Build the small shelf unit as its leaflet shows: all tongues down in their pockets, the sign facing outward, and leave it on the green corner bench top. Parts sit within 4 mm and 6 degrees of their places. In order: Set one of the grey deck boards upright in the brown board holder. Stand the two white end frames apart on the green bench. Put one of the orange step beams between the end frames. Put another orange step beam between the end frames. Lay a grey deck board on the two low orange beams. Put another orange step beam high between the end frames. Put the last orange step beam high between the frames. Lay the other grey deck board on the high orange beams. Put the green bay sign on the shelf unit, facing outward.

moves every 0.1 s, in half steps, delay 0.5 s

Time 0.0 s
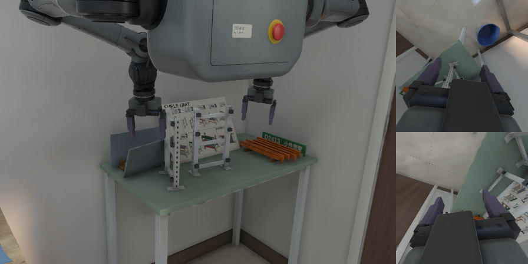C517 R559588585496600507405494531094e619484550 L462590529506599509402504517094e405490481

hold
R499502499
R494512497501502501500
R486530495504506501500
R478548491507510501500
R471562484510514501500
R466574475514518502500
R463582466516522504500e491586489
R464582456514528502500e489600479
R466580445516532501500e487602469
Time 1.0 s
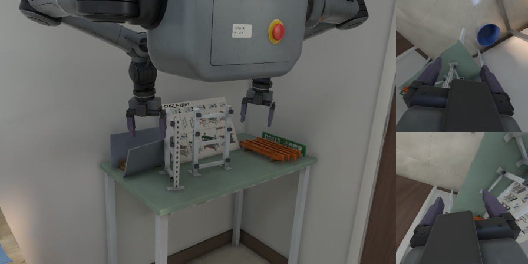C517 R557593584496599510406493534094e619490550 L462590529506599509402504517094e405490482

R470574438517534499500e486600460
R479566432513536498500e487594452
R484554431511534497500e485584448
R490540434510532495500e485572448
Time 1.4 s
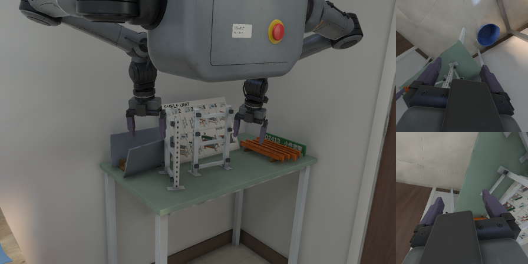C517 R550610578496598520412487546094e617509548 L462590529506599509402504517094e405490482

R494530438508528494500e488560451
R498522449507522495500e491544459
R500514462506516497500e493526472
R501506479503508497500e495514485
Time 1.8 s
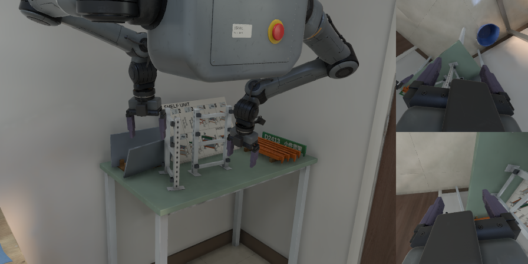C517 R544625564504595530427482566094e613530538 L462590529506599509402504517094e405490482

hold
R500500500500500500500
hold
hold
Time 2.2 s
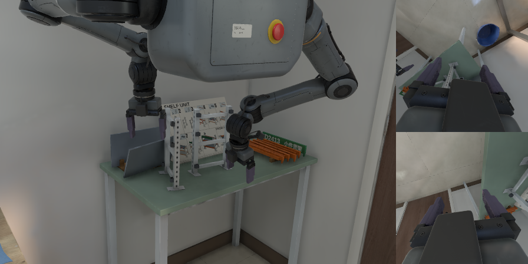C517 R543631551514593534441481578094e611540529 L462590529506599509402504517094e405490482

B500500501
B500499507
B499498518
B499498531
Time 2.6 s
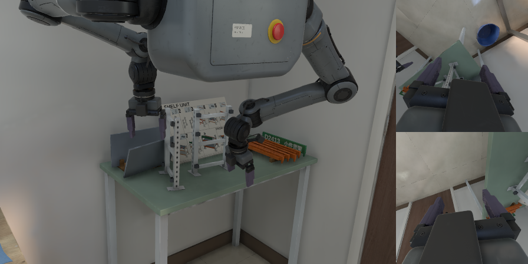C517 R543632550515593534443480579094e611540529 L462590529506599509402504517094e405490482

B499497542
B499496552
B498495561
B498494567
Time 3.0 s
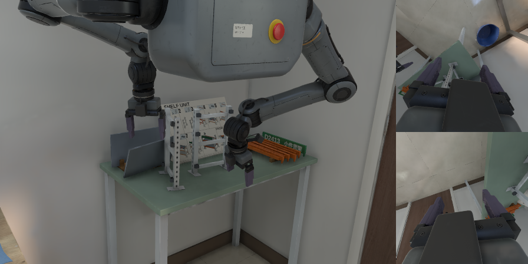C517 R540632551514593535440480577094e609540531 L459590527505599510401504513094e405490479

B498494572
B498494574
B498494575
B498494574
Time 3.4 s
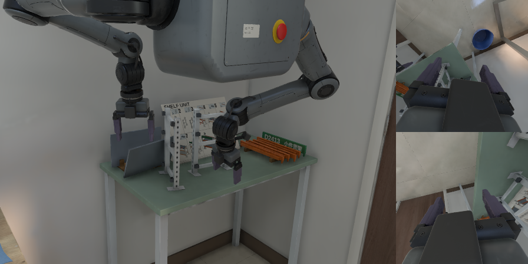C517 R526632554509593536429480568094e597540546 L450590519504599510400504499094e403490462

B498494571
B499494565
B499495557
B499496548
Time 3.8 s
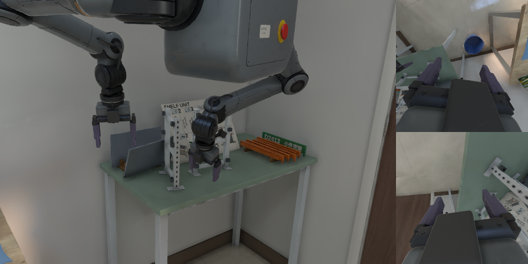C517 R504632555501593537416480550094e575540563 L438590504502599511403504477094e405490438

B499497538
B499498527
B499499515
hold
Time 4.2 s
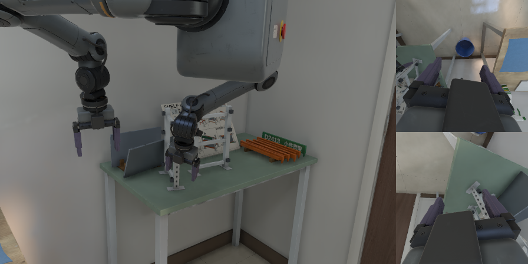C517 R485632552493593537407480532094e553540574 L430590488499599511410504458094e411490417

hold
hold
hold
hold
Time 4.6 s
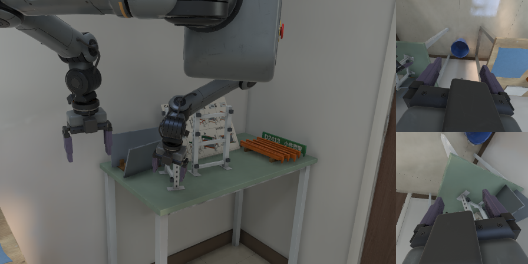C517 R477632549490593536405480524094e542540577 L428590481498599511414504450094e415490408

R480492507503506500460
R460482517504512501460
R443472529507518501460
R433464547510524501500
R430466558510528501500
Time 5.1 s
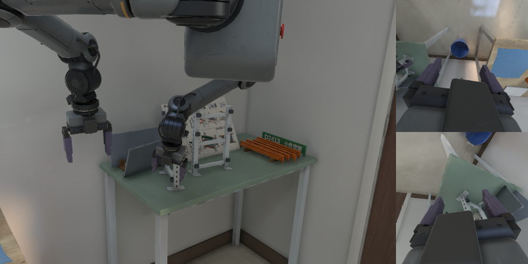C517 R477632549490593536405480524094e542540577 L428590481498599511414504450094e415490408

R434466569511528502460
R441468582514528502467
R450474590514528502500
R460478597513526504500
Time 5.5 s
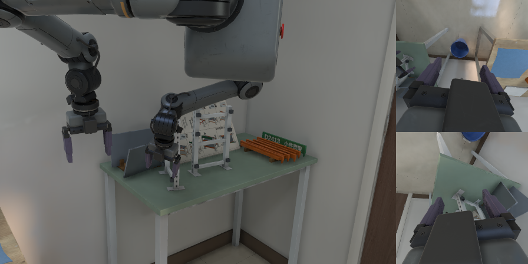C517 R465626556494591541409478535082e544556558 L428590481498599511414504450094e415490408

R469482599513524504500
R476486597511522502500
R478488589510518504500
R485492570507514504500
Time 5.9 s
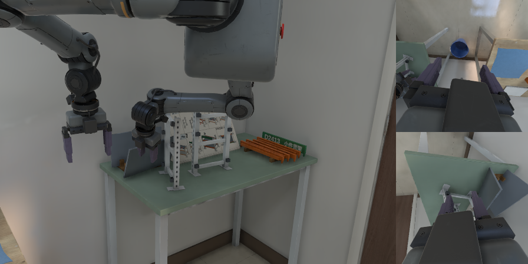C517 R453620573503587549418474552034e532563550 L428590481498599511414504450094e415490408

R491494549506510503500
R497498521
hold
R501500499500500500500
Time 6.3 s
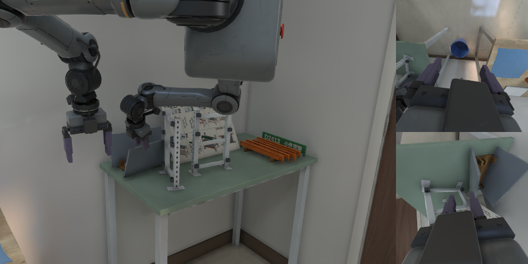C517 R447617592509584554428468561034e523558560 L428590481498599511414504450094e415490408

hold
R499502501
R500516508
R502528518
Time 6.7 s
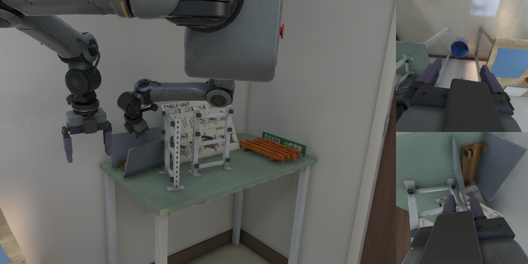C517 R445616601511582556432465564034e521555564 L428590481498599511414504450094e415490408

R504534525
R505536527
R505534524
R502528521
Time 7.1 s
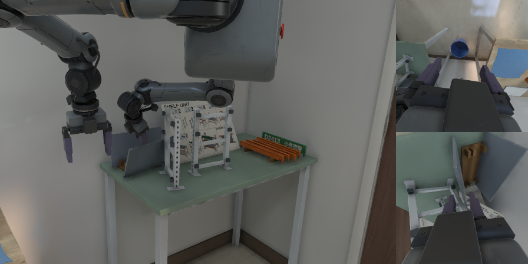C517 R445618601511582556432465564034e521554565 L428590481498599511414504450094e415490408

R500516511
hold
hold
R500500500500500500466
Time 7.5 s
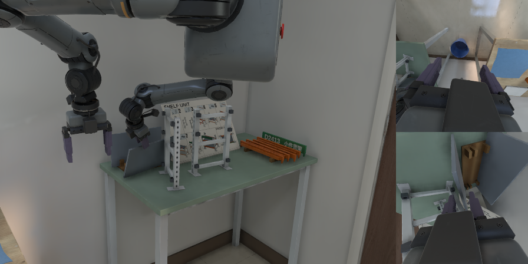C517 R446624606512582557432465564034e520549571 L428590481498599511414504450094e415490408

hold
hold
hold
hold
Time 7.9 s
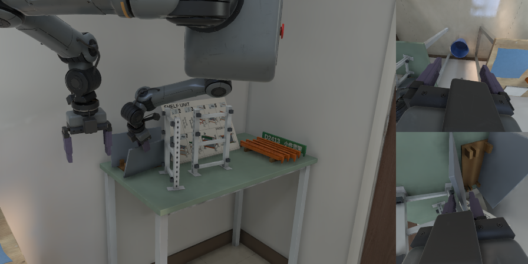C517 R447627608511582557432465564034e519548572 L428590481498599511414504450094e415490408

hold
hold
hold
R500498500
R497484503497500497500
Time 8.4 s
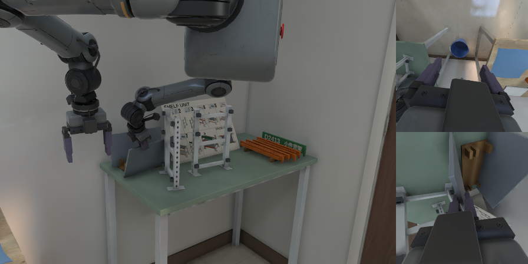C517 R447627608511582556432465564008e519548572 L428590481498599511414504450094e415490408

R493468507493500493500
R492458512491500492500
R492456512491500492500
R491460513491502492500
R487466518490506491500
R481474521490508491500
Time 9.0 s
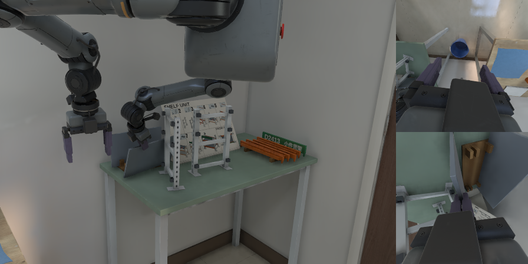C517 R446625609513583555432467565008e518550570 L428590481498599511414504450094e415490408

R478480524491508492500
R480482525491508492500
R480482525491508492500
R476486527491508492500
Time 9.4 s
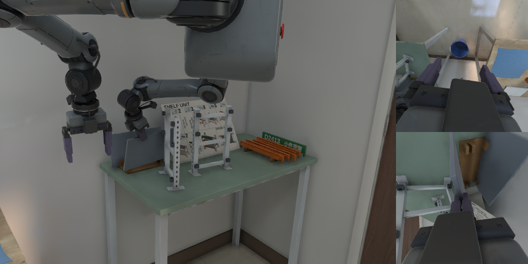C517 R444616611518586547431477568008e510553564 L428590481498599511414504450094e415490408

R476492529491506492500
R476496532491504492500
R477500534493504493500
R483508525496504496500
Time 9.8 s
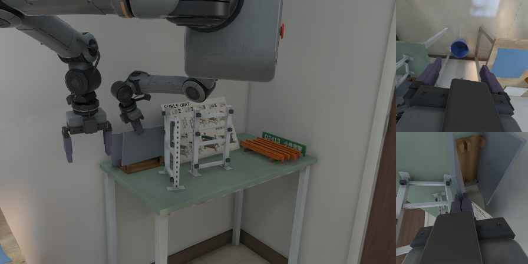C517 R440612616527588538434488574008e498549565 L428590481498599511414504450094e415490408

R491514513497502497500
R497510506
R499502501
hold
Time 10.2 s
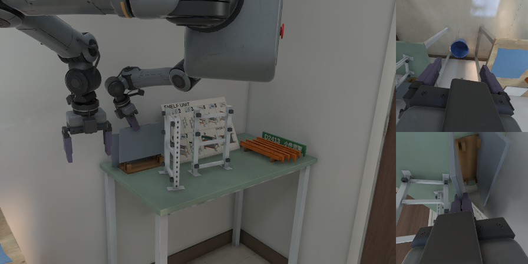C517 R435611623534589530437498578008e486538569 L428590481498599511414504450094e415490408

hold
R500500500501500499500
R499502501
R499506501
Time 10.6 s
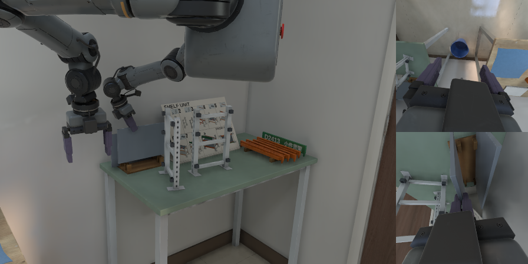C517 R433613626536589527438501579008e482534570 L428590481498599511414504450094e415490408

R499508501
R500510500
R500510500
R500510500
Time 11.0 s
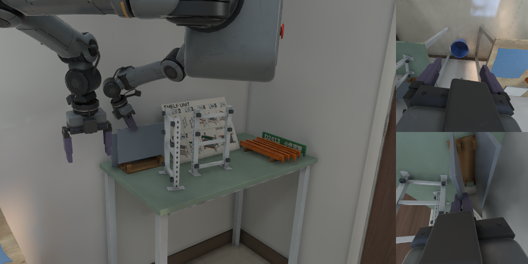C517 R433614626536589528438500579008e482534570 L428590481498599511414504450094e415490408

R499508501
R501508501
R500508500
R500510500
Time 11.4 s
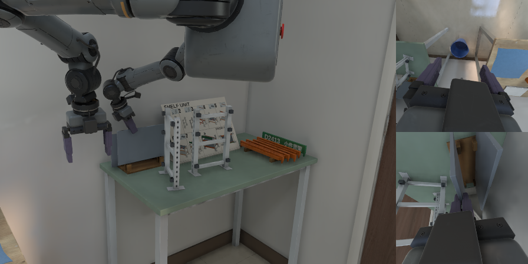C517 R433616626536589528438500578008e481534570 L428590481498599511414504450094e415490408

R499508501
R499508501
R500508500
R500510500
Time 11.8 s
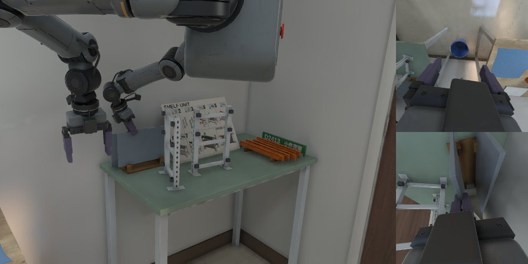C517 R433619626536589528438500578008e480534569 L428590481498599511414504450094e415490408

R500510500
R499508499
R500508500
R501508501
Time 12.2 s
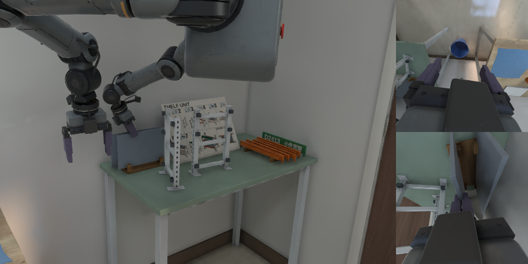C517 R433621626536589528438500579008e479533569 L428590481498599511414504450094e415490408

R499504501
R499500501
hold
hold
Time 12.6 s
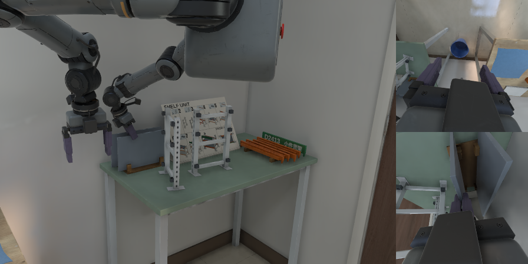C517 R433623626536589528438500579008e478533568 L428590481498599511414504450094e415490408

hold
hold
R500500500500500500532
hold
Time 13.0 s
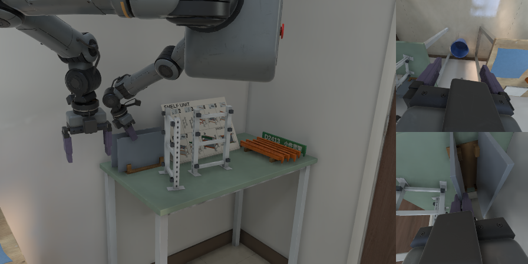C517 R433624626536589528438500579008e477533567 L428590481498599511414504450094e415490408

hold
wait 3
R496490496
R490474491
R477460484500500503500
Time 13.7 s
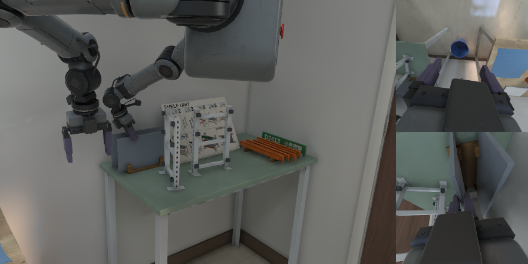C517 R433624626536589528438500579029e477533567 L428590481498599511414504450094e415490408

R459452471502496507500
R440456453503492514500
R421472438504488522500
R411484432504486528500
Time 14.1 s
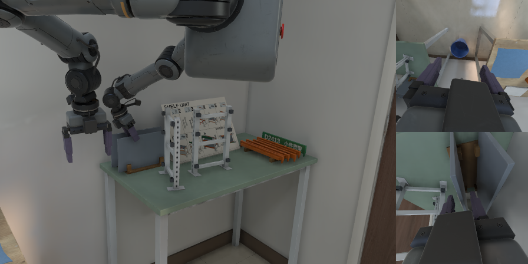C517 R432622625536589528438500578040e478533568 L428590481498599511414504450094e415490408

R408486429504486531500
R406482430504486531500
R408480429506486529500
R406476430506484529500
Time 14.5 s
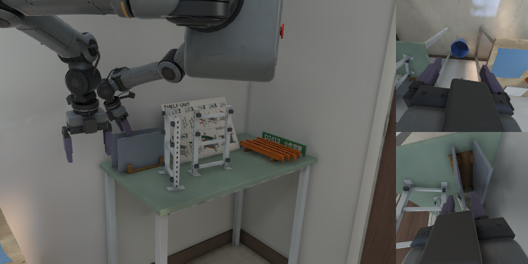C517 R421613618527591531435493576040e481538566 L428590481498599511414504450094e415490408

R409472430504484531500
R414470434504486531500
R422472440505486527500
R438476452505488521500
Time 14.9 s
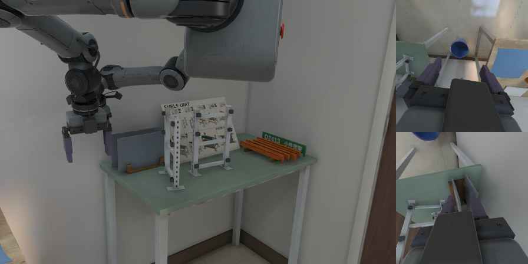C517 R398608600499593537431472567040e481542561 L428590481498599511414504450094e415490408

R458482466504492517500
R475490480502496510500
hold
hold
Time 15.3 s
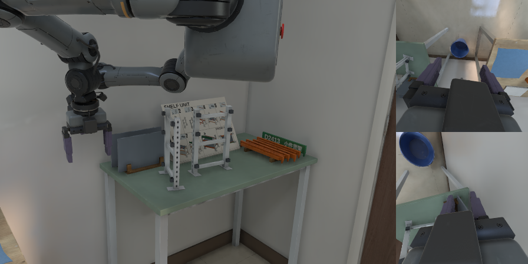C517 R381603587477589539431457558040e480543560 L428590481498599511414504450094e415490408

hold
hold
hold
hold
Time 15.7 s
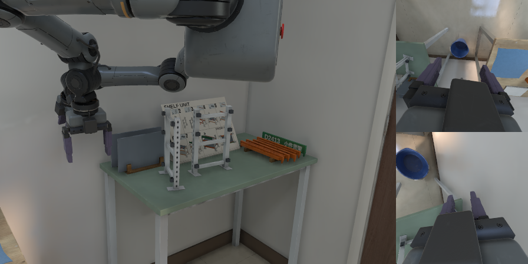C517 R373600580466585540433449554040e479542559 L428590481498599511414504450094e415490408

R500500500 L504502504503498500500
L510504509504492498500
L516508518508488497500e501530493
L521510525511484497500e502548486
L525510526515478495500e503550481
L527508530517472494500e506558479
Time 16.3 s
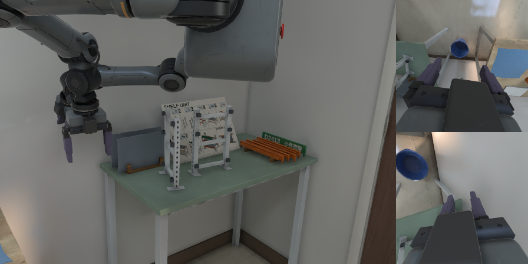C517 R373600580466585540433449554040e479542559 L428590481498599512414505449094e415490408

L528508531518466492500e512570475
L525508531521458492500e517576472
L518508528521454492500e523580466
L512508522521450489500e530584465
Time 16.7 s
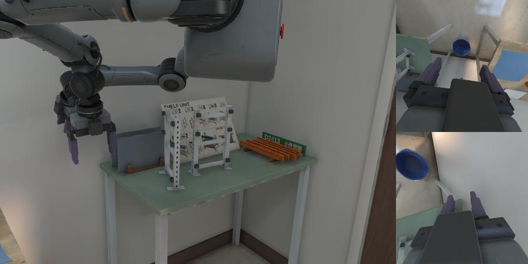C517 R373600580466585540433449554040e479542559 L432592486499598520421512439094e416499405

L506508514519444488500e535584462
L497508503519440488500e544584458
L490510491516436488500e549582455
L482516478514434488500e555578455
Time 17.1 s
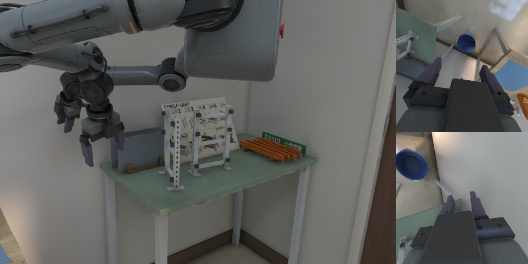C517 R373600580466585539433449554040e479542559 L438594493497594534444526421094e419515400

L480520468509436490500e558570458
L478524456508436491500e562564456
L478526444505438491500e563556455
L479528437503442494500e563548458
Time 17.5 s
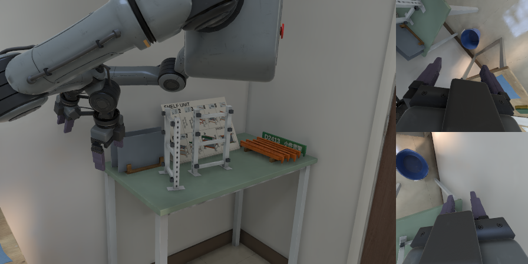C517 R373600580466585539433449554040e479542559 L438595494490590542481540410094e428533391

L480526436501446496500e559538462
L486526435498450496500e554532465
L489524438497458497500e548526471
L492520444499464499500e541518473
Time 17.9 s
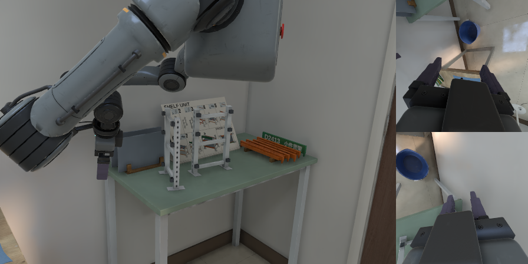C517 R373600580466585539433449554040e479542559 L433600486476588540529546416094e442548381

L495516452497472500500
L497512465497480500500
L498508479497488500500
hold
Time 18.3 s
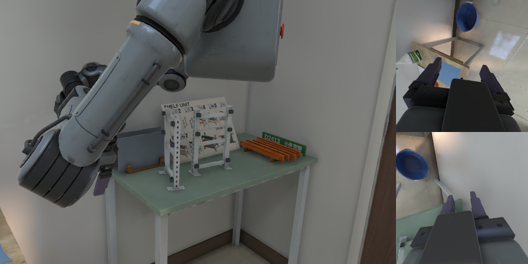C517 R373600580466585539433449554040e479542559 L429605471466590529561544435094e454555373

L499500499500498500500
hold
hold
hold
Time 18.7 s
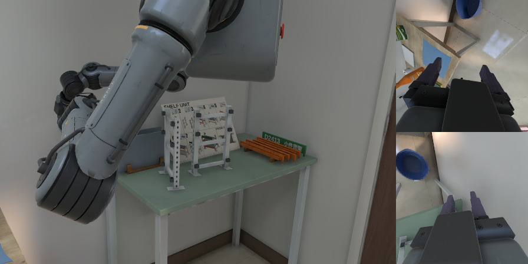C517 R373600580466585539433449554040e479542559 L428609462462590520573543447094e459557369

R500494500e500492503 L501494501e501496501
R500482500e500480503 L501482501e501482501
R499464501e501466501 L500466500e501468501
R499452501499500501500e501460501 L499454499e510468507
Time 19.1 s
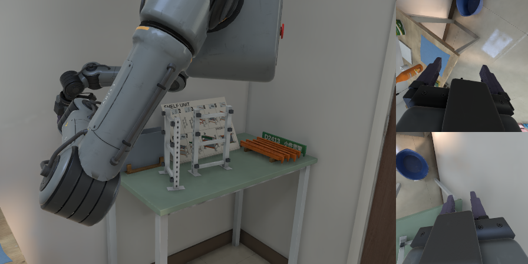C517 R373600580466585540433449554040e479542559 L428609461461590519574543448094e459557369

R500452500e501460501 L500450500e516470509
R501458501e500460500 L501454501e510466507
R501460499e499460499 L500458500e500460503
R499458499e500460500 L500460500e500460503
R500462500e500460500 L500462500e499458499
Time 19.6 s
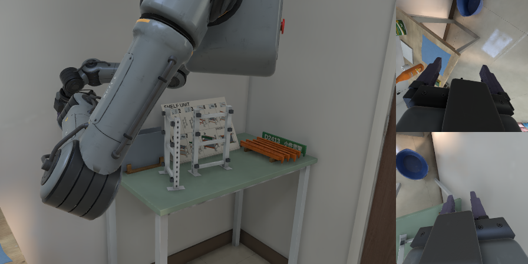C517 R373594580466585539433449554040e479536560 L428603461461590519574543448094e461552370

R500466500e500460500 L500466500e493454493
R500476500e500462500 L499476499e481448488
Le486468492
L500498500
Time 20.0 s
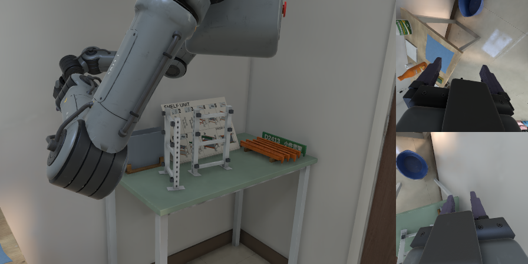C517 R373584580466585539433449554040e479527560 L428593461461590519574543448094e462544371

hold
hold
hold
R500498500
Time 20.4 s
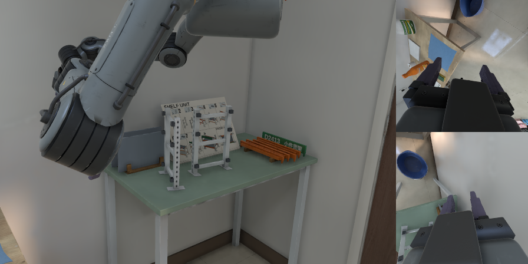C517 R373577580466585539433449554040e479519560 L428587461461590519574543448094e459535369

B498496497
B493491491
B488485485
B483479480
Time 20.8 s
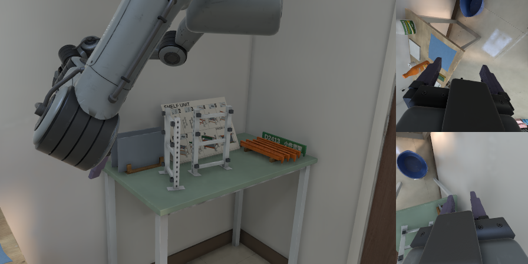C517 R373578580466585539433449554040e479520560 L428587461461590519574543448094e460535369

B479474476
B475469471
B472463467
B470457463
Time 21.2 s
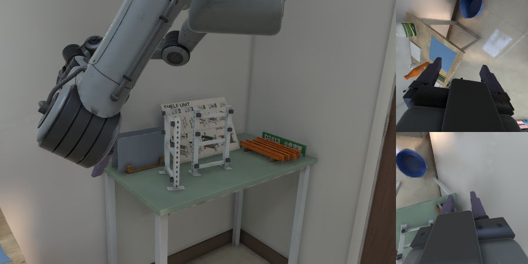C517 R380577587467585540435449556040e485520564 L432587467462590520572543446094e461535374

B469452460
B468448457
B468445456
B469442455
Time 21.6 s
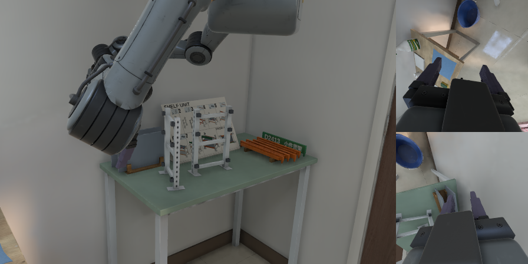C517 R410578613471585543441449562040e509520577 L450587488464590524567543439094e468535390

B470439454
B472438454
B475438455
B478439457
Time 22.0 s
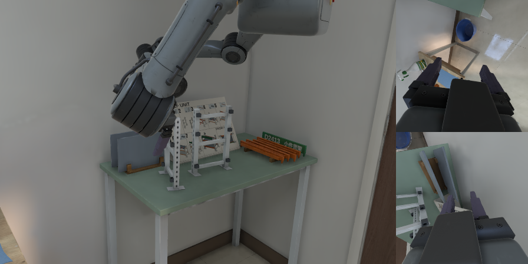C517 R446577642476585546448449568040e544520597 L471587514467590528559543432094e480535417

B481442459
B484445461
B487450465
B489456470
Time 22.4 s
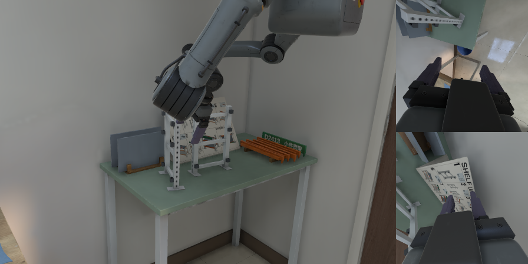C517 R494577675483585549458449575040e584520617 L500587544471590532549543424094e495535447

B491462474
B492469479
B494477484
B496485489
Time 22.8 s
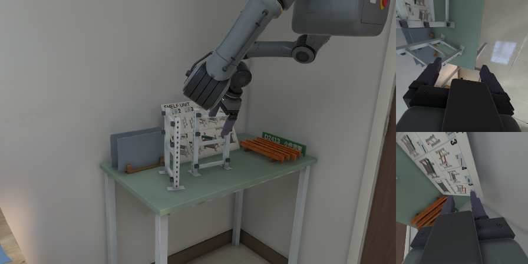C517 R536577701489585551468449579040e619520631 L526587570475590536539543419094e509535474

B499493495
hold
hold
hold
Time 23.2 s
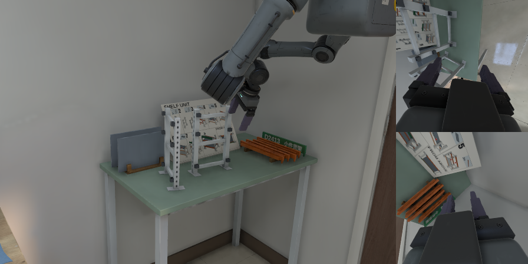C517 R560577713492585551473449581040e638520638 L542587583478590537534543416094e519535489

hold
hold
hold
R491500481496498502500 L480490504503488494460
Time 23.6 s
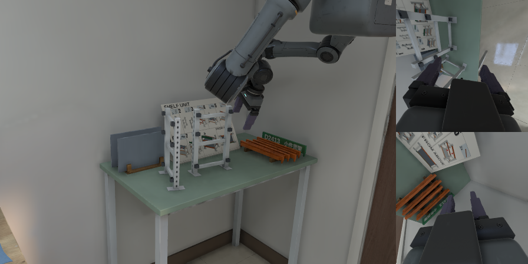C517 R563577714493585551474449582040e640520639 L544587585478590537533543416094e520535491

R481498461492496500500 L462482506504476490460
R477500454490496502500 L458480505502474489460
R478498458490496502500 L459480506502476489500
R480498460490494502500 L458482507504476490460
R478500458492494503500 L458478513505476491473e582532521
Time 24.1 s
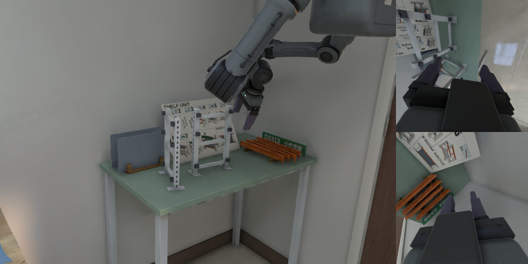C517 R563577714493586551474449582040e640520639 L543587585478590537534543416094e521536490

R472500447489494503500 L448478512504468487500e643544533
R464498427483492504500 L430482509505454480500e654530557
R451496409478490507500 L410480510506446476500e608508569
R445496398476490508500 L397482514507440474500e548494563
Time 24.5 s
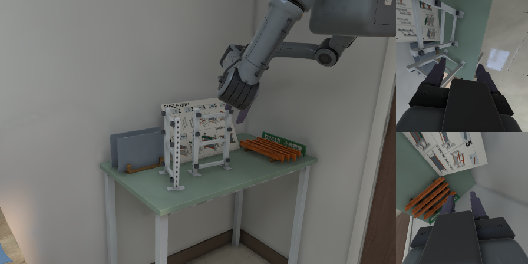C517 R558577704490589544472455584040e638524635 L534582586480591536553541426060e532542492

R443494393476488508500 L393490519509436473500e494488554
R443496388475488507500 L386500523509434473500
R441494389475488507500 L386508526510434474500
R441496389475488507500 L392514526509438476500
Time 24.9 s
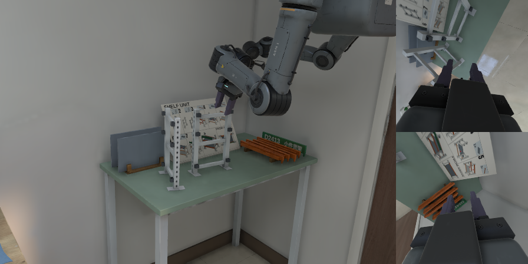C517 R551577690484593534468463587040e631529627 L520578589482592534577535447040e560547504

R446504391472486507500 L405518524508446480500
R450518400471486508500 L429514519506460484500
R458530415472486510500 L454510512504474490500
R473530440476488508500 L476504508503486497500
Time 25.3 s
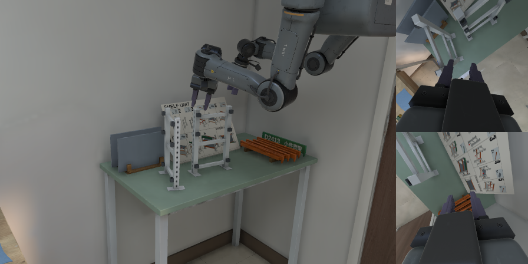C517 R537575664475596512461479590040e618532612 L494578594487594532599514497040e554544515

R483524465483492506500
R492512485492496503500
hold
R500500500
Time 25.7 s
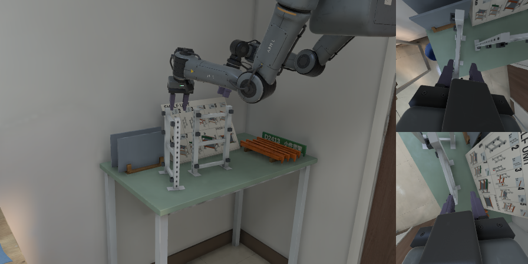C517 R527577644470595492454493588040e608531601 L479581597491594532596501527040e543540519

L500500500
R500504500 L500504500
R494516497499498501500 L497516506
R488528495 L498530511
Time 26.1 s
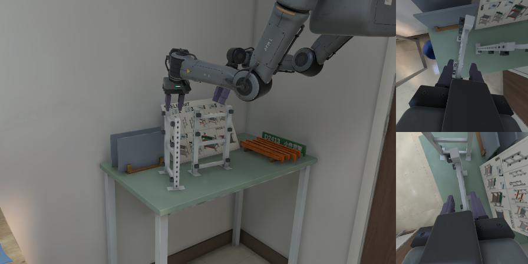C517 R524582637467592480449500586040e607531601 L478582598490594532595500531040e542540518

R486536492 L495536514
R487538491 L495538517
R487540491 L495540514
R486538492 L496540513501502499500
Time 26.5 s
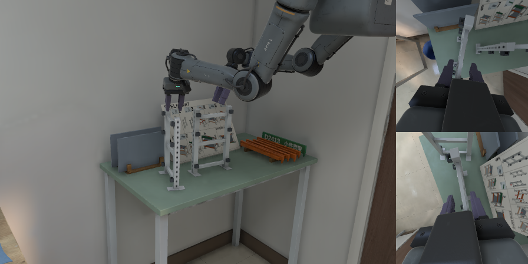C517 R523583636467592480449500586040e607531602 L477583598489594532595500530040e541540517

R487534493 L496536513
R488528495 L496528513
R494516497 L497516506
hold
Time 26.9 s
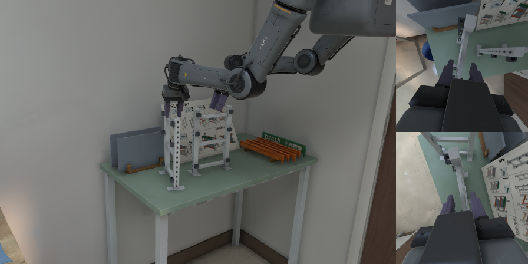C517 R520592635467592479448501586040e610531605 L476592602489594532595500530040e536539516

hold
hold
R500500500500500500460 L500500500500500500460
hold
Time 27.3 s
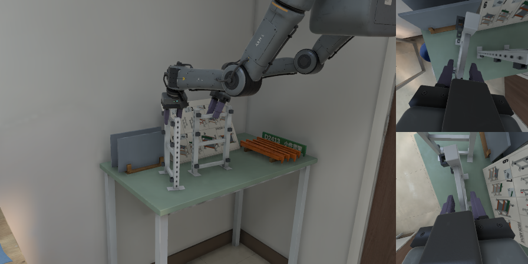C517 R518598633467592480449501586040e610530606 L476598604490594533595499530040e533538516

hold
hold
hold
hold
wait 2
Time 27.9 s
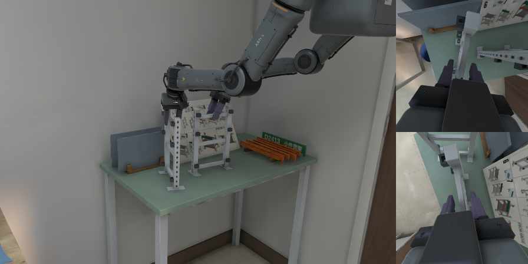C517 R518598633467592480449500586023e610531606 L476598604490594533595499530019e533538516

R500494500 L500494500
R501478499500504500500 L500478497500502500500
R501462499500512500500 L498464496499508501500
R504472496501528501500 L497470492501526501500
R511488491501542501500 L497484486501542501500
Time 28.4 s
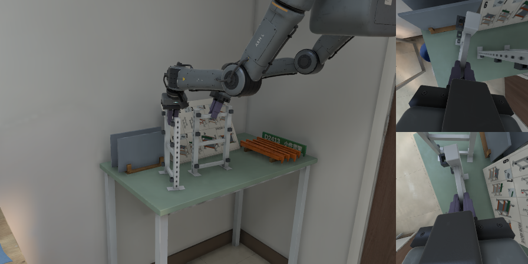C517 R518598633467592480449500586012e610531606 L476598604490594533595500530012e533538516

R518498484500550500500 L499496480500548500500
R516498488499552501500 L495496482500550500500
R514498488499552501500 L494496483500550500500
R515498487500554500500 L495496482500550500500
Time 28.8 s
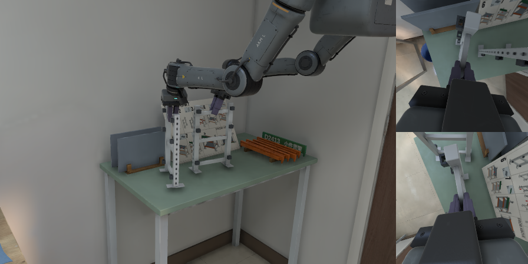C517 R519593633465592484459500591012e612534602 L475593603493594533598500520012e534537517

R516498485500554500500 L496498480500552500500
R518500486499552501500 L495498479500552500500
R516500488500552503500 L495498479499550501500
R518498486501552501500 L495496479499550501500
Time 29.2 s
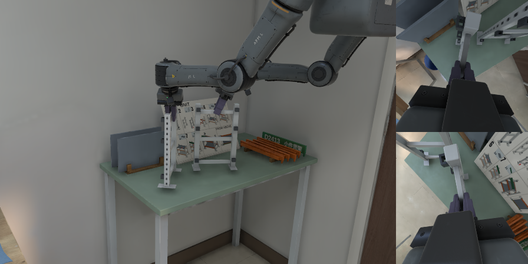C517 R523593630462592499498500600012e623541593 L475593598506594534598500482012e528533520

R519498485500552500500 L495498479500552500500
R516500485500550500500 L493498480500552500500
R514500488500546500500 L493496480500550500500
R512502492500538500500 L495496482501550501500
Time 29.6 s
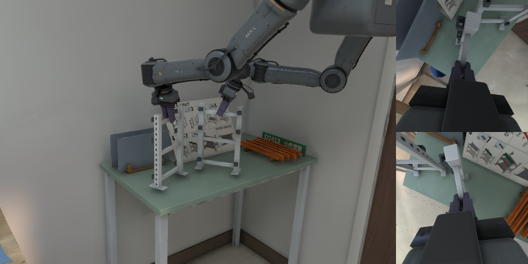C517 R527593627464592515539500592012e633545592 L475593594519594528584500445012e517526522

R507512495500522500500 L495498479501552501500
R503520497500510500500 L493498478499552501500e480458519
R500512500 L492496479499550501500e488470516
R500502500 L495496482500550500500e498486511
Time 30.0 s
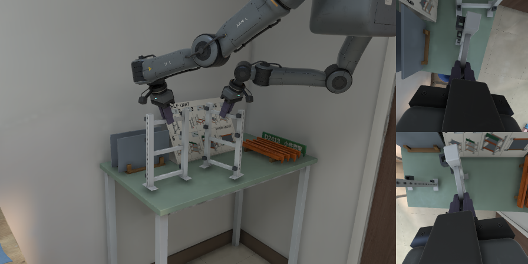C517 R531594623473592528571500570012e636544598 L474593589529594519555500417012e508515525

L496498480501552499500e503498508
L496498480501552499500e506504505
L495500479500552500500e506506505
L492498479500552500500e507508504
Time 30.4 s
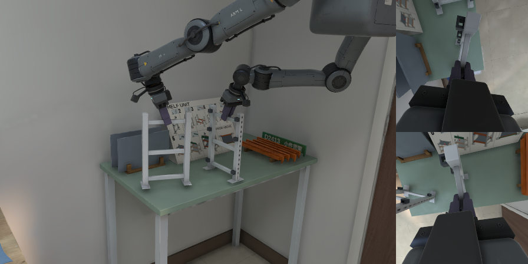C517 R532597623476592531579500562012e635544599 L473593584533594506519500402012e503506528

L493498480500552500500
L493498480500550500500
L493498480500550500500
L492496479500550500500
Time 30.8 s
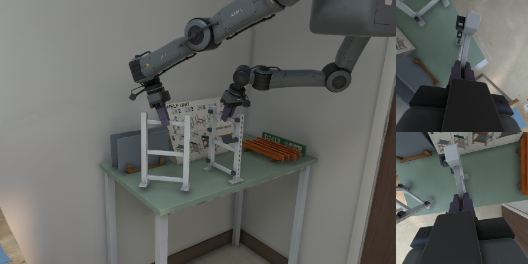C517 R532597623476592531578500562012e635544599 L472593579533594492478500402012e504507530

L494498483500544500500
L495502487500534500500
L497512492500522500500
L497520497500510500500
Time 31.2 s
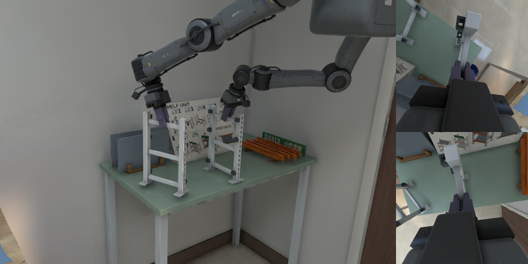C517 R532597623476592531578500562012e635544599 L471594575528594480442500418012e505507531

L497512500
hold
hold
hold
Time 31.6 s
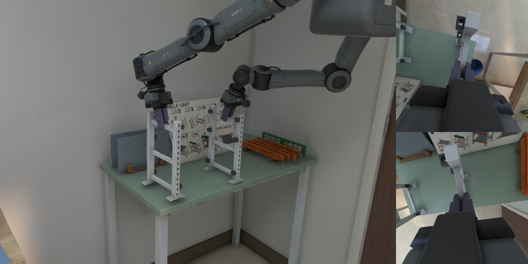C517 R532597623476592531578500562012e635544599 L471595572521594473422500437012e506508531

hold
hold
hold
R497496500
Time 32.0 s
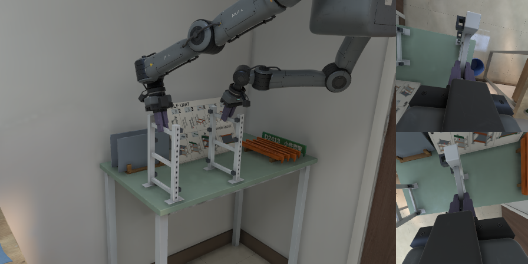C517 R532597623476592531578500562012e635544599 L470597571521594473422500438012e506508531

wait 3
R499500501 L497500503
R499502501500502500500 L497502503501502499500
R499502501 L499502501
hold
R500500500
hold
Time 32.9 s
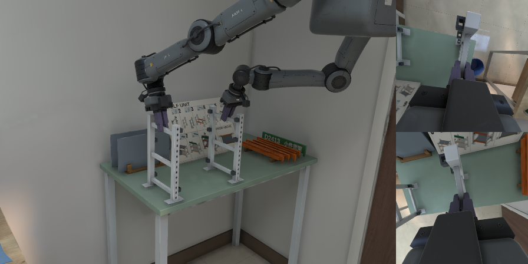C517 R532597623476592531578500562012e635544599 L470597571521594473422500438012e506508531

L499500501
hold
hold
R499500501500500500522 L500500500500500500540
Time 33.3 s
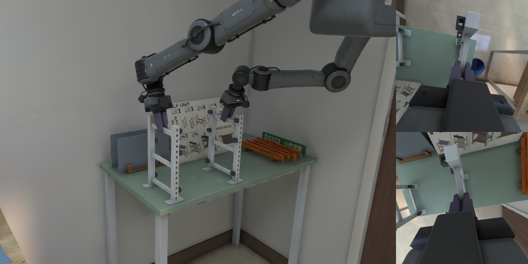C517 R532598623476592531579500561012e634544599 L470598572522594473421501438012e506508531

L500500500500500500540
L499500499500500500540
L499498499500500500540
L500498500500500500540
R500496500 L500496500500500500540
R501476499 L500478500500500500540
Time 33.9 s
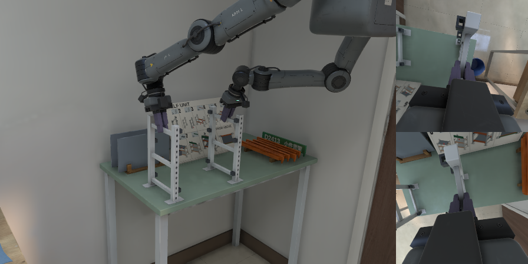C517 R531598623476592531579500561012e634544599 L470598572521594473421500438012e506508531

R506456500500498500500 L500458503500498500540
R530450506501486493500 L505448521500484506540
R566456511502472489500 L514452538500466511540
R598480517504458484500 L526476554502450515500e520512513
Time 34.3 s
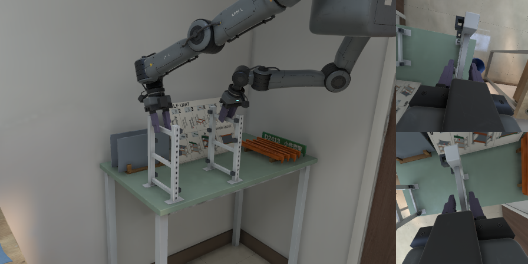C517 R531597623476592531579500561034e634544599 L470597572521594473421501439052e506508531

R618506519505450480500 L530498562502438518500e536534511
R625518520505446477500 L533512568504434520500
R624518522506446479500 L530512571504434520500
R623518520505446480500 L528510570505432518500
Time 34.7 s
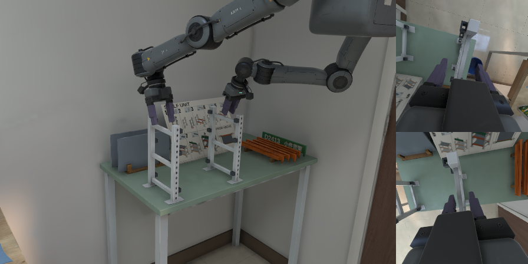C517 R538587624477593529572496570034e641545600 L471587576520595477430497429083e505505533

R624518522503446479500 L527512571506432517500
R625518520505446477500 L528512570508432515500
R624516522506446479500 L528510570509432514500
R624516522506446479500 L532510559512434511500
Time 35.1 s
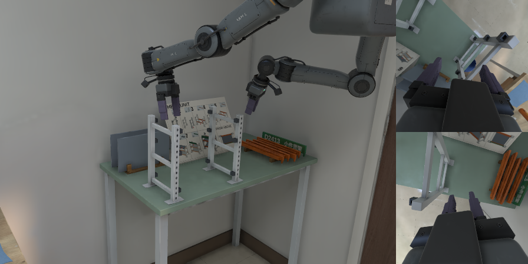C517 R565590629480595524537485592034e662547589 L478588591515598487472492404094e514513535

R624516522506446479500 L533510544513434509500
R624516522506446479500 L542508514513432507500
R624516522505446477500 L550508484513432507500
R626516523505444477500 L556508448514434505500
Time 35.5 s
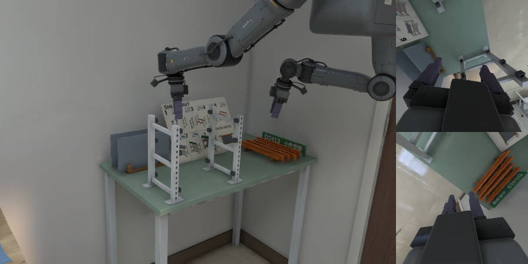C517 R593593633486597521494478597034e673546570 L484591606507600498525497403094e523520536

R626516523505440477500 L560504420516440501500
R626516523506438476500e560484509 L561504401515444498500
R624514524507436474500 L561504395514446499500
R616512522506438476500 L559504394515448498500
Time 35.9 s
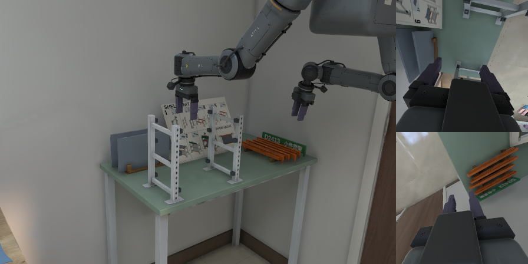C517 R624597639494598521446480582034e674544557 L495592609498599511574509434094e535532529

R599510520505444477500 L561504395515450495500
R571508514504458484500 L556504394515450495500
R546506509504472490500 L558502396517450494500
R521504503 L558502396517450494500
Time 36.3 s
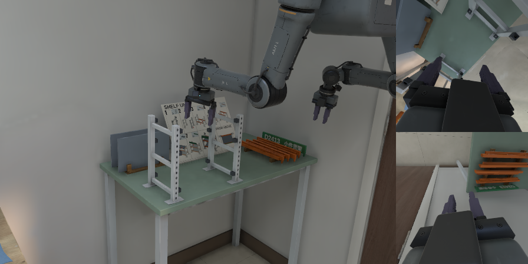C517 R648600643501597524415488551034e688539558 L506593590492598520594514468094e557547506

R507500501501496499500 L556502397518452492500e549454352
R499500501500500500500e494504497 L554502403518456492500e542442362
L550502416517458494500e532436380
L536500438513468495500e520446413
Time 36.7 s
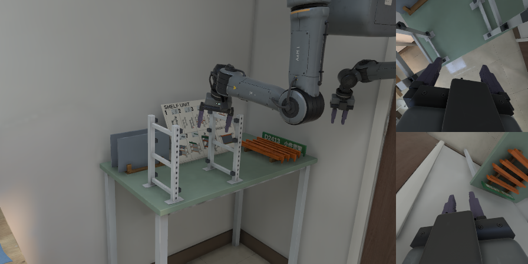C517 R665602647505596528402499520034e710526565 L520593568486595528599512508094e575548477

L522500458508480497500e515462448
L510502480e509480476
L504502493500498500500e503494494
L500500500
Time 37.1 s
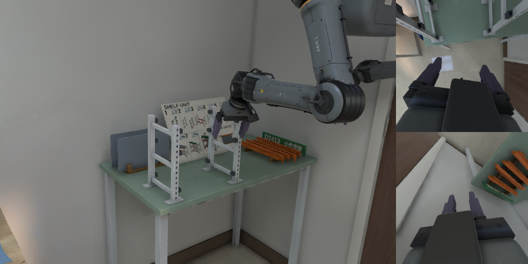C517 R666602647505596528402500518034e710525565 L532593547480592535590503543094e583536447

hold
hold
hold
R501500499
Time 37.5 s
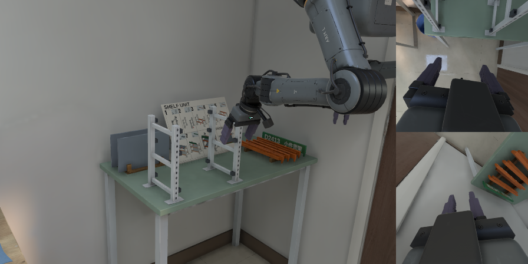C517 R666602647505596528402500519034e710525565 L535593541478591536586500552094e586530440

L501502499
hold
R500500500
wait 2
B500500503
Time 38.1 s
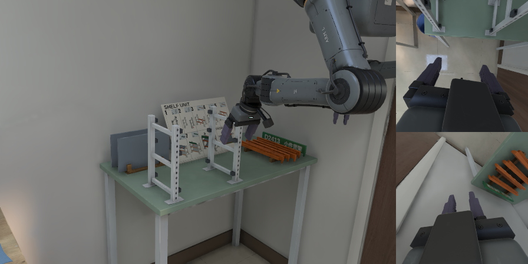C517 R666602647505596528402500519034e711525565 L535593541478591536586500551094e586530440

B500501510
B501501520
B501501531
L500500503 B501502541
B501502550
B502502558
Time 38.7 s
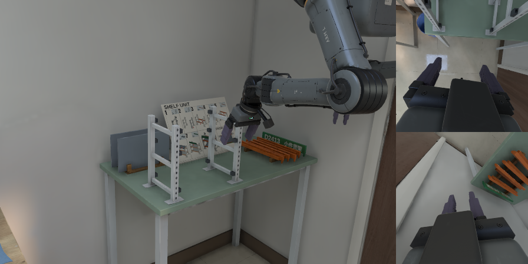C517 R665602647505596528402500517034e710525566 L535593540478591536585500553094e587530440

B502503565
B502503571
B502503574
L500500500 B502503576
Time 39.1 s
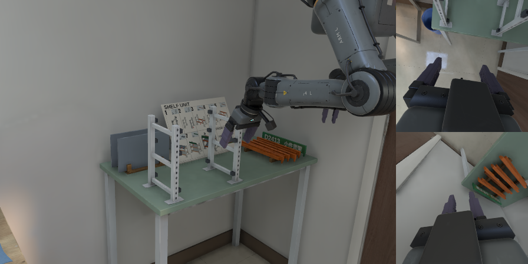C517 R646603653501596528400500503034e704525577 L533593528473591532577500564094e596530437

B502503578
B502503577
B502503575
B502503571
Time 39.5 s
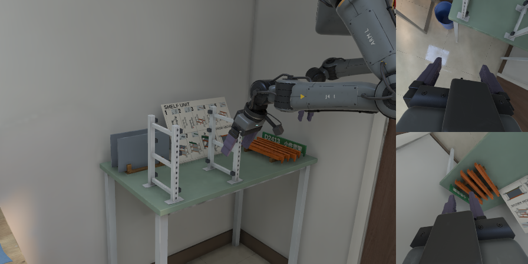C517 R616602656495596528402500481034e689525594 L533593509467591526561500579094e614530434

B502503566
B502503560
B502502552
B501502543
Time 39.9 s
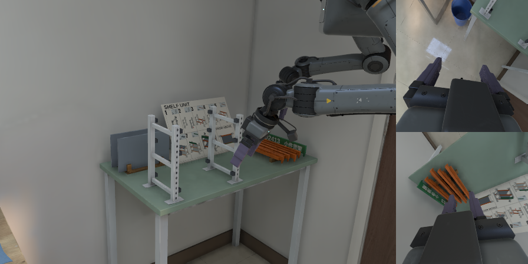C517 R587602652489596526408500461034e670525609 L536593492462591518543500590094e634530436

B501501534
B501501524
B500501513
hold
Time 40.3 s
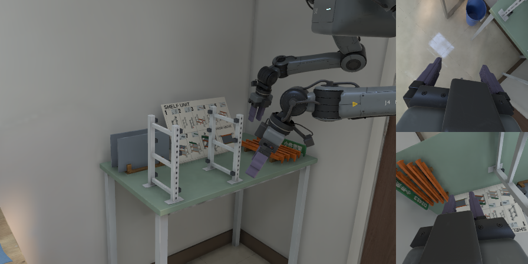C517 R563603644484596524417500445034e652525617 L543593477459591511525500597094e649530440

hold
hold
hold
hold
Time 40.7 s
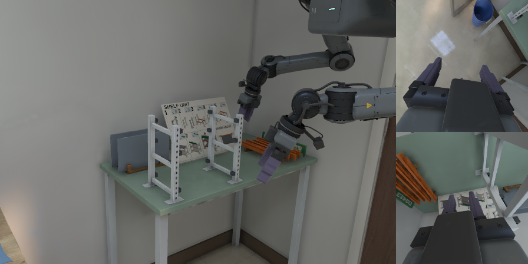C517 R553602640482596522421500438034e644525619 L546593471458591508518500598094e656530443

R509512514
R520526532
R531540552
R540550566
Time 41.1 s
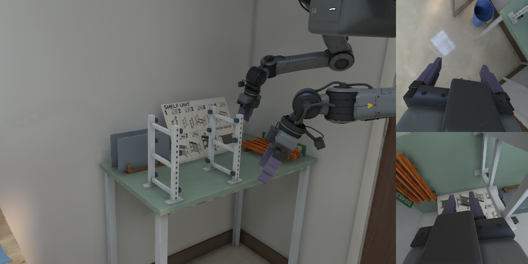C517 R553602640482596522421500438034e644525619 L546593471459591508518500598094e655530443

R546558574e506484517
R549562580e499490513
R549564583e491494516
R550564584e484500521
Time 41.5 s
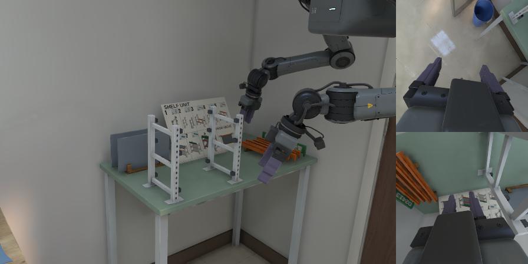C517 R557608646483596522421500438034e646522622 L546593471459591508518500598094e655530443

R549564583e475506521
R549564580e467508521
R546558574e461510521
R540550566e460512520
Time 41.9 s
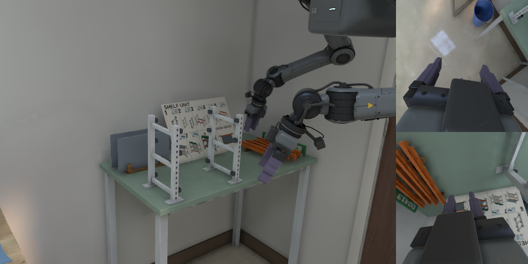C517 R568622664482596522421500438034e645520626 L546593471459591508518500598094e656530443

R530538550e467512516
R521524533
R511512515
hold
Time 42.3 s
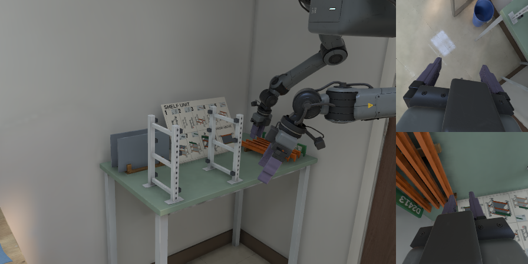C517 R579637683482596522421500438034e638521631 L546593471459591508518500598094e655530443

R500500500
hold
R500504500
R497518503
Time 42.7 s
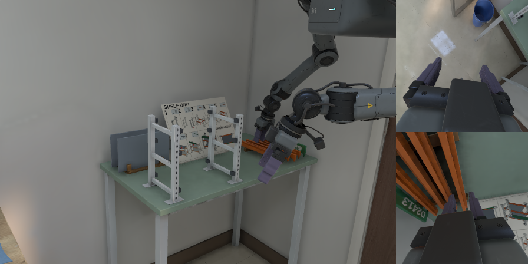C517 R583642689482596522421500438034e633523633 L546593471458591508518500598094e656530443

R493532507
R493540510
R493542510
R495540509500498500500
R495534509
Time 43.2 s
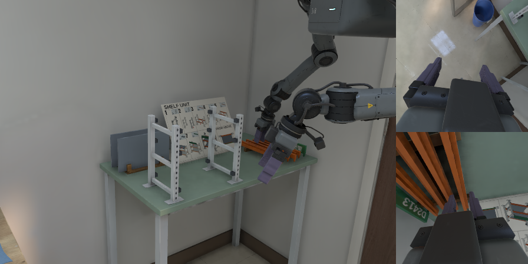C517 R583644690482596522421500438034e631524633 L546593471459591508518500598094e656530443

R497520506
R499506501
hold
hold
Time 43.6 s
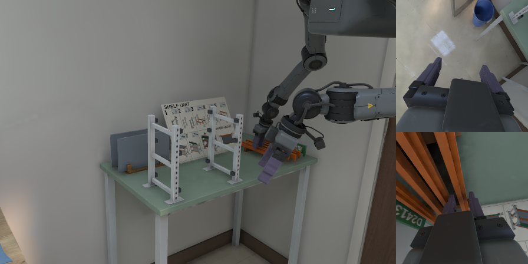C517 R582653692482596522422500438034e619529634 L546593471458591507518500598094e656530443

R500500500501500499466
hold
hold
hold
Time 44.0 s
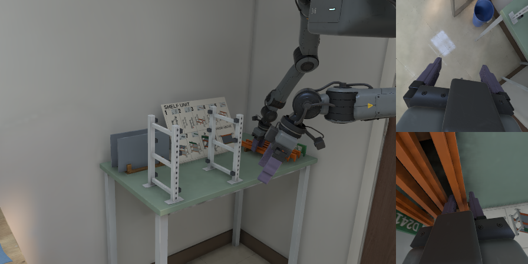C517 R581655693482596522422500438034e614530634 L546593471459591508518500598094e656530443

hold
hold
R500496500
R499478499
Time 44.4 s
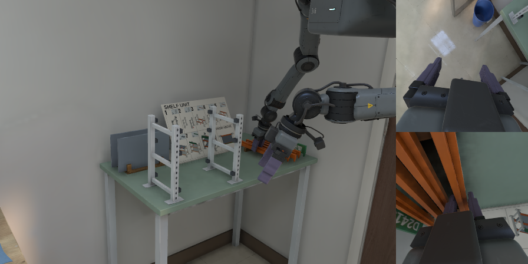C517 R581655693483596523422501438022e615530634 L546593471459591508518500598094e656530443

R499458499
R499440499e565472503
R491432498499494501500e561468504
R476438497499482501500
R462448497500472500500
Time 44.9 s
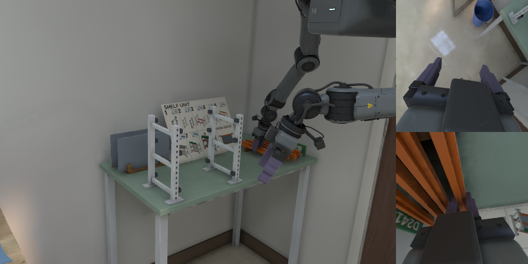C517 R581653692482596523422500438021e618529634 L546593471459591508518500598094e656531443

R453460498500466500500
R453468495500464500500
R454472493500464500500
R453472495500464500500
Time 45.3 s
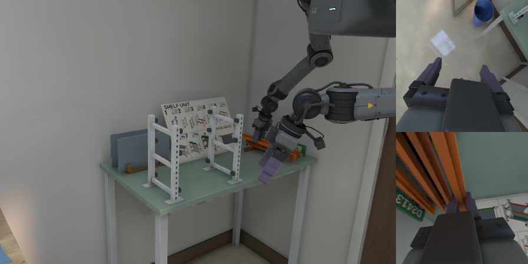C517 R579640692481596521426500433021e630522636 L546593471459591508518500598094e655530443

R453472495497464500500
R453470495497464500500e476484524
R454470493500464500500
R456472492500464500500
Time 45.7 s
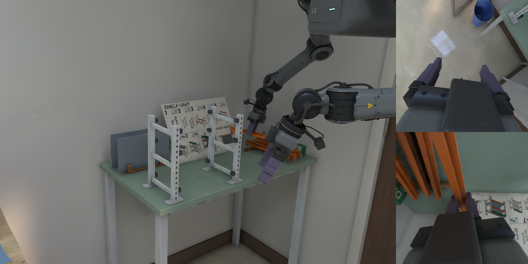C517 R568632691476596516446501416021e629517642 L546593471459591508518500598094e656530443

R457472493500464500500
R456470495500464500500
R457472491500464500500
R451472488500464500500
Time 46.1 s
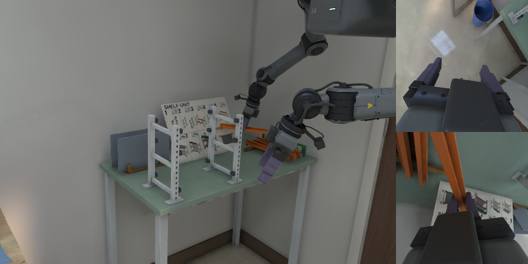C517 R558626689473596508472500404021e624512648 L546593471459591508518500598094e656530443

R444474478499464499500
R435474470500464500500
R426478456500466500500e452500508
R418484447500470500500e448510501
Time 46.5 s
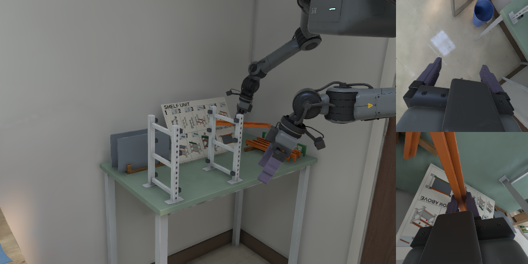C517 R548619688471596501499500400021e617507654 L546593471459591508518500598094e656530443

R414488440500474500500e443516497
R417492437500480500500
R418496433499484499500
R418500433500484500500
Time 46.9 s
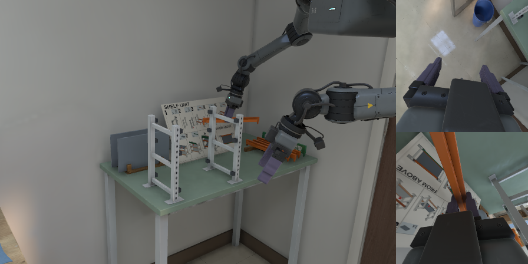C517 R534614681473596493526500404021e607505657 L546593471459591508518500598094e655530443

R416498434500486500500
R421500433500486500500
R419498431499486501500
R419500431500486500500e432528459
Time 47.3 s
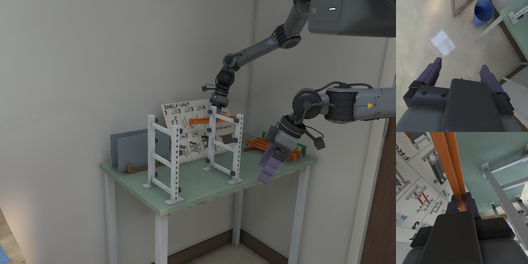C517 R516613667475596488542500409021e595509655 L546593471459591507518500598094e655530443

R419500434500486500500
R419502431500486500500
R426512432500488500500
R436530428500488500500
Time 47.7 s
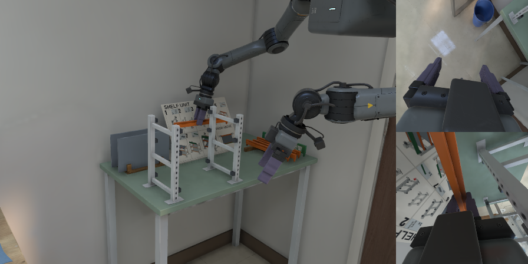C517 R495613650476596485553500415021e580515649 L546593471458591507518500598094e655530443

R462556432500492500500
R485576440500496500500e452510448
R506590452e458508451
R515586463501500501500e465510446
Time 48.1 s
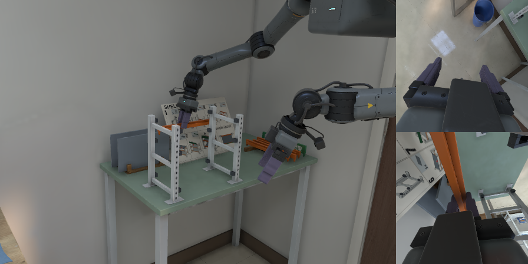C517 R480614637477596482561500421021e563519639 L546593471458591507518500598094e655530443

R518570468e477512451
R514548470e489512465
R513528471
R512516475
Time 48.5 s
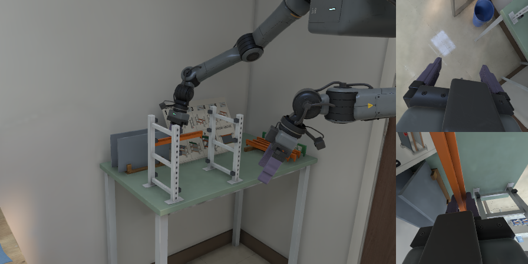C517 R475630623479596481564499424021e551521626 L546593471458591507518500598094e656530443

R508508486
R503502494
hold
hold
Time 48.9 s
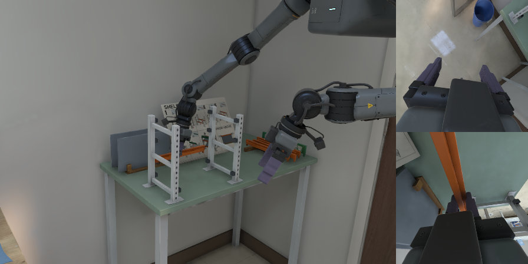C517 R479641616478596481564500423021e548524618 L546593471458591507518500598094e655530443

hold
R503500497
R507502493500498497500
R507502490498498496500
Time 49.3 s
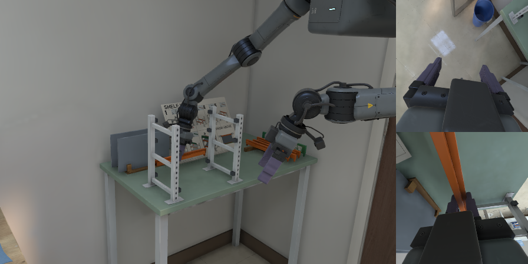C517 R480642614478596481564500423021e549525618 L546593471459591508518500598094e656530443

R502500489
R502500489
R505502491
R505502491500502500500
R505500491500504500500
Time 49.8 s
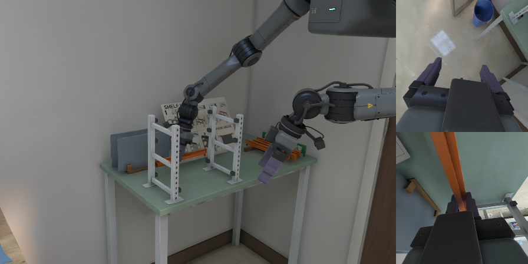C517 R481643613479596481565499424021e549525618 L546593471459591508518500598094e656530443

R505500491500506500500
R505502494
R504504496500502500500
R504506498500502500500
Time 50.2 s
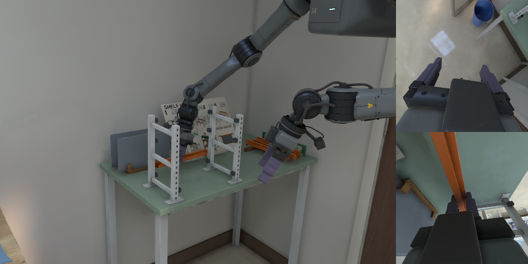C517 R482643611480596481565498424021e551526619 L546593471459591508518500598094e656530443

R501508499
R500510500
R497510500
R500510500
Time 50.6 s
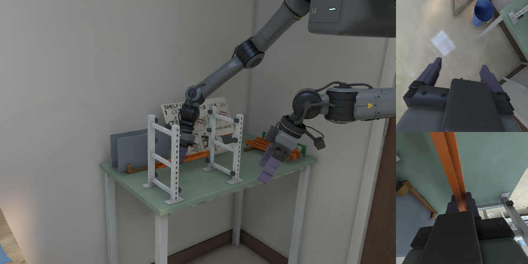C517 R483644609479596481562498422021e553527620 L546593471459591508518500598094e656530443

R500510500
R501510501500502500500
R500510500
R500508500
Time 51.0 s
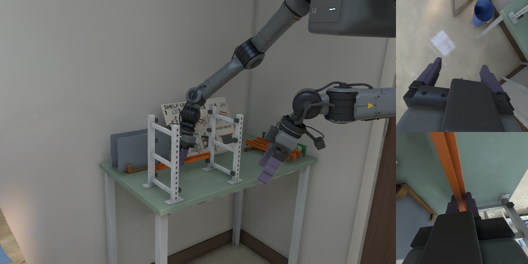C517 R483645609479596481562498421021e551527617 L546593471459591508518500598094e655530443

hold
hold
R501502501500500500510
hold
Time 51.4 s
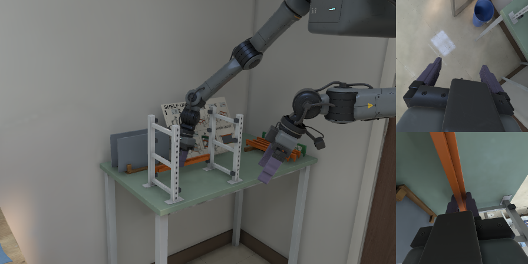C517 R483648609479596481562498421021e549527613 L546593471459591508518500598094e656530443

hold
hold
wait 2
R499496499
R499478499
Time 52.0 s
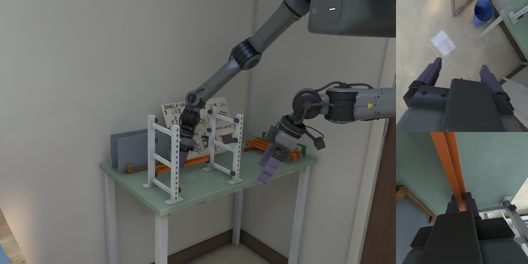C517 R483648609479596481562498422021e549527612 L546593471459591508518500598094e656530443

R503458497
R521448489501502499500
R536448476500506500500
R556456459499508499500
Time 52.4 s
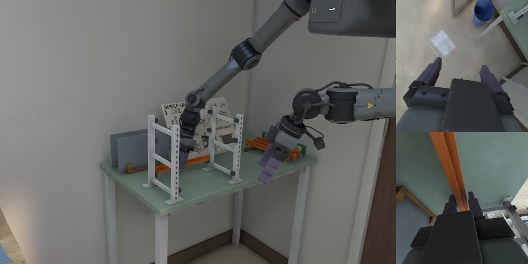C517 R483648609479596481562498421031e549527613 L546593471459591508518500598094e656530443

R578466444500510497500e578502548
R592474432501512499500
R602476428501512499500
R599476428500514497500
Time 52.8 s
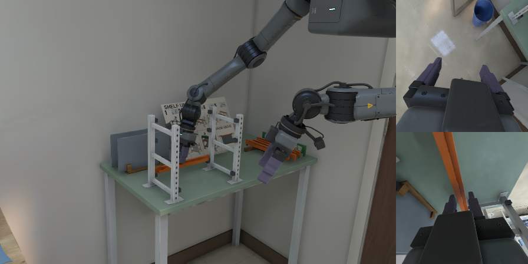C517 R487638606479596482560499420031e561526629 L546593471459591508518500598094e656530443

R597476429500514497500
R600476432500512500500
R605478436501514499500e560500509
R608486450501518499500e561500507
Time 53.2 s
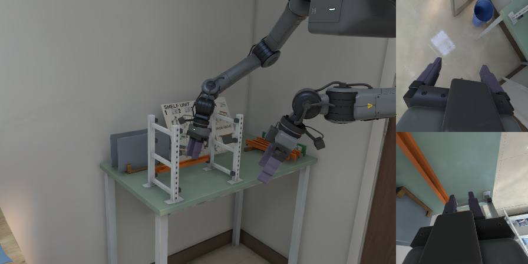C517 R503631594478596485554499416031e578526638 L546593471459591508518500598094e656531443

R613496471501520499500e562488516
R618508502501522499500e559476524
R613518533501524499500e552466529
R604528555500524500500e547464529
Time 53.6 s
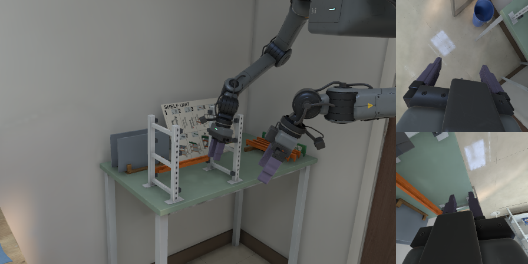C517 R526626579478597488545499411031e590526641 L546593471459591508518500598094e656530443

R594534570501524501500
R590538577501524501500
R587538580501524501500
R587538580503524500500
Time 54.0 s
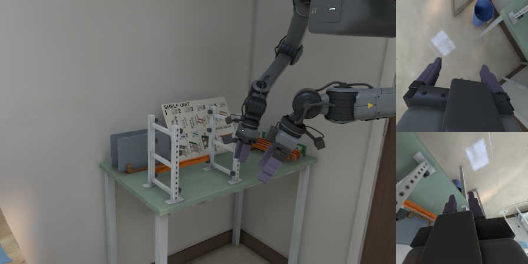C517 R551626576478597492530499405031e603521646 L546593471459591508518500598094e656530443

R587538580503524500500
R587538580501524501500
R588538581501524501500
R582536586503524500500
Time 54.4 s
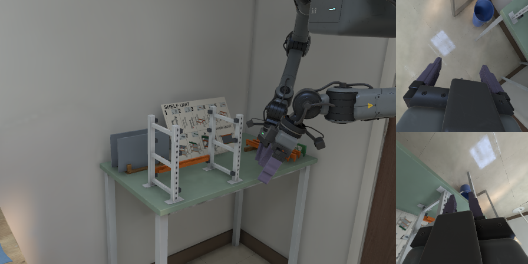C517 R572633591476597497512500401031e611514651 L546593471459591508518500598094e656530443

R571532595504528501500
R554524607503530503500
R535514616502532504500
R512504623503534506500
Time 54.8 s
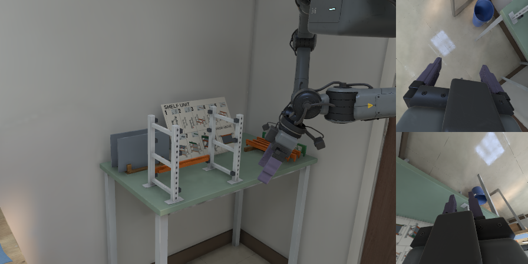C517 R593643612476597504491502400031e618511651 L546593471459591508518500598094e656530443

R491496622503534506500
R475490621503532506500
R468486623503532506500
R466484620503532506500
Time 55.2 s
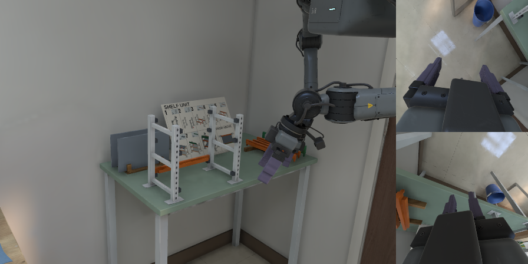C517 R605648631476597510472503404031e622509651 L546593471459591508518500598094e656530443

R464484619503532506500
R465484615503530506500
R469486607503528506500
R476488589502524504500
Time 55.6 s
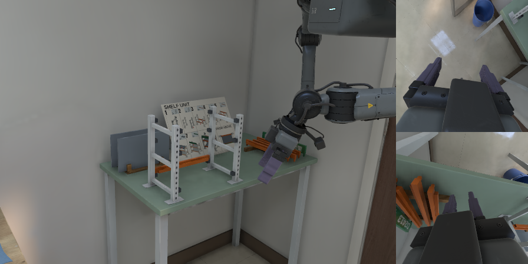C517 R602647659475595518448503415031e620504655 L546593471459591508518500598094e656530443

R480492563502518504500
R489494539501510501500
R496498516500504500500
hold
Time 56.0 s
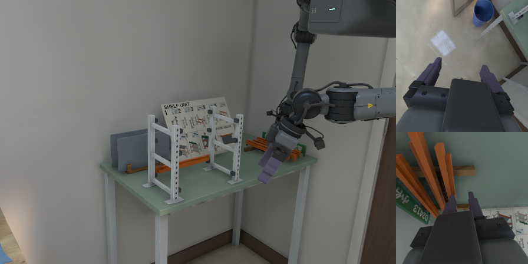C517 R595643685476594526429501429031e616503656 L546593471459591508518500598094e656530443

hold
hold
hold
R496516504
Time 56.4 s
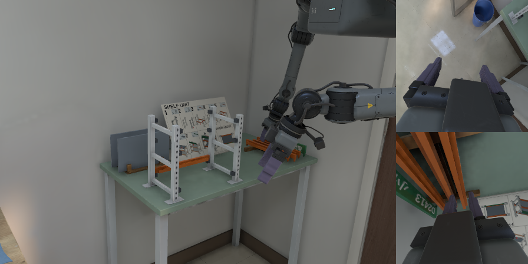C517 R591642697477593529422500438031e614504656 L546593471459591508518500598094e656530443

R493534510501500501500
R489542512
R489542515
R489538515
R492532509
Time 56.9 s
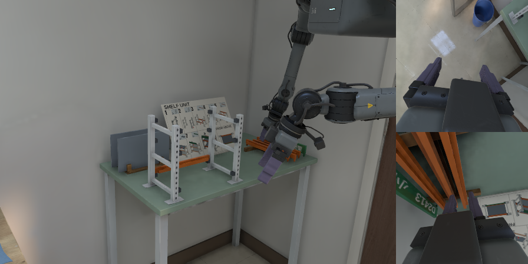C517 R591642697477593529422500438031e614506655 L546593471459591508518500598094e656530443

R496518504
R499506501
hold
hold
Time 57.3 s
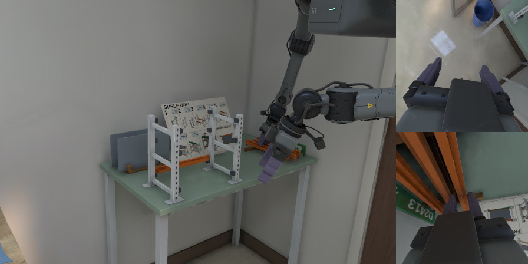C517 R589651700477593529422500438031e610519646 L546593471459591508518500598094e655530443

R499500501500500500469
R499498501
hold
hold
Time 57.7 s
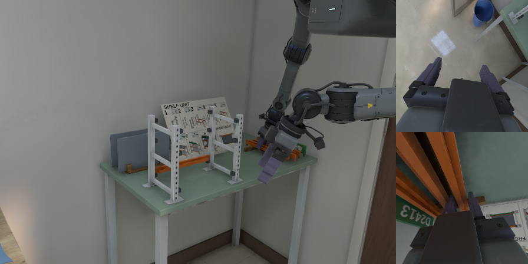C517 R588655701477593529422500438031e608524643 L546593471459591508518500598094e655530443

hold
R500500500
R500496500
R501478501
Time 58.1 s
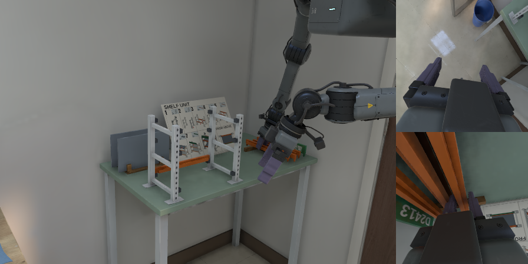C517 R588654701477593529422500438022e608523643 L546593471459591508518500598094e656530443

R503458500500502500500
R504440496500504500500
R506436481500508500500
R519450455500518500500
R532470429497526500500
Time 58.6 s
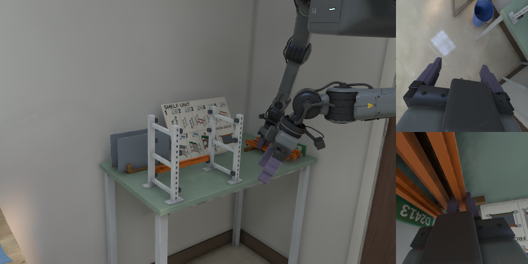C517 R588654701477593529421500438021e609520646 L546593471459591507518500598094e656530443

R537486415497532500500e527468509
R539492413500536500500e527484500
R541494410500536500500e525492496
R540496409500536500500
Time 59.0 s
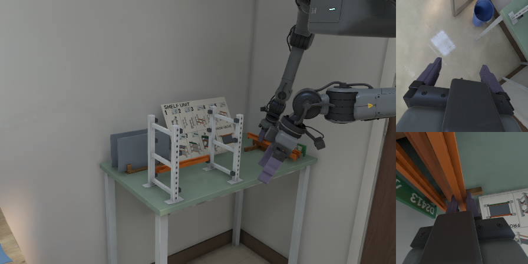C517 R590641698479592532418501443021e614502657 L546593471459591508518500598094e656530443

R540496409500536500500
R540496409500536500500
R540496409500536500500
R534496407500536500500
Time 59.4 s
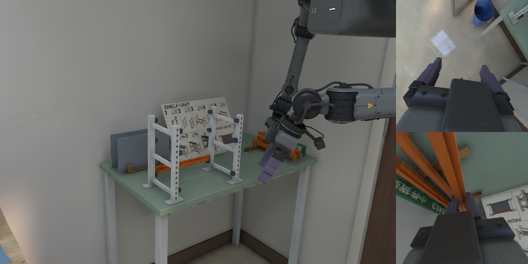C517 R598637680487593535406500465021e620497658 L546593471459591508518500598094e655530443

R527496405500536500500
R513496406499536501500
R497498405499536501500
R483500403499536499500
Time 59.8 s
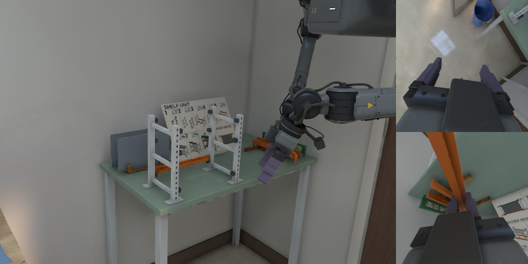C517 R607636660497592538400500493021e627499655 L546593471459591508518500598094e655530443

R465502405499534499500
R449502410500532500500
R434504418500530500500
R425504425500526500500
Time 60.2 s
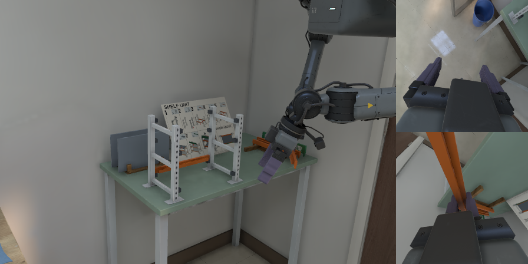C517 R612635639507593537402500521021e635505648 L546593471459591508518500598094e655530443

R419504434500524500500
R417506437499522501500
R415506439499522501500
R415506439500522500500
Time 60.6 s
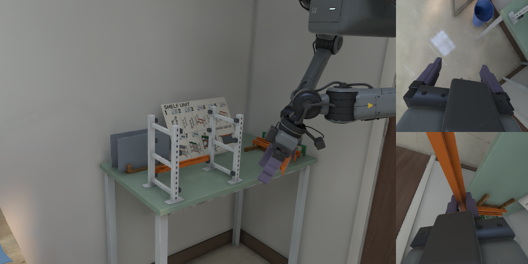C517 R603636618517593534411500545021e639518634 L546593471459591507518500598094e655530443

R414504437500522500500
R412504439500520500500
R411506443500518500500
R407506450499518501500
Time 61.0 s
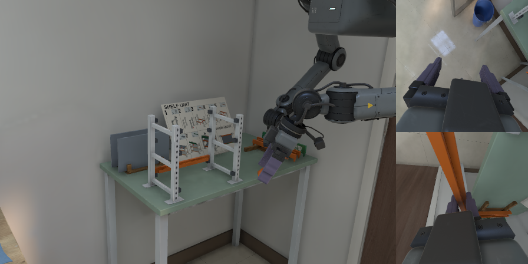C517 R585637603523593530420500561021e634532619 L546593471458591507518500598094e655530443

R403504460499514501500
R400504470500510500500
R397502479501508501500
R402502486500506503500
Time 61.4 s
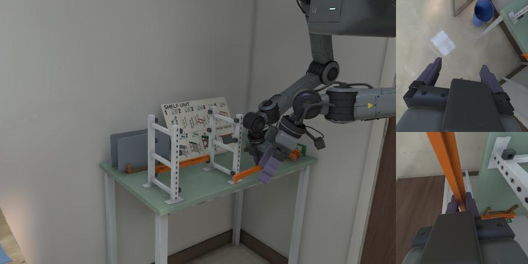C517 R566638590528593526431500573021e620543605 L546593471458591507518500598094e655530443

R421504495
R439506504
R457508512500500500500
R470506515
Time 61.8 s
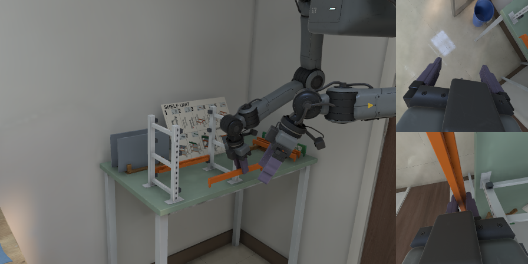C517 R541640581530593523440500580021e601548595 L546593471458591507518500598094e655530443

R483504509
hold
hold
hold
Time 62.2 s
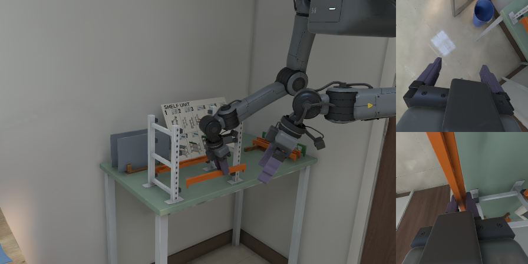C517 R528641581530593522440500580021e587548591 L546593471458591507518500598094e655530443

hold
R499500504499502499500
R497500506499504499500
R492500506499504499500
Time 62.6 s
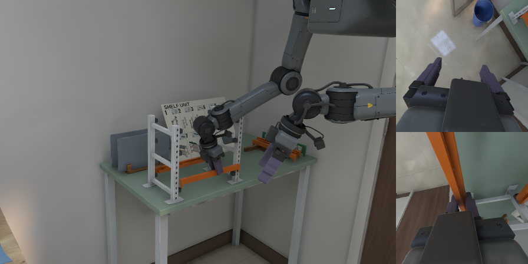C517 R525642583530593522441500580021e585547591 L546593471459591508518500598094e655530443

R490500505
R490500505
R492500506499498501500
R492500509
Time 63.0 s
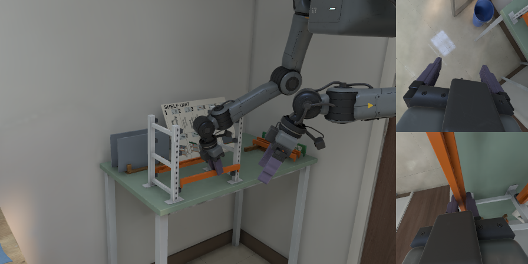C517 R525642584531593521442501581021e585547591 L546593471459591508518500598094e655530443

R491500510500496500500
R491500510500494500500
R495502509500496500500
R497504506500498500500
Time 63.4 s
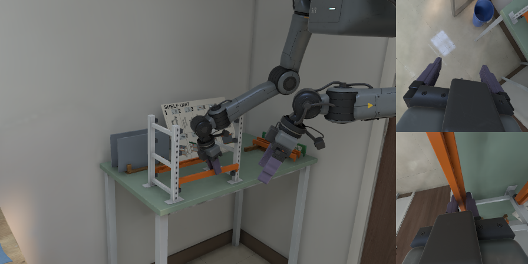C517 R523642585531593521442502581021e583547591 L546593471459591508518500598094e655530443

R499508504500498500500
R499510501
R500510500
R499508499
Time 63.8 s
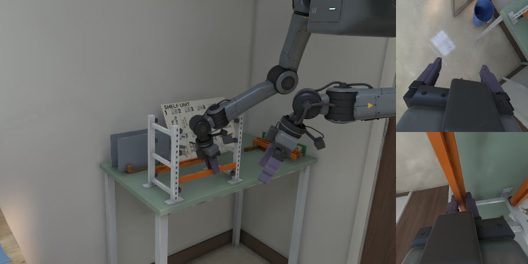C517 R521642587531593522439501580021e581547591 L546593471459591508518500598094e655530443

R500510500
R500510500
R500510500
R500510500
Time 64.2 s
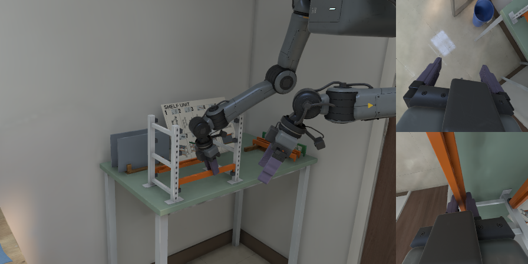C517 R521644587530593522439501579021e580546591 L546593471459591508518500598094e655530443

R500506500
hold
R500502500
hold
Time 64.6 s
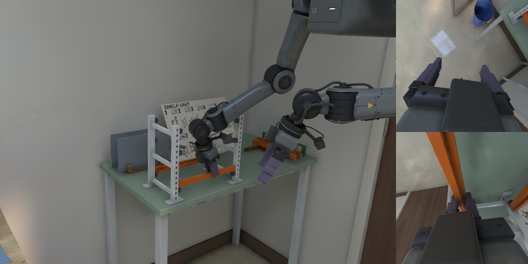C517 R521647588530593522439501579021e578546591 L546593471459591508518500598094e655530443

R500500500
hold
hold
hold
hold
R500500500500500500513
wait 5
R500490500
R500472500
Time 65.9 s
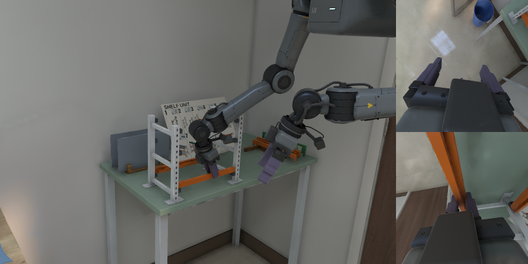C517 R521647588530593522438501579021e578546591 L546593471459591508518500598094e655530443

R493452507
R478432521497502503500
R458424537497504506500
R441428555498504509500
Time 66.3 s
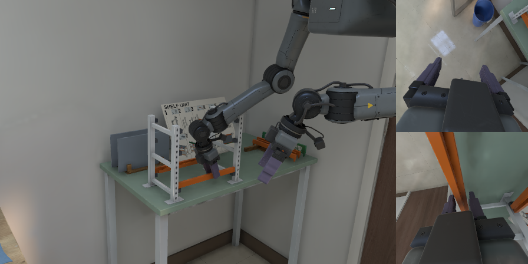C517 R521647587530593522439501579034e578546591 L546593471459591508518500598094e655530443

R431436567495504512500
R430440577495504512500
R441446585493504513500
R455454594492506514500
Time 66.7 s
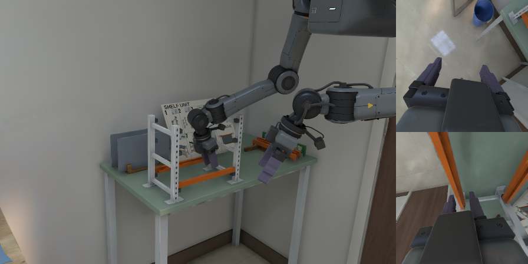C517 R516633592528594520440501580034e583547594 L546593471459591508518500598094e655530443

R469464605492506514500
R482474611492506514500
R491480614492506514500
R496482613492506514500
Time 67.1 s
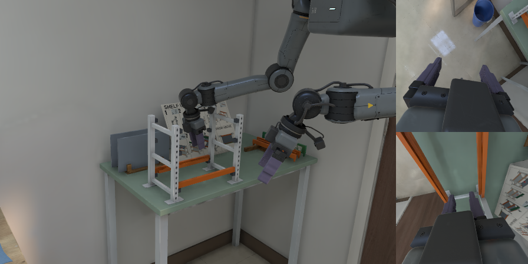C517 R500618611519597514443499582034e578545597 L546593471458591508518500598094e656530443

R499484613492504514500
R499484616494506516500
R498482615492506514500
R499482613492506514500
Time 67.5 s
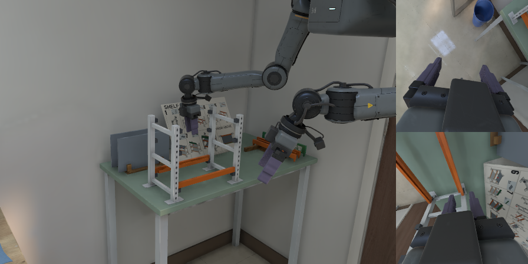C517 R497613632510599508446499584034e576544601 L546593471459591508518500598094e656530443

R503482609492506517500
R514482597489508517500
R520482576489508517500
R522486550491506516500
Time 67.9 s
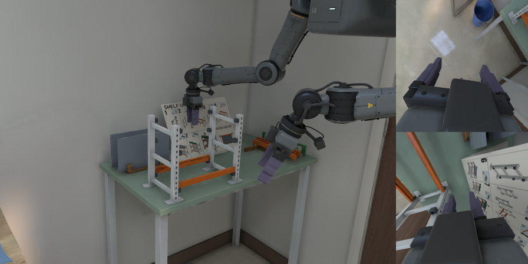C517 R497610658499600501450499587034e570540608 L546593471459591508518500598094e656530443

R517492526493504510500
R507496510
hold
hold
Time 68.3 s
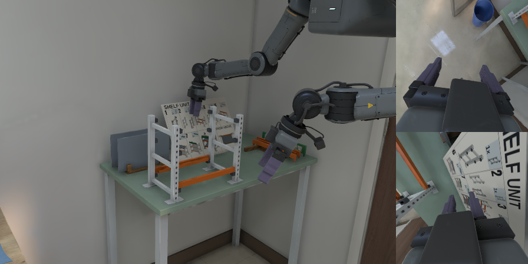C517 R499606679485599494455499589034e566534618 L546593471458591508518500598094e656530443

hold
B503501503
B512506511
B525515524
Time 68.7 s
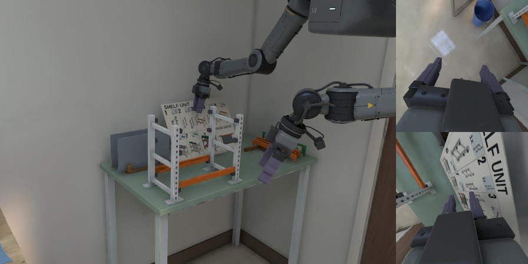C517 R501604682481598491456500590034e566534619 L546593471459591508518500598094e655530443

B536523535
B544528543
B547528545
R500500500 B545526543
B538521536
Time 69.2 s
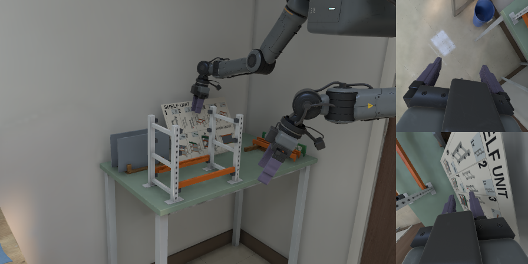C517 R495604678481598491455500589034e557534614 L545593468459591507515500599094e653530441

B527514525
B513507512
hold
hold
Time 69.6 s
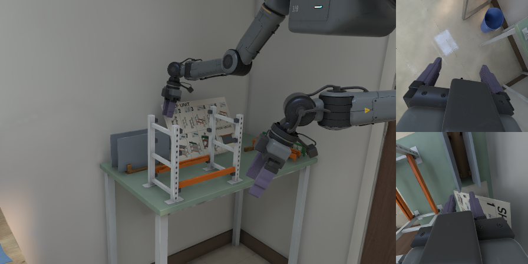C517 R457604647482598488443500582034e527534593 L534593446458591501503500600094e645530434

hold
hold
hold
hold
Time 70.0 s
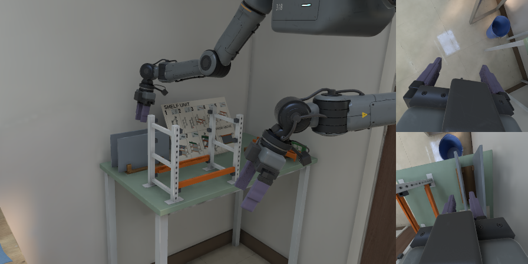C517 R439604631483598487438500578034e516534584 L529593434458591498496500600094e642530431

R499520499
R497540497
R497552497
R494558497
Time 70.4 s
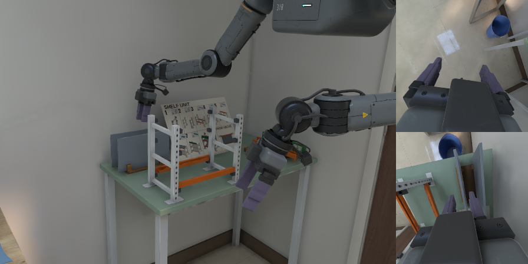C517 R440604632483598487438500579034e517534584 L530593435458591498496500600094e642530431

R494556495
R494548495
R493540496
R494532497
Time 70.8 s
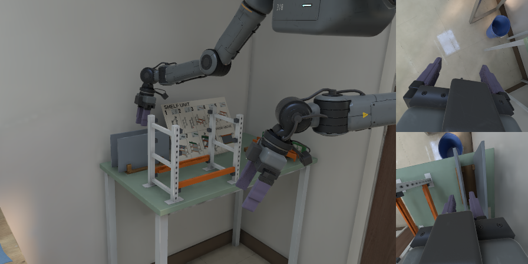C517 R440612631483598487438500579034e516532587 L530593435458591498496500600094e642530431

R497518497
hold
hold
hold
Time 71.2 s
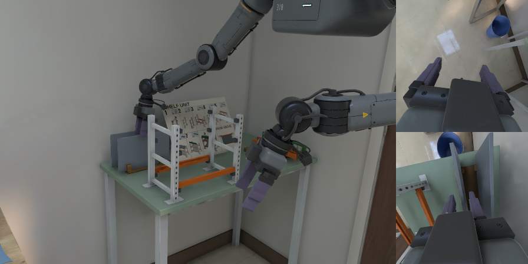C517 R438623630483598487438500579034e512527592 L530593435458591498496500600094e642530431

R500500500500500500466
hold
hold
hold
hold
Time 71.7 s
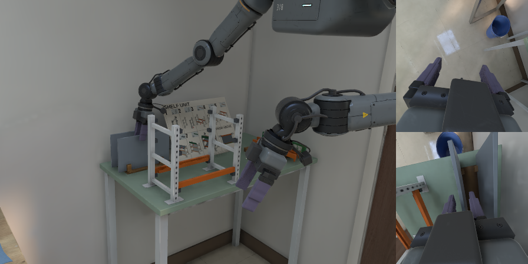C517 R438626630483598487438500579034e510525593 L530593435458591498496500600094e642530431

hold
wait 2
R499496499
R497478500
R496456502
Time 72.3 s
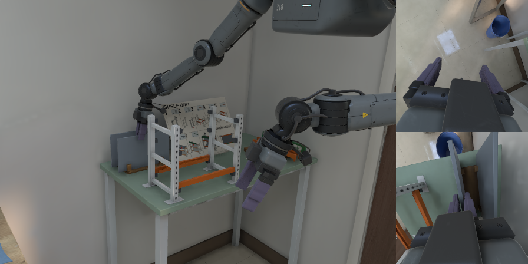C517 R438625630483598487438500579008e510525593 L529593435458591498496500600094e642530431

R500444500
R504440493503500503500
R520458475509500508500
R540482453518500513500e588566431
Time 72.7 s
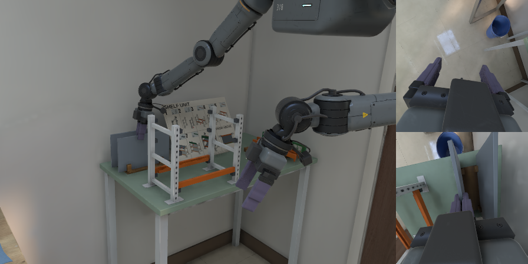C517 R438624629483598487438500579008e511527592 L530593435458591498496500600094e642530431

R555498437522500517500e619566427
R562502432525500520500e637554433
R569510449526498522500e651534457
R577522473528498523500e651512484
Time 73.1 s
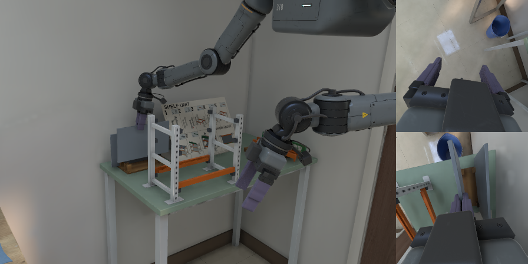C517 R439612627480598491438495579008e520536583 L529593435458591499496500600094e642530431

R582534505526500522500e637496498
R583540525525500520500e613486504
R583540522525500520500e600482494
R582538505525500520500e590480479
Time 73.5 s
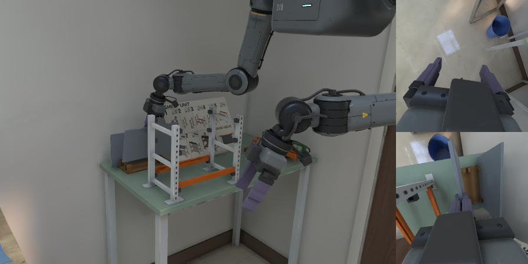C517 R453612614466594509441472575008e549547570 L529593435458591498496500600094e642530431

R577526470522500517500e579482458
R565510438520500513500
R553480424513502509500
R549454431e567468453
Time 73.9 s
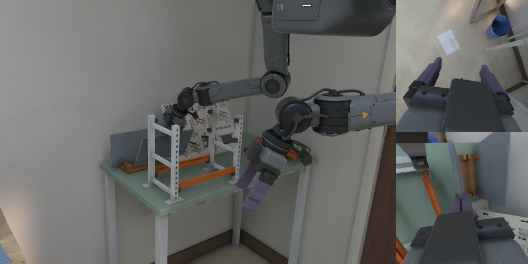C517 R473621617450582528448446566008e576545569 L530593435458591499496500600094e642530431

R544456443506500505500e563464485
R542478449513498509500e554468503
R535502453516500512500e534478507
R527514462516500512500e514490505
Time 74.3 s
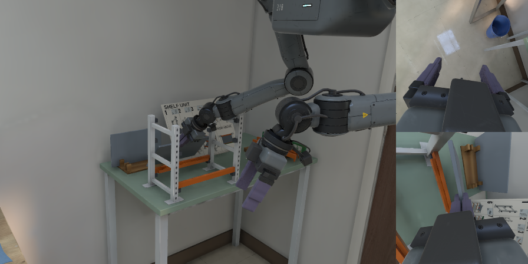C517 R486622606444574537454434559008e592540558 L530593435458591498496500600094e642530431

R523520469516500512500e503496506
R523520472516500512500e499502504
R522518474515500511500e496504496
R517514478513500509500e493506493
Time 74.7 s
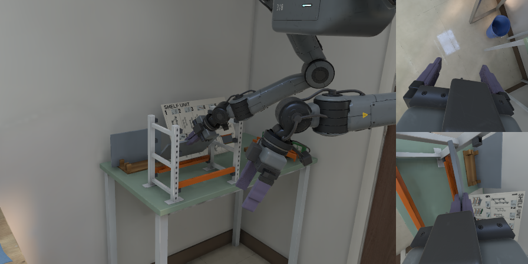C517 R495616594439567543458427554008e604534556 L530593435458591498496500600094e642530431

R511508485507500507500e494504497
R503502494503500503500
hold
hold
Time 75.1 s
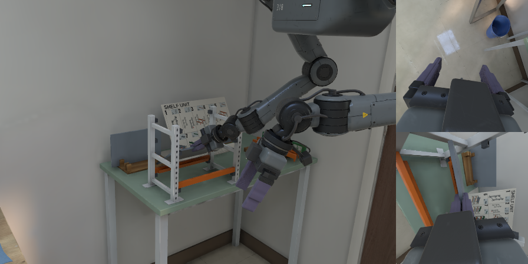C517 R501621587433554551466417544008e604534556 L530593435458591498496500600094e642530431

R503508497501500501500
R506516497
R504518498
R501516501503500500500
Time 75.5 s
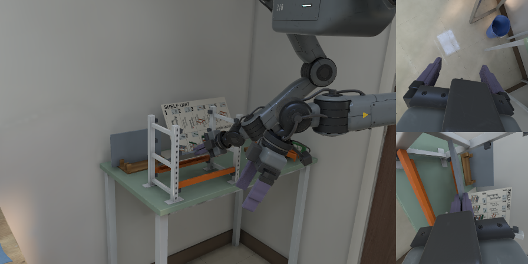C517 R502622586432552552467415542008e603534556 L530593435458591498496500600094e642530431

R499512501
R497508503
hold
hold
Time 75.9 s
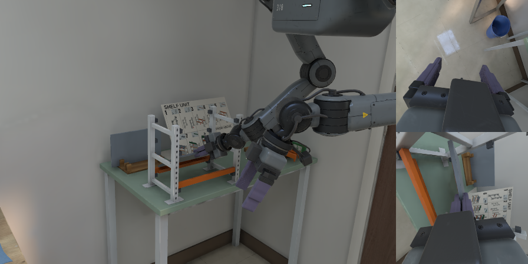C517 R502624585432552552468415542008e602535555 L530593435458591498496500600094e642530431

hold
hold
hold
hold
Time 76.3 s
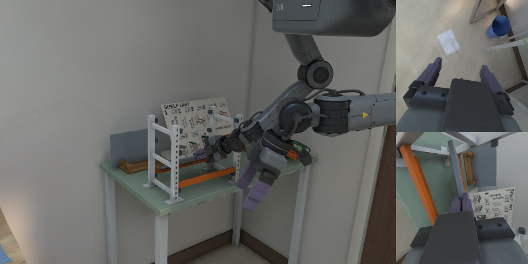C517 R502627586432551553468415541008e600536555 L530593435458591498496500600094e642530431

R500500503
hold
hold
R500500503500500500526
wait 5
R500504497
R503514494
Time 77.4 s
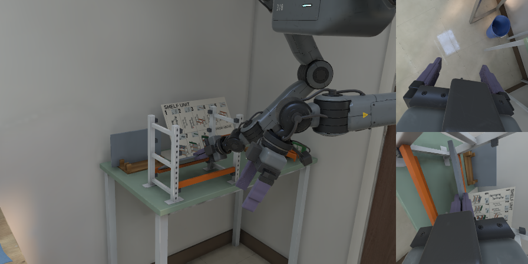C517 R502627586432551552468415541008e600536555 L530593435458591498496500600094e642530431

R504522493
R504524493
R507524493
R507524493
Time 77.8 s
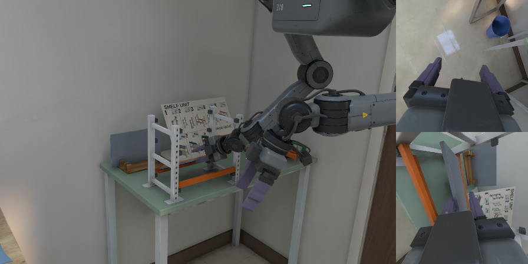C517 R502627586432551553468415541034e600536555 L530593435458591498496500600094e642530431

R507524493499500499500
R504522493497500497500
R505518494493500493500
R505512494484500488500
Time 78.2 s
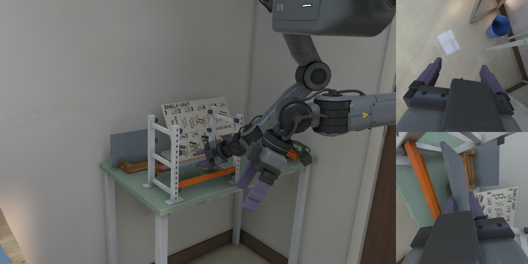C517 R503632585432551553468415541034e597538554 L530593435458591498496500600094e642530431

R504504496479500484500
R503500497478500483500
R503500494481500485500
R505500494485500489500
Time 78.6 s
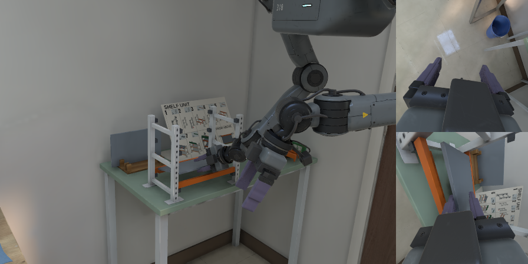C517 R504637583433553552466416542034e595539553 L529593435458591498496500600094e642530431

R507500493488498492500
R508500491493498493500
R505500491496500496500
R507500490497500497500
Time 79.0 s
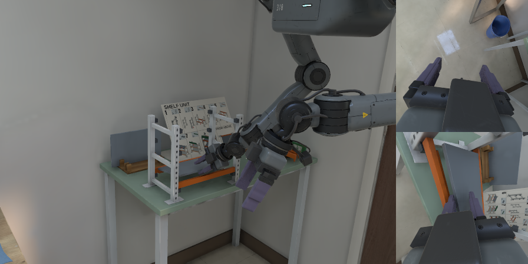C517 R505638582440567543457428554034e599536557 L530593435458591498496500600094e642530431

R507500493497500497500
R501502501
R493502507
R491500510
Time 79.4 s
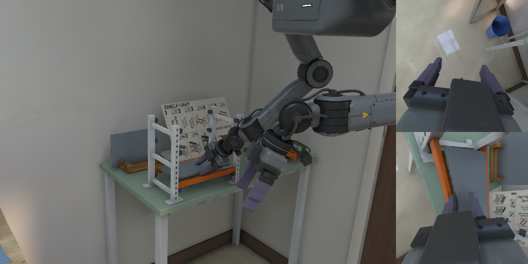C517 R507638580444574537453435559034e601535559 L530593435458591499496500600094e642530431

R495498509
R497494506
R508478500499502501500
R521456495496506502500
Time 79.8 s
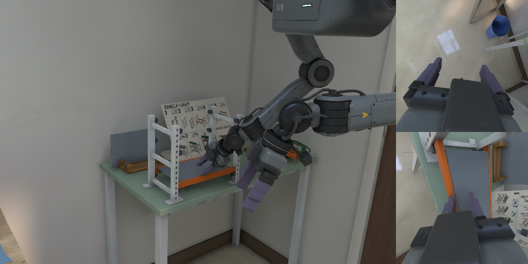C517 R507638580445575536452436560034e602535559 L530593435458591498496500600094e642530431

R522438512487518502500
R509424546473534505500
R496418575464546510500
R495416585461552510500
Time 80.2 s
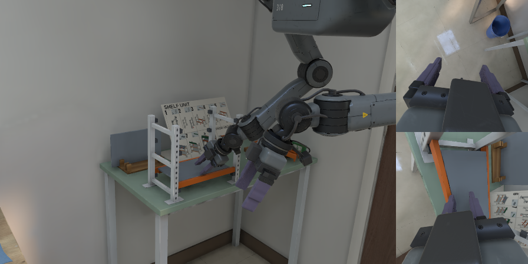C517 R506637581445575536452436560034e603534560 L529593435458591498496500600094e642530431

R495416582461552510500
R495416582462552509500
R494420581465552509500
R493424575468550508500e475520512
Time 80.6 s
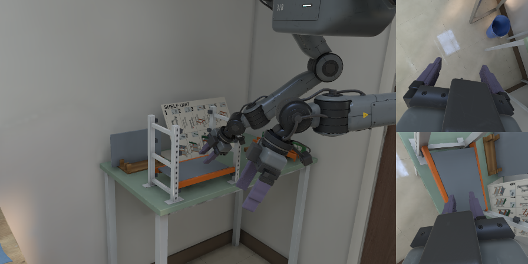C517 R509622587449579535467445577034e612527560 L529593435458591498496500600094e642530431

R494430568471548506500
R494434565472546504500
R494438563473542505500
R498452550478534504500e448518569
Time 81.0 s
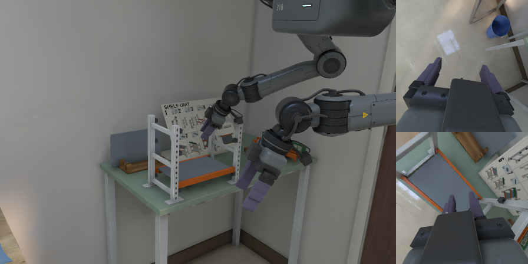C517 R508604606456585530506470595034e613526564 L530593435458591499496500600094e642530431

R499468534483524501500e470498571
R499484516492512500500e486492547
R499496504e497496519
R500502497499500499500
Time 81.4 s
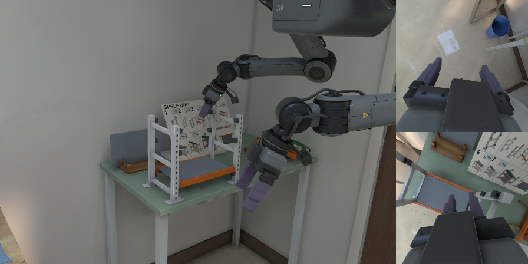C517 R507588621462589526541491591034e602533571 L529593435458591499496500600094e642530431

hold
hold
hold
hold
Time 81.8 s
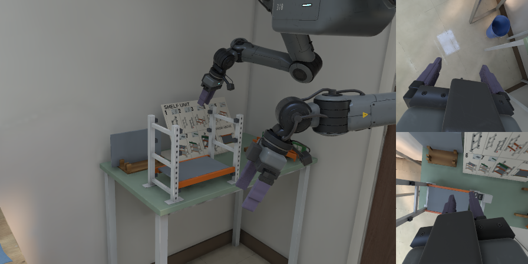C517 R507581627465591523554500584034e599533580 L529593435458591499496500600094e642530431

R499502499
R497502497
hold
hold
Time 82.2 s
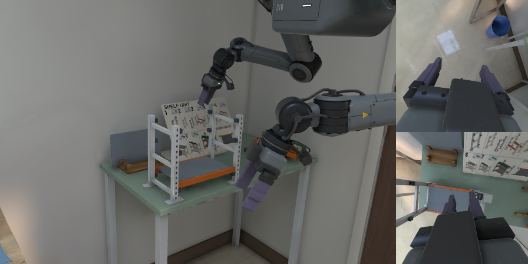C517 R507582627465591523554500584034e599533581 L529593435458591498496500600094e642530431

hold
B497498497
B489493489
B477488478
B465484467
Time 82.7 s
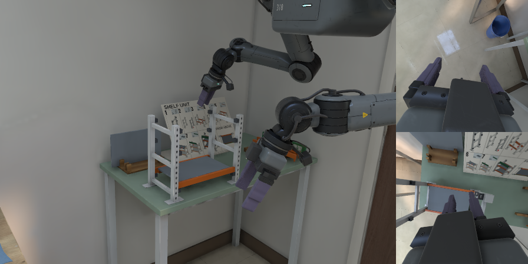C517 R507582627465591523554500584034e598533580 L529593435458591498496500600094e642530431

B455480459
B449476453
B447473450
B448470449
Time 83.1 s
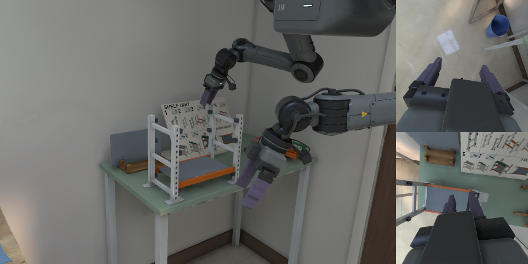C517 R515582633466591524557500582034e605533584 L531593441458591500500500600094e644530433

B452470452
B458473458
B466477466
B476484476
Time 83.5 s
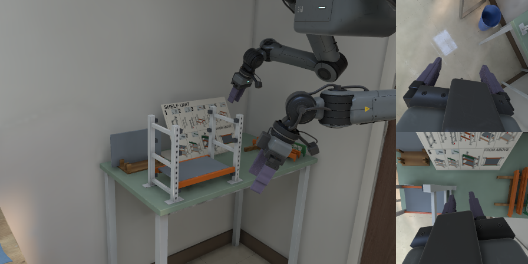C517 R553582657469591528568500573034e635533595 L542593464458591506514500599094e652530440

B488492487
hold
hold
hold
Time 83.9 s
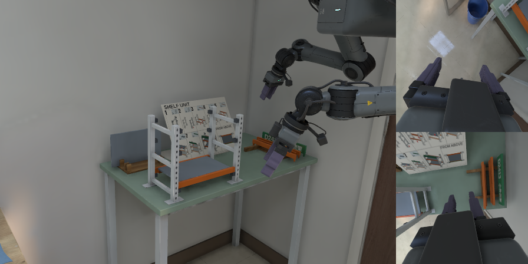C517 R590582676473591532577500564034e663533604 L554593486460591511526500596094e659530448

hold
hold
hold
R505518510
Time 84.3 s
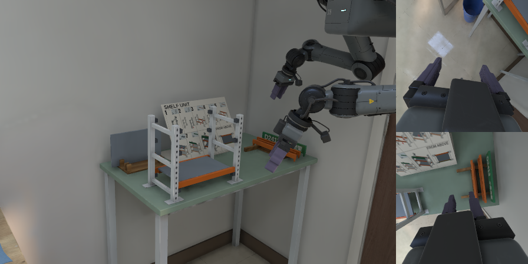C517 R595582678474591533578500562034e667533605 L555593490460591512529500596094e661530449

R508540521
R513562531
R516576542
R520590549
R522596553
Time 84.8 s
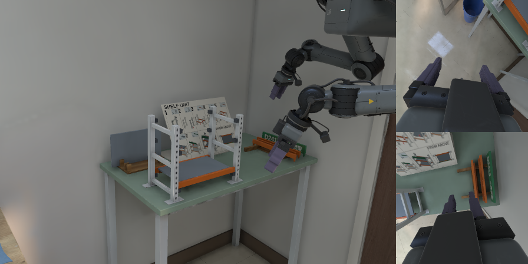C517 R596582679474591533578500562034e667533605 L555593490460591512529500596094e661530449

R522598553
R524598554
R524600554
R524598554
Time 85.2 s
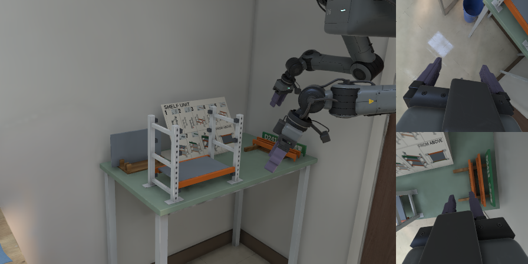C517 R599600688474591532578500562034e665534605 L555593490460591512529500596094e661530449

R520590549
R519578542
R514558532
R509536522
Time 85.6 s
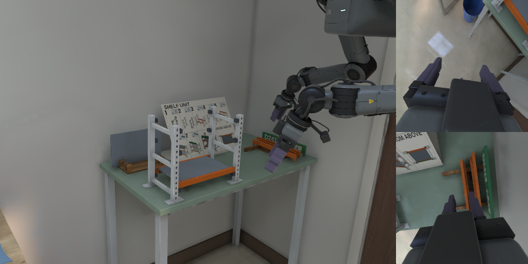C517 R604619698474591532578500562034e660536614 L555593490460591512529500596094e661530449

R505518513
hold
hold
hold
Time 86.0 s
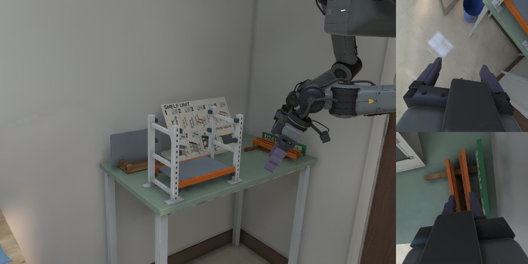C517 R608638708474591533578500562034e650537626 L555593490460591512529500596094e661530449

hold
hold
R499500499
hold
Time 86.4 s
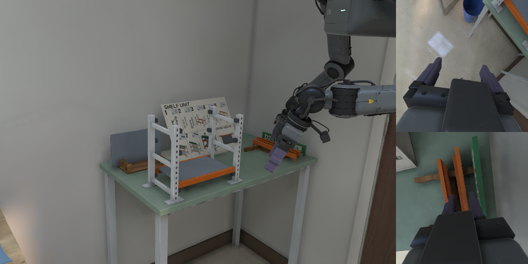C517 R609642710474591533578500562034e648536628 L555593490460591512529500596094e661530449

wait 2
R496516504
R492532512500502500500
R486540515
R488540516
R491538513
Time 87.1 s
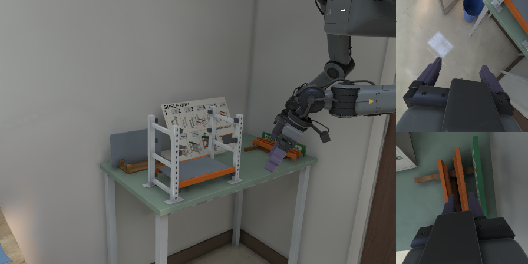C517 R609642710474591533578500562034e648537628 L555593490460591512529500596094e661530449

R492532512
R497518506
R500504503
hold
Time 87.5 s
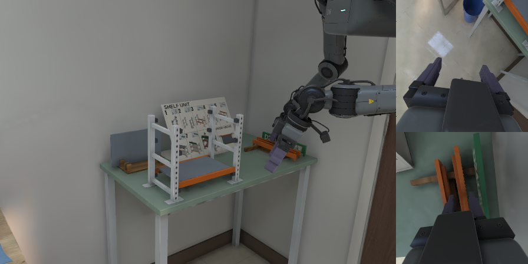C517 R607650713474591533579500562034e638536635 L555593490460591512529500596094e661530449

hold
R499500501500500500466
R500500500
hold
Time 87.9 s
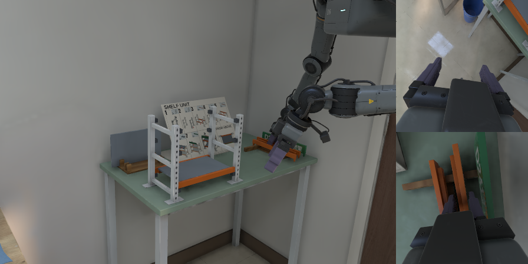C517 R606654715474591533579500561034e629534642 L555593490460591512529500596094e661530449

hold
hold
hold
R500498500
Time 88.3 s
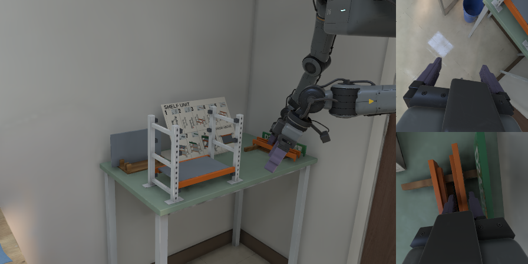C517 R606654715474591533579500561028e628534642 L555593490460591512529500596094e661530449

R499480499
R497458500
R499440499500496500500
R489430498499492501500
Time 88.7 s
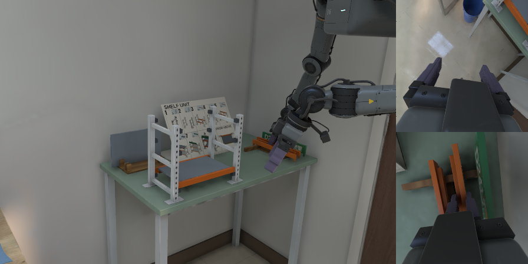C517 R606654715474591533579500561021e629534642 L555593490460591512529500596094e661530449

R473434497499484501500
R456442492501474501500
R447452490501466501500
R446460488500464500500
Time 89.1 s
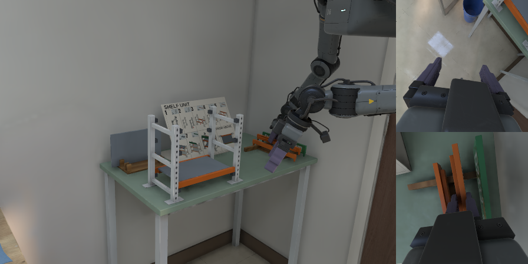C517 R605646714475591533578500562021e640536634 L555593490460591512529500596094e661530449

R446460488500464500500
R444462487499464501500
R447462487499464501500
R447462487500464500500
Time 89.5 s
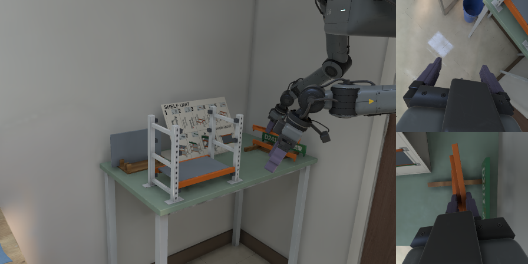C517 R597633712469591528566500575021e648534633 L555593490460591512529500596094e661530449

R447462487500464500500
R447462487500464500500
R450460487499464499500
R451460485499464499500
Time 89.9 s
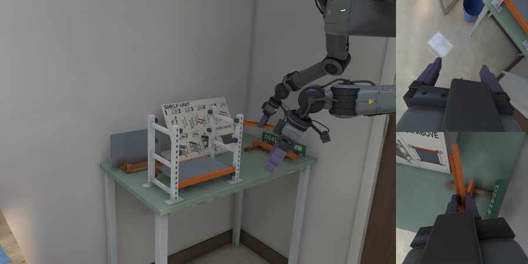C517 R585625710462591518543500590021e647531638 L555593490460591512529500596094e661530449

R450462484500464500500
R448464480499464501500
R441464473499464501500
R432464465500464500500e457492523
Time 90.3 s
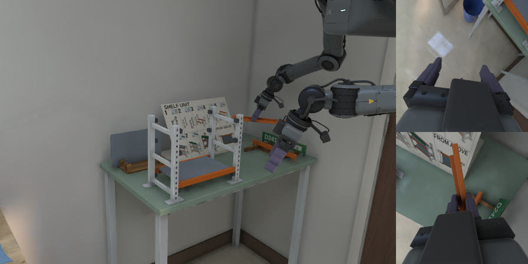C517 R574616706459591507516500599021e644527646 L555593490460591512529500596094e661530449

R423470451500468500500
R418476444500472500500
R418484438499476499500
R418488436499480499500
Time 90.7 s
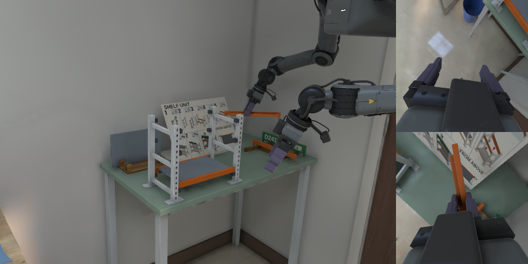C517 R562608702458591495489500599021e638523653 L555593490460591512529500596094e661530449

R419492434500486500500
R421496430500488500500
R421498430500488500500
R421498433500490500500
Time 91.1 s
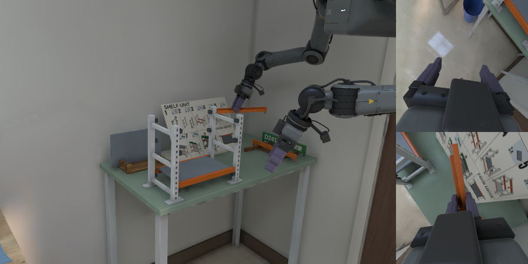C517 R544603690461591486467500594021e627524655 L555593490460591512529500596094e661530449

R421498433500490500500e441516476
R422498431500488500500e438514473
R421498430499488501500
R422498431499490501500
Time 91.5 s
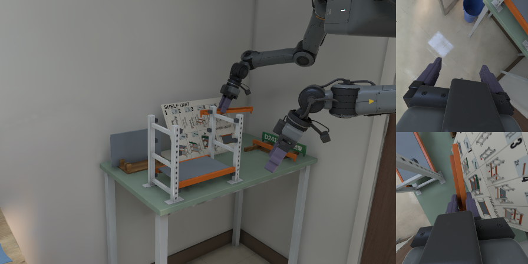C517 R526602674463591482457500590021e616526653 L555593490460591512529500596094e661530449

R422498431500490500500
R422498431501490501500
R421496433501490501500
R422498431500490500500
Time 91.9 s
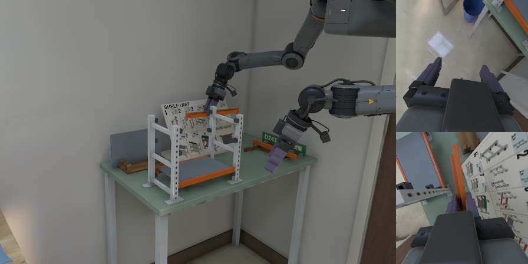C517 R509602659464591478449500586021e602529648 L555593490460591512529500596094e661530449

R421496433500490500500
R425498431500490500500
R447500424500490500500
R474504419
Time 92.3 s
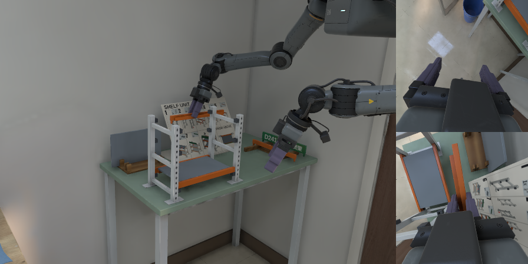C517 R491602644465591476443500582021e587528641 L555593490460591512529500596094e661530449

R500508429
R515508446500500500500
R517508461
R513508471
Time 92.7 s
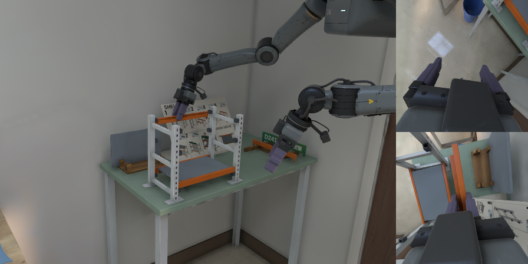C517 R476601628468591473436500577021e571524633 L555593490459591512529500596094e661530449

R506504484
R503502494
hold
hold
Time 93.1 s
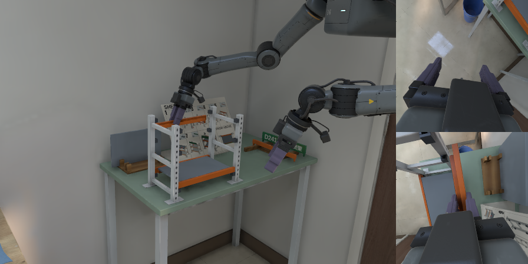C517 R477603615468591473436500577021e574529628 L555593490460591512529500596094e661530449

hold
R503500497
R504502493501498499500
R505502488
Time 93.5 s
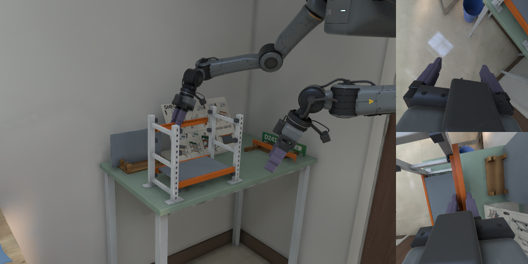C517 R478604613468591473436500577021e576530627 L555593490460591512529500596094e661530449

R504500490501498501500
R504502490
R504502490
R504500490
R505502491501504499500
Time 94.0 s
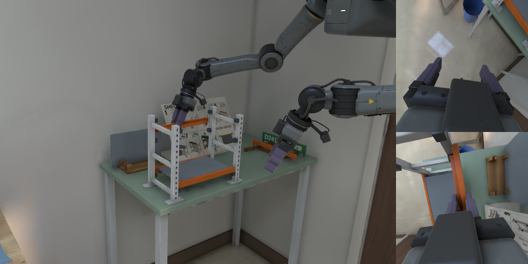C517 R479604611468591473435500576021e576530627 L555593490460591512529500596094e661530449

R505502494500506500500
R504500493500506500500
R504502496
R504506496500502500500
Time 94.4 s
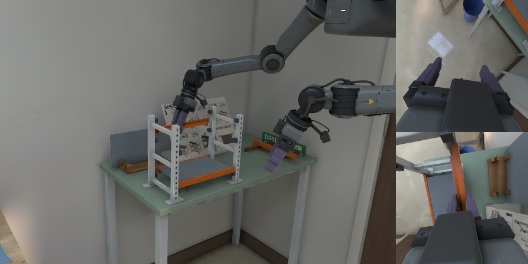C517 R480604609468591473435499576021e577532626 L555593490460591512529500596094e661530449

R503508500
R501510501
R499510501
R500508500
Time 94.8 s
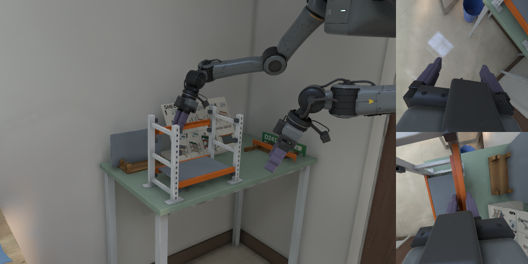C517 R481605608467591475438499578021e579533626 L555593490460591512529500596094e661530449

R500508500
R500510500
R500510500
R500508500
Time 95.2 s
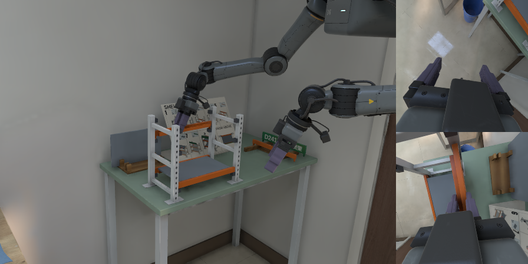C517 R481607607467591475438500579021e580533625 L555593490460591512529500596094e661530449

R500504500
hold
hold
R500504500501500499513
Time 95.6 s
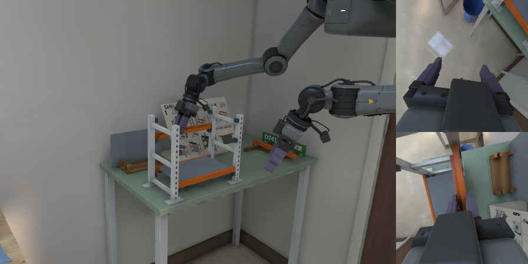C517 R481609607467591475438499579021e580533625 L555593490460591512529500596094e661530449

hold
hold
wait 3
R500488500
R500466500
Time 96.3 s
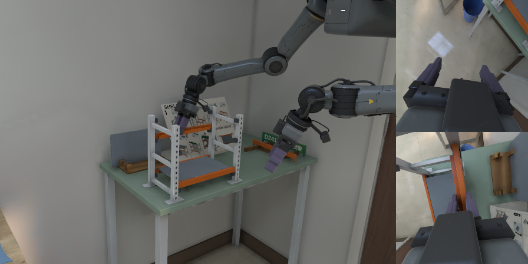C517 R481610607467591475438500579031e579533625 L555593490460591512529500596094e661530449

R504448517501496501500e509500508
R512440543506490503500
R523446573511484502500
R530462598517476502500
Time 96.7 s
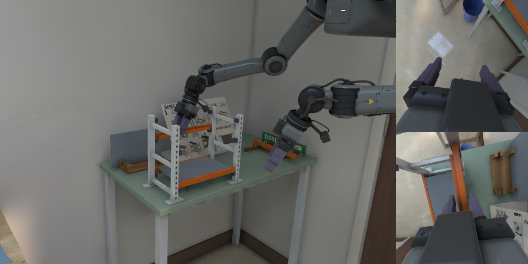C517 R481610607467591475438500579034e579533625 L555593490460591512529500596094e661530449

R537478610521472503500
R543484613521472503500
R556494608521470501500
R568506598521470501500
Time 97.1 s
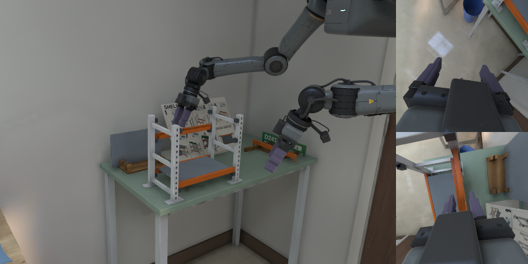C517 R483598614467591476434496575034e582532630 L555593490460591512529500596094e661530449

R583522581521470501500
R593538567521470498500
R597546554518472498500e583494530
R600550545517474496500
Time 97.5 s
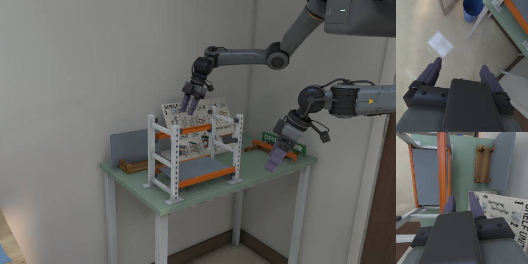C517 R492593638469594485421483559034e589527644 L555593490460591512529500596094e661530449

R602552539517474496500
R602552539518474498500
R602552539518476498500
R602552539517476496500
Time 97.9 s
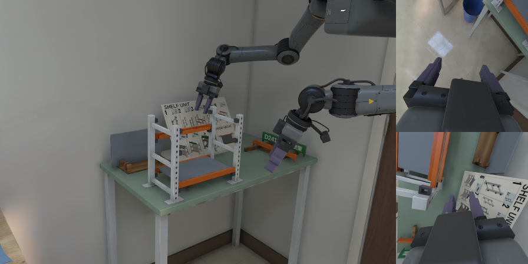C517 R511599655472596493409476535034e606524654 L555593490460591512529500596094e661530449

R601552541517474496500
R601552541517474496500
R601552541517474496500e554474506
R601552541518474498500
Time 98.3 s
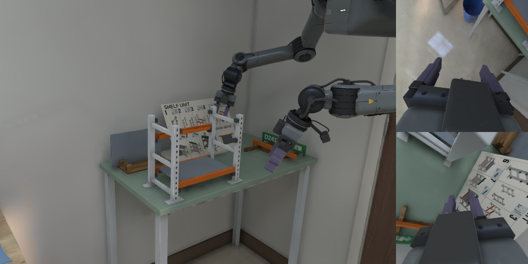C517 R533611664475597501404475513034e624519660 L555593490460591512529500596094e661530449

R601552541518476498500
R599550542517474496500
R600548545518472495500
R600542551520470493500
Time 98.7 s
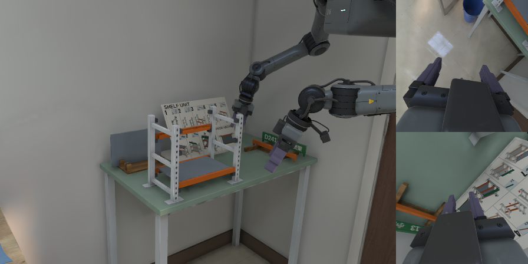C517 R556622673477597508403478491034e636513663 L555593490460591512529500596094e661530449

R597534554521470492500
R586526557521470492500
R570518551518472492500
R548510536514480494500
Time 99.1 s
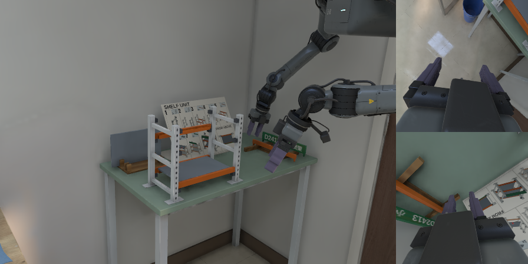C517 R578634683477596517407483469034e643509663 L555593490460591512529500596094e661530449

R528504523508488494500
R512502508503496497500
hold
hold
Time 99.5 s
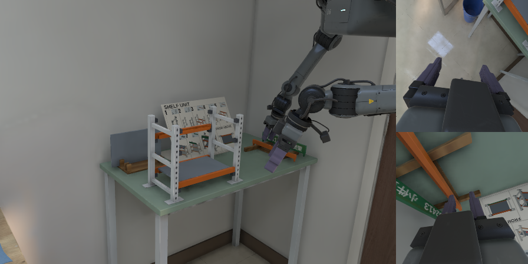C517 R598641695478594526416495446034e646508663 L555593490460591512529500596094e661530449

R496518504
R493534510
R489542509
R489542512
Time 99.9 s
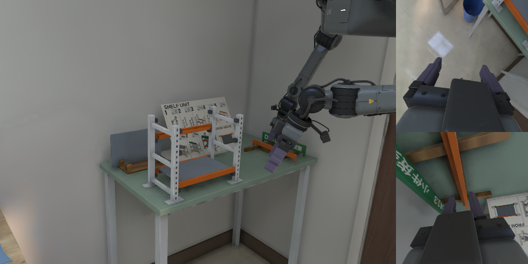C517 R603642699478593529420500440034e646507663 L555593490460591512529500596094e661530449

R491538510
R493532510
R497518506
R499506501
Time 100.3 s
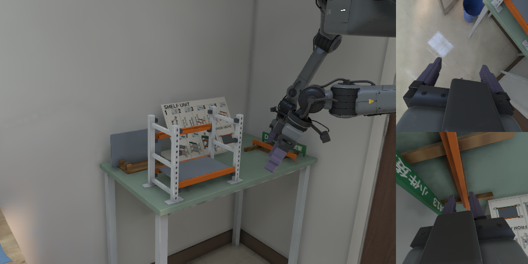C517 R602648700478593529420500440034e642514659 L555593490460591512529500596094e661530449

hold
hold
R500500500500500500466
hold
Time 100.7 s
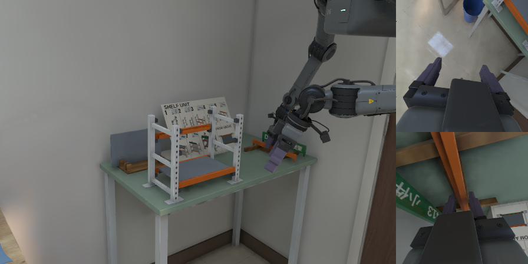C517 R600655702478593529420500440034e636522655 L555593490460591512529500596094e661530449

hold
hold
hold
hold
R500496500
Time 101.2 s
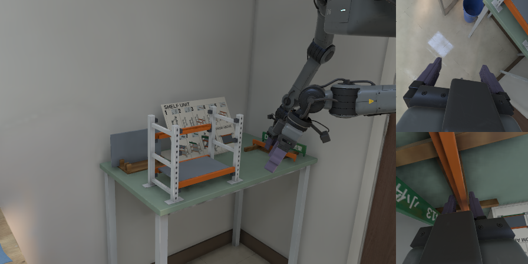C517 R601655702478593529420500440034e636522655 L555593490460591512529500596094e661530449

R500478500
R500456500
R501440496500498500500
R502434483500494500500e540430539
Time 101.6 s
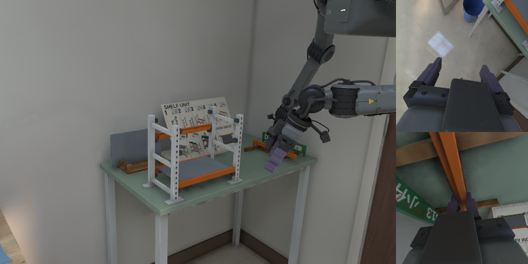C517 R601655702478593529420500440021e636522655 L555593490460591512529500596094e661530449

R507442454499482501500e538432532
R512454427499472501500
R516466409500468500500
R517474402500466500500
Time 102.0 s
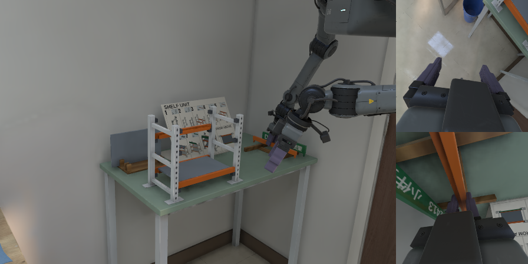C517 R601646702479593529420501440021e642513660 L555593490460591512529500596094e661530449

R518476400499464501500
R520476399499462501500
R518476400500462500500
R518476400500464500500
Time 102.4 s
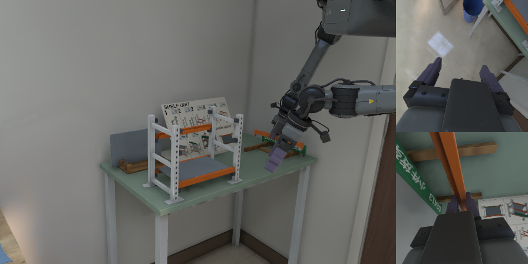C517 R603635688474593525433501426021e648499667 L555593490460591512529500596094e661530449

R517476399500464500500e481488512
R515476397499464499500e475494512
R503474399500464500500e487500505
R497474397500464500500e499506499
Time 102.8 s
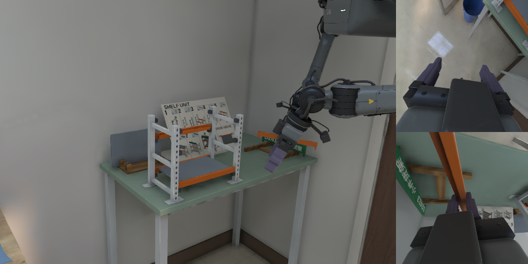C517 R607630665467593516456500410021e650493669 L555593490460591512529500596094e661530449

R481472399499466499500e503510494
R467472402497468500500e500514494
R455472407499470501500
R444474410500472500500
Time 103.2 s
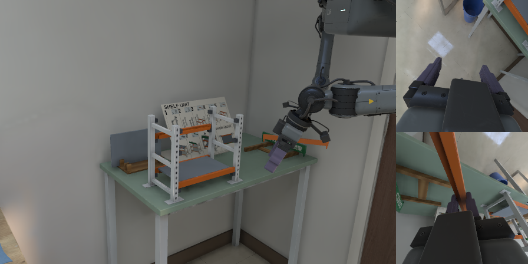C517 R610624643465593507482501402021e647491671 L555593490460591512529500596094e661530449

R433474419500474500500
R425474431500476500500
R421476435499480499500
R417478437499482499500
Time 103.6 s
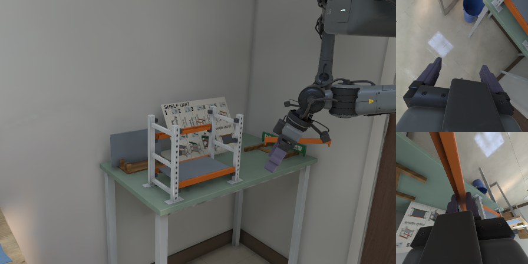C517 R603618621464593498507500400021e647495669 L555593490460591512529500596094e661530449

R415476439500482500500
R415476441500482500500
R415476441499482501500
R414478440497480500500
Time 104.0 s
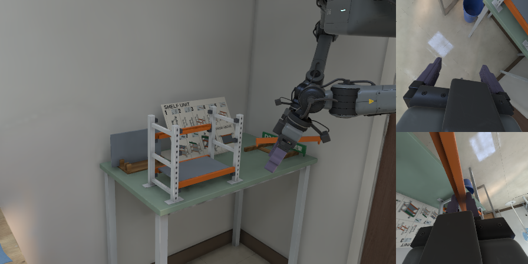C517 R585612603466593491527500404021e644502667 L555593490460591512529500596094e661530449

R417478440499480499500e453566454
R415478441500482500500
R411482446500484500500
R406486455501486499500
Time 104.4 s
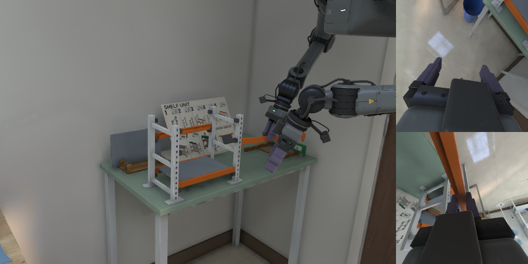C517 R569608591466593487539501408021e637514661 L555593490460591512529500596094e661530449

R404490463501490499500
R402496470500492500500e422538440
R400500479500492500500e424526444
R403502484500494500500
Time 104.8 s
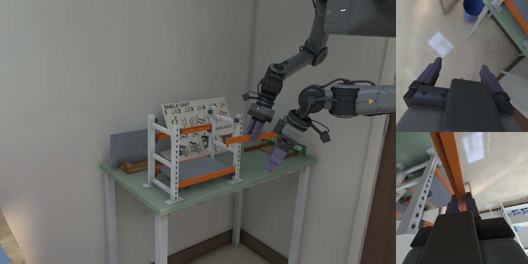C517 R550603578469593482551500414021e624528650 L555593490460591512529500596094e661530449

R420504492
R442506501500498500500
R458506510
R470506515500498500500
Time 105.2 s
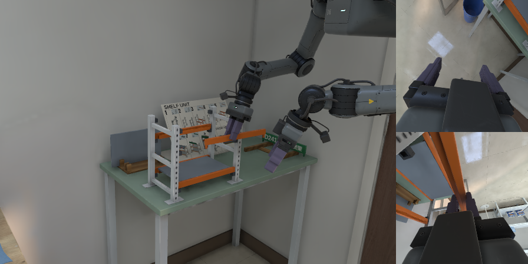C517 R528602572470593480557500418021e607537637 L555593490460591512529500596094e661530449

R485504511
hold
hold
hold
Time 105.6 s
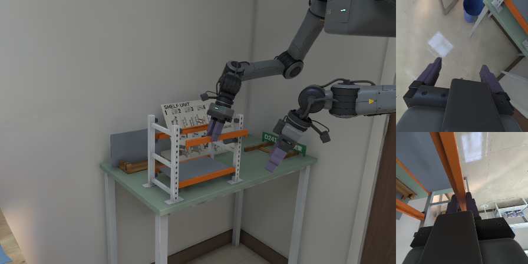C517 R513604571471593479559500419021e595537632 L555593490460591512529500596094e661530449

R499500501
R496500504500502500500
R493500507500504500500
R492502509500504500500
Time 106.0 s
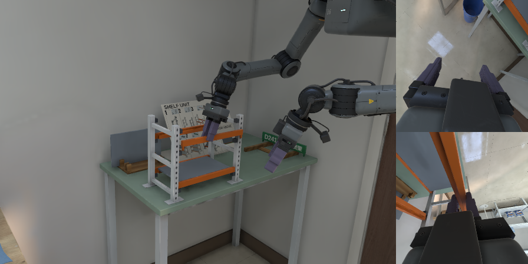C517 R511604572471593479560500420021e594536632 L555593490460591512529500596094e661530449

R490502507
R489500506
R490500505
R493500507500498500500
R493500507500496500500
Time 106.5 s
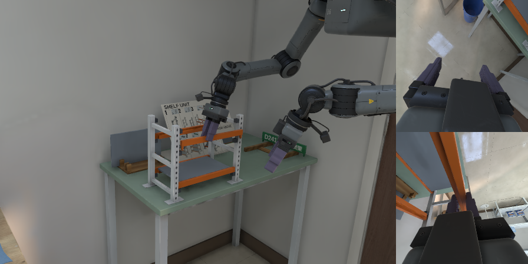C517 R510605574471593479558500419021e594536633 L555593490460591512529500596094e661530449

R493500507500494500500
R496504507500494500500
R497506506
R499506501
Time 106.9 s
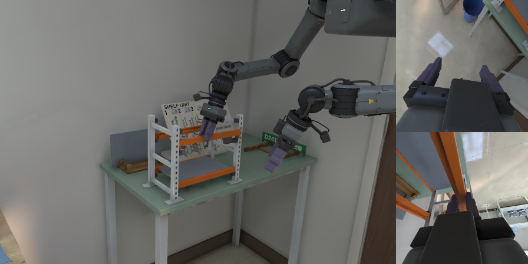C517 R508605575471593479558500419021e592535633 L555593490460591512529500596094e661530449

R500508500
R500510500e505506494
R500510500
R500510500
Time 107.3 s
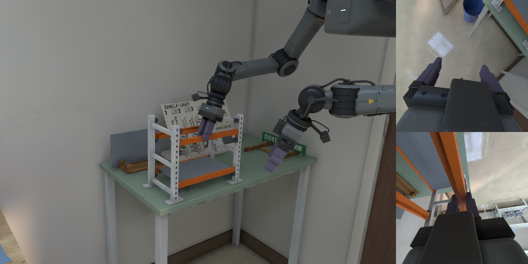C517 R507606577471593478561500421021e591535633 L555593490460591512529500596094e661530449

R500510500
R500510500
R500510500
R500506500
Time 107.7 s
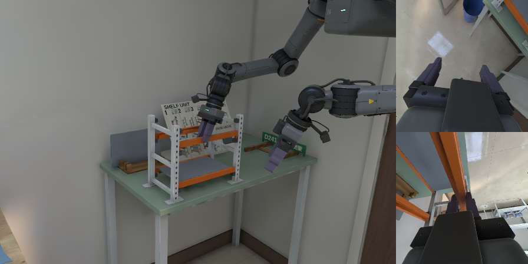C517 R507608577472593478562500421021e592535632 L555593490460591512529500596094e661530449

R500502500
hold
hold
R500502500500500500513
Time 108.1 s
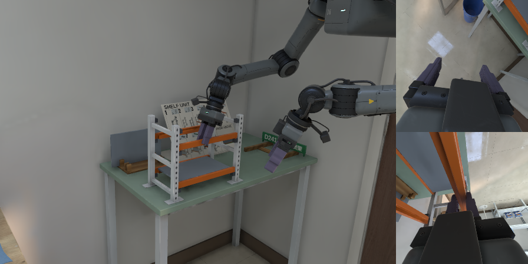C517 R507610577471593478561500421021e592536632 L555593490460591512529500596094e661530449

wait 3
R500502500
hold
R500488500
R500466500
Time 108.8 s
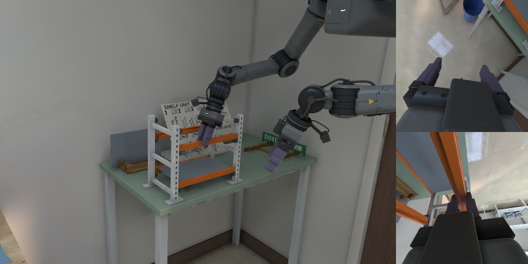C517 R507610577472593478561500421034e592536632 L555593490460591512529500596094e661530449

R493444507497510500500
R485430519493526502500
R477434531490544502500e514504502
R471448541485558502500e521510495
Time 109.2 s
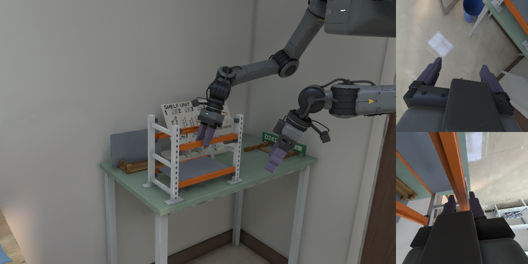C517 R507610577472593478561500421034e592536632 L555593490460591512529500596094e661530449

R467456545482564502500e520510493
R465458550482568502500e517510491
R465458550483568504500e515512487
R468460549482566505500e513512482
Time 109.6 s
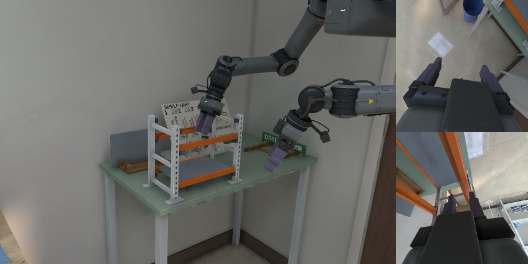C517 R504596581466592480545497411034e593535634 L555593490460591512529500596094e661530449

R468458549479566505500e510512480
R467456551478566507500e508512477
R465456550476564508500e508512477
R467456548474562511500e506510479
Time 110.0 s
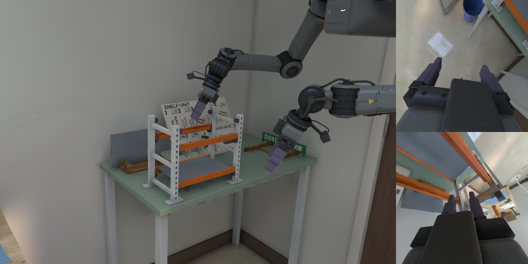C517 R497586591456589487496484401034e597538632 L555593490460591512529500596094e661530449

R467456548472562513500e508510483
R468458549472562515500e505508486
R468458549471560517500e505506488
R470458548471560517500
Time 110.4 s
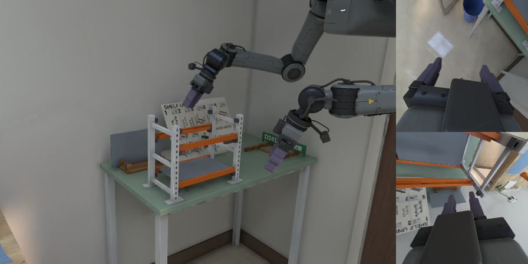C517 R489577603448585496451466419034e599540627 L555593490460591512529500596094e661530449

R471460544470560518500
R473464541468558520500
R478468536467556521500
R479470532467556521500
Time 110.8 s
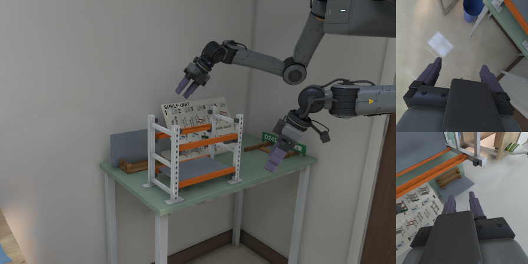C517 R482567613439579505427446459034e600542623 L555593490460591512529500596094e661530449

R481474529467554521500
R485478525468548523500
R489484517474538520500
R492490512482528514500
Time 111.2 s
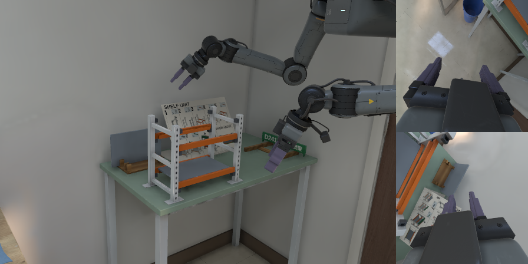C517 R476559624432572516430430515034e600542622 L555593490460591512529500596094e661530449

R496494507490516507500
R499498504497506503500
R500500500
hold
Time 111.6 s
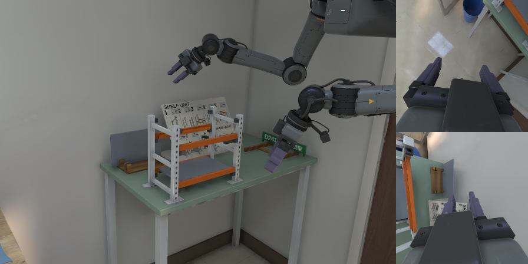C517 R473555628429566523450429549034e599542622 L555593490460591512529500596094e661530449

hold
R501500501 B501500500
R503500503 B501501501
R506500505 B502502501
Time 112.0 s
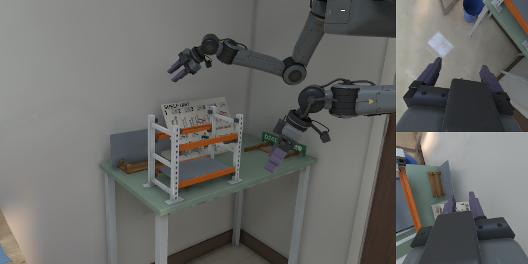C517 R472554629428565526456429556034e599542623 L555593490460591512529500596094e661530449

R509502505 B503502502
R510500509500502500500 B504502502
R512498514 B505503503
R516500515 B506504504
R519502515500502500500 B506505504
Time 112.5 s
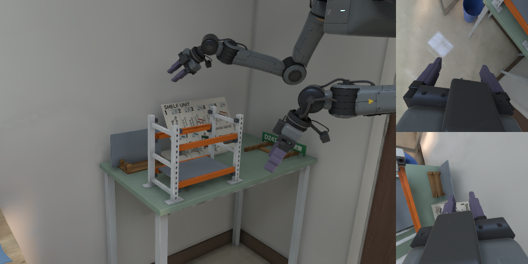C517 R472554629428565526456429555034e599542623 L555593489460591512528500596094e660530449

R522500520 B507505504
R525500523500502500500 B508505505
R525500523500502500500e525508488 B509506506
R527500527500504500500e525506488 B509508506
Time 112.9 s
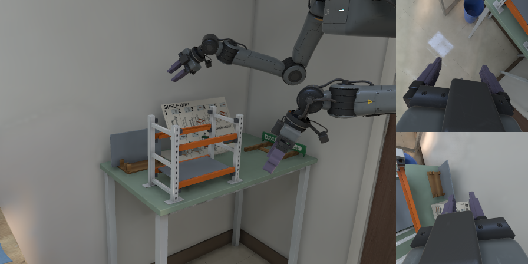C517 R472554629428565526456429555034e599543621 L553593488460591512528500596094e659530448

R529500527e527506492 B510509507
R530500530500502500500 B511509507
R531500531500504500500 B511508507
R534500534 B511509507
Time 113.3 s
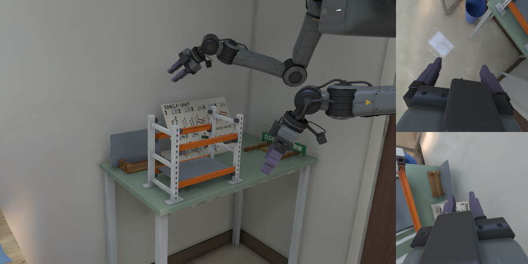C517 R473554629428565526456429555034e599544618 L551593485459591511526500596094e657530446

R537500534500502500500 B512509508
R537502534500504500500 B512509508
R537500537500504500500 B513510508
R540500537500504500500 B513510508
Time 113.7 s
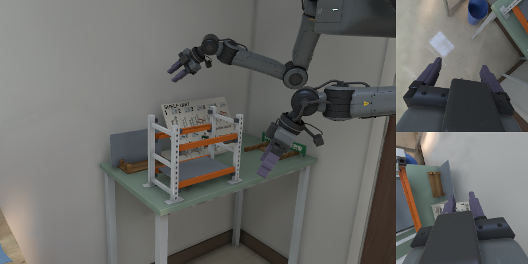C517 R472554629428565526456429555034e598545612 L547593479459591510524500597094e654530443

R537500534 B513510509
R538500538500504500500 B513510509
R540500537500504500500 B514510509
R540500537500504500500 B514510508
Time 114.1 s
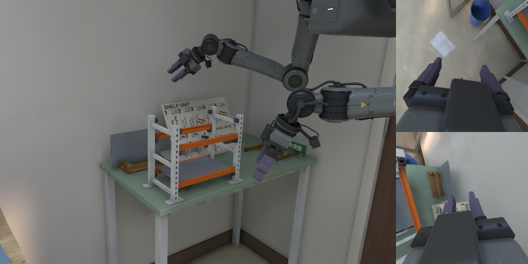C517 R473554629428565526456429555034e597546604 L543593474459591509522500598094e650530440

R538500535500504500500 B514509508
R540500534e509504473 B513509508
R538500535500504500500e506502473 B513509509
R538500532 B513509508
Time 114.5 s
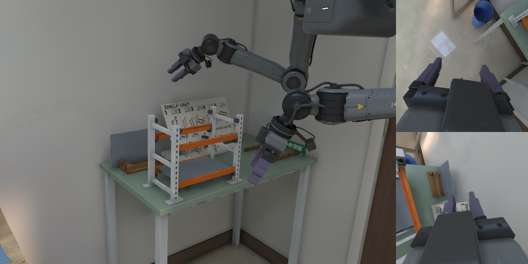C517 R473554629428564526457429556034e594547594 L539593467459591508519500598094e647530437

R535500532500504500500 B513509508
R535502532 B512508507
R534502528499502499500 B511508507
R534500528500502500500 B511507507
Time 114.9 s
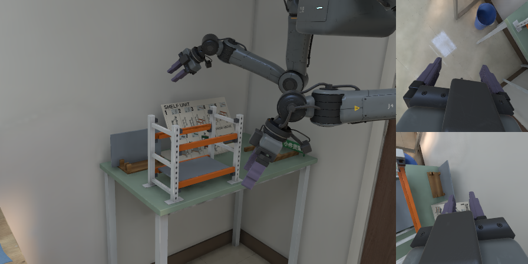C517 R473554629428564526457429555034e589548584 L534593461458591507517500599094e643530433

R531498526500504500500 B511507507
R529500524 B510507506
R525500523500502500500e504500501 B509506506
R525502520500502500500 B508505505
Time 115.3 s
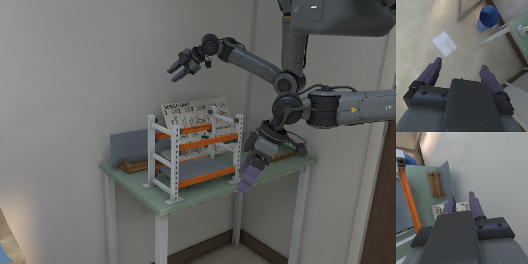C517 R473554629428564526457429556034e584548578 L530593455458591506514500599094e640530430

R522500517 B507505504
R521500516 B507505504
R516500515500502500500 B506504504
R513500512 B505503503
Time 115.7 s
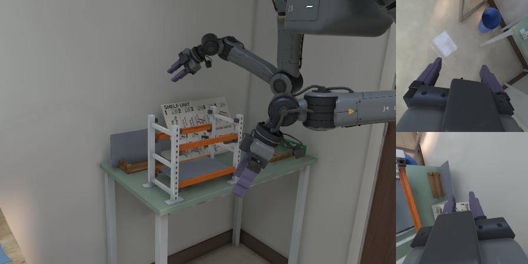C517 R472554629428564526457429556034e581548575 L527593450458591505512500599094e637530428

R512500511 B504503502
R509500508 B503502502
R504500504 B502501501
R503500503
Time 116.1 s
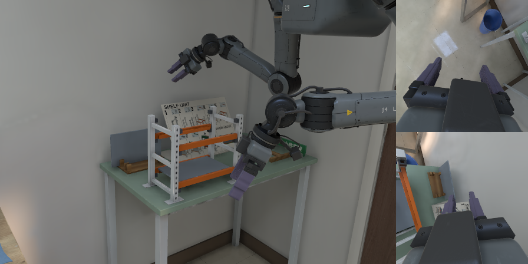C517 R472554628428564526457429555034e579547573 L524593447458591505511500599094e635530426

hold
hold
hold
R486512512497502497500
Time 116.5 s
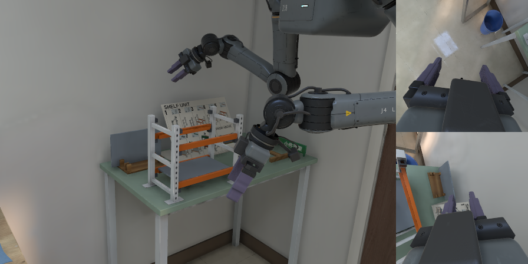C517 R472554628428564526456429555034e578547573 L524593445458591504510500599094e635530425

R469528528493504493500
R449540543485508489500
R436552555481510485500
R422554559477508481500
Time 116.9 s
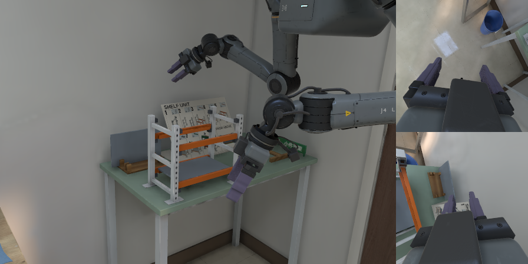C517 R472554629428565526456429556034e579547573 L524593445458591504510500599094e634530425

R413552556474508478500e374466566
R410538548471506476500e362450561
R412528536468504473500e355432552
R420508522465500473500e355414543
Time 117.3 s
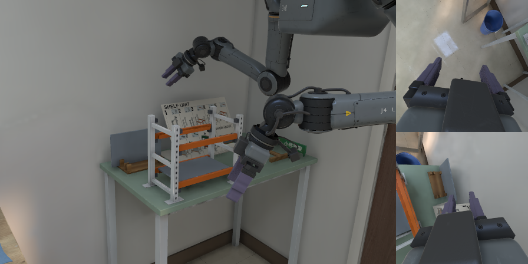C517 R462563637435572522454439564034e566546583 L524593445458591504510500599094e635530425

R429488500462494473500e366400537
R440474488462490476500e391394536
R459470479468490482500
R479474478480492487500
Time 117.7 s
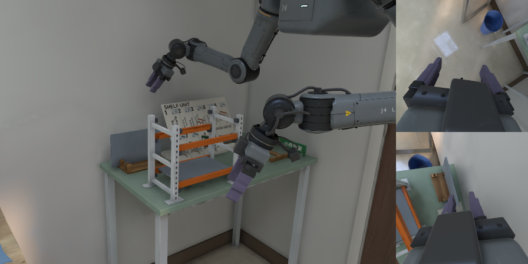C517 R443572648449586507449464578034e536535596 L524593445458591504510500599094e635530425

R492488488
R498498496499498499500
R501502499
hold
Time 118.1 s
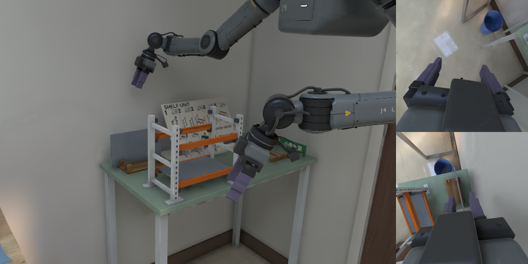C517 R430567647465591479440495580034e513513605 L523593446458591505510500599094e635530425

hold
hold
hold
R501500501
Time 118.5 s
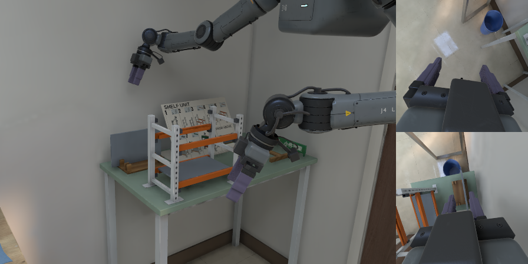C517 R429566645468592475438500579034e511510606 L524593445458591504510500599094e634530425

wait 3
R500502500 L500502500
R500508500e500508500 L500508500e500508500
R500518500e500520500 L500518500e500520500
R500530500e500530500 L500530500e500532500
R500540500e501538501 L500538500e500538500
R500548500e501542501 L500548500e500542500
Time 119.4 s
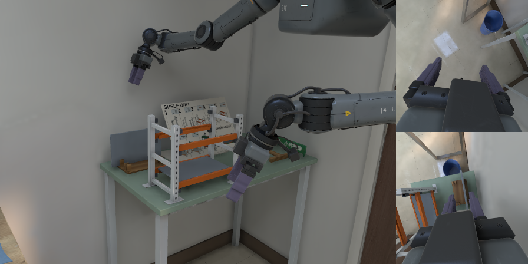C517 R429566645468592475438500579034e511510606 L524593445458591504510500599094e634530425

R500550500e501542501 L500550500e500542500
R500544500e501540501 L500544500e500540500
R500540500e500540500 L500540500e500540500
R500540500e500540500 L500540500e500540500
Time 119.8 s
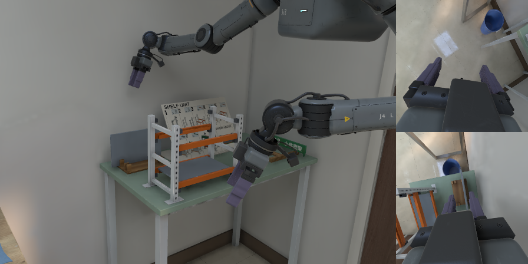C517 R429571645468592475438500579034e511516606 L523599445458591504510500599094e634536425

R500538500e500540500 L500538500e500540500
R500540500e500540500 L500540500e500540500
R500540500e500540500 L500542500e500540500
R500538500e499540499 L500538500e500540500
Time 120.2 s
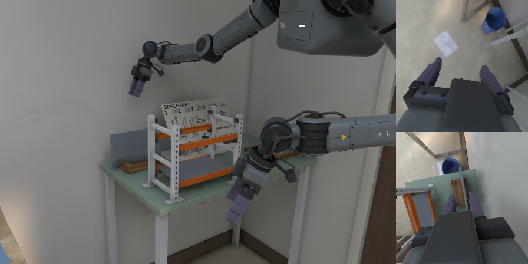C517 R429583645468592475438500579034e511525607 L523610445458591504510500599094e634546425

R500538500e499540499 L500538500e500540500
R499540499e500540500 L500538500e500540500
R500542500e500540500 L500540500e500540500
R500540500e500540500 L500542500e500540500
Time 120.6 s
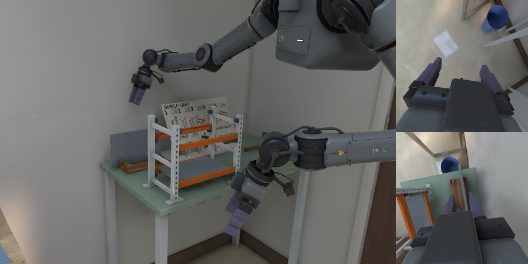C517 R429591645468592475438500579034e511534607 L523618445458591504510500599094e634555425

R500538500e500540500 L500540500e500540500
R500538500e500540500 L500538500e500540500
R500538500e500540500 L500538500e500540500
R500532500e499538499 L500532500e503538500
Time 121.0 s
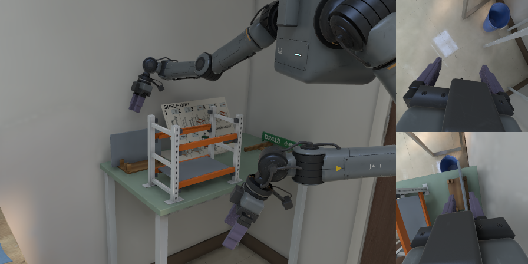C517 R429599645468592475438500579034e511543607 L523627445458591504510500599094e634564425

R500520500e497530497 L500520500e503530500
R500508500e499516499 L500508500e503516500
L500502500
hold
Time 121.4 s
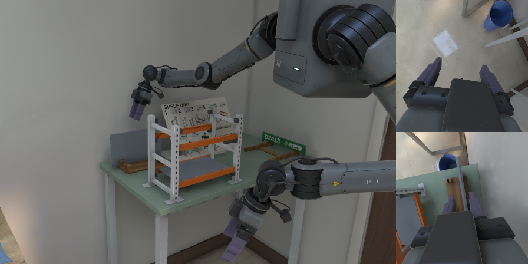C517 R429608645468592475438500579034e511552607 L523636445458591504510500599094e634572425

R500502500
hold
R499504499
R496516496
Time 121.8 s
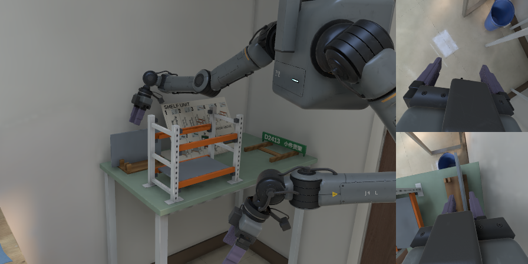C517 R429612645468592475438500579034e511556606 L523639445458591504510500599094e635577425

R490530491
R485538486
R484540488
R485538489
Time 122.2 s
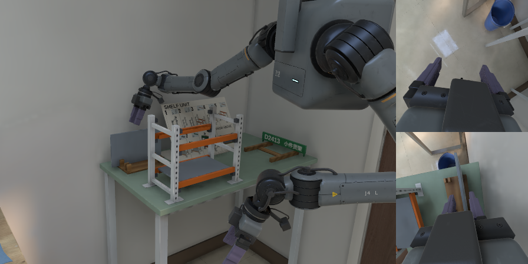C517 R429612645468592475438500579034e511556606 L524639445458591504510500599094e635576425

R490534491499502501500
R494520495
R499506499500500500500
R499500501
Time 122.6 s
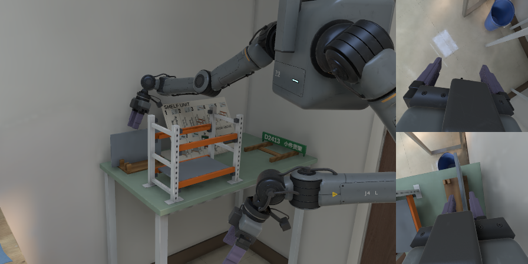C517 R427619643469592475438500578034e511556607 L523639445458591504510500599094e635576425

hold
R500500500500500500466
hold
hold
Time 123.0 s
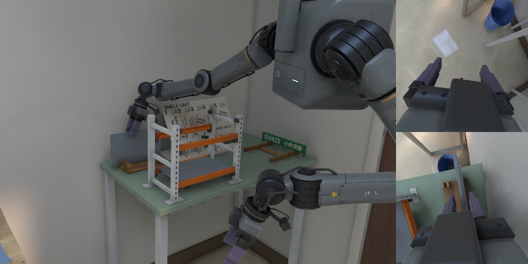C517 R425624641468591475438500579034e511555607 L524639445458591504510500599094e635576425

hold
hold
hold
hold
hold
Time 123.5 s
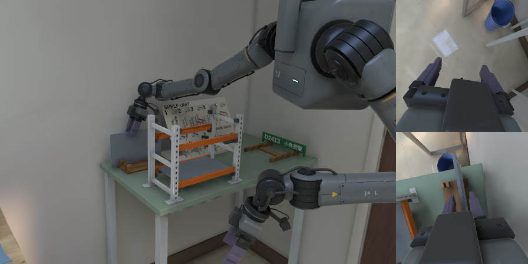C517 R425624641468591475438501579029e511555607 L523639445458591504510500599094e635576425

R500498500 L500498500
R500488500e500490497 L500488500e500488500
R500474500e500474497 L500474500e500472500
R499460501e500460500 L500462500e500460500
R500448500e500460500 L500452500e500458500
R500444500e500462497 L500448500e500458500
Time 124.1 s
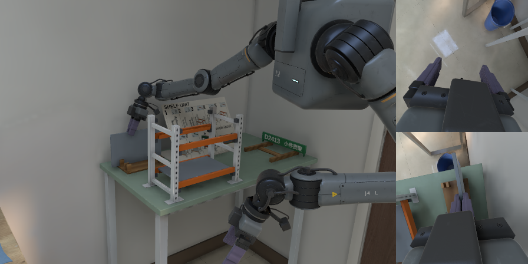C517 R425624641468591475438500579008e511555607 L523639445458591504510500599094e634577425

R500454500e499460499 L500456500e500460500
R500460500e500458500 L499462501e500460500
R500460500e500458500 L499462501e500460500
R499458501e500458500 L499458501e500460500
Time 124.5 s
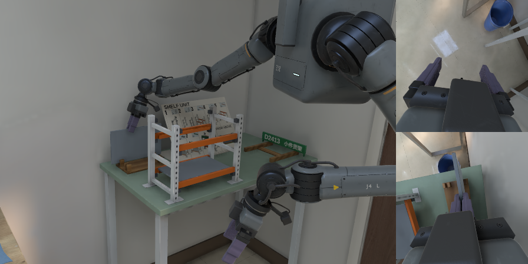C517 R425618641468591474438501579008e511548607 L524632445458591504510500599094e635569425

R499460501e500460500 L500460500e500460500
R500460500e500460500 L500462500e500460500
R500458500e500460500 L500460500e500460500
R501460501e500460500 L500460500e500460500
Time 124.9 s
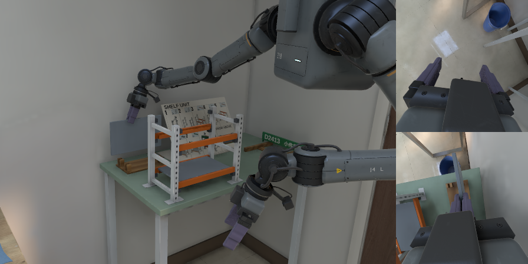C517 R425607641468591474438501579008e511539607 L524622445458591504510500599094e635560425

R499466501e501458501 L500468500e499460499
R500480500e500466503 L500484500e497470500
hold
hold
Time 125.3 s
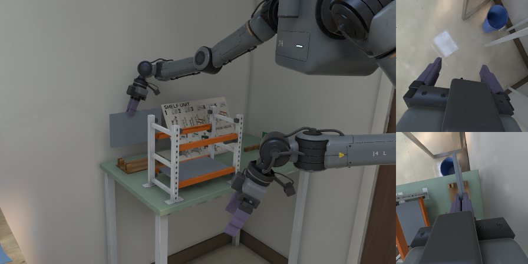C517 R425599641468591474438501579008e511530607 L524613445458591504510500599094e635551425

L500498500
hold
R499498501
hold
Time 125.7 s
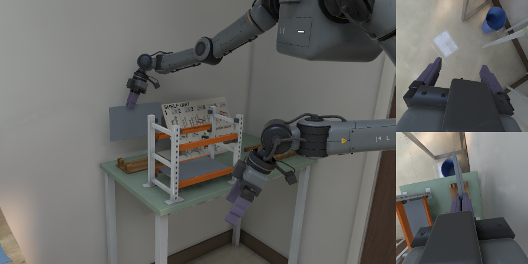C517 R424593641468591474438501579008e511523607 L524608445458591504510500599094e635545425

Re499482516
Re500468527
Re497464527
Re494462524
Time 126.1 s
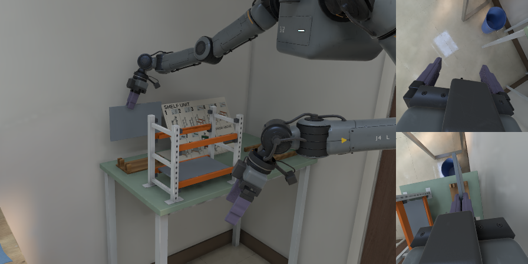C517 R425593641468591474438501579008e511523607 L524608445458591504510500599094e635545425

Re491460519
Re488456516
R506500497503500500500
R519504485504500501500
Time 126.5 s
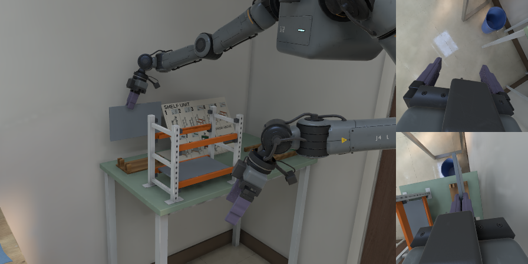C517 R424593641468591475438500579008e510518611 L524608445458591504510500599094e635545425

R533512467503500503500e548570498
R542518451503500503500e568582500
R546516444503498503500
R550518437504498504500
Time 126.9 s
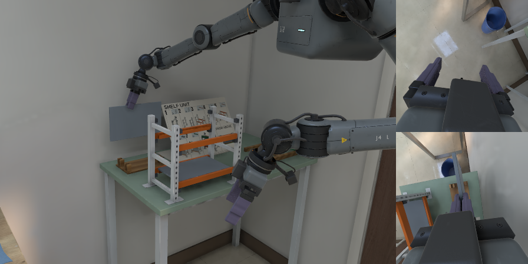C517 R425593641468591475439500579008e509512615 L523608446458591505510500599094e635545425

R557522432507500507500
R566524428510500507500
R569520430513500509500 L500500500
R562510451518498516500
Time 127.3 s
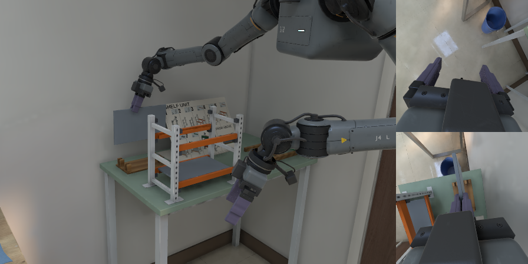C517 R433596632466591478438496579008e523529614 L524608445458591504510500599094e635545425

R551498477523498519500e613540471
R544490497526500522500
R536488506528500523500
R534488510528500523500
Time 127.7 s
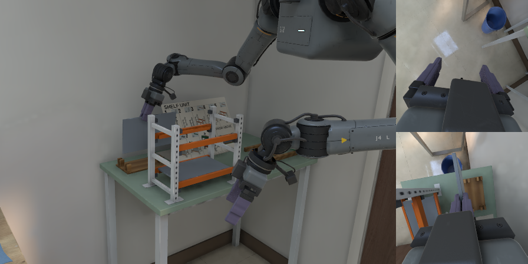C517 R447601616461591486439486578008e546546608 L524608445458591504510500599094e635545425

R532488510528500523500
R532490510528500523500
R533492511528500523500
R535494513529500521500
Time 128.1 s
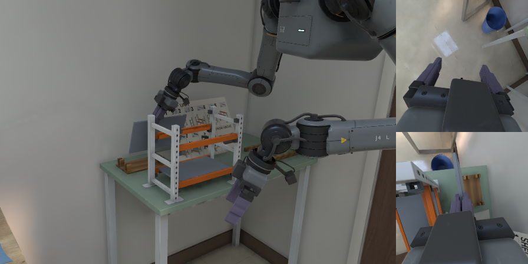C517 R457600614447585503443462573008e570552603 L524608445458591504510500599094e634545425

R532496513529500521500
R540510498526500522500
R553530475522500517500
R558524455521500516500
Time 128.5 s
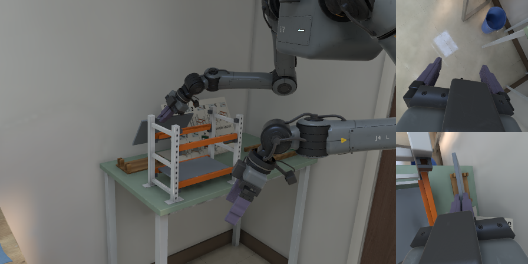C517 R465598616433572519451439562008e591548603 L524608445458591504510500599094e634545425

R553496443525500520500
R547474440529500521500
R546470441529502521500
R548468438525500520500
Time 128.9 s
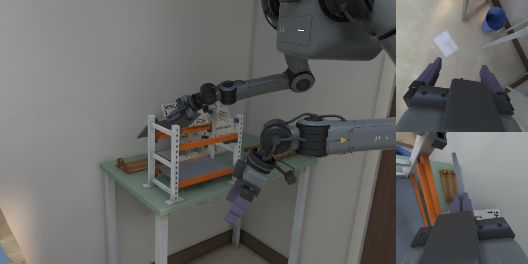C517 R474601615424556531462421548008e603545597 L524608446458591504510500599094e634545425

R555470428519500515500
R555480428510500509500
R551490433506500505500
R540500447506500505500
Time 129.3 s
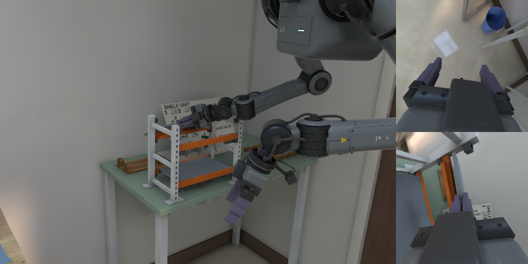C517 R487596601416534542477407529008e614545584 L524608445458591504510500599094e634545425

R530508462509500508500
R515510478
R505506491
hold
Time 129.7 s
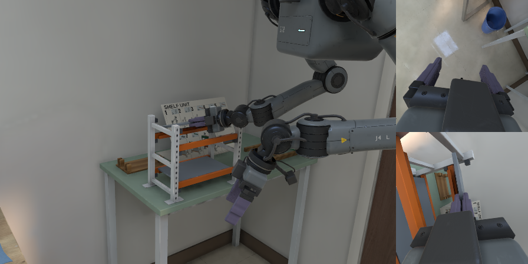C517 R499592585414526544482404521008e623541573 L524608445458591504510500599094e634545425

R500500500503500500500
hold
R499498501501500501500
R501502499503500503500
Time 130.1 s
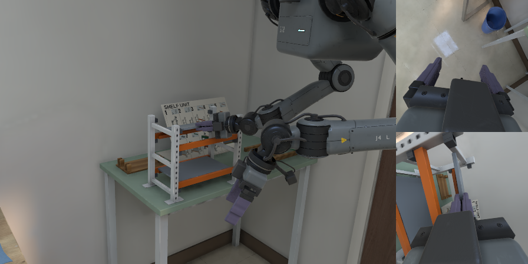C517 R502594581413522545485403519008e624540569 L524608445458591504510500599094e634545425

R507510493
R508516491503500503500
R504518496
R500516500
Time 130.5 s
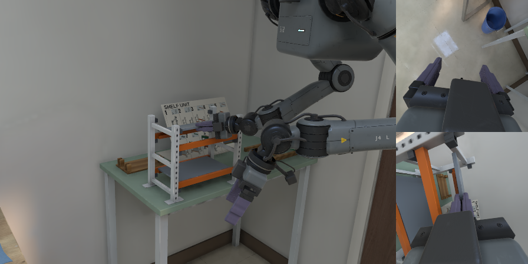C517 R502594581413521545485403518008e624540569 L524608445458591504510500599094e635545425

R497510503
R497506503
hold
hold
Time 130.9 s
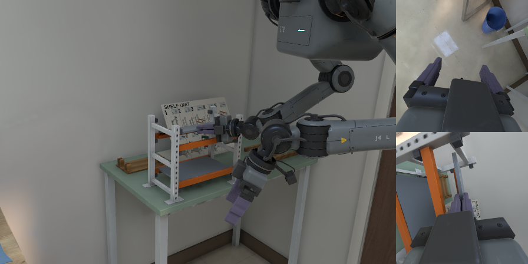C517 R503597580413519545487402516008e623541567 L524608445458591504510500599094e635545425

hold
hold
hold
R499498501
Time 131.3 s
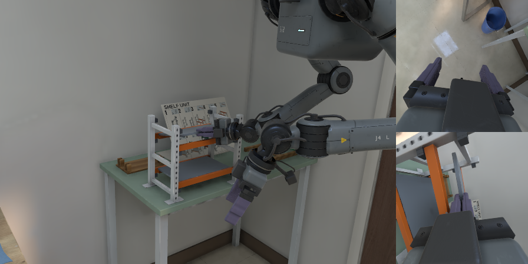C517 R503599580413519545487402517008e622542567 L524608445458591504510500599094e635545425

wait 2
R499498501503498500525
R499498501500500500500
R500500500500500500500
R500500500
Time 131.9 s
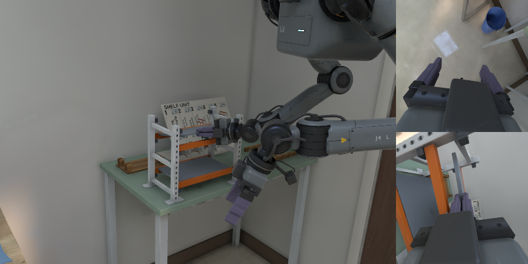C517 R503599580413519545487402517008e622542567 L524608445458591504510500599094e635545425

hold
hold
hold
R500500500496500496500
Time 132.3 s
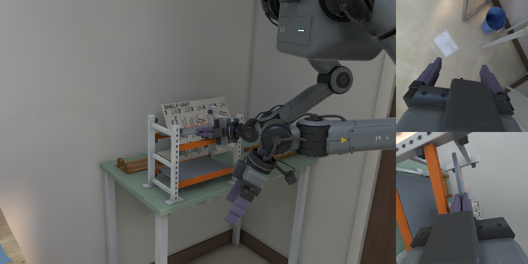C517 R503599580413520545487402516022e622542567 L524608445458591504510500599094e635545425

R501500501485500489500
R500500503478500483500
R500500503475500480500
R499500501475500480500
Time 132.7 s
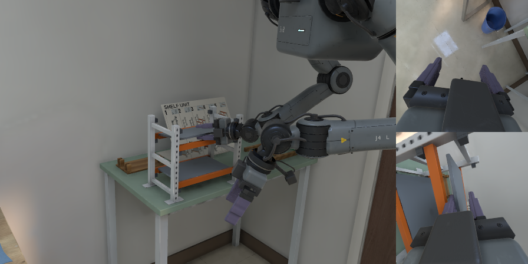C517 R503599580413520545486402517033e622542567 L524608445458591504510500599094e634545425

R500500500475500480500
R501500499477500481500
R503500497478500483500
R504500496478500483500
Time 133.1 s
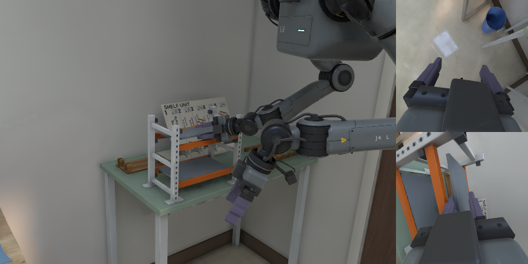C517 R503599581416536541476408530033e625539570 L524608445458591504510500599094e635545425

R504500496477500481500
R504500496479500484500
R505500494485500489500
R507500490491500492500
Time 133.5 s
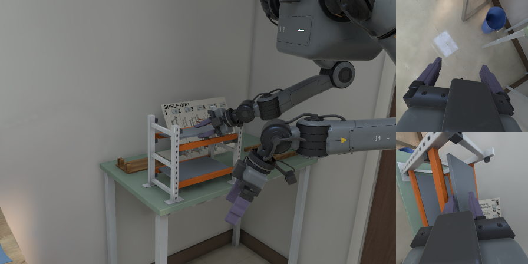C517 R503599580424556532462421548033e626537574 L524608445458591504510500599094e635545425

R507500490494500495500
R507500490
R508500491497500497500
R504500496497500497500
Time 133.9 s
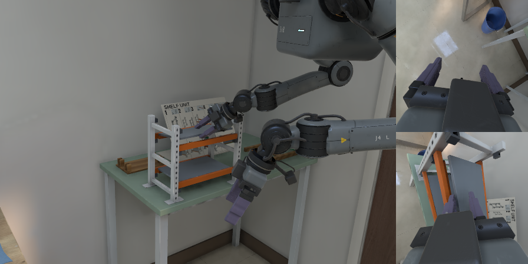C517 R504600579430567524455432557033e626536579 L523608445458591504510500599094e635545425

R496502504
R491502510
R489500512
R498494509
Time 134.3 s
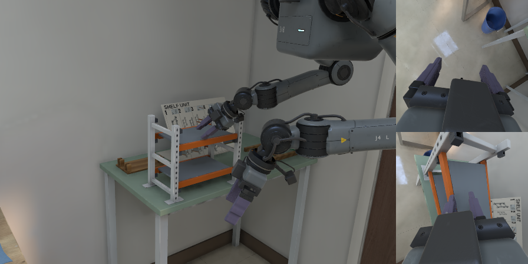C517 R506600577432570522453435560033e627535579 L524608445458591504510500599094e634545425

R509486502
R512484481493504499500
R505488453484510496500
R493510428473520494500e487534417
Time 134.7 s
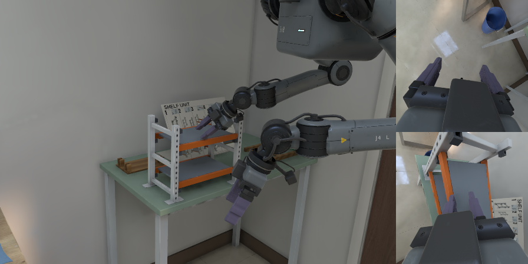C517 R504600579432570522452436560033e626536581 L523608445458591504510500599094e635545425

R478534409463532490500e464552391
R484538402456542486500e456546394
R507526406451546482500e465530435
R528518420452546481500e476520473
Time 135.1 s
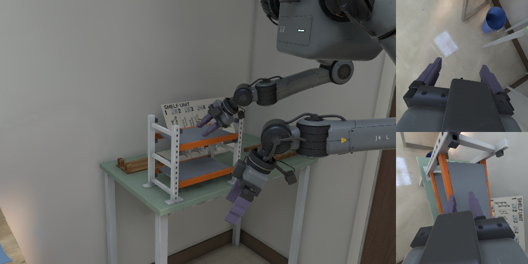C517 R506597575434572520454440565033e627535577 L524608446458591504510500599094e635545425

R531512428455544484500e483514489
R526508439465536487500e490508491
R518506457477524490500e493506493
R510504477486514492500e494504500
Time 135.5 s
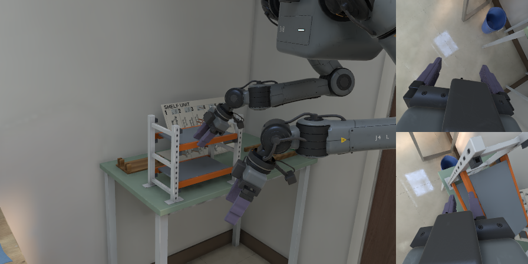C517 R505604552448585510477474594033e620544557 L523608445458591504510500599094e634545425

Re499502504
R500500500
hold
hold
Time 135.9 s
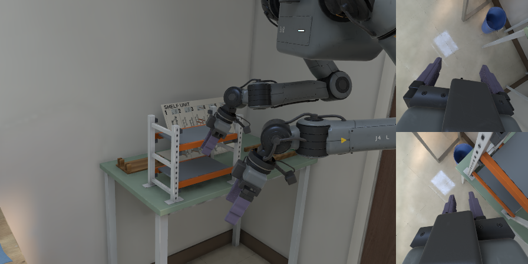C517 R510606541457590502498497600033e617546555 L524608445458591504510500599094e634545425

Re499502513
Re496506531
Re494508530
hold
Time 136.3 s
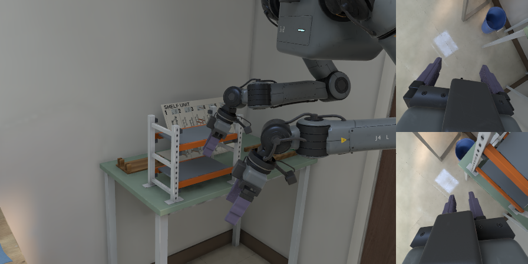C517 R510606540459591500500500600033e616547555 L524608445458591504510500599094e634545425

hold
hold
B500500499
B499497493
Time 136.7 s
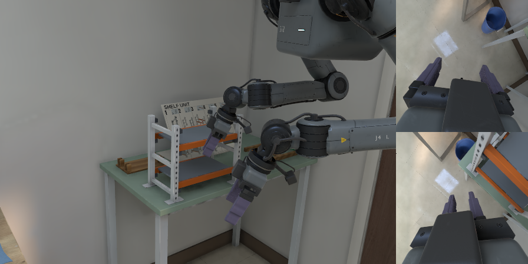C517 R510606540459591500500500600033e615548559 L524608445458591504510500599094e634545425

B497496484
B493495474
B490494464
B488492454
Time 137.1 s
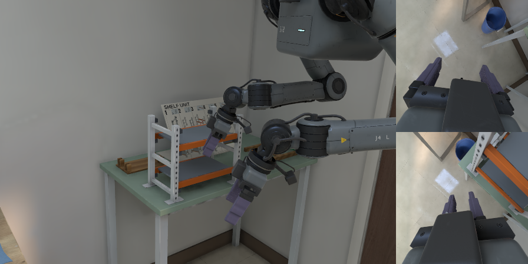C517 R510606540458591500500500600033e615548560 L523608446458591504511500599094e634545425

B486490446
B484488440
B482486434
B481483429
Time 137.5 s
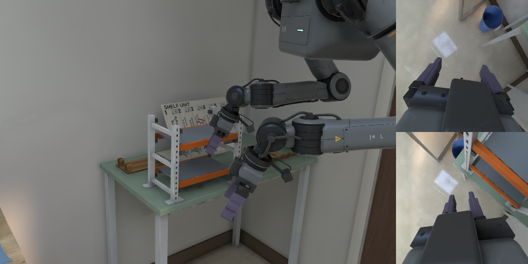C517 R517606550459591504509500600033e622548560 L522608454459591508520500598094e631545424

B480480425
B480478422
B481477421
B483475422
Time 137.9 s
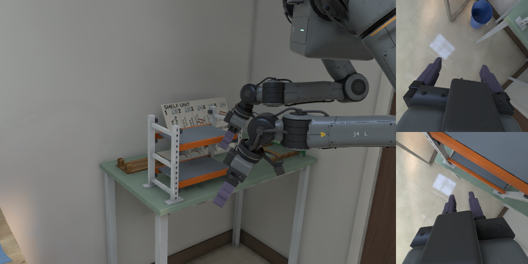C517 R532606565460591511526500597033e638548558 L520608471461591515536500593094e622545423

B485474424
B487474427
B488475431
B490477436
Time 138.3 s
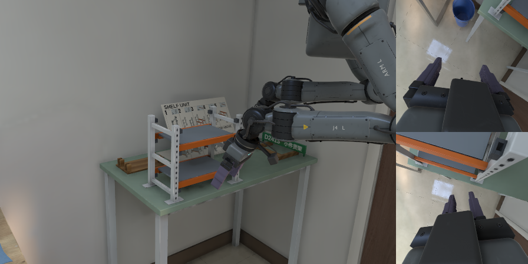C517 R561606589464591521550500586033e659548554 L524608501466591525559500581094e611545426

B492479442
B494481450
B495484459
B495488468
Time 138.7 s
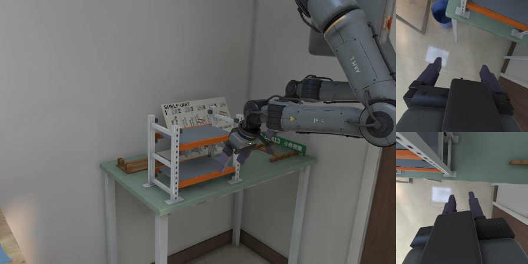C517 R584606604469591528566500575033e676548549 L531608524472591531574500568094e601545435

B497492478
B498496488
hold
hold
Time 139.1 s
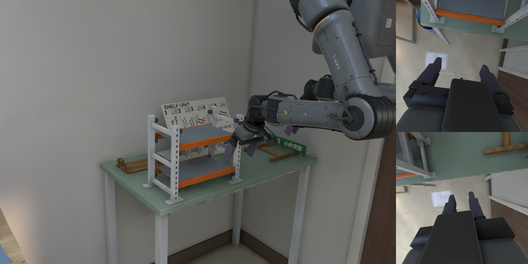C517 R604606613474591532577500564033e686548544 L540608543477591535584500555094e594545444

hold
hold
hold
hold
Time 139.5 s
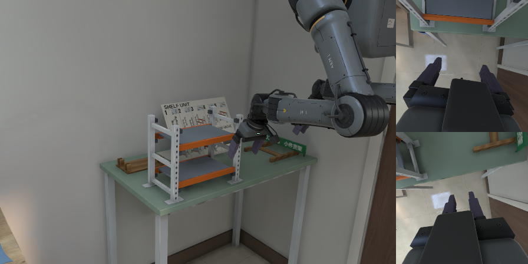C517 R610606614475591533580500560033e689548542 L542608547478591536586500551094e593545446

R504506522
R509514549
R512522579
R513528599e459520512
R515532611500498500500e425526507
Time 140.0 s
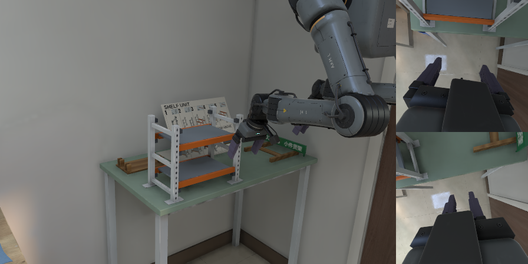C517 R610606614475591533580500560033e689548542 L542608547478591536586500551094e593545446

R516534615e410532521
R518536617e423538551
R516536618e434536572
R515534620
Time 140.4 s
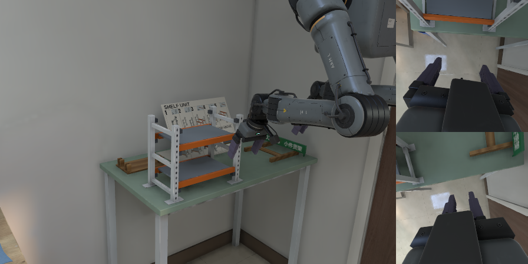C517 R612610627476591534580499560033e685551546 L543608547478591536586500551094e593545446

R515534620
R516534618
R516534618
R515534620500498500500
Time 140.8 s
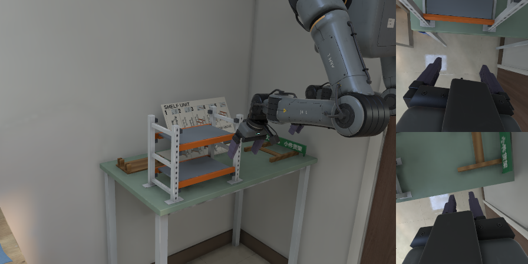C517 R615618653476591533579499561033e668559557 L542608547478591536586500551094e593545446

R516534618
R518530611
R516528598
R510522575
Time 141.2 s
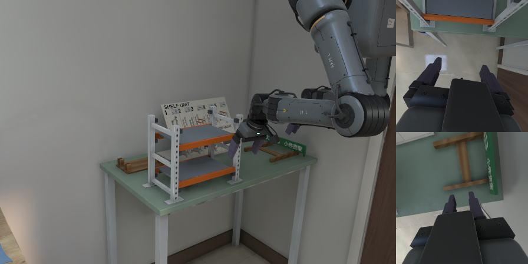C517 R619627682475591533579500561033e658563579 L542608547478591536586500551094e593545446

R508514548
R505508521
hold
hold
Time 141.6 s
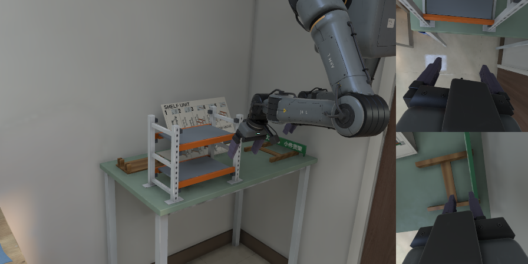C517 R622633704475591532579500562033e656560605 L542608547478591536586500551094e593545446

hold
R500500500
R499502501
R497502500
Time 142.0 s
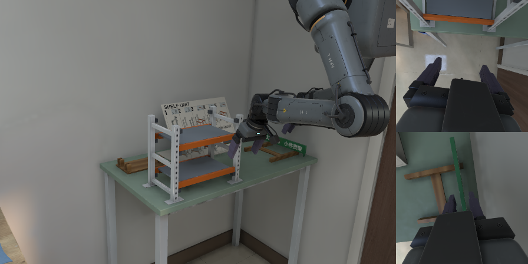C517 R623636714475591533579500562033e656557613 L542608547478591536586500551094e593545446

hold
hold
hold
R495518506
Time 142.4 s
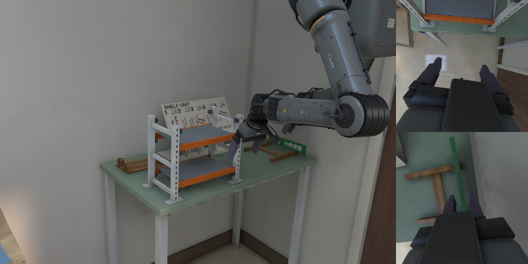C517 R623636714475591533579500562033e656557613 L542608547478591536586500551094e593545446

R488534510501500501500
R484538515
R486540515
R488536513
R492528512
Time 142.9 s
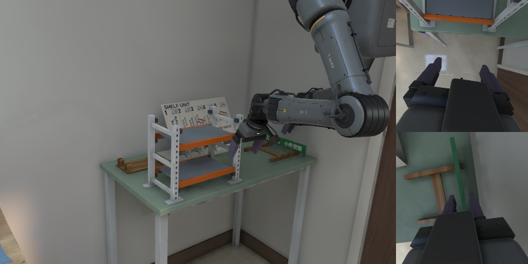C517 R623637714475591533579500562033e656557614 L542608547478591536586500551094e593545446

R496516504
hold
R501502499
hold
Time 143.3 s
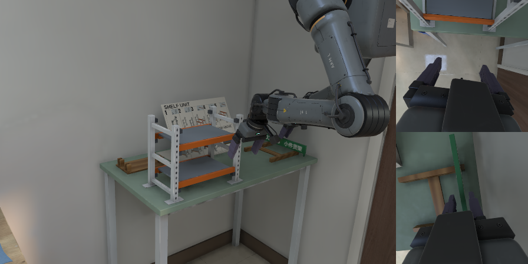C517 R620645717474591533579500562033e653553623 L542608547478591536586500551094e593545446

hold
R500500500499500501467
R500500500
R499500501500500500500
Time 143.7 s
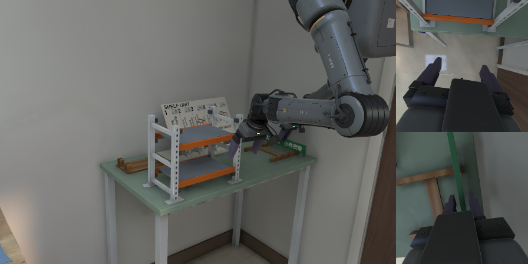C517 R619649718474591533579500562033e652551625 L542608547478591536586500551094e593545446

hold
hold
hold
hold
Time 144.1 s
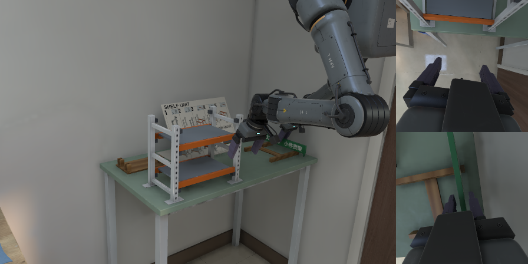C517 R619649718474591533579500562033e652551626 L542608547478591536586500551094e593545446

hold
R500494500 L500496500
R500482500e498486496 L500484500e500484500
R501468499e497466500 L500468500e500466500
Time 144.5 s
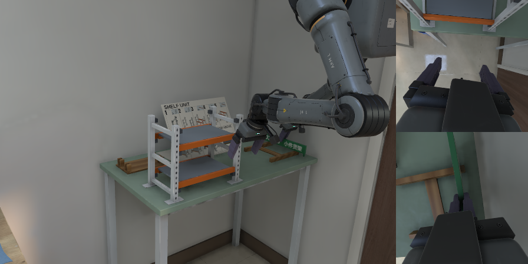C517 R619649718474591533579500562011e652550626 L542608547478591536586500551094e593545446

R500454500e500458497 L500456500e500456500
R500448500e502464491 L500448500e501456499
R500452500e501464493 L500452500e500460500
R500458500e501462499 L500458500e500460500
R500460503e500460500 L499460501e500460500
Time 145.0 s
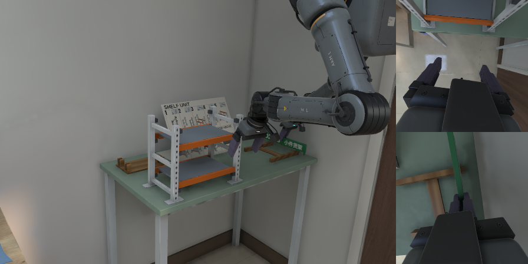C517 R619645718474591533579500562011e652547625 L542604547478591536586500551094e593541446

R501462501e500460503 L500462500e500460500
R500468500e499456507 L500470500e499462501
R500482500e498462511 L500484500e499470501
hold
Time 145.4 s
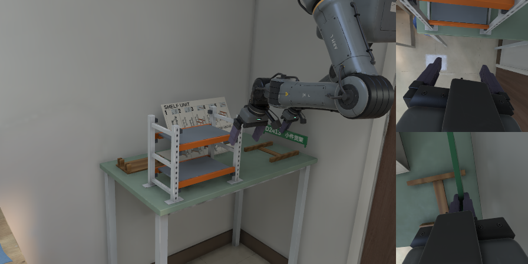C517 R619634718474591533579500562011e652539624 L542593547478591536586500551094e593532446

hold
hold
hold
R500498497500498500500
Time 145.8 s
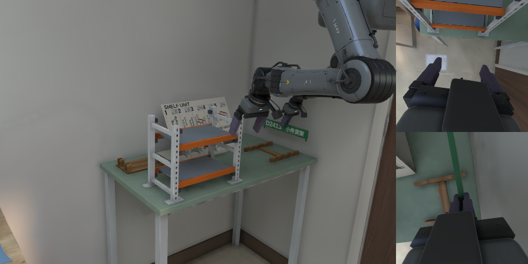C517 R619627718474591533579500562011e652530625 L542587547478591536586500551094e593524446

R505492480500492500500
R511486456500486500500
R515478427500476500500
R516470409500468500500
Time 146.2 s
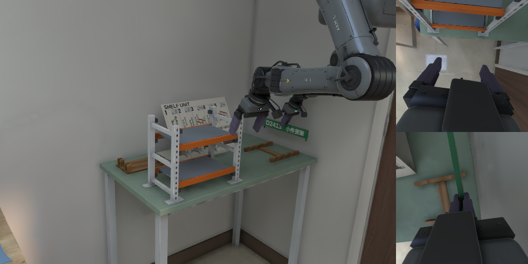C517 R619628718474591533579500562011e652530626 L542587547478591536586500551094e593524446

R521466400500466500500
R523466399499464501500
R522466396499464501500
R521466397499464501500e511510426
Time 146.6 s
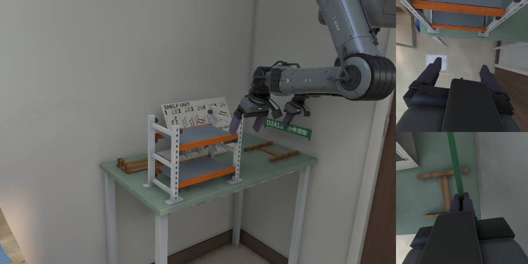C517 R621624708471591530571500570011e657536614 L542587547478591536586500551094e593524446

R521466394497464500500
R520466396499464499500
R517464396500462500500
R510464395499462501500e521498457
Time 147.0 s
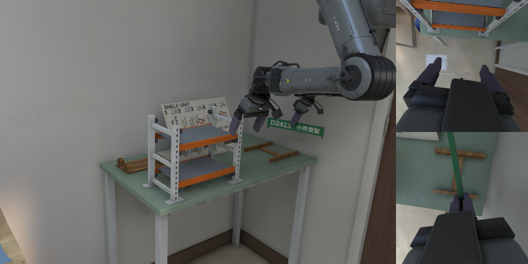C517 R625616686464591522551500586011e664541594 L542587547478591536586500551094e593524446

R498464395499464501500e549492464
R486464397497466500500e577486470
R472464398497466500500e587480479
R458464401497468503500e582480491
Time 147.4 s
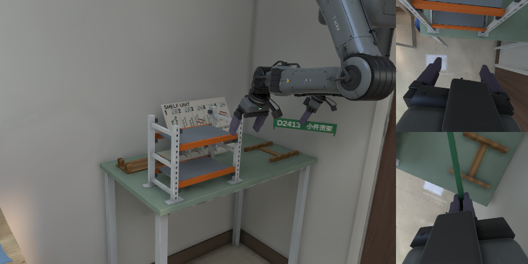C517 R630608663460591511526499597011e666542580 L542587547478591536586500551094e593524446

R445466409497472503500e570482504
R433468417499476501500e556484522
R422468426499478501500e542488544
R416470431499480501500e524492563
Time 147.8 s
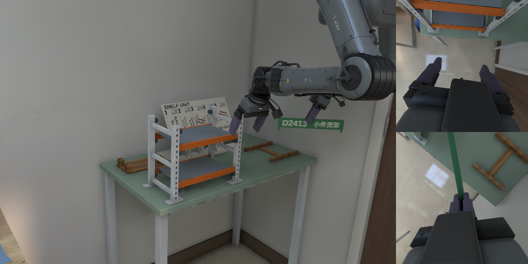C517 R627600641459591501500499600011e680539572 L542587547479591536586500551094e593524446

R414472437499482501500e506498576
R412472439499482501500e488502587
R412472439499482501500e469504593
R412474439499484501500e450504593
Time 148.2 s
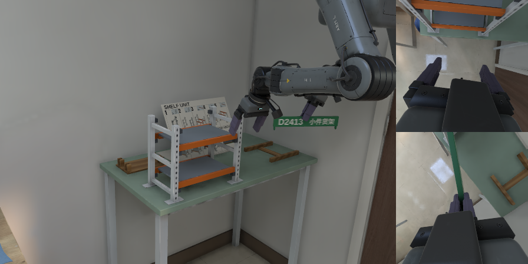C517 R613593622459591492482500598011e692536576 L542587547478591536586500551094e593524446

R412474439499484499500e432502592
R413472441499484499500e415498587
R414472443500484500500e403494579
R414474440499484501500e394488571
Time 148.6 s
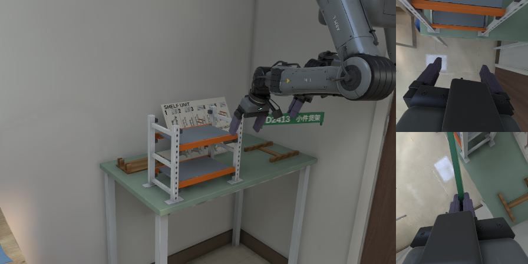C517 R594587608460591487468500595011e690536593 L542587547478591536586500551094e593524446

R413474441497484500500e385482563
R410476444499484499500e379472555
R406480449500486500500e379464543
R403484455500488500500e383456536
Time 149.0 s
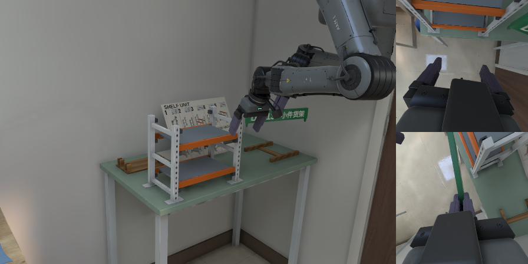C517 R575581595462591482457500590011e672536611 L542587547478591536586500551094e593524446

R403490460500490500500e386452523
R398496466500494500500e395460499
R397500470499496501500
R401500475499496501500
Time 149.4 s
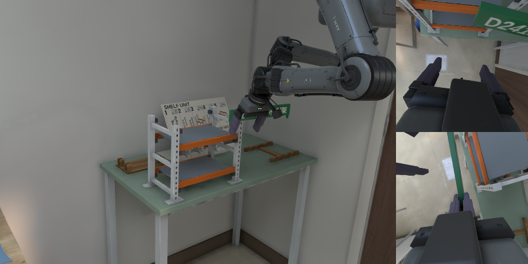C517 R555576582465591477447501585011e646530623 L542587547478591536586500551094e593524446

R417502484500496500500
R435506494
R454508506
R468506514500498503500
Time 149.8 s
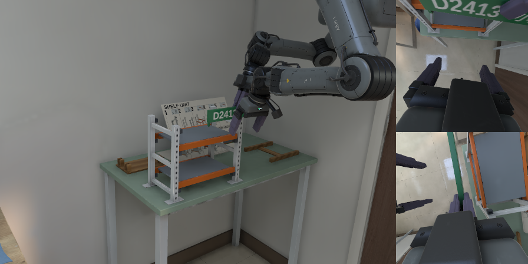C517 R533575574466591475442501582011e623522623 L542587547478591536586500551094e593524446

R485504511
R496502504500500500500
hold
hold
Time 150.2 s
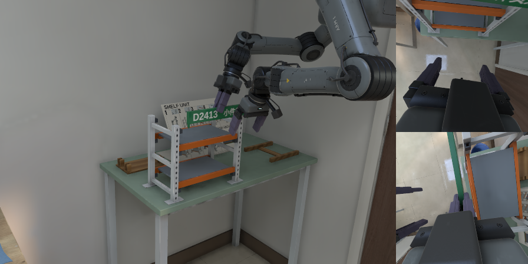C517 R517577573467591475441501580011e610516617 L542587547478591536586500551094e593524446

hold
R497500503500502500500
R492500506500504500500
R489498506500504500500
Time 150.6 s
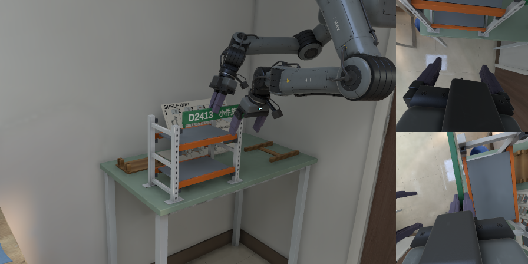C517 R516577574467591474440501580011e609515617 L542587547478591536586500551094e593524446

R489498506
R490500505
R492502506
R492502506500498500500
R493500507500496500500
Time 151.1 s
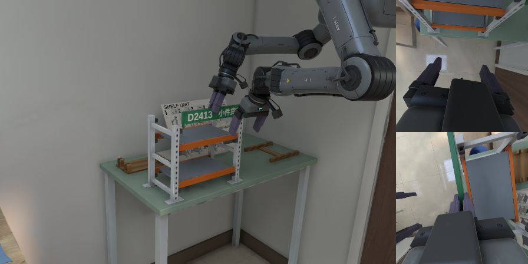C517 R514577575466591475442501581011e608515617 L542587547478591536586500551094e593524446

R493500507500494500500
R495502509
R496506507500496500500
R499508504
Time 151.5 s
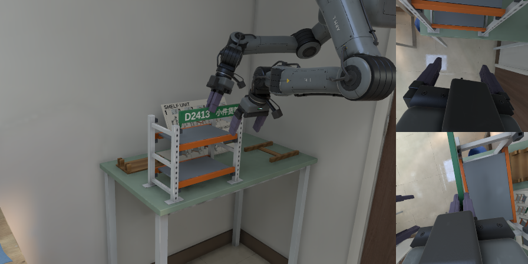C517 R512577576466591475442501581011e607514617 L542587547478591536586500551094e593524446

R501508501
R500510500
R500510500
R500510500
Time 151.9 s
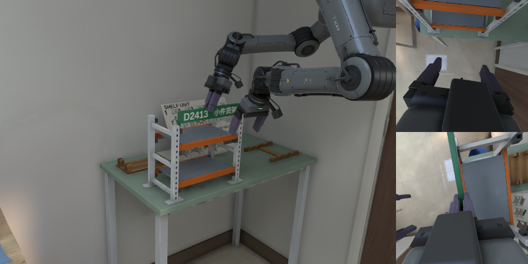C517 R511578578467591474439501579011e605512617 L542587547478591536586500551094e593524446

R500510500
R500510500
R500510500
R500508500
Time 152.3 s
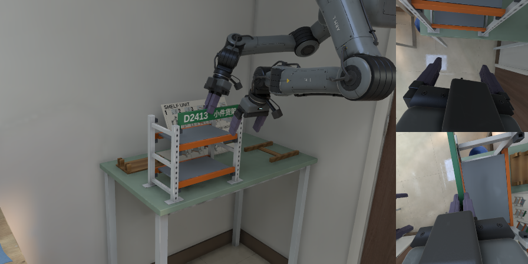C517 R511580578467591473438501579011e606512616 L542587547478591536586500551094e593524446

hold
hold
R500500500
hold
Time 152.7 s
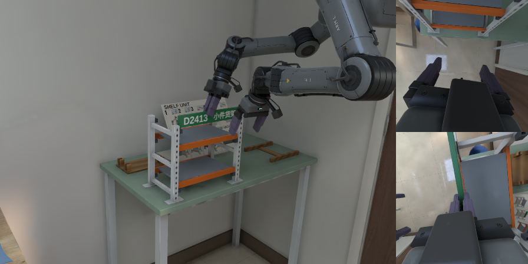C517 R511582578467591474438501579011e606513616 L542587547478591536586500551094e593524446

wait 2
R500500500500500500540
R500500500500500500540
R500500500500500500540
R500500500500500500540
R500500500500500500540
R500496500500500500540
R500478500500500500540
R504456501500502500540
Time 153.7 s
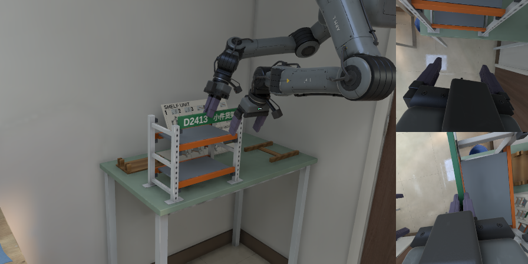C517 R511583578467591474438501579018e606513616 L542587547478591536586500551094e593524446

R526438505503506500533
R550428508503514500500
R577432511504522501500e549510547
R597440516507526501500e553486573
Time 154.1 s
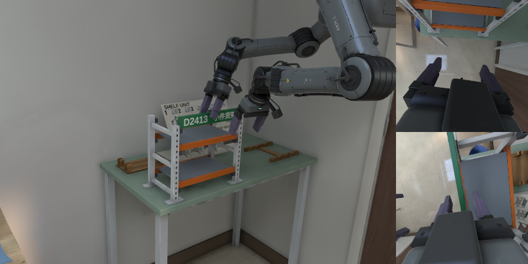C517 R511582578467591473438501579053e606513616 L542587547478591536586500551094e593524446

R607446517506528500500e543460586
R608452515506528500500e532440586
R603478515506532500500e527440574
R591506519506534503500e524450554
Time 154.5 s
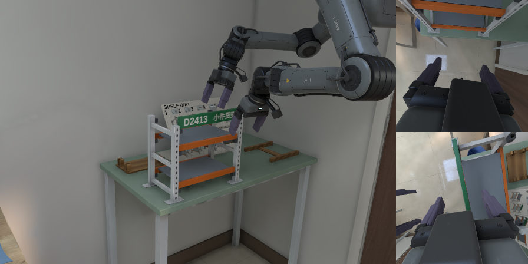C517 R519568579465591478445499583091e613514624 L542587547478591536586500551094e593524446

R564526516504528501500e516466533
R537532510503518500500e506480517
R514520505501508499500e502490507
Re499496501
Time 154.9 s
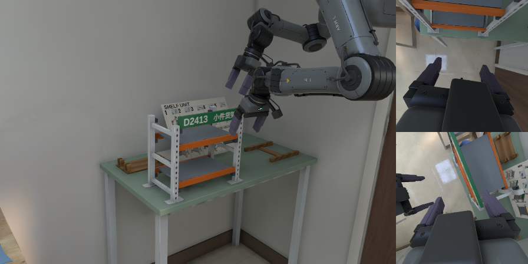C517 R542556583460591491464493593094e622504642 L542587547478591536586500551094e593524446

R500500500500500500500
hold
hold
hold
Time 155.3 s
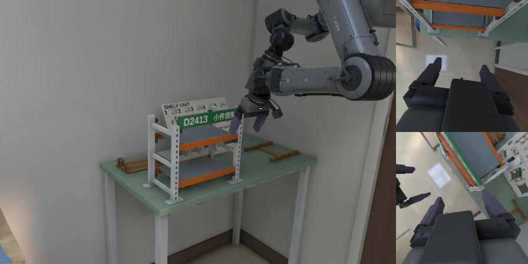C517 R554561586458591501482490598094e624499646 L542587547478591536586500551094e593524446

hold
hold
hold
hold
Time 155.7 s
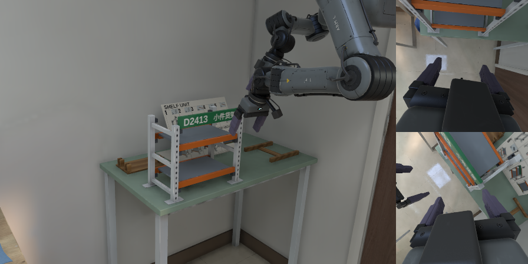C517 R554561586458591502482490598094e624499647 L542587547478591536586500551094e593524446

hold
hold
hold
hold
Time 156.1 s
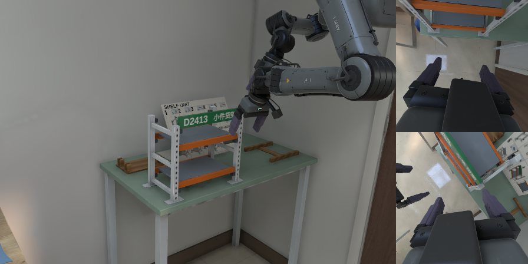C517 R554561586458591501482490598094e624499647 L542587547478591536586500551094e593524446

hold
hold
hold
hold
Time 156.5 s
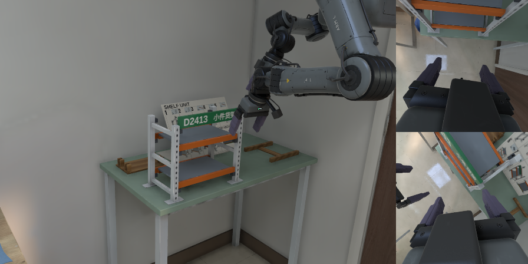C517 R554561586458591501482490598094e624499647 L542587547478591536586500551094e593524446

done
